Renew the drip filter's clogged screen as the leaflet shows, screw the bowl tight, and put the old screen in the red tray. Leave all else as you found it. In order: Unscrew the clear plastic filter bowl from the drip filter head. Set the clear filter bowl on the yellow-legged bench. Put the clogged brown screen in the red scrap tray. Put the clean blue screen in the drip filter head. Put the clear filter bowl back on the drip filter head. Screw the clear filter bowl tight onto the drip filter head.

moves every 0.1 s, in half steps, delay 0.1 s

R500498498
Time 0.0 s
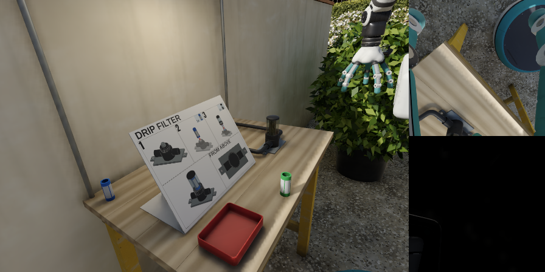C523 R659556474500600500436500423158t500410647i585472647m553573647r447573647l415472647e645417409

B503503500
B511512500
B523523500
R490498497 B533532500
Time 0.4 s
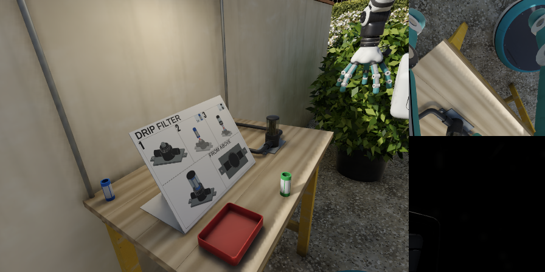C523 R656557474499600500436499423158t500410647i585472647m553573647r447573647l415472647e642417409

B539538501
B540541501
B539539500
B534534500
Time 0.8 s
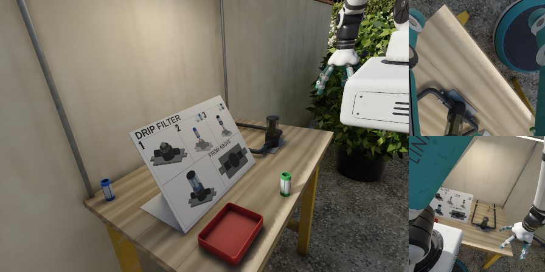C523 R631556471500600500437500423158t500410647i585472647m553573647r447573647l415472647e620417406

B526526500
B515515500
hold
hold
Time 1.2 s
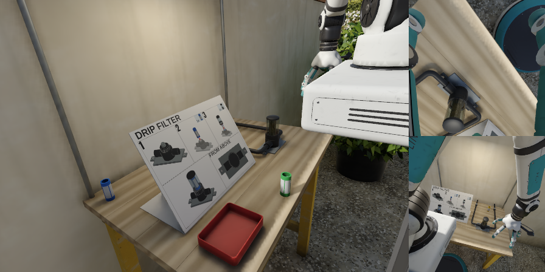C523 R617556470500600500437500423158t500410647i585472647m553573647r447573647l415472647e604417405

hold
hold
hold
hold
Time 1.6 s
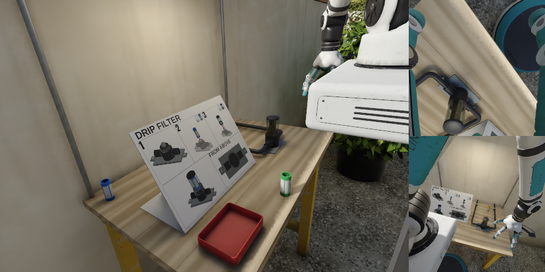C523 R619556470500600500437500423158t500410647i585472647m553573647r447573647l415472647e605417405

hold
hold
R486500499500540500500t500501500i499501500m499499500r501499500l501500500
R472502500500580500500t500505500i495502500m497496500r503496500l505502500
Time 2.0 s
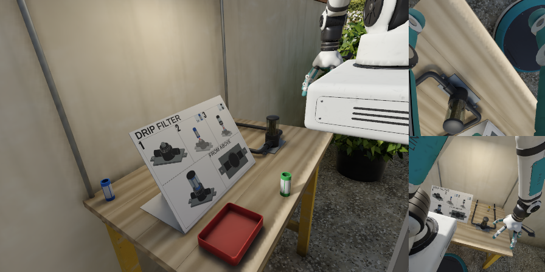C523 R618556470500600500434500425158t500410647i585472647m553573647r447573647l415472647e605417405

R464502502500596500500t500508500i492502500m495494500r505494500l508503500
R464502502500596500500t500510500i491503500m495492500r505492500l509503500
R464502502500596500500t500510500i491503500m494492500r506492500l509503500
R466504502500598500500t500507500i491503500m494492500r506492500l509503500
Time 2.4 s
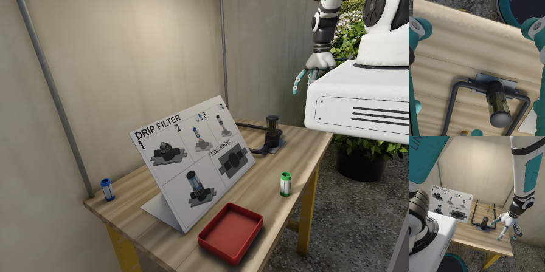C523 R611557471500600500401500484143t500420647i576475647m547564647r453564647l424475647e602417406

R466504502502598500500t500506500i490503500m494492500r506492500l510503500
R466502502502598500500t500505500i490503500m494491500r506491500l510503500
R466500502500596500500t500506500i490503500m494491500r506491500l510503500
R466502502500596502500t500507500i490503500m494491500r506491500l510503500
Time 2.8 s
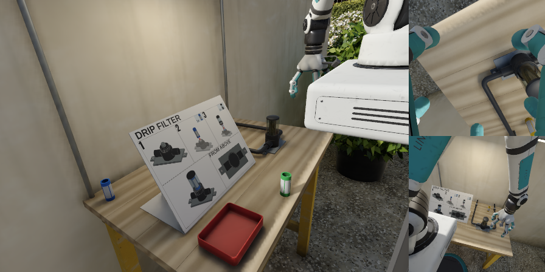C523 R603558472500600500416500554121t500429647i564479647m539554647r461554647l436479647e599417406

R466502502500598502500t500508500i496501500m498497500r502497500l504501500
R466502500500598500500t500508500i496501500m497497500r503497500l504501500
R466502500500598500500t500498500m499498500
R466504502502596500500t500504499i486505498m491488498r509488498l514505498
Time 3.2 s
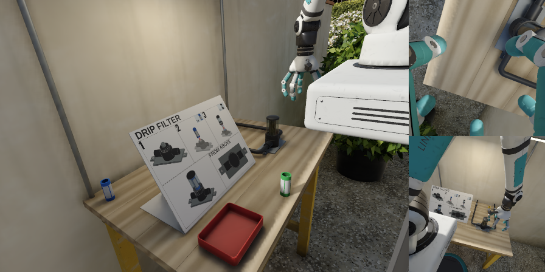C523 R596559472501600500472500596105t500438647i557481647m535548647r465548647l443481647e596418407

R466504502502596500500t500500499i499501500m499499500r500499500l501501500
R466502502500598502500t500504500m501502500
R466502502500598502500t500503500
R466504502500598500500r499502500
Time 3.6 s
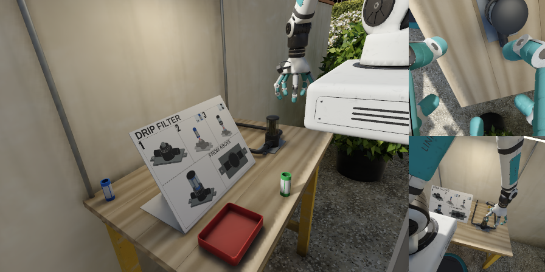C523 R589560473500600500534500594099t500439646i553483647m532545647r467545647l447483647e593418408

R466506502500598500500
R468506500502596500500
R468506500502596500500
R468506500500598502500
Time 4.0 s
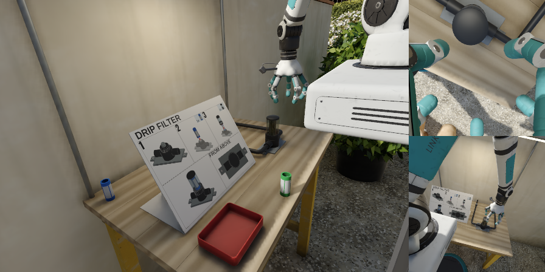C523 R581561473501600500591499541100t500442646i555482647m534547647r466547647l445482647e589419409

R468506502500598502500
R468508502502598500500
R468512502502596500500
R470514500500598500500
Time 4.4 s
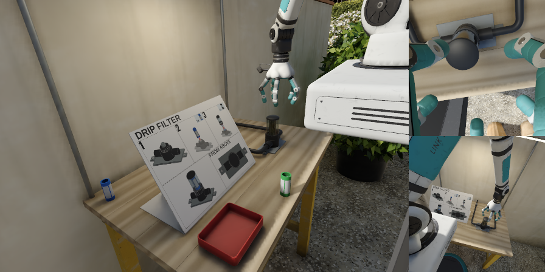C523 R574563474501600500595499470100t500442646i555482647m534547647r466547647l445482647e586421411

R476520500500600500500
R482522501500598500500
R490516499502566502500
hold
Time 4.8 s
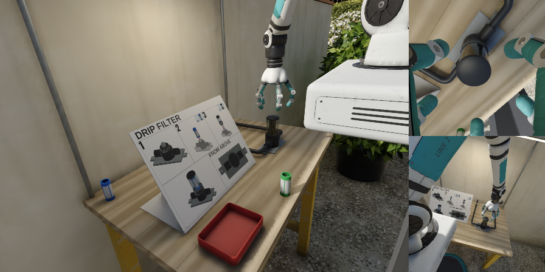C523 R569568474500600499554499416100t500442646i555482647m534547647r466547647l445482647e583424414

R500498496500504500500
hold
hold
hold
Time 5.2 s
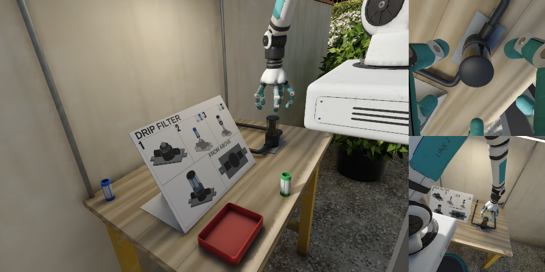C523 R568568474500600500549499413100t500442646i555482647m534547647r466547647l445482647e582424415

hold
R504498498
R504496496
hold
hold
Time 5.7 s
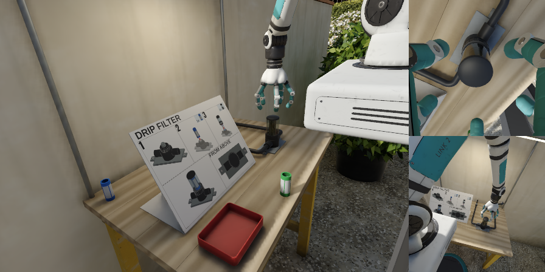C523 R569568474500600499550499413100t500442646i555482647m534547647r466547647l445482647e583424415

hold
R498514494t500503500i497501500m498497500r502497500l503501500
R497530492500498500500t500507500i494502500m496495500r504495500l506502500
R497548492t500510500i491503500m494492500r505492500l509503500
R498558494t500511500i490503500m494491500r506491500l510503500
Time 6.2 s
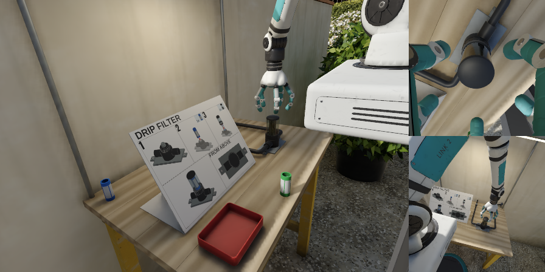C523 R568570473500600499550499413097t500443646i554483647m533546647r467545647l446483647e582425416

R500564496t500511500i489503500m493491500r507491500l511503500
R502562496t500511500i489503500m493490500r507491500l511503500
R502550496t500511500i488504500m493490500r507490500l512504500
R502534498t500511500i489504500m493490500r507490500l511504500
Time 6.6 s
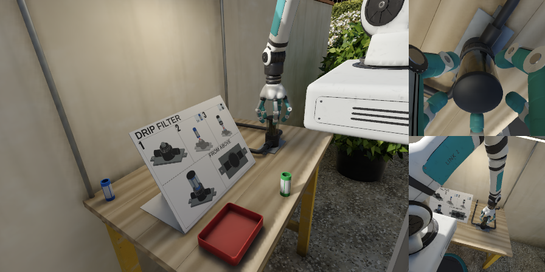C523 R568583473500600499550499414071t500457646i542486647m526535647r474535647l458486647e580433424

R500516498t500510500i489504500m494491500r506491500l511504500
Rt500506498i490503497m495492497r506492497l510503497
Rt500513494i481506490m488483490r512483490l519506490
Rt500520489i472509483m482476483r517476483l528509483
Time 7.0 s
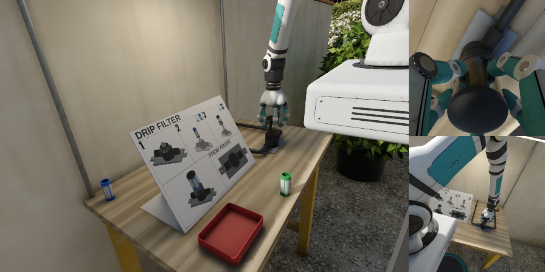C523 R568589473500600499550499414049t500468647i531490648m519526647r481526648l469490648e579436427

Rt500519491i474509486m483478486r516478486l525508486
Rt500520490i472509484m482477484r516477485l526509485
Rt500521490i470509483m481475483r517476484l528509484
Rt500522489r518475483l529509483
R500496498
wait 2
R500496498500492500500
R500496498500480500500
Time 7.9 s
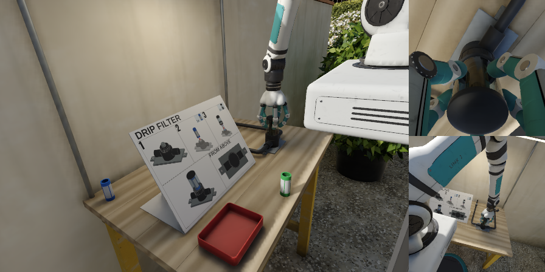C523 R568589473500600499551499414046t500469646i530490646m519525646r482525646l471491646e579436427

R502496500500460500500
R502496498500438500500m483473482r520477483l528512483
R500496498500416502500i470505483m485472483r522478483l528513483
R500496498500400502500
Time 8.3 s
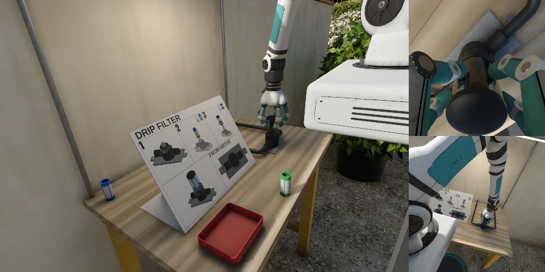C523 R568589473501600499567499426046t500469646i530493646m516527646r479523646l471488646e579436427

R500496498502394500500
R500496498502392500500
R502496500500392500500
R502496500500392500500
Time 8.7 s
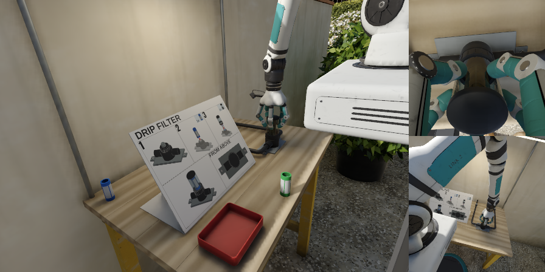C523 R568589472500600500600500499046t500469646i530491646m518525646r482525646l471491646e579436427

R500496500500392500500
R500496500500392500500
R500496500500392500500
R500496500500392500500
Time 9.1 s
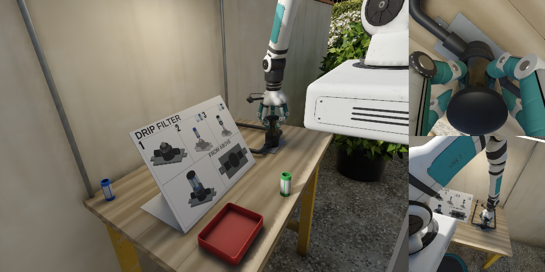C523 R568589473500600500571500570046t500469646i530490646m518525646r482525646l471491646e579436427

R500496500500392500500
R500496500500394500500
R500496500500394500500
R500496498500392500500
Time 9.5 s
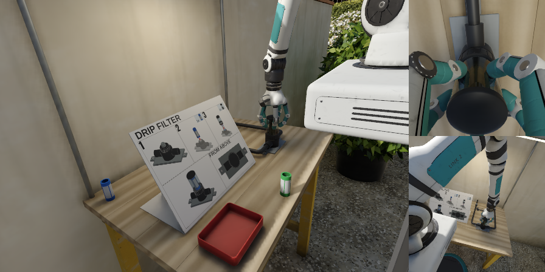C523 R568589473500600500500500600046t500469646i530490646m518525646r482525646l471491646e579436426

R500496498500392500500
R500496498500394500500
R500496498500394500500
R500496498500392500500
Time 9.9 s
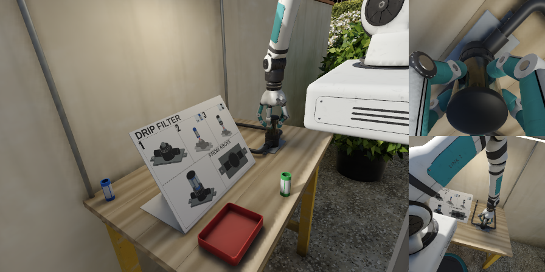C523 R568589473500600500429500571046t500469646i530490646m518525646r482525646l471491646e579436426

R500496498500392500500i470508483r519476483l529509484
R500496498500392500500
R500496498500392500500
R500496498500394500500
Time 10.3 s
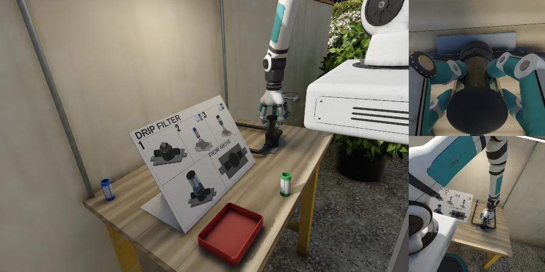C523 R568589473500600500400500509046t500469646i530490646m518525646r482525646l471490646e579436426

R500494498500394500500
R502494498500392500500
R502492498502392500500
R502492498502392500500
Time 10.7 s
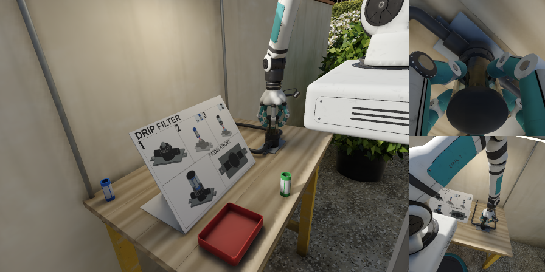C523 R568589473500600499423499436046t500469646i530490646m518525646r482525646l471490646e579436426

R500490498500394500500
R500490498500424500500
hold
R502490498500494500500
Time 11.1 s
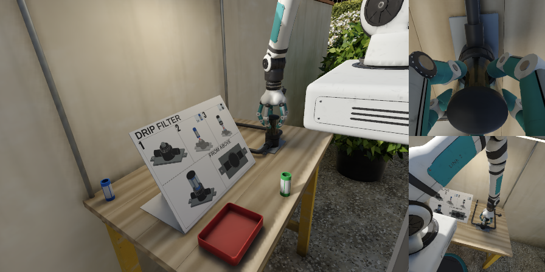C523 R568589473500600499493499400046t500469646i530490646m518525646r482525646l471490646e579436426

hold
Rt500520490i472506485m484476485r518479486l526509486
Rt500509497i486503495m492488495r508490495l512504495
R500492498502502500500t500499500i500500501m500500501r500499500l501500500
R500494500502504500500i501500500m500501500r500501500l499500500
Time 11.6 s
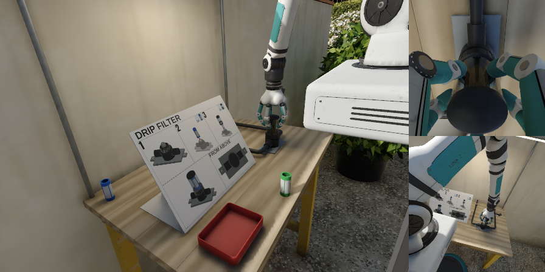C523 R568588473500600499496499400047t500468646i530490647m519526647r481525646l470490646e579436426

R500496500500504500500m500500499
R502498498500506500500t500500499i500500499m500500499r500500499l500500499
R502500498500508500500t500498499i501500499m500500499r499500499l499499499
R500500498500518500500t500494500i506498499m503504499r496504499l494497499
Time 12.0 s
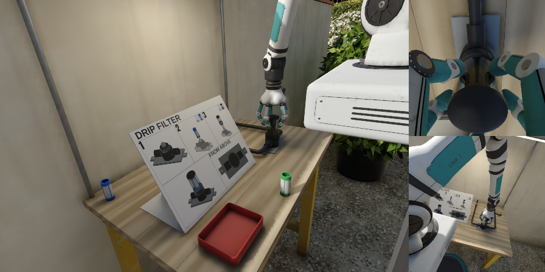C523 R568588473500600500492500400051t500466646i532490647m520527647r481528647l468490646e579436426

R500500498500530500500t500492501i507498500m505507500r494507500l491496500
R500498498500556500500t500495501i506498500r495506500l493498500
R502498498500586500500m502503500r498503500
R502498498500602500500t500499500l500500501
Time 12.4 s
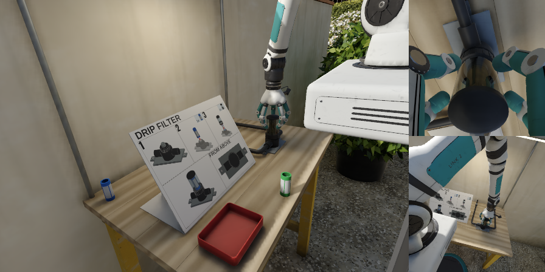C523 R568588473500600500461500408066t500459646i539488646m524533646r475534646l460487646e579436426

R502498496500606500500
R500498496500608500500
R500498498500608500500
R500498498500606500500
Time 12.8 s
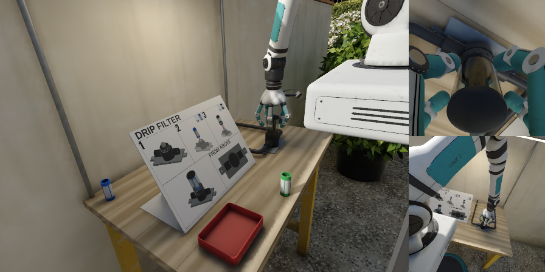C523 R568588473500600500407500463067t500459646i539488646m524533646r475534646l461487647e579436426

R502500498500606500500
R502498498500606500500
R500498500500606500500
R500498498502606500500
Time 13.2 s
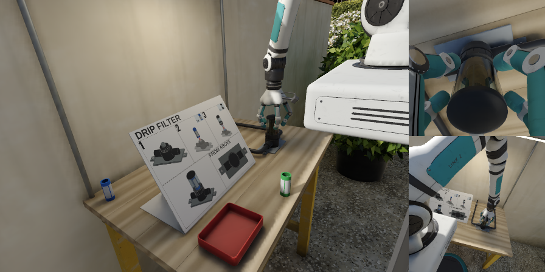C523 R568588473500600500408500539067t500459646i539488646m524533646r475534646l461487647e579436426

R500498498502606500500
R502498498500608500500
R502498500500608500500
R502498498500606500500
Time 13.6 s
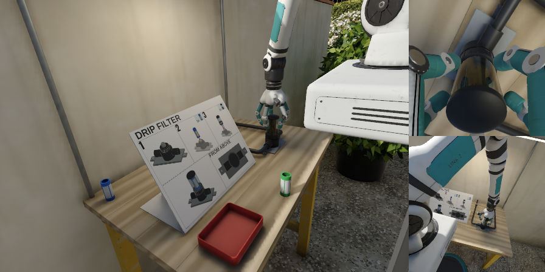C523 R568588473500600500463500593067t500459646i539488646m524533646r475534646l461487647e579436426

R500498498500606502500
R500498498500606502500
R500498498500606500500
R500498498500606500500
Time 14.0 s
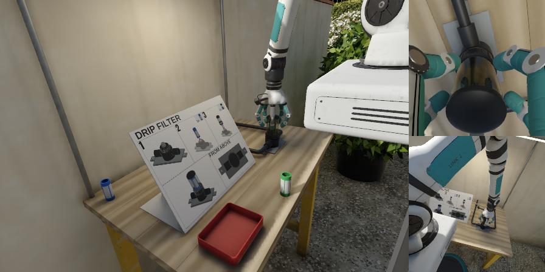C523 R568588473500600500530500595067t500459646i539488646m524533646r475534646l461487647e579436426

R500498498500608500500
R502498498500608500500
R502498498500606500500
R502500498500606500500
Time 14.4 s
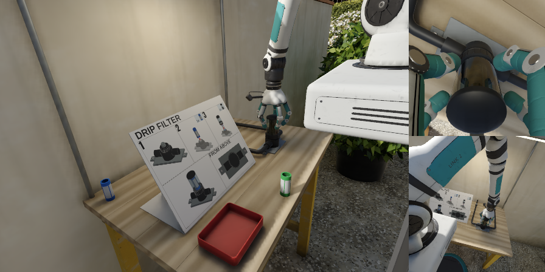C523 R568588473500600500593500537067t500459646i539488646m524533646r475534646l461487647e579436426

R500500498500606500500
R500498498500606500500
R500498498500606498500
R502498498500606498500
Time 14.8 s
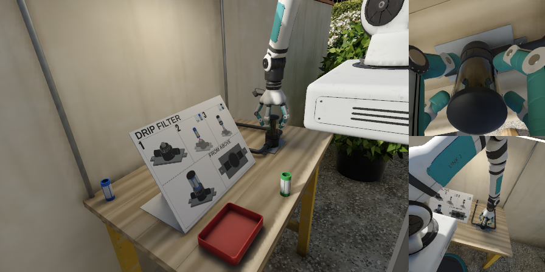C523 R568588473500600499595500470067t500459646i539488646m524533646r475534646l461487647e579436426

R502498498502606500500
R502498498502576500500
R500498498500534500500
hold
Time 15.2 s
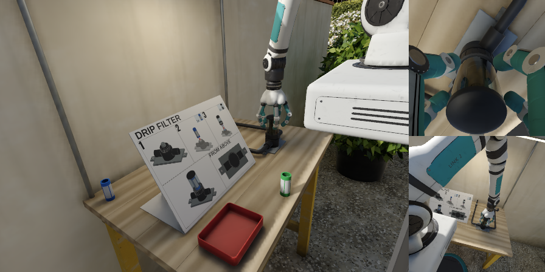C523 R568588473500600500553500415067t500459646i539488646m524533646r475534646l461487647e579436426

hold
hold
hold
R502498498500498500500t500502500i498500500m499499500r501499500l503501499
R502498498500496500500t500505500i495501500m497496500r503496500l506502499
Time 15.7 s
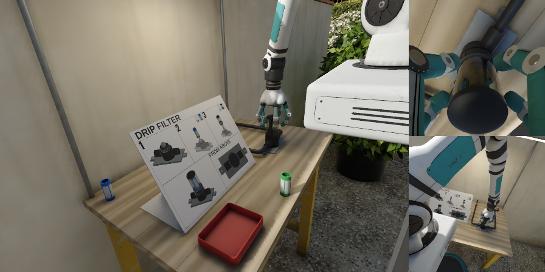C523 R568588473500600500550500414067t500459646i539488646m524533646r475534646l461487647e579436426

R502498498500496500500t500509500i492502500m495493500r505493500l509503499
R500498498500496500500t500510500i490503500m494491500r506491500l511504500
R500498498500494500500t500504500i496501500m497497500r503496500l500501500
R500498498500490500500t500505498i492503497m495493497r505493497l508503497
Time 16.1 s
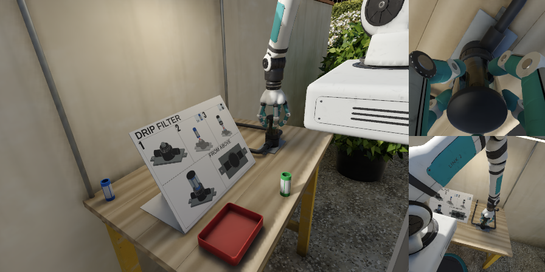C523 R568588473500600499553499415050t500468647i531490647m520527647r480527647l469490647e579436426

R502498498500478500500t500514493i481506490m488483490r512484490l520507489
R500498498500462500500t500522488i471510483m482475482r518475483l530510482
R500498498502434500500t500521489i472509484m482476483l529510483
R502496498502408500500t500520490m482476484r518477485l528510484
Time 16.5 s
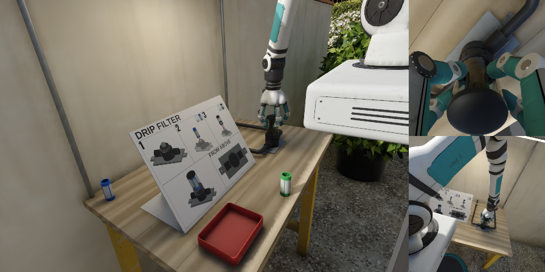C523 R568589473501600499570499429047t500470645i529491645m519525645r481525645l471490645e579436426

R502496498500396500500i473508485
R502496498500394500500
R502496498500392500500
R502496498500392500500
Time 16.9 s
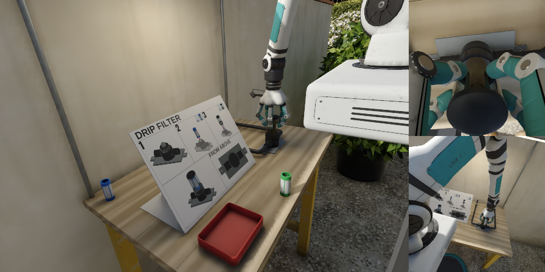C523 R568588473501600500599499487046t500470645i529490645m519525645r481525645l471490645e579436426

R502496500500394500500
R502496500500394500500
R502496500500392500500
R502496500500392500500
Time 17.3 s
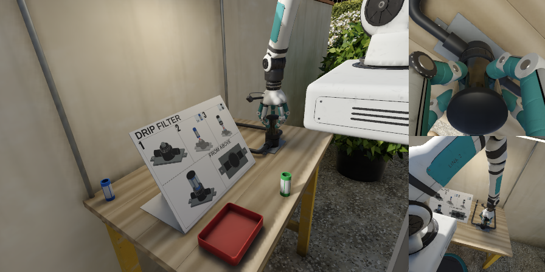C523 R568588472500600500573500568046t500470645i529490645m519525645r481525645l471490645e579436426

R502496500500394500500
R500496500500394500500
R500496500500394500500
R500496500500394500500
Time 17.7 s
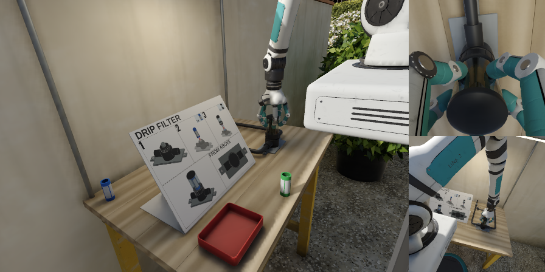C523 R568588472500600500503500600046t500470645i529490645m519525645r481525645l471490645e579436426

R500496500500392500500
R500494500500392500500
R500494500500394500500
R500496500500394500500
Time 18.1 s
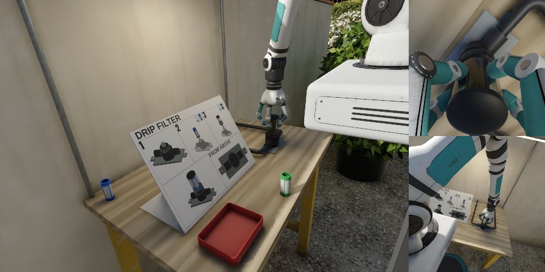C523 R568588472500600500431500573046t500470645i529490645m519525645r481525645l471490645e579435426

R500496500500392500500
R500494500500392500500
R500494500500394500500
R500496500500394500500
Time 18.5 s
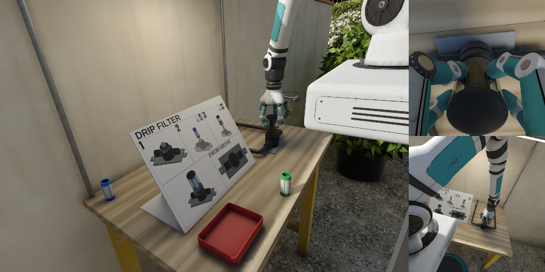C523 R568588473500600499400500503046t500470645i529490645m519525645r481525645l471490645e580436426

R500496498502392500500
R500494498502392500500m481477484r518478485l528509485
R500494498500394500500
R500492498500394500500
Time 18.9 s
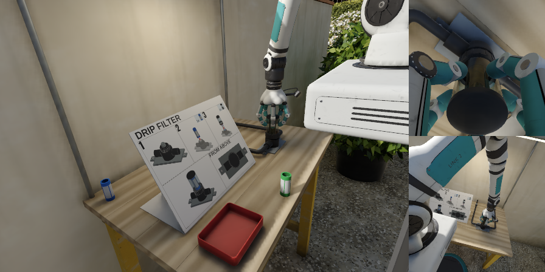C523 R568588473500600500421500438046t500470645i529490645m519525645r481525645l471490645e580435426

R500490498500394500500
R500490498500400500500
R500490498500436500500
hold
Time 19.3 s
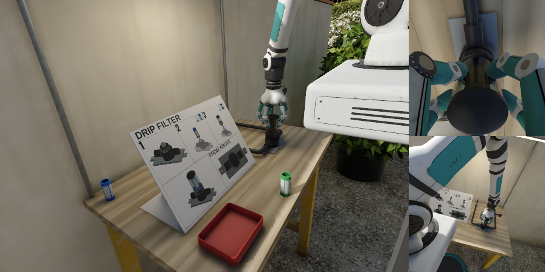C523 R568588473500600499492499400046t500470645i529490645m519525645r481526645l471490645e579435426

R500490498502496500500
hold
hold
R500492498500502500500t500515493i479506490m485482489r514483489l522507489
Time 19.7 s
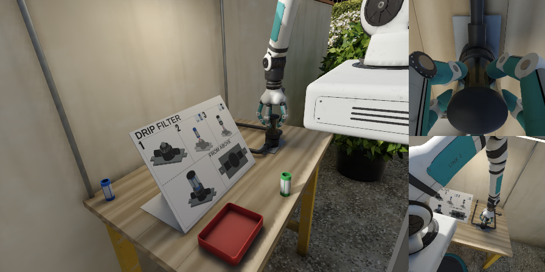C523 R568588473500600500497500400046t500470645i529490645m519525645r481526645l471490645e579435426

R500492498500504500500t500505498i493502497m495494497r505494497l508503497
R500494498500504500500t500499500i501500500m500500501r500500501l500499500
R500494498500504500500m500501500r499500500
R500496498500506500500r499500500l500499500
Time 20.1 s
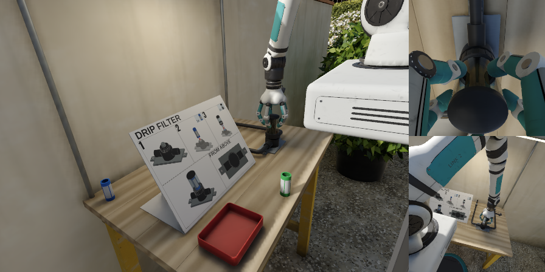C523 R568588473500600500494500400050t500468646i531489646m520527646r481527646l469490646e579435426

R500500498500510500500t500499500i500500499m499500499l499500500
R500500496500522500500t500497500i502499500m500502499r499502499l497499500
R500500496500538500500t500493500i506498500m503505500r496505500l493498500
R502498498500566500500t500493500i508498500m504507500r496506500l493498500
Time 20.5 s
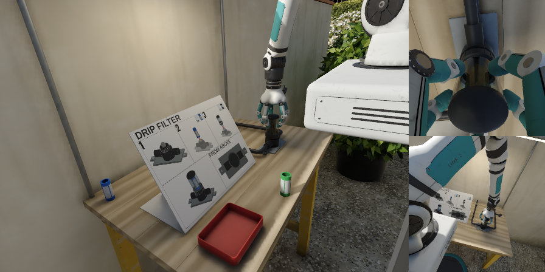C523 R568587473500600500482500402054t500466646i533489645m521528646r479528645l468489646e579435426

R502498498500592500500t500495501i506499501m503504501r497504501
R502498498500604500500l497499501
R500500498500606500500t500499501i501500501
R500498498500608500500t500499500
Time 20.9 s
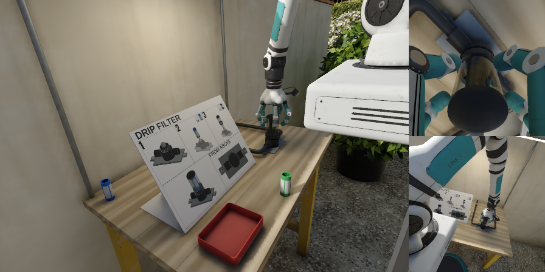C523 R568587473500600500425500434066t500459647i540487646m525533647r476533646l461487646e580435426

R500498498500608500500
R502498498500606500500
R502498498500606500500
R502498498500606500500
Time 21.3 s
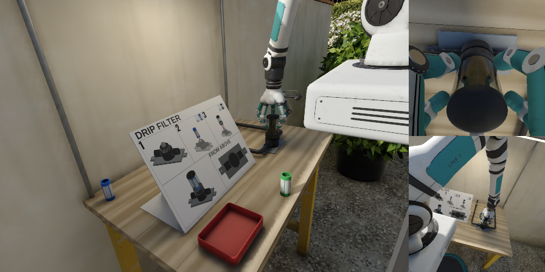C523 R568588473500600500400500507067t500458646i540487647m525533647r476533646l461487647e579435426

R500498498500606500500
R500498498500606500500
R500498498500608500500
R502498498500608500500
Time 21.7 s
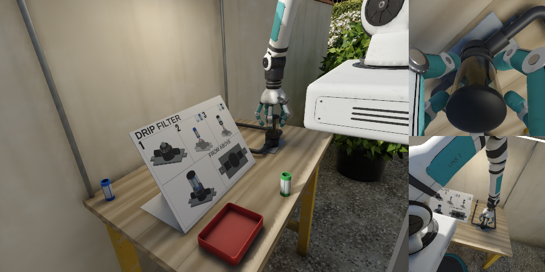C523 R568587473500600500427500568067t500458646i540487647m525533647r476533646l461487647e579435426

R502498498500606500500
R500498498500606500500
R500498498502606500500
R500498498502606500500
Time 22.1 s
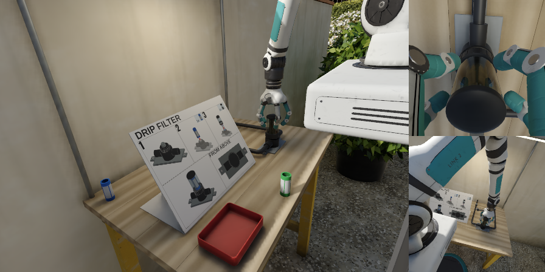C523 R568587473500600500507500600067t500458646i540487647m525533647r476533646l461487647e579435426

R502498498500606500500
R502498498500606502500
R502500498500608500500
R500498498500608500500
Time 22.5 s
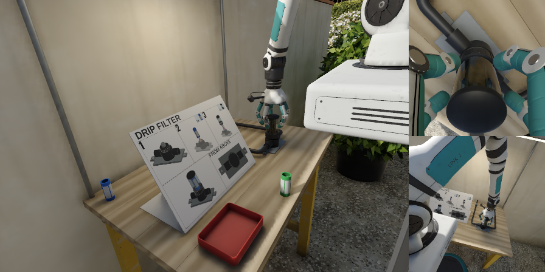C523 R568587473500600500576500566067t500458646i540487647m525533647r476533646l461487647e579435426

R500498500500606500500
R500498498500606500500
R502498498500606500500
R502498498502606500500
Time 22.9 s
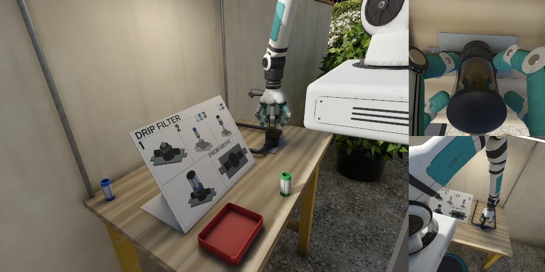C523 R568588473500600499600500493067t500458646i540487647m525533647r476533646l461487647e579435426

R502498498502606500500
R500498498500608500500
R500498498500600500500
R500498498500562500500
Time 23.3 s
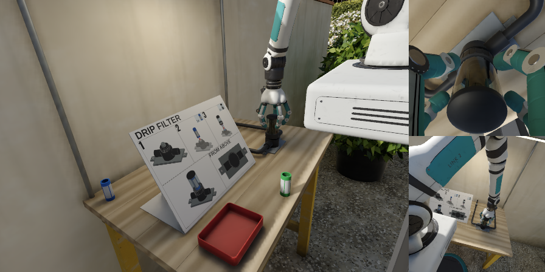C523 R568587473500600500565500424067t500458646i540487647m525533647r476533646l461487647e579435426

R500498498500524500500
hold
hold
hold
hold
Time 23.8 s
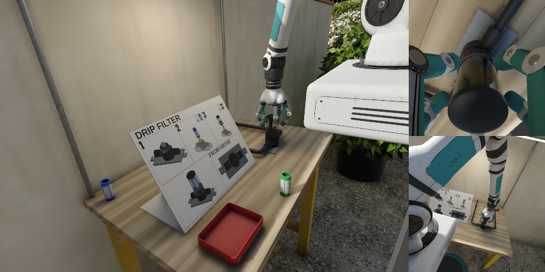C523 R568587473500600500550500413067t500458646i540487647m525533647r476533646l461487647e579435426

R502500498
hold
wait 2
R502498498500498500500t500503500i497501500m498497500r502498500l504501500
R502498498500496500500t500507500i493502500m496495500r504495500l507502500
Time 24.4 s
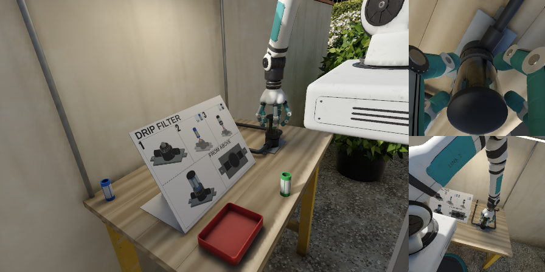C523 R568588473500600500550500413067t500458646i540487647m525533647r476533646l461487647e579435426

R500498498500496500500t500510500i491503500m494492500r506492500l510503500
R500498498500496500500t500510500i489503500m493491500r506491500l510504500
R500498498500494500500t500505500i495502500m497496500r503496500l505502500
R502498498500490500500t500501499i498500499m499498499r501499499l502501499
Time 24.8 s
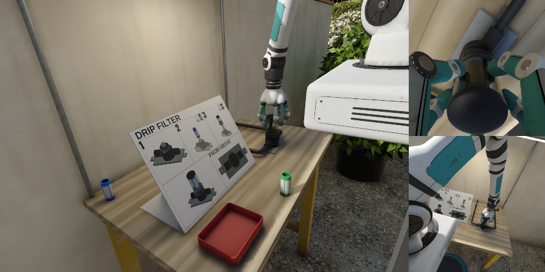C523 R568588473500600499552499415050t500467647i532490647m520527647r481527647l469490647e579435426

R502500498500478500500t500509496i487504494m492488494r508489494l514505494
R502500498500462500500t500517492i477507488m486480488r515480488l524508487
R500498498500434500500t500521490i472509485m483475484r518476485l529510483
R500498498500408500500t500522490i471509484m482475484r518476484l530510483
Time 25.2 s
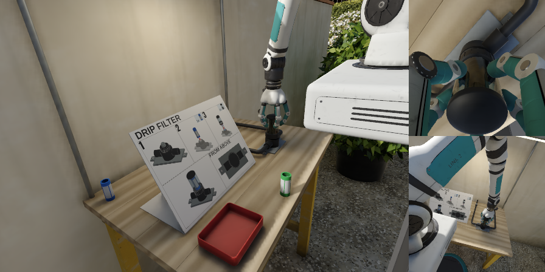C523 R568588473500600499570499429047t500469646i530491646m518526646r481525646l470490646e579435426

R502496498500396500500t500522489i470509483m482474483r519476483
R502496498500392502500l530511482
R502496500500392502500
R502496500500394500500
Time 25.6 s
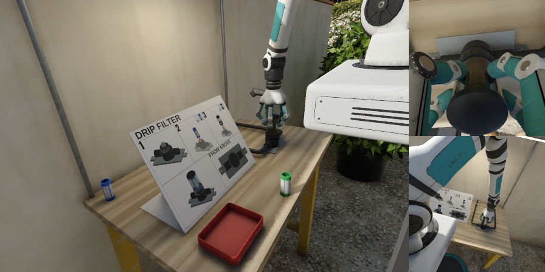C523 R568588473500600500600500497046t500469646i530491646m518525646r482525646l471490646e579435426

R500496500500394500500
R500496500500392500500
R502496500500392500500
R502496500500394500500
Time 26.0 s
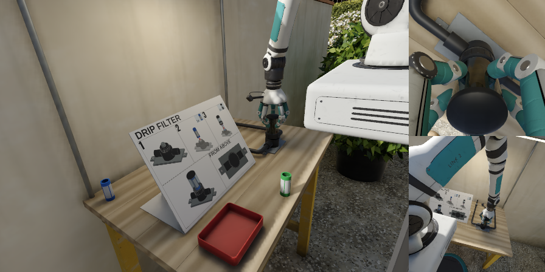C523 R568588472500600500579500561046t500469646i530491646m518525646r482525646l471490646e579435426

R502496500500394500500
R500496500500394500500
R500496500500392500500
R500496500500392500500
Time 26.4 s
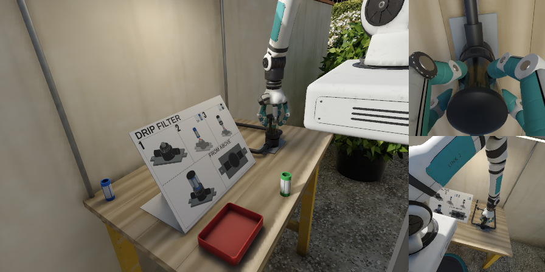C523 R568588472500600500513500599046t500469646i530491646m518525646r482525646l471490646e579435426

R500496500500394500500
R500496500500394500500i470508483
R500496500500392500500
R500496500500392500500
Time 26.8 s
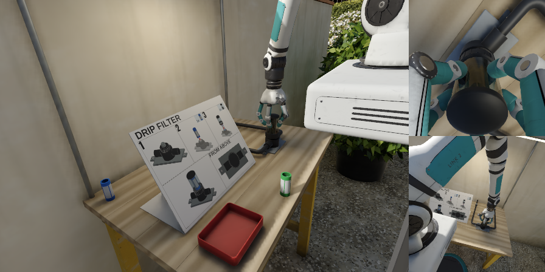C523 R568587473500600500431500573046t500469646i530491646m518525646r482525646l471490646e580435426

R500496500500394500500
R500496500500394500500
R500496498500394500500
R500496498500392500500
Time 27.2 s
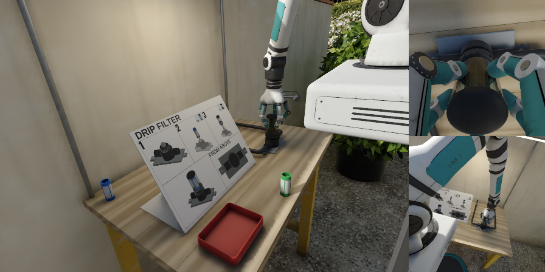C523 R568587473500600500400500503046t500469646i530490646m519525646r482525646l471490646e580435426

R500496498500392500500
R500496498502394500500
R500494498502394500500
R500492498500392500500
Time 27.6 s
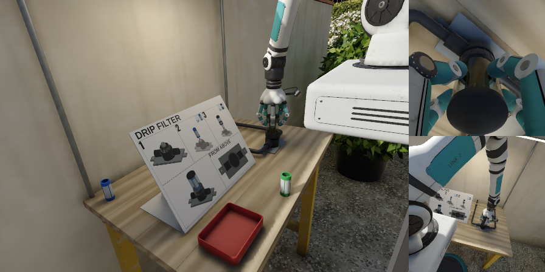C523 R568587473500600500427500431046t500469646i530490646m519525646r482525646l471490646e580435426

R500492498500392500500
R502490498500400500500
R502490498500438500500
R500490498500476500500
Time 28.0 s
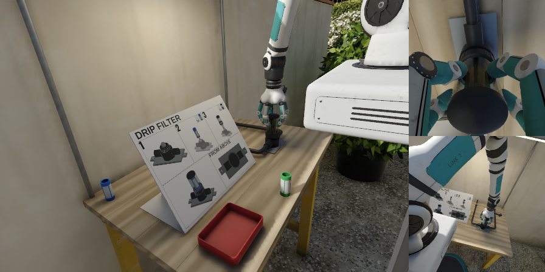C523 R568587473500600499486500401046t500469646i530491646m518525646r482525646l471490646e579435425

hold
hold
R502492498502504500500t500517492i476506488m486479488r514481489l523508488
Rt500506498i491502497m495492497r505493497l508503497
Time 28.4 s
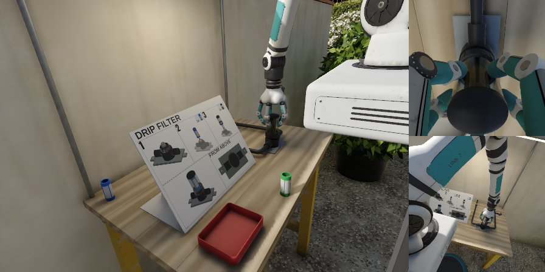C523 R568587473500600499497499400046t500469646i530490646m519525646r482525646l471490646e579435425

R500494498500504500500t500499500i501500500m500501500r499500500l500499500
R500496500500504500500
R500498498500506500500r500500499l500500499
R502498498500510500500t500500499i500500499m500500499r500500499l500500499
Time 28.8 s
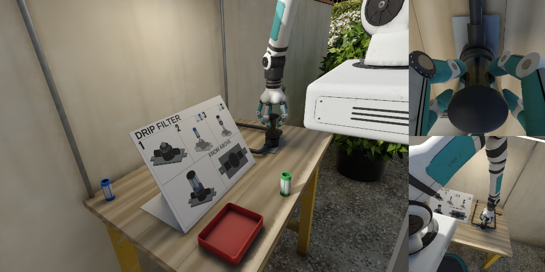C523 R568587473500600500493500400051t500467646i532490647m520527647r481527646l469490647e579435425

R502500498500522500500t500497500i502499500m501502500r499501500l498499500
R502498498500538500500t500493500i506498500m504506500r496505500l493497500
R500498498500564500500t500492500i507498500m504506500r494507500l491496500
R500498498500586500500t500495500r496505500l494498500
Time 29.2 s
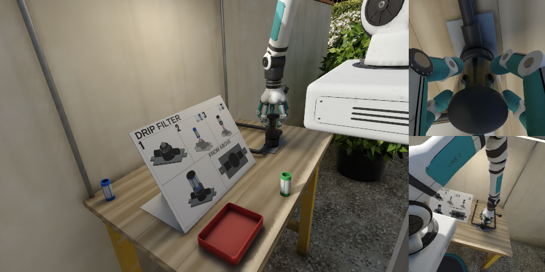C523 R568587473500600500472500404059t500462646i536489646m522531647r479530646l465488646e579435426

R500500498500596500500
R502500498500598500500
R502498498500600500500
R500498496502600500500
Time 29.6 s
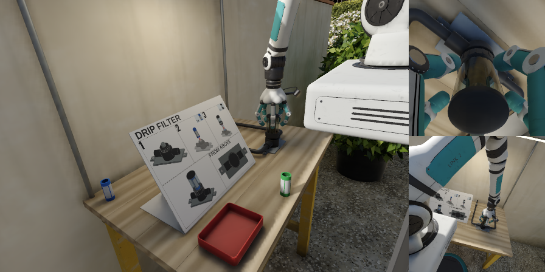C523 R568587473500600499416500445067t500459646i539488646m525534647r476534646l461487646e579435426

R500498496502598500500
R500498498500598500500
R502498500500600502500
R502498498500600500500
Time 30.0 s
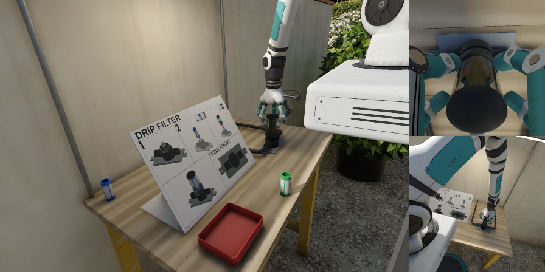C523 R568587473500600500401500515067t500459646i539488646m525534647r476534646l461487646e579435425

R502498498500598500500
R500498498500592500500
R500498498500558500500
R500498498500522500500
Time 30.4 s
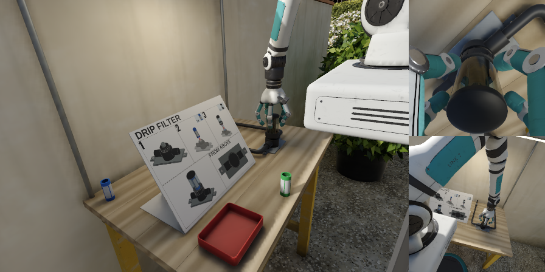C523 R568587473500600500433500574067t500459646i539488646m525534647r476534646l461487646e580435425

hold
hold
R502498498500498500500t500501500i499500500m499499500r500499500l501501500
R502498498500496500500t500504500i496501500m497496500r502497500l504502500
R500498498500494500500t500508500i492502500m495493500r504494500l508503500
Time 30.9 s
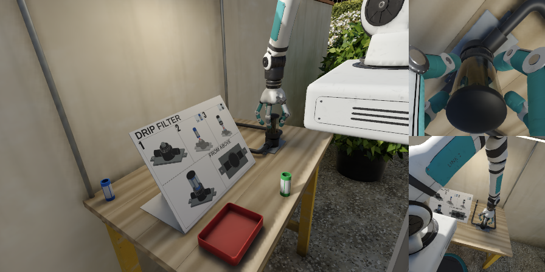C523 R568587473500600500435500576067t500459646i539488646m525534647r476534646l461487646e579435425

Rt500510500i490503500m494491500r506492500l510503500
R500498498500494500500t500509500i490503500m494492500r506491500l510503500
R502498498500490500500t500499500i496501500m497496500r502497500l505501500
R502500500500478500500t500501499i498500499l502500499
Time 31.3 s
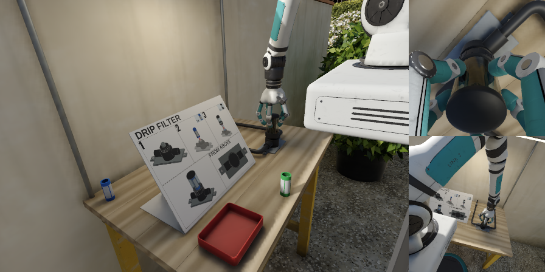C523 R568587473500600500433500574049t500467647i531490647m519526647r481527646l469490647e579435425

R502500500500462502500t500510496i487504494m492488494r507490495l513504494
R502500498500436502500t500519492i476507488m485479487r514482489l523509488
R502498498502414500500t500525488i468510482m481473481r519475483l531512482
R500498498502404500500i468509482m481473481
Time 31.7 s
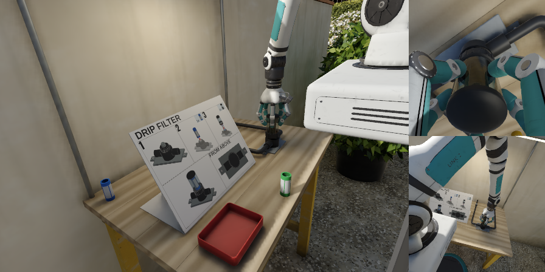C523 R568587473500600499419500558047t500468646i531491646m518525647r481525646l470490646e580435426

R500496500500402500500i468508482m481472481l530510482
R500496500500400500500t500523489r518476484
R500496500500400500500l530510483
R502496498502402500500
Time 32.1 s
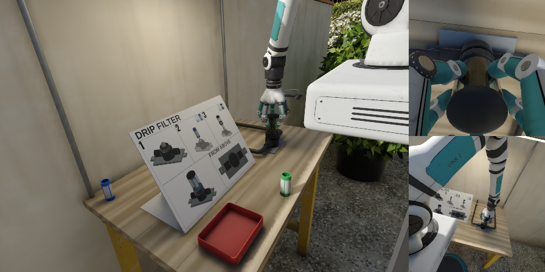C523 R568587473500600499402500482046t500469646i530491646m518525646r482525645l471490646e580435426

R502496498502402500500
R502496500500400500500
R502494500500400500500i469507483m482473482r518477484l529510483
R500492500500400502500
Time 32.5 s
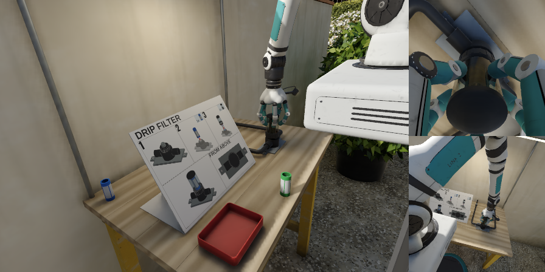C523 R568587473500600500431500427046t500469646i530491646m518525646r482525646l471490646e579435425

R500492498500408500500
R502496498500442500500
R502498498500478500500
hold
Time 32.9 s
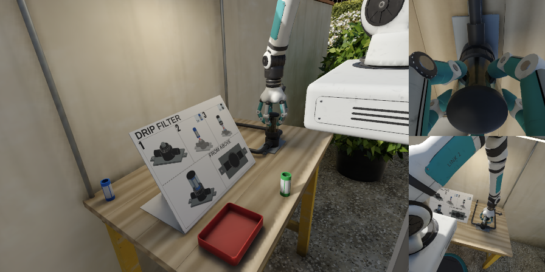C523 R568586473500600500495500400046t500469646i530491646m518525646r482525645l471491646e580434425

hold
R500478496
R500454496
R500420498t500522489i468506483m482473482r517477485l529510484
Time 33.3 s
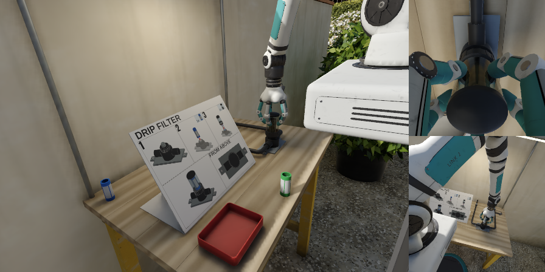C523 R568586473500600499497500400046t500469646i530491646m518525646r482525645l471491646e580433424

R502400498
R506400500500502500500
R516422501500504500500
R540458507500510500500
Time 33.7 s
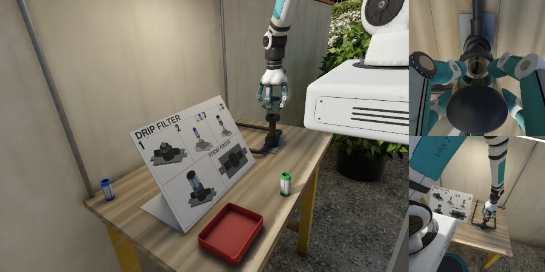C523 R568566473500600500496500400046t500469646i530490646m519525646r483525645l471491646e583422413

R565494512498516500500
R589528516498522500500
R601554517500526500500
R595576516500524500500
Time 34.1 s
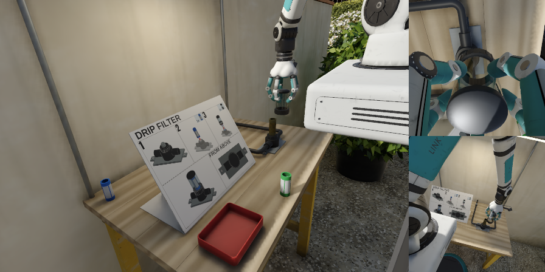C523 R581563475500600500485500401046t500469646i530490646m519525646r483525645l471491646e589422412

R577592513500518500500
R554602508502512498500i468507482m482473481r516476485l529509484
R534602504502508498500
R516580501
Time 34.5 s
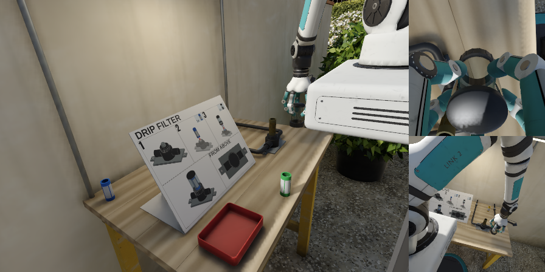C523 R597582479499600499471499404046t500469646i530490646m519525646r483525645l471491646e597433426

R504552498
R500524498
hold
hold
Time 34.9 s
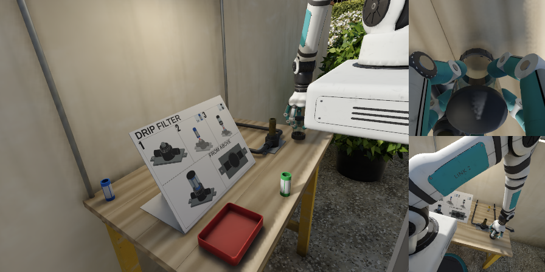C523 R600595479500600499469499405046t500469646i530490646m519525646r482525645l471491646e598442433

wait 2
R500498498
R500502498
R500506498
R500508498
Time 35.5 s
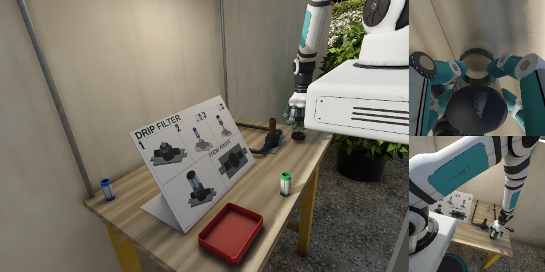C523 R600596479500600500470500405046t500469646i530490646m519525646r482525645l471491646e598442433

R500508498
R500508498l530508484
R500508498
R500506498
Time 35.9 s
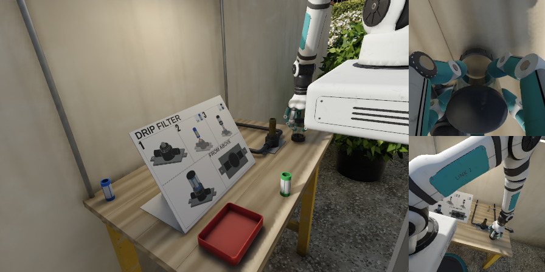C523 R600598479500600500470500405046t500469646i530490646m519525646r482525645l471491646e598444434

R500506498
R500508498
R500508498
R500498498
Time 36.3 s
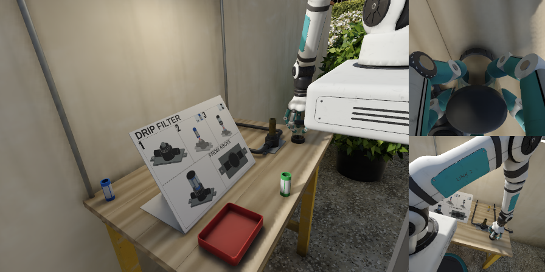C523 R599600479500600500470500405046t500469646i530491646m518525646r482525645l471490646e598445435

Rt501523489i467506482
hold
hold
hold
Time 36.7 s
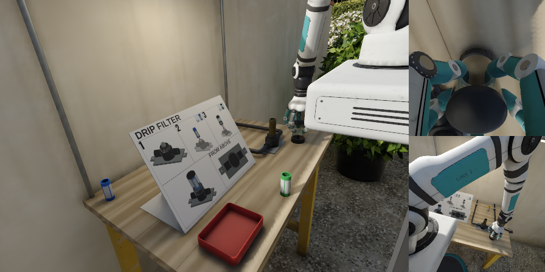C523 R599600479500600500470500405046t500468646i530490646m518524646r482525645l471490646e598445435

hold
R500498498t501520491i472506485m485476485r514480488l526508487
Rt500509497i487502495m493489495r506491496l511504496
R500496498t500499500i500500501m500500501r500500501l501500500
Ri501500500m500501500r500501500l499500500
R502496498r500500499
R502494498t500500499i500500499m500500499r500500499l500500499
R500492498t500498499i501499499m501501499r499501499l499499499
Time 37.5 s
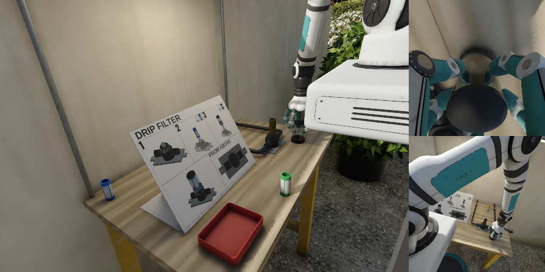C523 R600599479500600500470500405050t500466647i533490647m520527647r481526646l469490647e598445435

R500488496t500494500i505498500m504505500r496505500l494498500
R500474498t500490500i509496500m506509500r494508501l490497500
R500458498t500493500i507497500m505507500l492498500
R498432496t500497500i504499500
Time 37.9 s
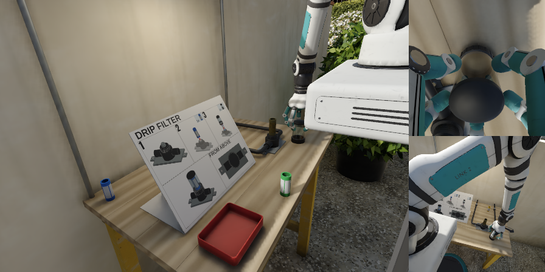C523 R600595479500600500470500405065t500458646i539487646m524532647r477532646l462487646e598443434

R494412496
R474410492500494500500
R449422487500488500500
R419438483500480500500
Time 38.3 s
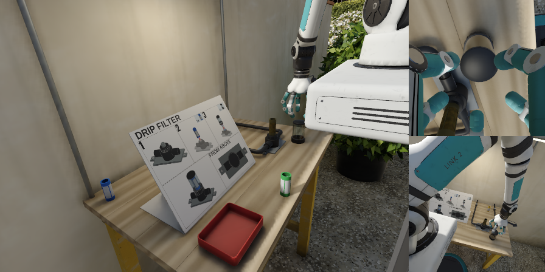C523 R596578478500600500472500404070t500457646i541487646m526535646r475534647l459487646e596432424

R399454479498474500500
R393472475498472500500
R403488479500476502500
R435508484500484502500
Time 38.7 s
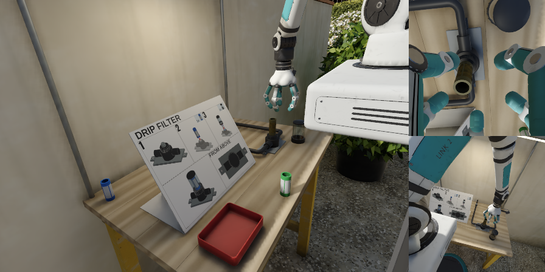C523 R575570474501600500490500400070t500457646i541487646m526535646r475534647l459487646e586425416

R466520492500490502500
R488516495
hold
hold
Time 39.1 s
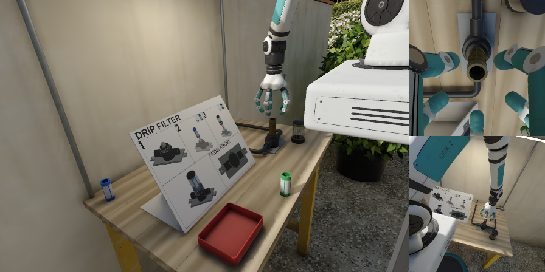C523 R568573472500600500496500400070t500457646i541487646m526535646r475534647l459487646e581426417

hold
R502516500t500501500i499500500m499499500r501499500l501500500
R502536502t500504500i495501500m497496500r503496500l504501500
R502554500t500508500i492502500m495494500r505493500l507502500
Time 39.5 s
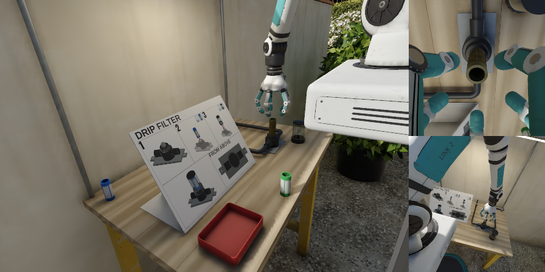C523 R568574472500600500496500400070t500457646i541487646m526535646r475534647l459487646e581427418

R502560500t500510500i490503500m494492500r506491500l510503500
R502552498t500511500i489504500m493491500r507491500l510504500
R502536498t500511500i489504500m493491500r507491500l511504500
R502518498t500511500i489504500m493490500r507491500l511504500
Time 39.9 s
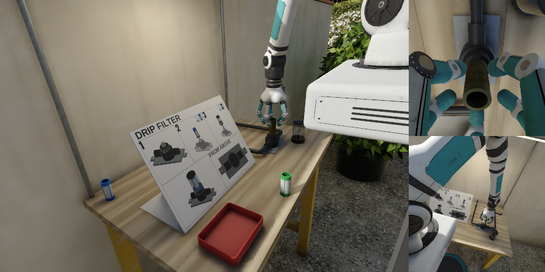C523 R568587473500600500496500400045t500470646i529490647m518525647r482524647l470490646e580434425

Rt500511500i489504500m493490500r506491500l511503500
R500498498t500504500i495502500m497496500r503495500l505501500
Rt500499500i495501500m497496500r501499499l505502500
Rt500504498i494502497m496495497r505494496l505502497
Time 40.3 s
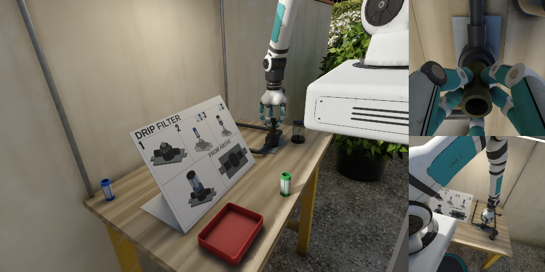C523 R568589473500600500496500400027t500478647i520494647m513517647r487518648l479493647e580436426

Rt500511495i486505492m491488492r510487492l513505493
R500494498t500517491i479507486m487482487r514481487l520507487
R500476498500506500500l520507488
R500452498500512500500t500515492i480506488
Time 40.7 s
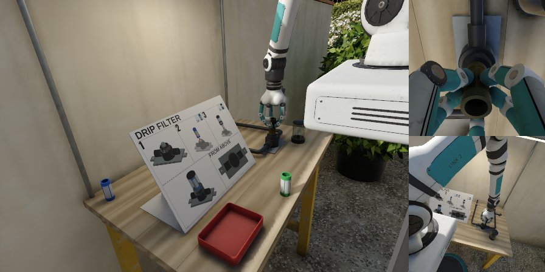C523 R568588473500600500496500400024t500480646i518495646m511516646r488517647l481493646e580436426

R495420492500520500500i480505488r513481487
R483398479500524500500
R463402457500520500500
R442424434498514500500
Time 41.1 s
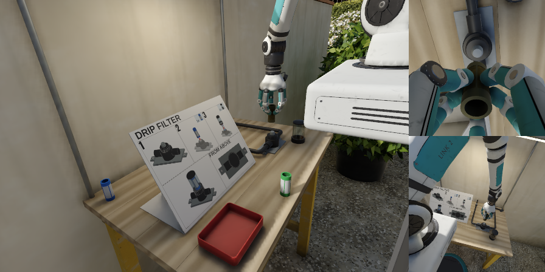C523 R566571470500600501481500402024t500480646i518495646m511516646r488517647l481493646e581426416

R423456419498510500500
R414480410
R412498404
R414506404
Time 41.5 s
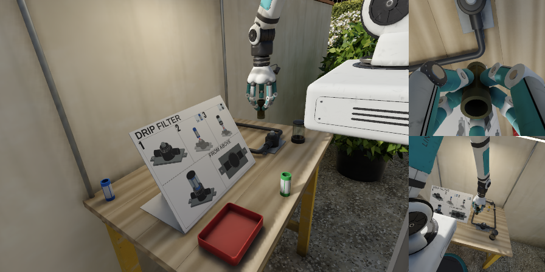C523 R552562455500600500476500403024t500480646i518495646m511516646r488517647l481493646e576417401

R419510400
R423512397
R429512393498498502500
R433512389498496502500
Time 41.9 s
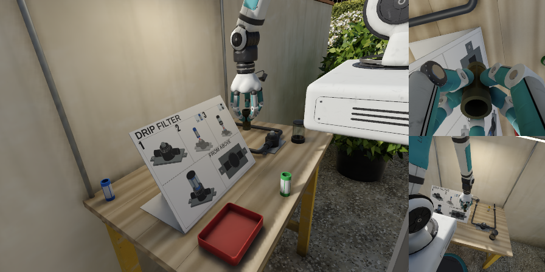C523 R532565431501600500476500403024t500480646i518495646m511516646r488517647l481493646e568415393

R440510386500496502500i479504488m489482488l519508488
R446510382500496502500
R452510380498494502500
R456510379498492502500
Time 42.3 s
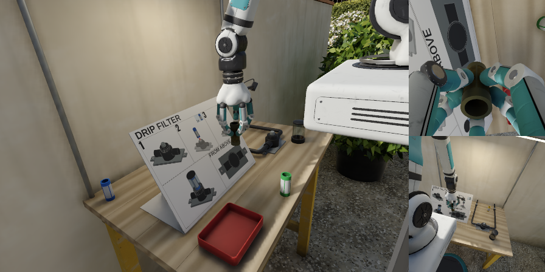C523 R519567407500600501478501402024t500480646i518494646m511516646r488517647l481494646e561414383

R462510377498492502500
R468510376498492500500
R470512374498494500500
R470518376498494502500r512481487
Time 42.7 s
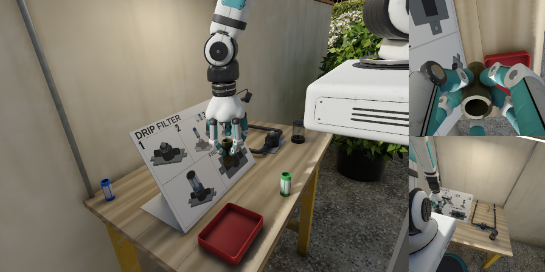C523 R511569380501600501484501401024t500480646i518494646m512515646r488517647l481494646e555415371

R472532380
R475548388
R480570408496504502500
R484586435496510502500
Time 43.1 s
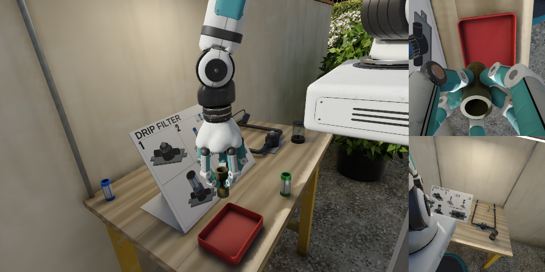C523 R506577356500600501485501401024t500480646i518494646m512515646r488517647l481494646e546419359

R492576465498512500500
R499554486498512500500
R502528498
hold
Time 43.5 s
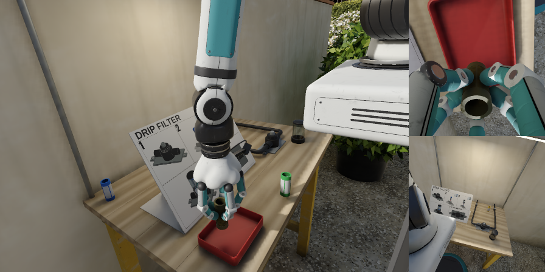C523 R504592349501600500477500403024t500480646i518494646m512515646r488517647l481494646e533430353

R502498500500500502500
hold
hold
hold
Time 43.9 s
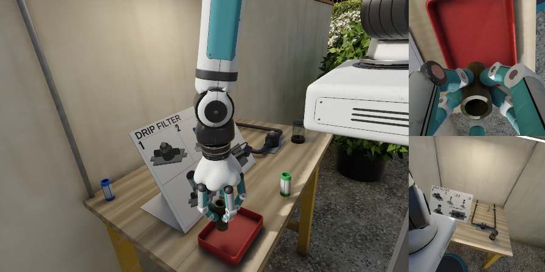C523 R504592349500600500477500403024t500480646i518494646m512515646r488517647l481494646e532431353

Rr511480487
R504500502
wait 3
R502510502
R500524502
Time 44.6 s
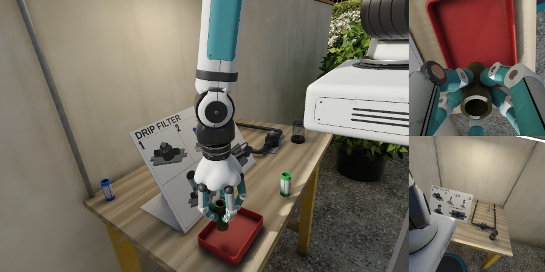C523 R504592349500600500477500403024t500480646i518494646m511515646r488516647l481494646e532431353

R500534500
R502536500
R504530500
R504520500
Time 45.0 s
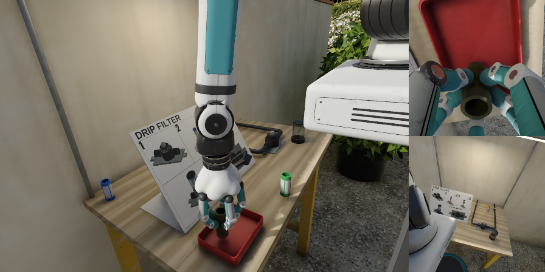C523 R504599349500600500477500403024t500480646i518494646m511515646r488516647l481494646e527437352

R502512500
R502510500i479503487m488483487r512481487l519507488
hold
hold
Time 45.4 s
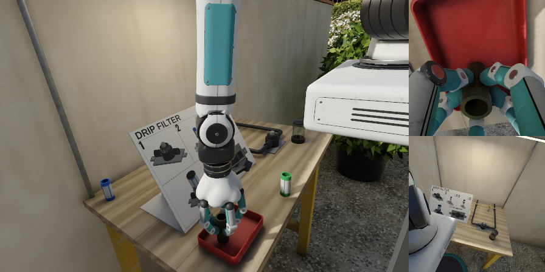C523 R504603349500600500477500403023t500480646i518494646m511515646r488516646l481493646e525440352

Rt500512494i483503491m491487491r509486491l515506491
R502498500t500504499i494501498m497495498r503495498l505502498
Rt500499500i501500500m500500501r499500500l499500500
R502496500m500501500
Rt500499499m500500499r500500499
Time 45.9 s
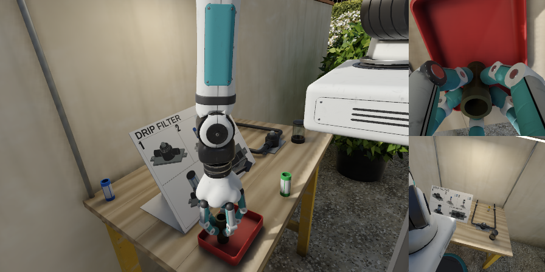C523 R504602349500600500477500403027t500478647i520494647m512516647r487517647l479493646e525440352

R502496502i500500499m500500499r500500499l500500499
R502494502t500498499i502499499m502502499r499502499l498499499
R502488500t500493500i508497500m505506500r496506500l493498500
R502474500t500489500i511496500m507509500r494509500l489497500
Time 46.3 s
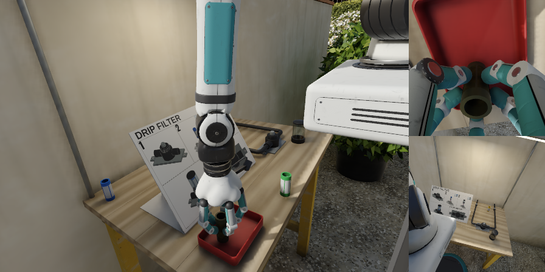C523 R504602349500600500477500403030t500476646i521493646m513518646r486519646l478492646e525440352

R502458500t500489501i512496501m507510501r493510501l488497501
R500436500t500489500i511496500m507510500r493509500l489497500
R492418497t500490500i511497500m507510500r494509500l489497500
R466412492t500491500i509497500m506509500r494508500l491497500
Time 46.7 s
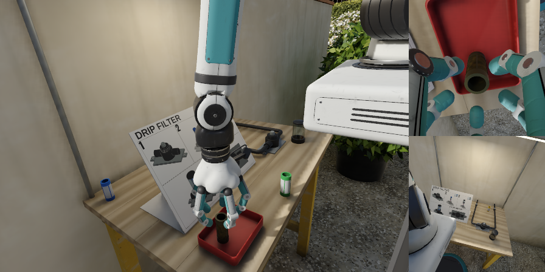C523 R503591349500600500477500403058t500462646i535488646m521529646r478529647l465488646e531433353

R437416486500498500500
R413426482m502503500r498503500
R399436481
R391444485500500502500
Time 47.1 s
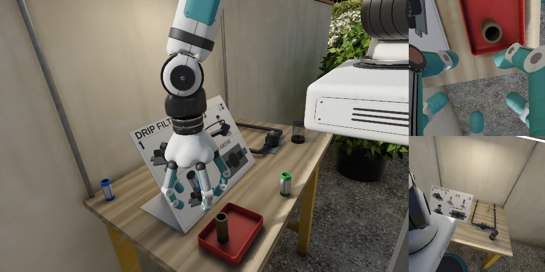C523 R489574346500600500478500403074t500455646i542486647m526536647r474536647l458486646e540424353

R389450488500500506500
R388454496499502508500
R388456502499504510500
R389460513499506512500
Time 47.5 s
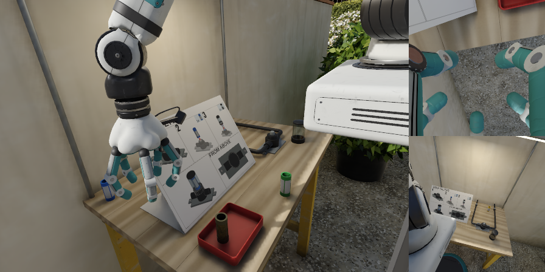C523 R464564344496600500477499403074t500455646i542486647m526537647r474536647l457486646e537427353

R388462521499506514500
R392464533497508514500
R393466543499510514500
R400472559499512514500
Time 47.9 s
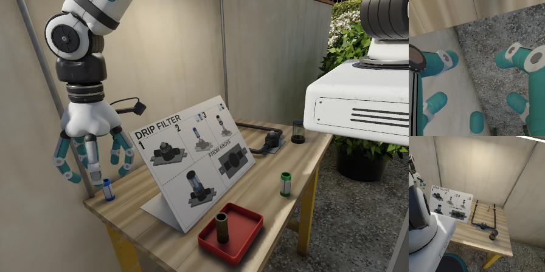C523 R442557347488599499473496404074t500455646i542486647m526537647r474536647l457486646e531433355

R409478572499512514500
R426488589499514512500
R443500602501518510500
R466516612502518506500
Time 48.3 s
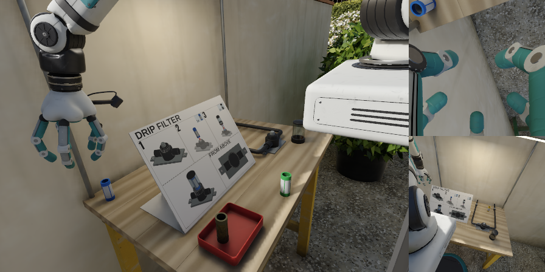C523 R420553365480598500463492407074t500455646i542486647m526537647r474536647l457486646e523441362

R484532613502518504500
R493554606500518502500
R496572594500516502500
R491584574502510502500
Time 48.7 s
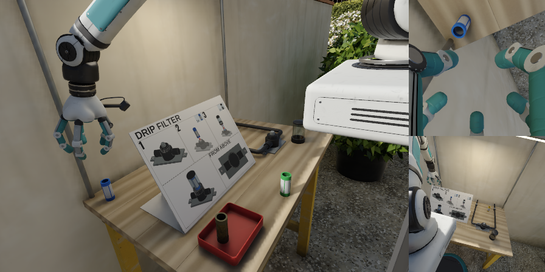C523 R416560386478597503453492412074t500455646i542486647m526537647r474536647l457486646e519450372

R486586553502506502500
R490576531500504500500
R493560516
R498542506502502502500
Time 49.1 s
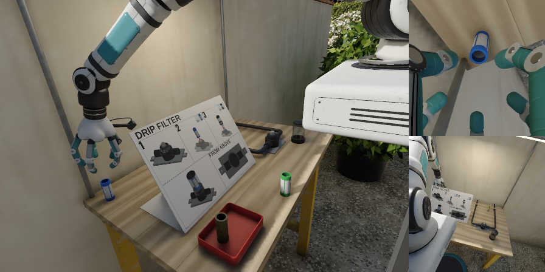C523 R413578398478598504448492415074t500455646i542486647m526537647r474536647l457486646e513465378

R502530502
R502514500
R502504500
hold
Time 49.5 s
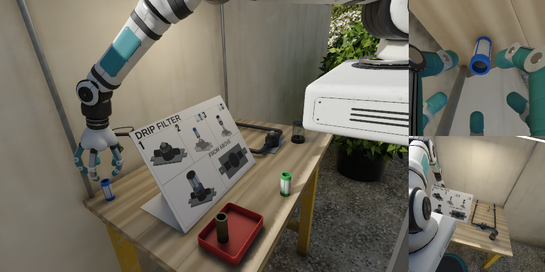C523 R412586399478597505447492416074t500455646i542486647m526537647r474536647l457486646e511470378

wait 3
R504496500
R504494500
hold
hold
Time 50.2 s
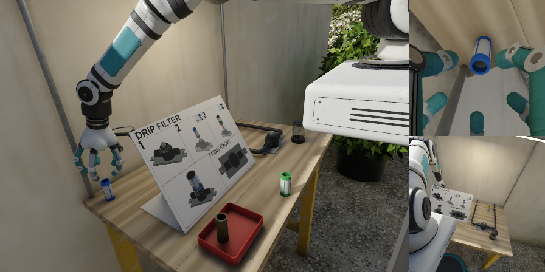C523 R412585399478597505447492416074t500455646i542486647m526537647r474536647l457486646e511470378

hold
R500518500t500503500i497501500m498497500r502497500l503501500
R500540502t500507500i494502500m496494500r504494500l506502500
R500560502t500510500i491503500m494492500r506492500l509503500
R500566502t500510500i489504500m494491500r507491500l510503500
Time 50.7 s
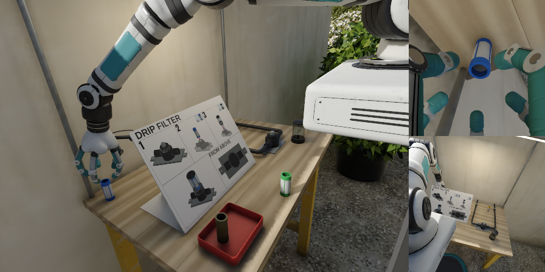C523 R412588399478597505447492416071t500457646i541487646m526535647r475535647l459487646e510474378

R504560500t500510500i489504500m493491500r507491500l511503500
R504542498t500511500i489504500m493491500r507491500l511504500
R504520498t500511500i489504500m493490500r507490500l511504500
Rt500511500i489503500m493490500r506491500l511504500
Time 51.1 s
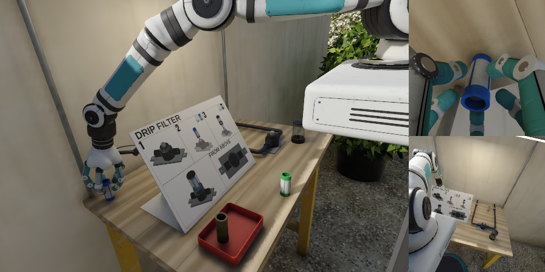C523 R412602399478597505447492416042t500472647i527491647m517524647r483523647l472491646e509484379

Rt500505500i495501500m497495500r503495500l505501500
Rt500500499i499500499m497496499r501499499l505502500
Rt500507496i490503495m494492495r507491494l509503495
Rt500513493i482506490m490486490r511484489l516505490
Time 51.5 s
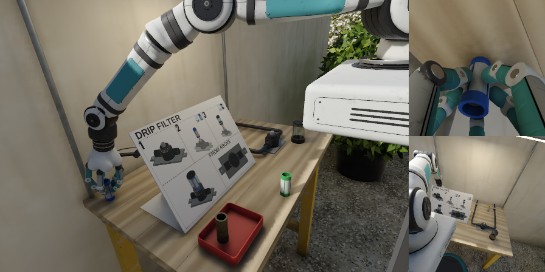C523 R412603399478597505447492416027t500478647i521493647m512517648r487518648l479493647e509484379

R502494502t500517492i477507487m487482487r514480487l521507487
R502478502t500516491i477507486m487482486
R504454502t500516491r513481487l520507487
R512420503m487482487l520507488
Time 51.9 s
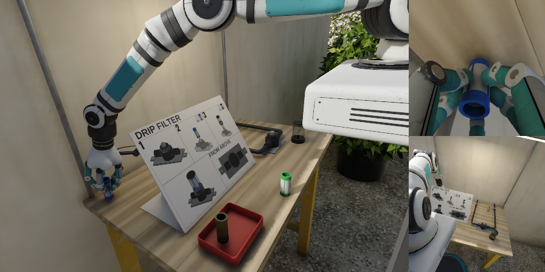C523 R411601399478597505447492416023t500480646i519494646m511516646r489516646l481493646e509483379

R522396507
R535382514
R547384521
R558388526500502498500
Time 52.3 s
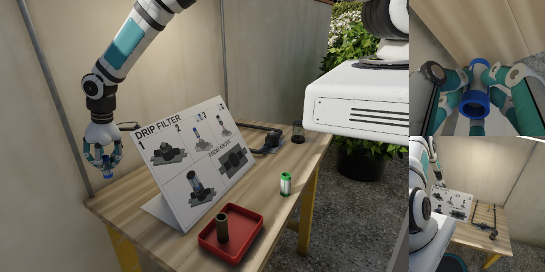C523 R417579401477597505447492416023t500480646i519495646m511516646r489516646l481493646e513465379

R566394531500504498500
R574398535498506498500t500515492i478505487m488482488l519508489
R580404537498508500500
R586410540500510500500
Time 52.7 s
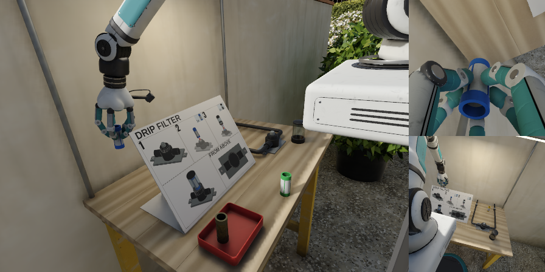C523 R428560407477597505445492417023t500480646i519494646m511516646r489516646l481493646e525443381

R591416540500512498500
R593420542500514498500r512481488
R597424543500514498500
R601430545500516498500
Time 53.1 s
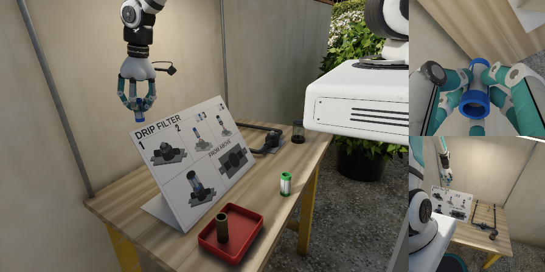C523 R446542416477597507438491422024t500480646i519494646m512515646r489516646l481494646e541426381

R603434545500516498500
R605440545500518498500
R607446545500518498500
R611454546500518498500
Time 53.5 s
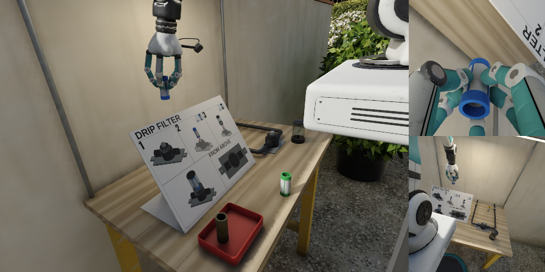C523 R468528425478597510429491430024t500480646i519494646m512515646r489516647l481494646e559414379

R615464548500518498500
R619482546500520498500
R621498546500518498500
R619514546500518498500
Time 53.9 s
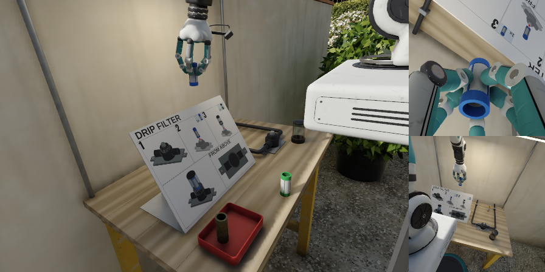C523 R491521435480597513420491440024t500480646i519494646m512515646r489516647l481494646e575408376

R617526546500518498500
R615536546500516498500
R613544546500514500500
R609550547500512500500
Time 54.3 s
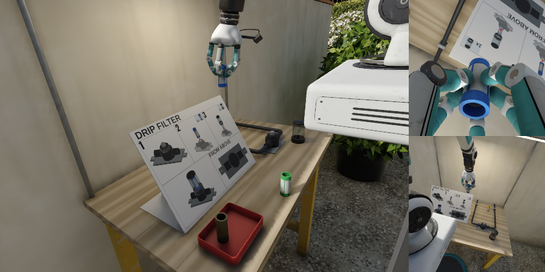C523 R516526445482597515414491450023t500480646i519494646m512515646r489516647l481494646e583406374

R605556547500512498500i478504487m488483488r511482488
R601564547500510498500
R595570547502508498500
R591576544502506498500
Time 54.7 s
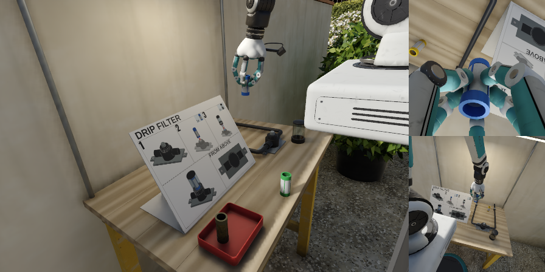C523 R540540456483597515410491458024t500480646i519494646m512515646r488516646l481494646e584407380

R585582544
R579590541
R573596541
R566596537
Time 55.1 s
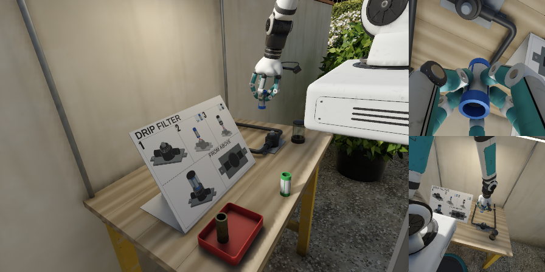C523 R557558466484597516409491460024t500480646i519494646m512515646r488516646l481494646e584413396

R556594532
R541578521
R527558514
R514540505
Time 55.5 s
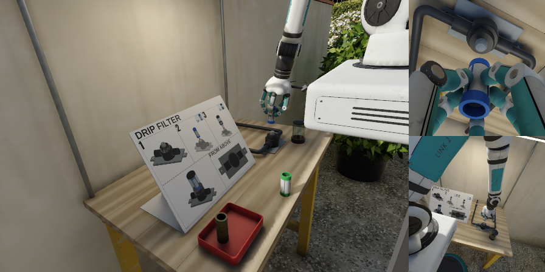C523 R567575471484597516409491460024t500480646i519494646m512515646r488516646l481494646e585424415

R508528501
R504514498
hold
hold
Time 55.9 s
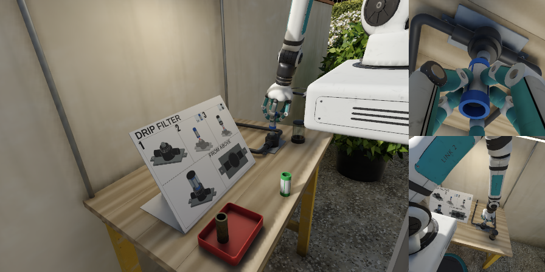C523 R569582473484597517409492460024t500480646i519494646m512515646r488516646l481494646e586428420

R500498498
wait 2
R498498498
R498500498
R498500498
hold
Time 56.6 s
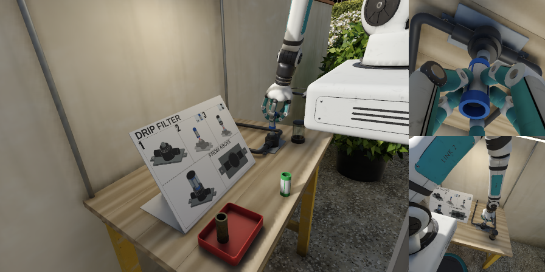C523 R569582473484597517409492460024t500480646i519494646m512515646r488516646l481494646e585428420

hold
hold
R500498498498500500500
R500500498494500496500
R500504498492500493500
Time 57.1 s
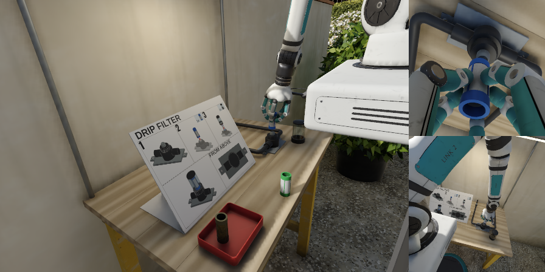C523 R568582473484597516409492460024t500480646i519494646m512515646r488516646l481494646e585428420

R500504500492500493500
R500506498494500496500
R500508498
R502508498
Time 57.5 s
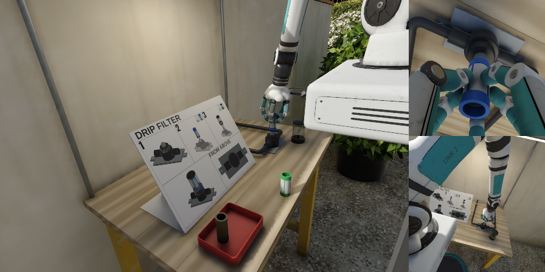C523 R568583472488599511408494461024t500480646i519494646m512515646r488516646l481494646e584430422

R502508498
R502510498r510481488
R500510498
R500508498
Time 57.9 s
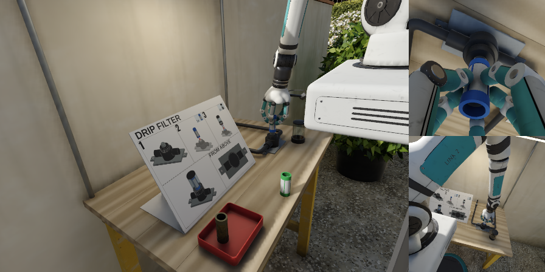C523 R568586472489599511408494461024t500480646i519494646m512515646r488516646l481494646e583431423

R500508498
R502510498
R502510498
R502508498
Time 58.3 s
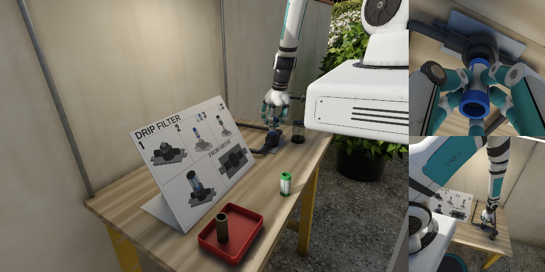C523 R568588472489599511408494461024t500480646i519494646m512515646r488516646l481493646e583433425

R500508498
R500498498
hold
hold
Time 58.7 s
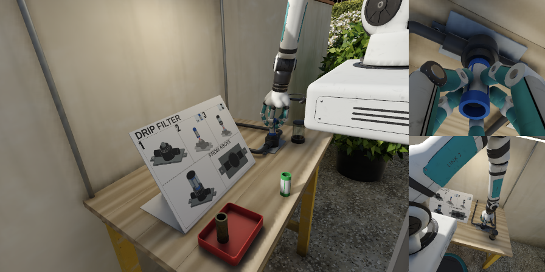C523 R568589472489599511408494460024t500480646i519494646m511515646r488516646l481494646e583434425

Ri477504487r511482489
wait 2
Ri479504488m489484489r511483489l518507489
Rt500507497i489502495m495492496r505492496l509503496
R502496498t500499500i499500500m500499500r500499500l501500500
Ri501500500m500501500r499500500l499500500
Rr499500499
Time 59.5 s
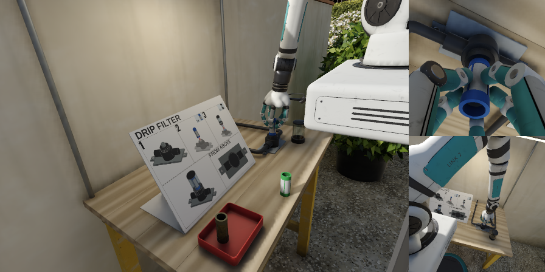C523 R568589472489599511408494461025t500479647i520494647m512516647r488517647l480493647e583434425

R500496498t500500499i500500499m500501499r500500499l500500499
R500494498t500499499i501499499m501501499r499501499l499500499
R500492498t500495500i505498500m504504500r497505500l495499500
R502490498t500490500i509496500m506507500r494509500l490498500
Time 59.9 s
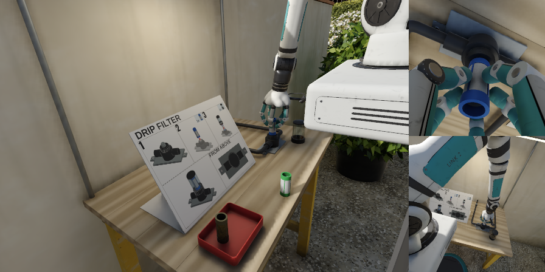C523 R568588472489599511408494461029t500477646i522493647m513518646r487518647l479492646e583433425

R502474498t500489500i510496500m507509500r494509500l489497500
R502454498498498498500t500489500i511497500m507510500r494509500l489496500
R502434498494490494500t500490500i511497500m507510500r494509500l489496500
R510424501491478487500t500489500i511497500m507510500r493509500l489496500
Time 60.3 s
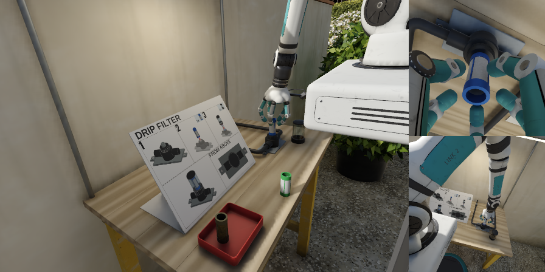C523 R568585472489599511408494460048t500467646i530490647m519525646r481526646l469490646e584430421

R534434508489462483500t500489500i511496500m507510500r493509500l489497500
R559454514489448485500t500489500i511496500m507510500r493509500l489497500
R583478520493434489500t500489500i511496500m506509500r493510500l489497500
R597496521496424494500t500490500i510497500m506509500r494509500l490497500
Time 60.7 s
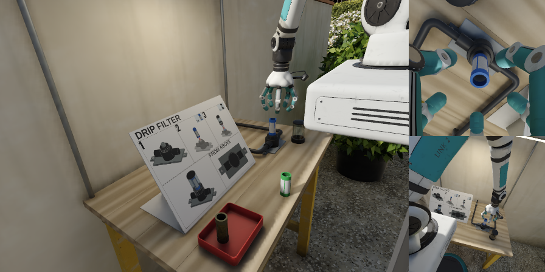C523 R575570474497600502422499438079t500451646i545485647m528538646r472538647l455485646e586424415

R599514519498430498500t500494500i507498500
R591524516500442498500
R565532512500462498500
R536534506500480500500
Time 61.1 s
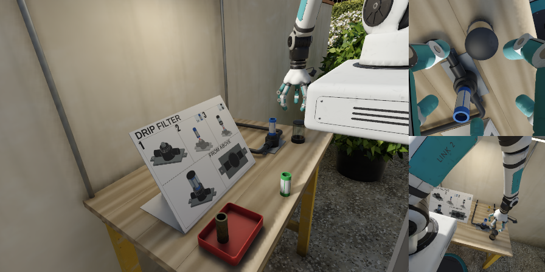C523 R595572478499600500461499408099t500442646i554482647m534547646r467546647l446483646e595427419

R514522501
hold
hold
hold
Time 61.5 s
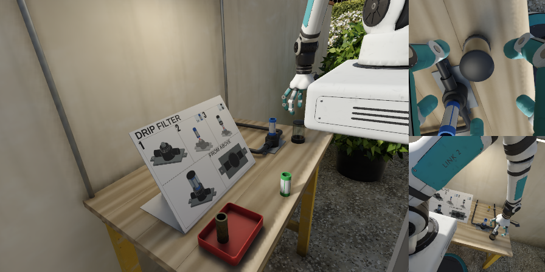C523 R600577480499600499469499405099t500442646i555482647m534547646r466547647l445483646e598430423

hold
R498516498t500502500i498501500m499498500r501498500l502500500
R498534498t500505500i495502500m497496500r503496500l505501500
R500552498t500509500i492503500m495493500r505493500l508502500
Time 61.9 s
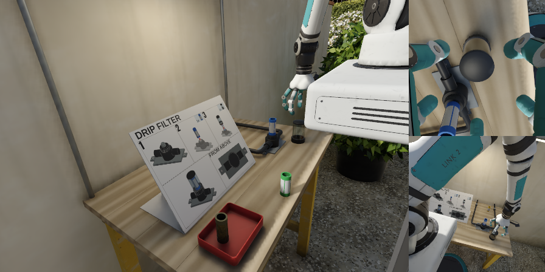C523 R600578479500600499469499405099t500442646i555482647m534547646r466546647l445483646e598431423

R500562500t500510500i490503500m494491500r506491500l510503500
R500568498t500511500i489503500m493491500r507491500l511504500
R500566498t500511500i489503500m493491500r507491500l511504500
R500552498t500511500i489504500m493491500r507491500l511504500
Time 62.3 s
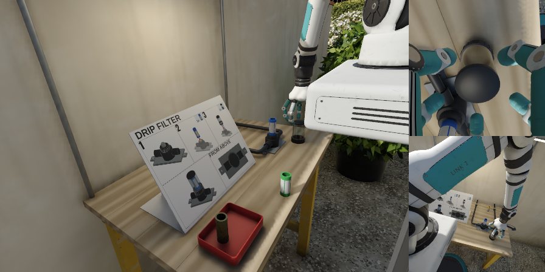C523 R600591480500600499469499405077t500454646i544486647m528538647r473537647l456485646e598439431

R500536496t500511500i489504500m493490500r507490500l511503500
R500518498t500511500i489504500m493490500r507490500l511503500
Rt500503499i495502498m497496499r503496499l504501499
Rt500509496i485505494m492488494r508488494l513504495
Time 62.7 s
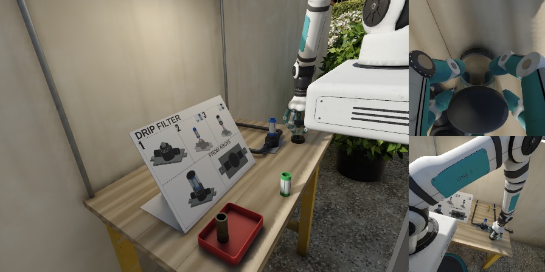C523 R600600480500600499469499405050t500468647i532490647m520527647r481527647l469490646e598446435

Rt500517491i474508486m485479486r515479486l523508487
Rt500522489i470510483m482475483r518475483l528510484
Ri470510482
Rr518477484
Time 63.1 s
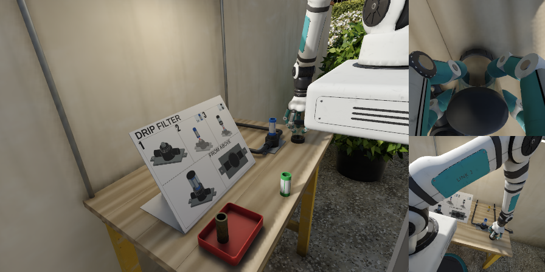C523 R600600480500600499469499405046t500469645i530490646m518526645r481525645l471490645e598446435

Ri470509483m484475484
hold
R500496496
hold
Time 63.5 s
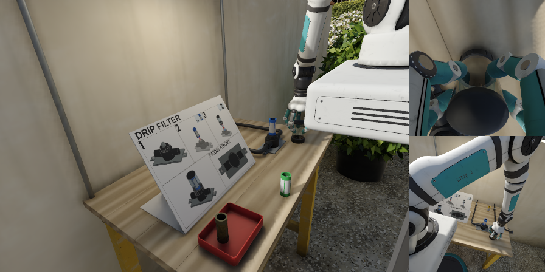C523 R600600480500600499469499405046t500469645i530490646m518526645r482525645l471490645e598446435

hold
hold
R500476498
R500448498
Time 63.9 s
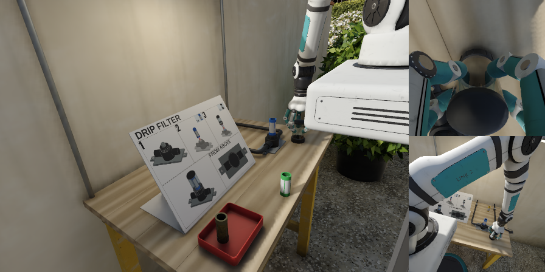C523 R600599479500600499469499405046t500469645i530490646m518526645r482525645l471490645e598445435

R496412498
R488388495500498498500
R474374492500494498500
R459378487500488500500
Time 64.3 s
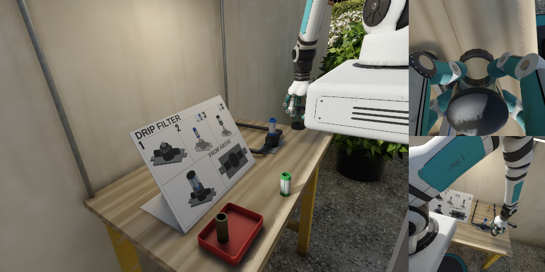C523 R598580479500600500470500405046t500469645i530490646m518526645r482525645l471490645e597434426

R435400484500482500500
R411426480498478500500
R395458477498474500500
R395484477500472500500m484475484r519477484
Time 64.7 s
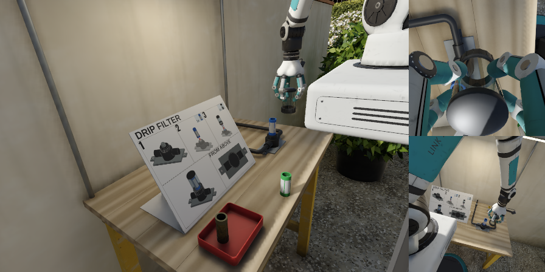C523 R583561476501600500483500401046t500469645i530490646m518526645r482525645l471490645e591421412

R423510481500480502500
R457522489500490502500
R484518495
R498506500500498502500
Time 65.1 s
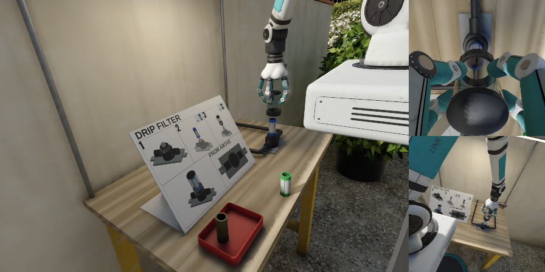C523 R568563472501600500496500400046t500469645i530490646m518526645r482525645l471490645e583421410

hold
R502498498
R500500498
R500514498
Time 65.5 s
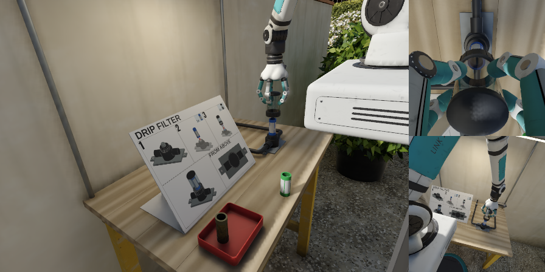C523 R568564472500600500496500400046t500469645i530490646m518526645r482525645l471490645e583421411

R500530498
R502546498
R502556498
R502560498
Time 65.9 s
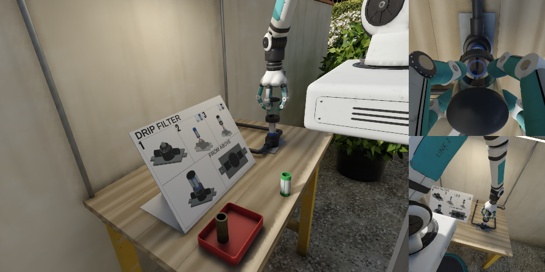C523 R568571473500600500496500400046t500469645i530490646m518526645r482525645l471490645e582424415

R500558498
R500548498
R502536498
R502522498
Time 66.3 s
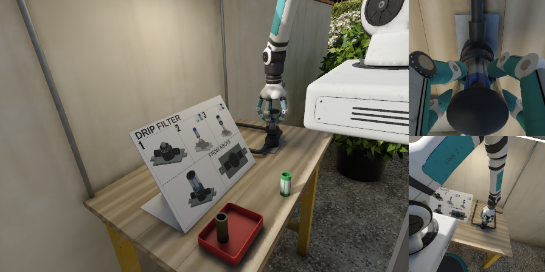C523 R568583473500600500496500400046t500469645i530490646m518526645r482525645l471490645e580432423

R502516498
R500512498m485474484l527508485
R500512498
hold
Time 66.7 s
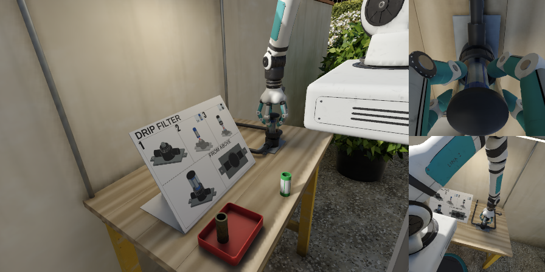C523 R568587473500600500496500400046t500469645i530490646m519525645r482525645l471490645e580435425

hold
hold
R502502498500514500500
R502502498500530500500
R502502498500552500500
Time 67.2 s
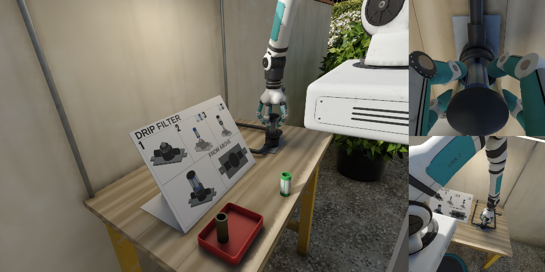C523 R568587473500600500493500400046t500469645i530490646m519525645r482525645l471490645e579435426

R502502498500572500500
R502502498500590500500
R502502498500600500500
R502502498500606500500
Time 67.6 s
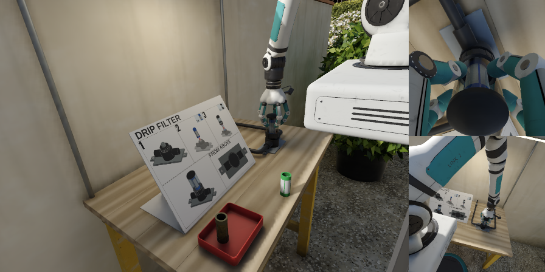C523 R568587473500600500446500416046t500469645i530490646m519525645r482525645l471490645e579435426

R502502496500608500500
R502502496500608500500i470510483m484475484l527507485
R500502496500610500500
R500502496500610500500
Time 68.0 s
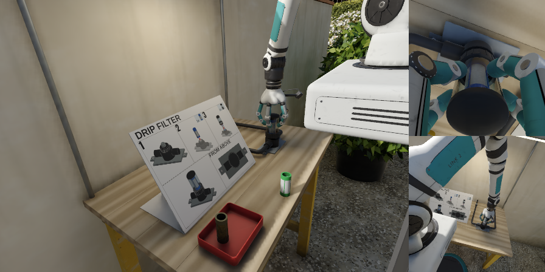C523 R568588473500600500403500477046t500469645i530490646m519525645r482525645l471490645e579435426

R500502496500608500500
R500502496500608500500
R500502498500608500500
R500502498500606500500
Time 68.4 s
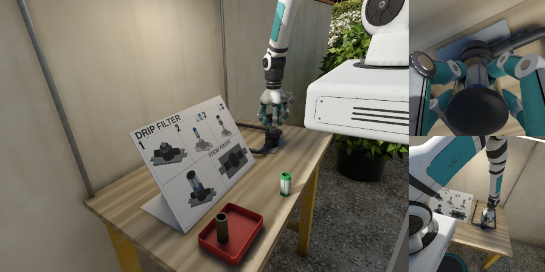C523 R568588473500600500416500554046t500469645i530490646m519525645r482525645l471490645e579435426

R500502498502606500500
R500502498502606500500
R500502498500606502500
R500502498500608502500
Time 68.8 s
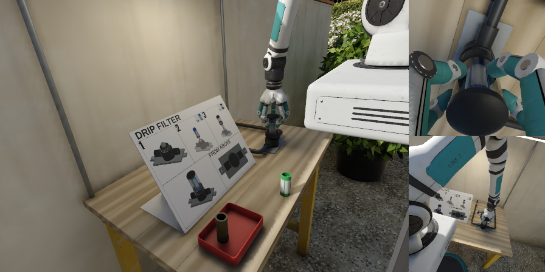C523 R568588473500600500477500597046t500469645i530490646m519525645r482525645l471490645e579435426

R500502498500608500500
R500502498500606500500i470511483m484476485r518477485l527507485
R500502498500606500500
R500502498500606500500
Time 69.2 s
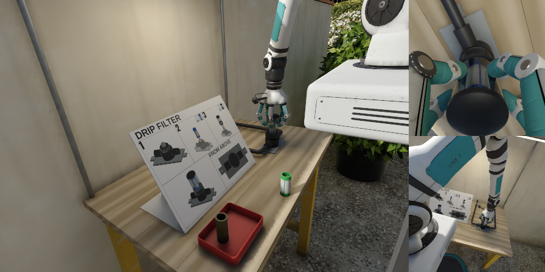C523 R568588472499600500552500585046t500469645i530490646m519525645r482525645l471490645e580435426

R500502498500606500500
R500500498500608500500
R500500500500608500500
R500500500500606500500
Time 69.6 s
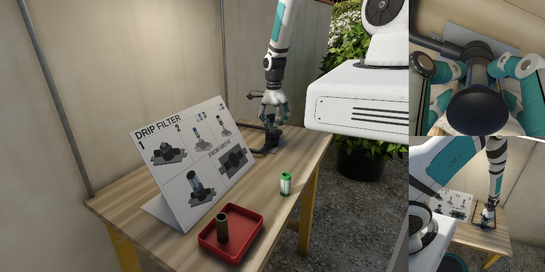C523 R568588472500600500597500524046t500469645i530491646m519525645r482525645l471490645e580435426

R500500498500606500500
R500498498500606500500
R500498498500606500500
R502498498500602500500
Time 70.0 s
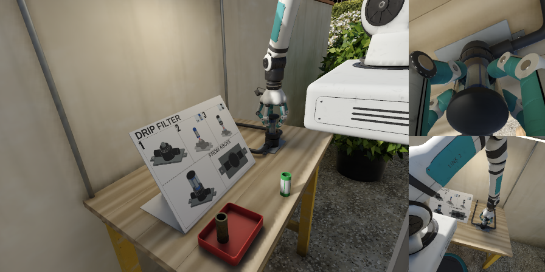C523 R568588472500600500586500449046t500469645i530491646m519525645r482525645l471490645e579435426

R502498498500570500500
R502498498500530500500
hold
hold
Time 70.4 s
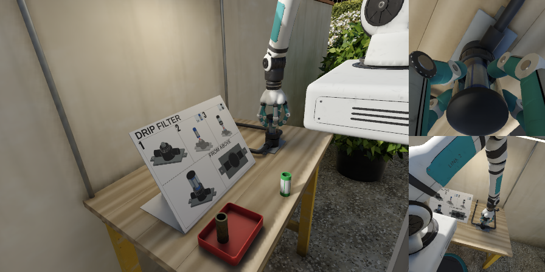C523 R568588472500600500550500413046t500469645i530491646m518525645r482525645l471490645e579435426

R502498498500498500500t500519491i474508486m486479488r516480488l524506488
R502498498500496500500t500508497i488504496m494491496r507491496l510503496
R500498498500496500500t500499500i500500501m500499500r501500500l500501500
R500498498500496500500i501500500m501500500r500501500l499500500
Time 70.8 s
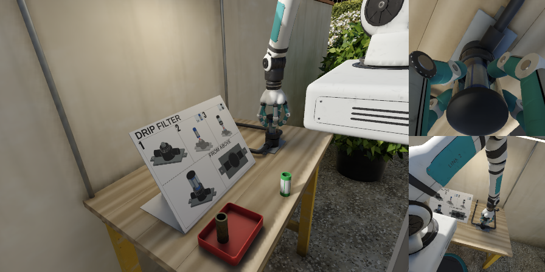C523 R568588472500600500551500414047t500469645i531490646m518526645r481525646l471490645e579435426

R502500498500494500500m501500500
R502500498500490500500t500500499i500500499
R502500498500478500500t500498500i501500500m501501500r500502500l499500500
R500498498500462500500t500494500i506498500m504505500r496506500l494499500
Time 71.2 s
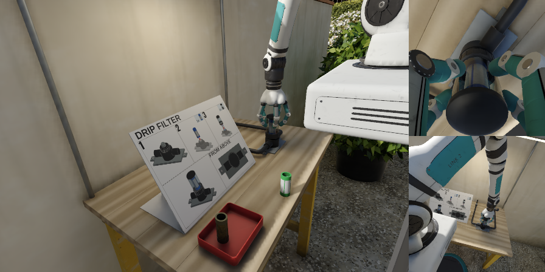C523 R568588472500600500554500416050t500467646i532490646m519527646r480526646l469489646e579435426

R500498500500434500500t500492501i508497500m505507500r495508500l491498500
R500498500500408500500t500494500i506498500m504505500r496505500
R502500498500396500500t500498501l496499501
R502498498500392500500m501501501l499500501
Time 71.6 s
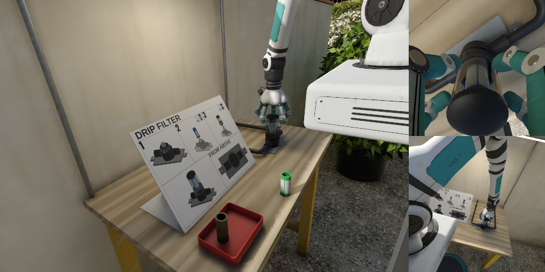C523 R568588473500600500586500449065t500459646i539488646m524533646r476533646l462487646e579435426

R502498498500392500500
R500498498500394500500
R500498498500394502500t500499500
R500498498500394502500
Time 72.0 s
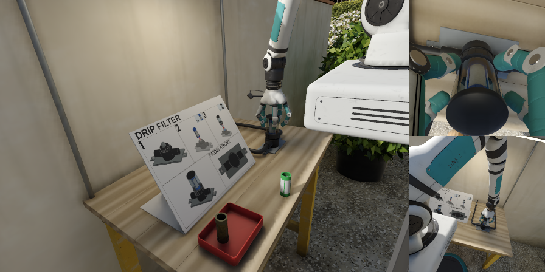C523 R568588472500600500597500526067t500459647i540488646m525534647r476533646l460487647e579435426

R502498498500394500500
R502498498500392500500
R500498500500392500500
R500500500500394500500
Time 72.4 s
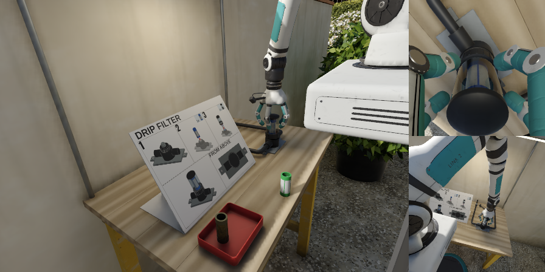C523 R568588472500600500550500587067t500458647i540488646m525534647r476533646l461487647e580435426

R500500498500394500500
R502498498500394500500
R502498498500394500500
R502498498500394500500
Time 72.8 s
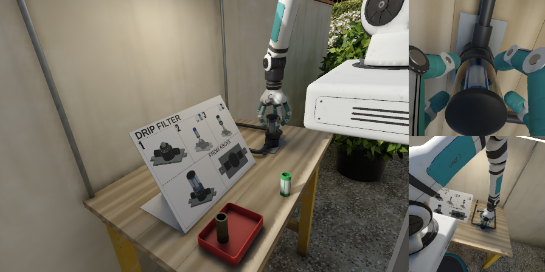C523 R568588473500600500474500597067t500458647i540488646m525534647r476533646l461487647e580436426

R500498498500392500500
R500498498500392500500
R500498498500394500500
R502498498500394500500
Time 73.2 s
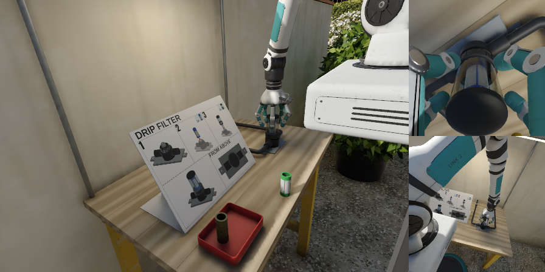C523 R568588473500600499418500558067t500458647i540488646m525534647r476533646l461487647e579436426

R502498498500394500500
R500498498500394500500
R500498498500394500500
R500498498500394500500
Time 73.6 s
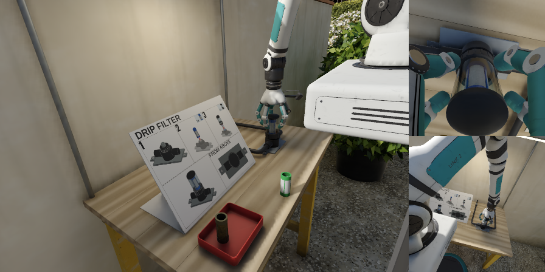C523 R568588473500600499404500474067t500458647i540488646m525534647r476533646l461487647e579436426

R502498498500394500500
R502498498500392500500
R502500498500392500500
R500500498500400502500
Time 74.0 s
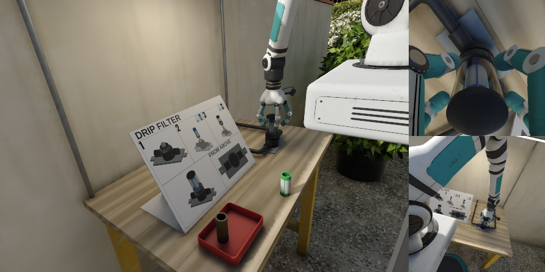C523 R568588473501600499442500418067t500458647i540488646m525534647r476533646l461487647e579436426

R500498498500438502500
R502498498502478500500
hold
R500498498500500500500
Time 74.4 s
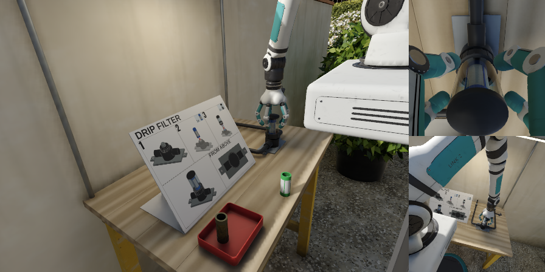C523 R568588473500600500496500400067t500458647i540488646m525534647r476533646l461487647e579436426

hold
hold
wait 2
R502498498500502500500t500504500i497500501m498497500r501498501l503501500
R502498498500504500500t500508500i494502501m496494500r504495501l507502500
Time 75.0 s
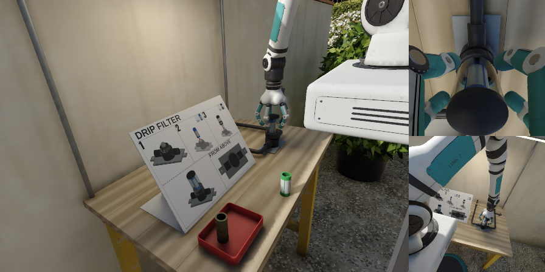C523 R568588472500600500496500400067t500458647i540488646m525534647r476533646l461487647e579436426

R500498498500504500500t500510500i491503500m494492500r506493500l510503500
R500498498500504500500t500508500i489503500m493491500r507491500l511504500
R500498498500506500500t500506500i494502500m496495500r503495500l505502500
R502498498500510500500t500502499i498500499m499498499r500499499l502501499
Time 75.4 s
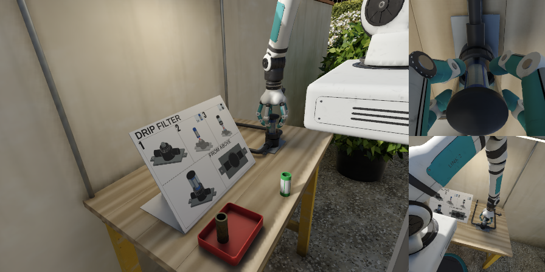C523 R568588472501600500494500400052t500467647i533489647m520528647r480528647l468489647e579436426

R502500498502522500500t500510496i487504494m492489494r507489494l513504494
R500500498502538500500t500517492i478508488m485480488r514481489l523507488
R500498498500566500500t500520491i475509487m484478486r516478487l526508486
R502498498500592500500t500520491i475509487m483478486l526508486
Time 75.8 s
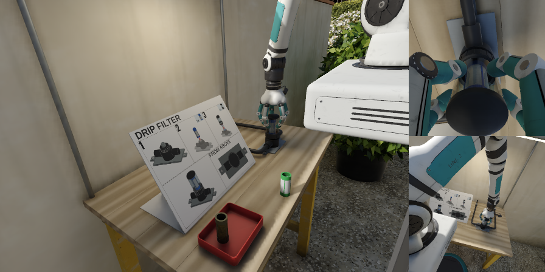C523 R568588473501600500477500403047t500469647i530490646m519525647r482526646l470491646e579435426

R502498498500604500500i474509487r516478487
R500498498500606500500t500520491m482478486
R500498498500606500500i475509487
R500498498500608500500
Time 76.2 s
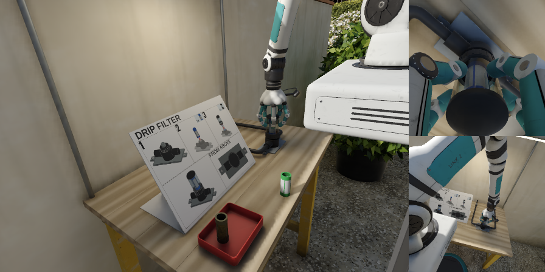C523 R568588473501600500425500434047t500469647i530490646m519525646r482525646l470491646e579436426

R500498498500608500500
R500498498500606500500
R500498498500606500500
R500498498502608500500
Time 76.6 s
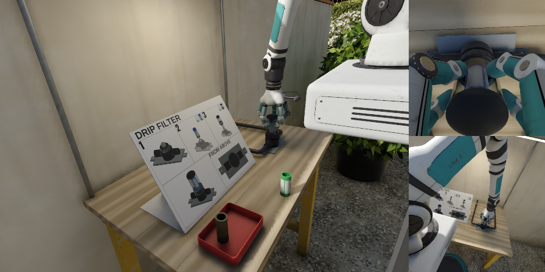C523 R568588473500600499401500516046t500469647i530490646m519525646r481525646l470491646e579436426

R500498498502608500500
R500498498500606500500
R500498498500606502500
R500498498500608500500
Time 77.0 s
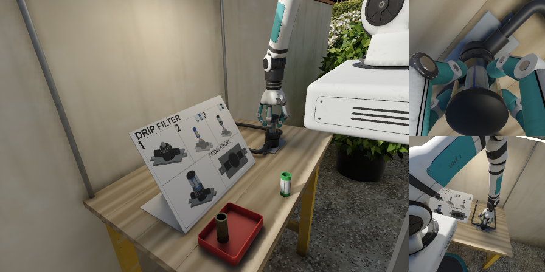C523 R568589473500600500442500581046t500469647i530490646m519525646r481525646l470491646e579436426

R500498498500608500500
R500498498500606500500t500519491m483479487r516479487l526507487
R500498498502606500500
R500498498502606500500
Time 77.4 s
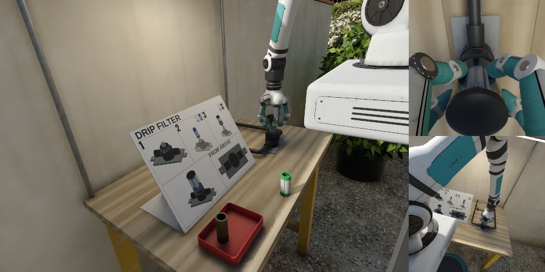C523 R568589473500600500517501599047t500469646i530490646m518526646r481525646l470491646e579436426

R500498498500608500500
R500498498500608500500
R500498498500606500500
R502498498500606500500
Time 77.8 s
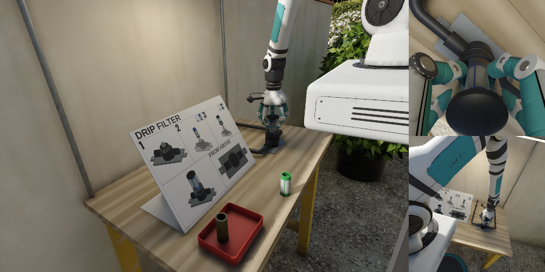C523 R568589473500600500582500558047t500469646i530491646m518526646r481525646l470490646e579436426

R502498498500608500500m483478486r517479486
R500498498502608500500
R500498498502606500500
R500498498500606500500
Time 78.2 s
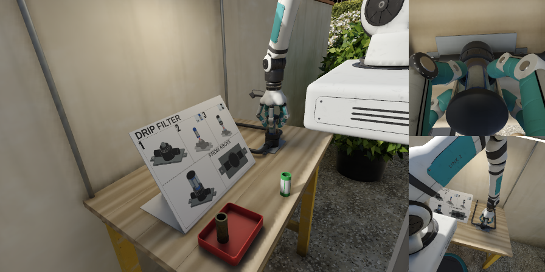C523 R568589473500600500600500492047t500469646i530491646m518526646r481525646l470490646e579436426

R500498498500608500500
R500498498500600500500
R502498498500562500500
R502498498500524500500
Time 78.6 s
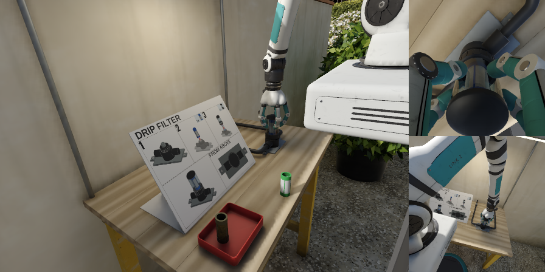C523 R568589473500600500565500424047t500469646i530491646m519526646r482525646l471491646e579436426

hold
hold
R500496498500498500500t500515493i481507491m486484490r513484491l520506491
R500496498500496500500t500505498i493502497m495494497r505494497l507502497
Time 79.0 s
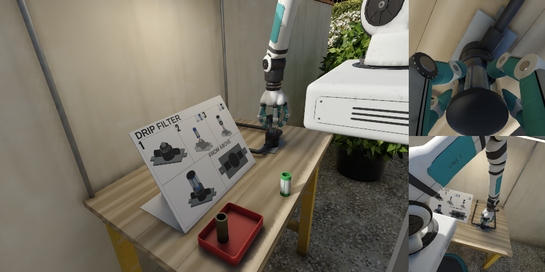C523 R568589473500600500550500413046t500469646i530490646m519525646r481525646l471490646e579436426

R500498498500496500500t500499500i500499500m501500500r500501500l499500500
R500498498500496500500
R502498498500494500500t500499500i501500500m501500500r500501500
R502498498500490500500l500500499
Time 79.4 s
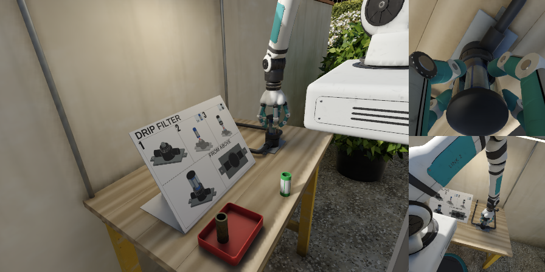C523 R568589473500600500552500415050t500467647i531490647m520527647r480527646l469490647e579436426

R500498498500478500500t500498500i502499500m501502500r499502500l498499500
R500498498500462500500t500493500i506498500m504505500r496505500l494498500
R502498498500434500500t500492500i507497500m504506500r495507500l492498500
R502498498500408500500r497505500
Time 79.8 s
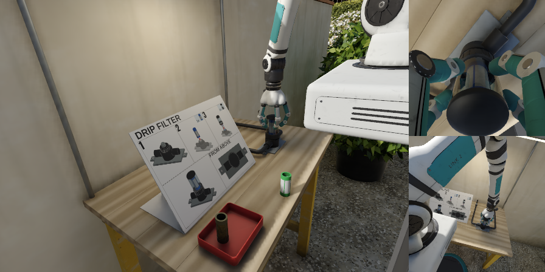C523 R568589473501600500565500424056t500464647i534489647m521529647r479529647l466489646e579436426

R502498498500396500500r499502500l497499500
R500498498500392502500
R500498498500392502500
R502498498500394500500
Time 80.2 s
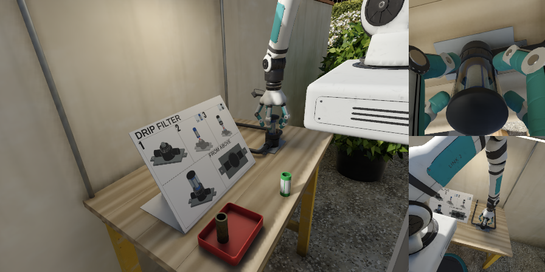C523 R568589472500600500599500487067t500458647i539487647m524533647r476534647l461487646e579436426

R502498498500394500500
R500498498500394500500
R500498500500394500500
R500500500500394500500
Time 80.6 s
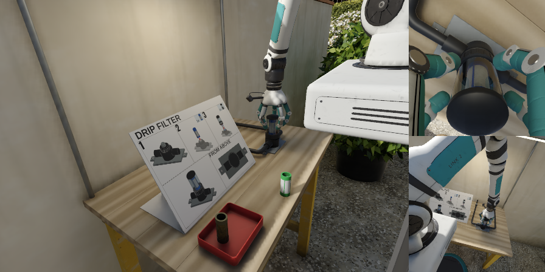C523 R568589472500600500579500561067t500458647i539487647m524533647r476534647l461487646e579436426

R502500498500394500500
R502498498500392500500
R500498498500392500500
R500498498500394500500
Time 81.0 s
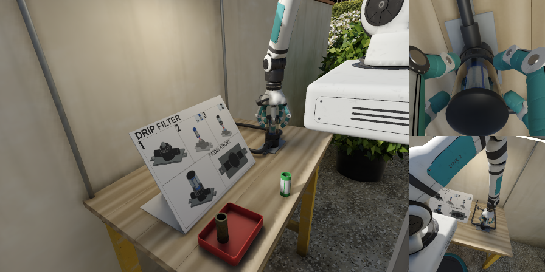C523 R568589473500600500513500599067t500458647i539487647m524533647r476534647l461487646e579436426

R500498498500394500500
R502498498500394500500
R502498498500394500500
R500498498500394500500
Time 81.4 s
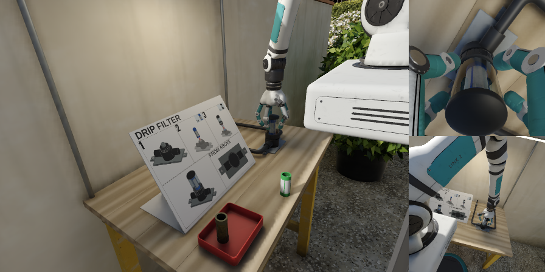C523 R568589473500600500447500585067t500458647i539487647m524533647r476534647l461487646e579436426

R500498498500392500500
R500498498500392500500
R502498498500394500500
R502498498500394500500
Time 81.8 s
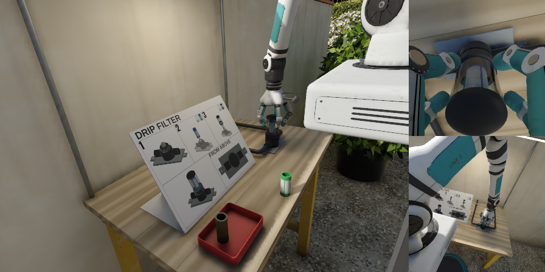C523 R568589472500600500401500512067t500458647i539487647m524533647r476534647l461487646e579436426

R500500498500394500500
R500500498500394500500
R500498498500394500500
R502498498500394500500
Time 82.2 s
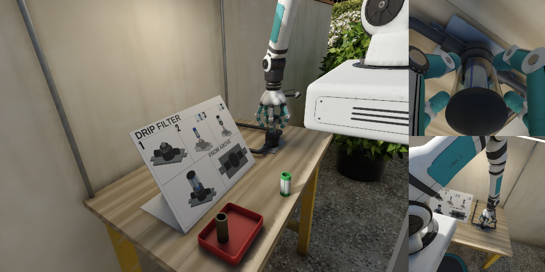C523 R568589472500600499415500447067t500458647i539487647m524533647r476534647l461487646e579436427

R502498498500392500500
R502498498500400500500
R500498498502438500500
R500498498502476500500
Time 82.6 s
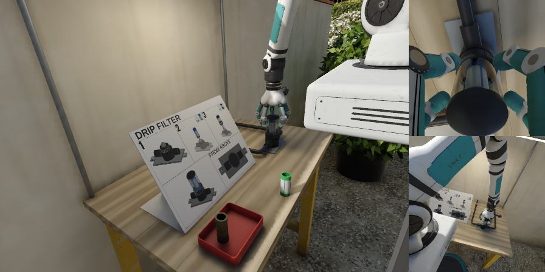C523 R568589473501600499486500401067t500458647i539487647m524533647r476534647l461487646e579436426

hold
hold
R502498498500504500500t500502500i498501500m499498500r501498500l501500500
Rt500506500i495502500m497495500r503496500l504502500
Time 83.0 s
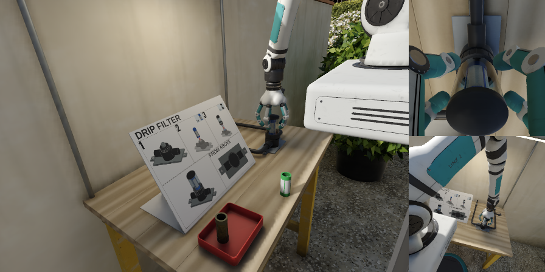C523 R568589472501600500497500400067t500458647i539487647m524533647r476534647l461487646e579436426

R500498498500504500500t500509500i492503500m495493500r505493500l508503500
R500498498500504500500t500510500i490503500m493491500r506492500l510503500
R500498500500506500500t500506500i495502500m496495500r503496500l510503500
R502498498500510500500t500500499r503496500l504501500
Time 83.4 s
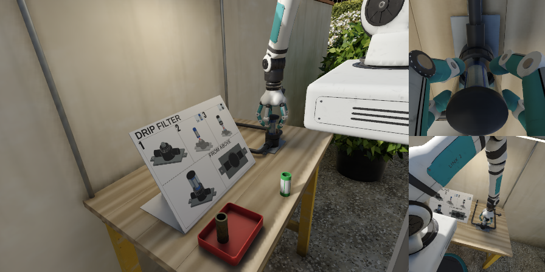C523 R568589472501600500494500400051t500466647i532490647m520527647r480527647l467490646e579436426

R502500498500522502500t500506497i493502497m495493496r504494497l505501497
R502500498500538502500t500514494i482506492m488484491r510485492l516504492
R502500498500566500500t500522491i473509486m482477485r516478486l526508486
R500498498500592500500t500524488i470510483m481474482r518474483l530509483
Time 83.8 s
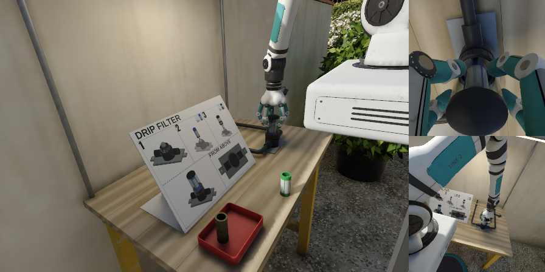C523 R568589472500600500478500403047t500468646i530490646m519525647r482526646l469490646e579436426

R500498498500604500500
R500498498500608500500t500523489l529508484
R500498498500608500500i472509484m481475483
R500498498500606500500t500522489l529507484
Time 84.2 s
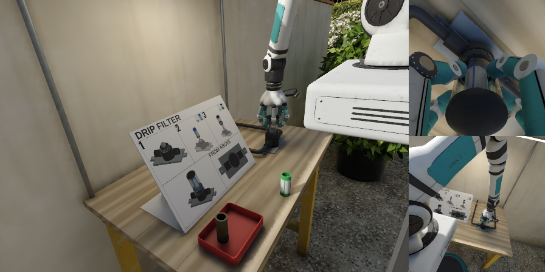C523 R568589473500600500419500442046t500469646i529490646m518525646r482525646l470491646e579436427

R500498498500606500500
R500498498500608500500
R500498498500608500500
R500498498500606500500
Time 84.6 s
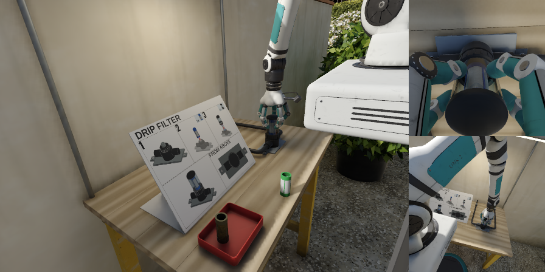C523 R568589472500600500401500517046t500469646i529490646m518525646r482525646l470491646e579436427

R502498498500606500500
R502498498500608500500
R500498498500608500500
R500498498500606500500
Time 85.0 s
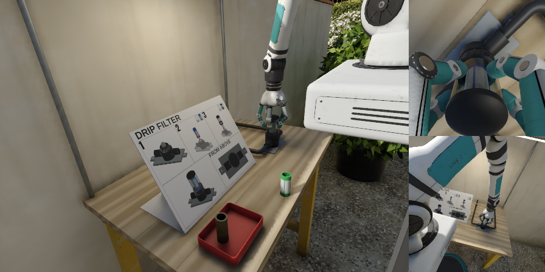C523 R568589473500600500434500575046t500469646i529491646m518525646r482525646l470491646e579436427

R502498498500606500500
R502498498500608500500
R500498498502608500500
R500498498502606500500
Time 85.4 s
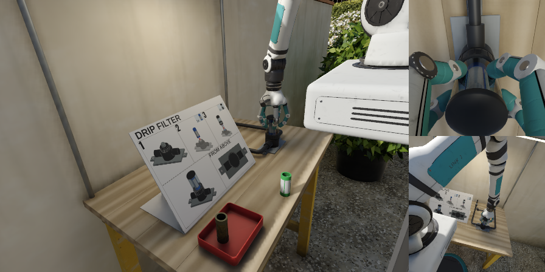C523 R568589473500600500517500599046t500469646i529491646m518525646r482525646l470491646e579436427

R500498498500606500500
R500498498500608502500
R500498498500608500500
R500498498500606500500
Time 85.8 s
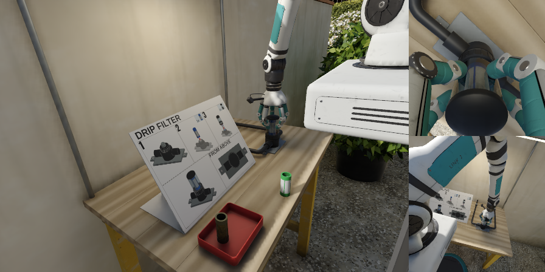C523 R568589473500600500582500557046t500469646i529491646m518525646r482525646l470491646e579436427

R500498498500606500500t500522490i472510485m482475484r517474484l530506485
R500498498502608500500
R500498498502608500500
R500498498500606500500
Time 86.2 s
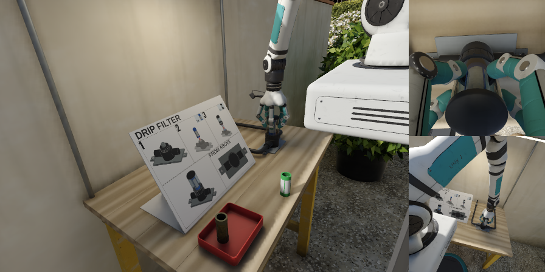C523 R568589473500600500598500483046t500469646i529491646m518525646r482525646l470491646e579436427

R500498498500606500500
R500498498500600500500
R500498498500564500500t500521490i473509485r517475484l529506485
hold
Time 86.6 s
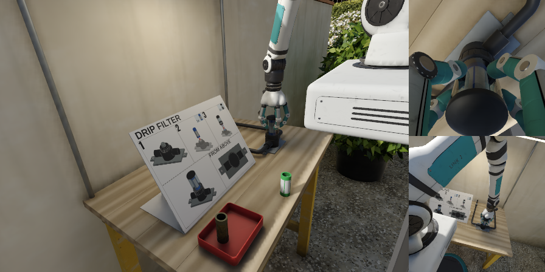C523 R568590473500600500566500424046t500469646i529491646m518525646r482525646l470491646e579437427

hold
hold
Rt500511496i485504494m491487494r509487494l515503494
R500498498500496500500t500501500i499500500m500499500r500499500l501500500
Rt500499500i501500500m500501500r500501500l499500500
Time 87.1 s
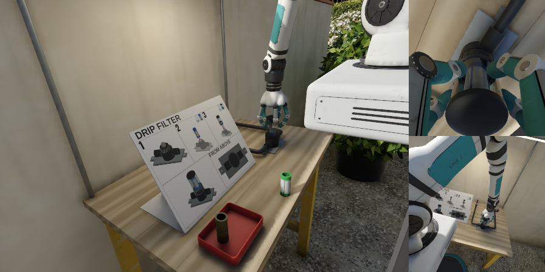C523 R568590473500600500550500414047t500468647i530491646m518525647r482526646l470490646e579437427

R500498498500496500500
R500498498500494500500t500500499i500500499m500500499r500500499
R500498498500490500500t500499500l499500500
R502498498502478500500t500495500i504498500m503503500r497503500l496498500
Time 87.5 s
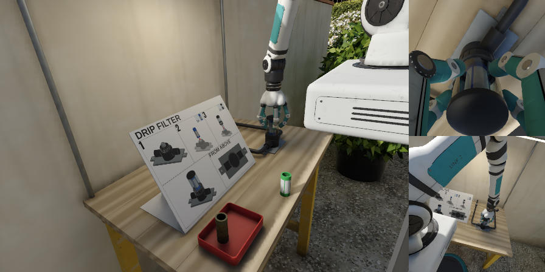C523 R568589473500600500553500415051t500467647i532491646m519527647r481527647l468490646e579436427

R502498498502462500500t500491500i508496500m506507500r495507500l492497500
R502498498500434500500t500493500i508496500
R500498498500410500500t500497500i504498500m503504500l496499500
R500498498500400500500m501501500r499501500
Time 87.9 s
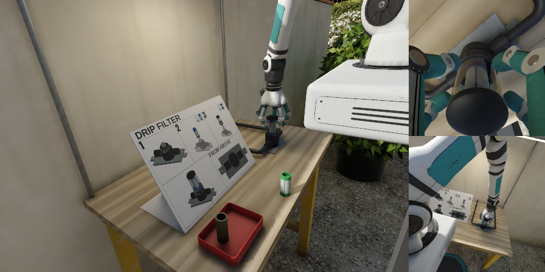C523 R568589473500600500581500441067t500458647i539487646m524534647r476533646l461488646e579436427

R500498498500398500500
R502498498500396500500
R502500498500396500500
R502500498500396500500
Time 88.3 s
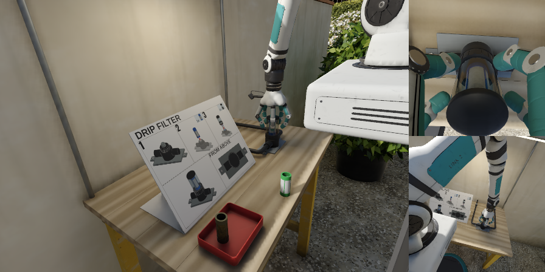C523 R568589473500600501600500503067t500459647i540487646m525534647r475534646l461488646e579436427

R500498498500398500500
R500498498500398500500
R500498498500396500500
R502498498500396500500
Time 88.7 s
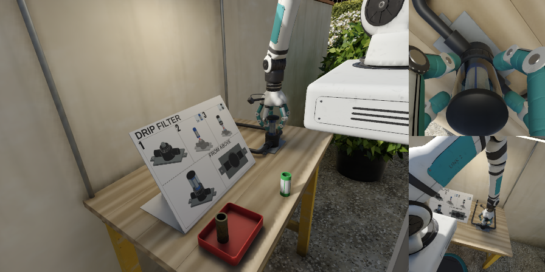C523 R568590472500600500563500578067t500459647i540487646m525534647r475534646l461488646e579436427

R502498498500394500500
R502498498500416500500
R500498498500458500500
hold
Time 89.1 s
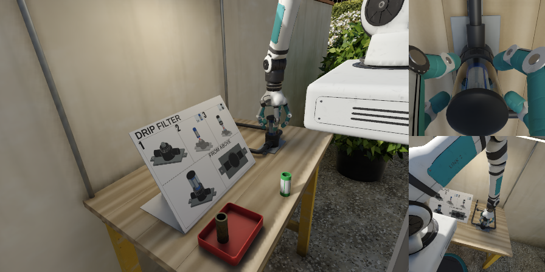C523 R568589472499600500502500600067t500459647i540487646m525534647r475534646l461488646e579436427

hold
R502498500500500500500
hold
hold
hold
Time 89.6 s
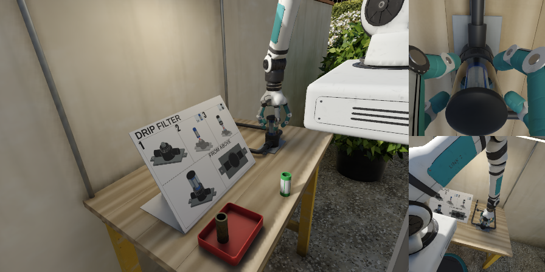C523 R568589473500600500501500600067t500459647i540487646m525534647r475534646l461488646e579436427

Rt500502500i499500500m499498500r501499500l501500500
Rt500505500i496502500m497496500r503496500l505501500
Rt500508500i492503500m495493500r505494500l508502500
Rt500510500i490503500m494492500r506492500l510503500
Rt500505500i490503500r506492500l506502500
Rt500501500i496501500m497496500r503496500l505502500
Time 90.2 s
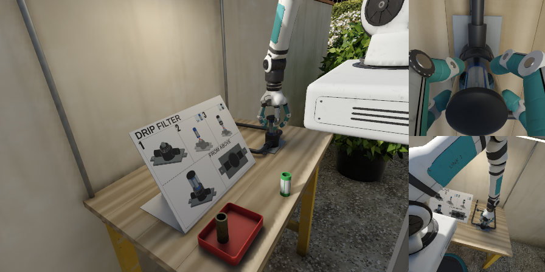C523 R568589473500600500501500600052t500467647i533489646m520528647r480528646l468489647e579436427

Rt500506498i494502498m496494498r503495498l507502498
R500500498t500515494i483506492m489485492r511485492l518506492
R500500498500502500500t500522489i473509484m483476484r517477484l528509484
R500498498500516500500i473509485
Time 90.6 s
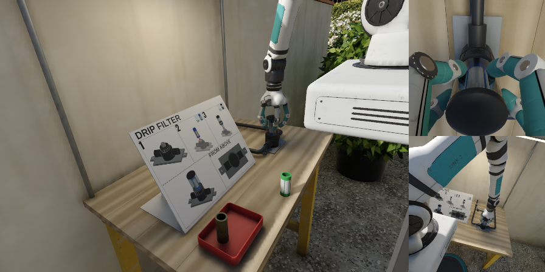C523 R568589473500600500501500600047t500469647i530490646m519525647r481526647l470490647e579436427

R500498498500536500500t500520491i475508487m483478486r516478486l526508486
R500498498500558500500t500520490i474508486m482477485r517478485l527508485
R500498498500576500500i474509486r517477485
R500498498500584500500
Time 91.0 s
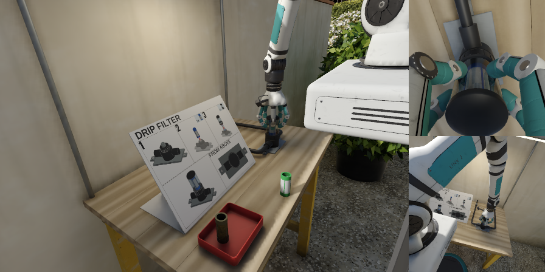C523 R568590473500600500532500595046t500469646i529490646m519525646r481525646l470491646e579437427

R500498498500586500500
R500498498502586500500
R502498498502586500500
R502498498500586500500
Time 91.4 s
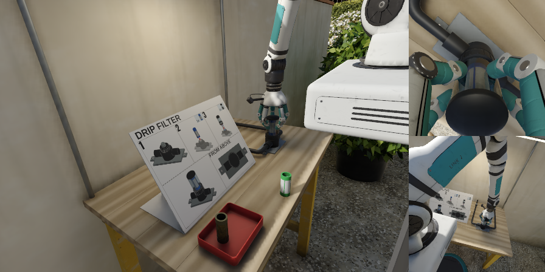C523 R568590473500600501582500557046t500469646i529491646m519525646r481525646l470491646e579437427

R500498498500584500500
R500498498500570500500
R500498498500554500500
R500498498500548500500t500521490i473509485m481477484l528508485
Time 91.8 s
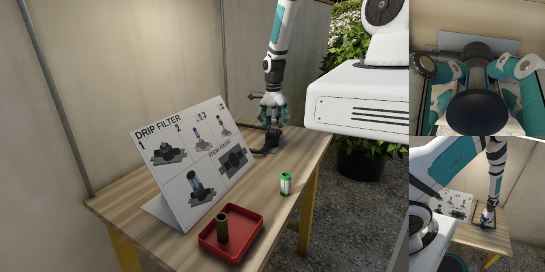C523 R568590473500600500599500510046t500469646i529490646m519525646r481525646l470491646e579437427

R500498498500546500500
R502498498500546500500
R502498498500546500500
R502498498502548500500
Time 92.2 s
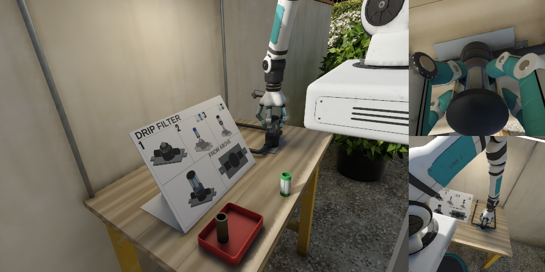C523 R568590473500600500596500472046t500469646i529489646m520524646r483526646l470492646e579437427

R502498498502546500500t500520490i474511485m479478484r515475485l528505485
R500498498500534500500
R502498500500524500500i474515485m475481484r511474485l528501486
R502498498500498500500i474517484m473481483r508472485l527498486
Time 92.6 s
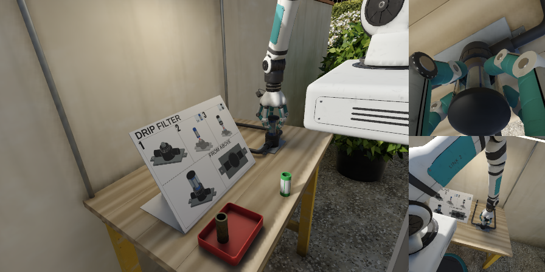C523 R568590472500600500586500448047t500469646i529486646m524523646r488528645l471495645e579437427

Ri474519484m472482483r507472485l528496486
hold
Rt500521490i474519484m473481483r508472486
hold
Rt500518492i477517487m476483486r507475488l525498488
Rt500508497i490507496m490492496r503490496l511500496
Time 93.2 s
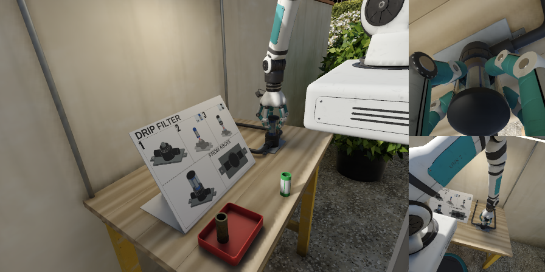C523 R568590472500600501588500453046t500469646i530487646m522524646r486527646l471494646e579436427

Rt500499500i500499500m500500501r501500500l501500500
R502496498m500501500r500501500l500499500
Ri500501500r499500500l500499500
R500496500t500500499i500501499m499501499l500499499
R500494500t500499499i502501499m500502499r498501499l499499499
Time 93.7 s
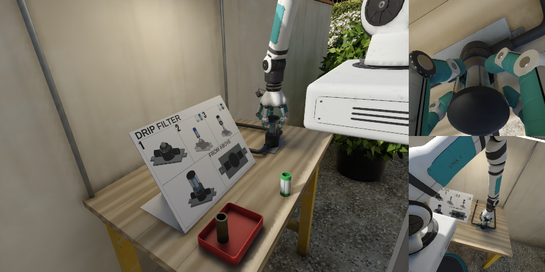C523 R568590472500600501587500451051t500467647i531485647m524525647r485529646l469493646e579436427

R502492498t500494500i506500500m502505500r495504500l494497500
R502490498t500490500i510500500m503509500r490507500l489494500
R500476498t500489501i512499501m504510501r490508501l488494501
R500456498t500489500i512498500m505510500r491508500l489494500
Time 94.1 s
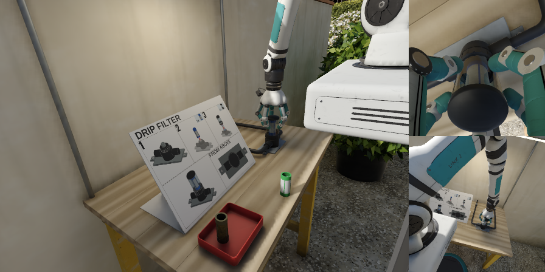C523 R568589472500600500587500451061t500461646i537486646m525530647r480532646l464490646e579436426

R500428498t500490500i510498500m505510499r493508500l490496500
R502406496m504507500r495506500l493497500
R507400482m502504500
R513406463
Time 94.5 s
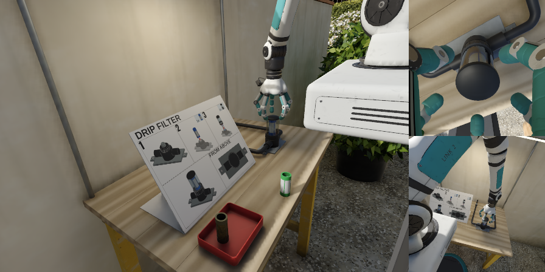C523 R568575472500600501587500450087t500448646i549484646m530541646r471542646l451485646e581427417

R520424439
R525446422
R523466425
R518478445
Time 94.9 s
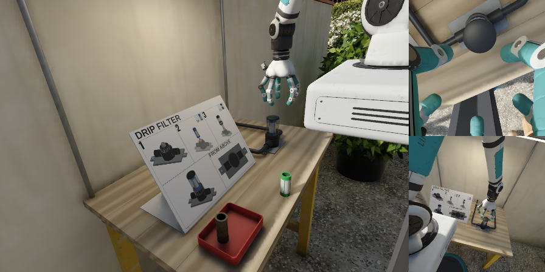C523 R572558461500600501587500450090t500447646i550483646m531543647r469543646l450484646e586415400

R510490471
hold
hold
R502498500
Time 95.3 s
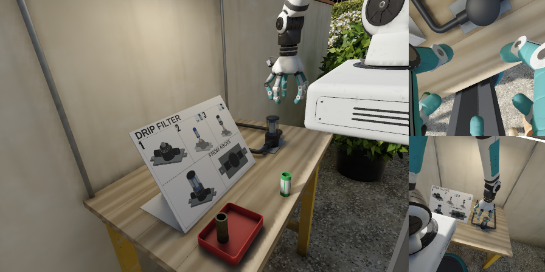C523 R574556453500600501587500450090t500447646i550483646m531543647r469543646l450484646e588411394

R502498498
hold
hold
hold
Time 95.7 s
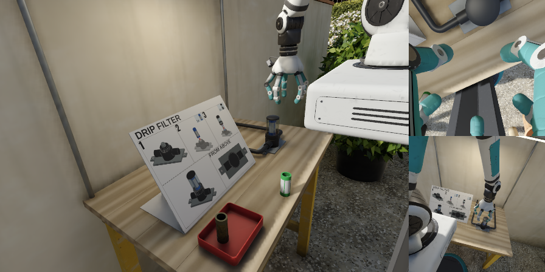C523 R574556453500600500587500450090t500447646i550483646m531543647r469543646l450484646e588411394

hold
hold
hold
hold
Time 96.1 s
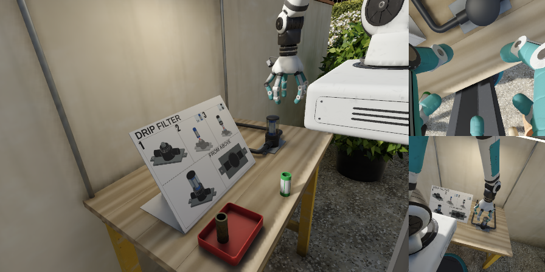C523 R574556453500600500587500450090t500447646i550483646m531543647r469543646l450484646e588411394

hold
hold
hold
hold
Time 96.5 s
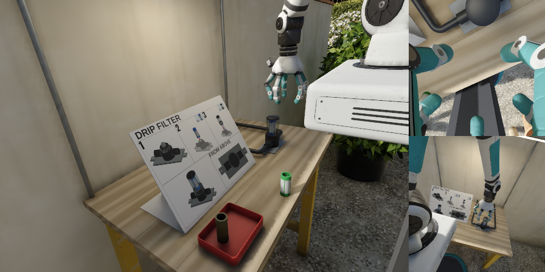C523 R574556453500600500587500450090t500447646i550483646m531543647r469543646l450484646e588411394

done
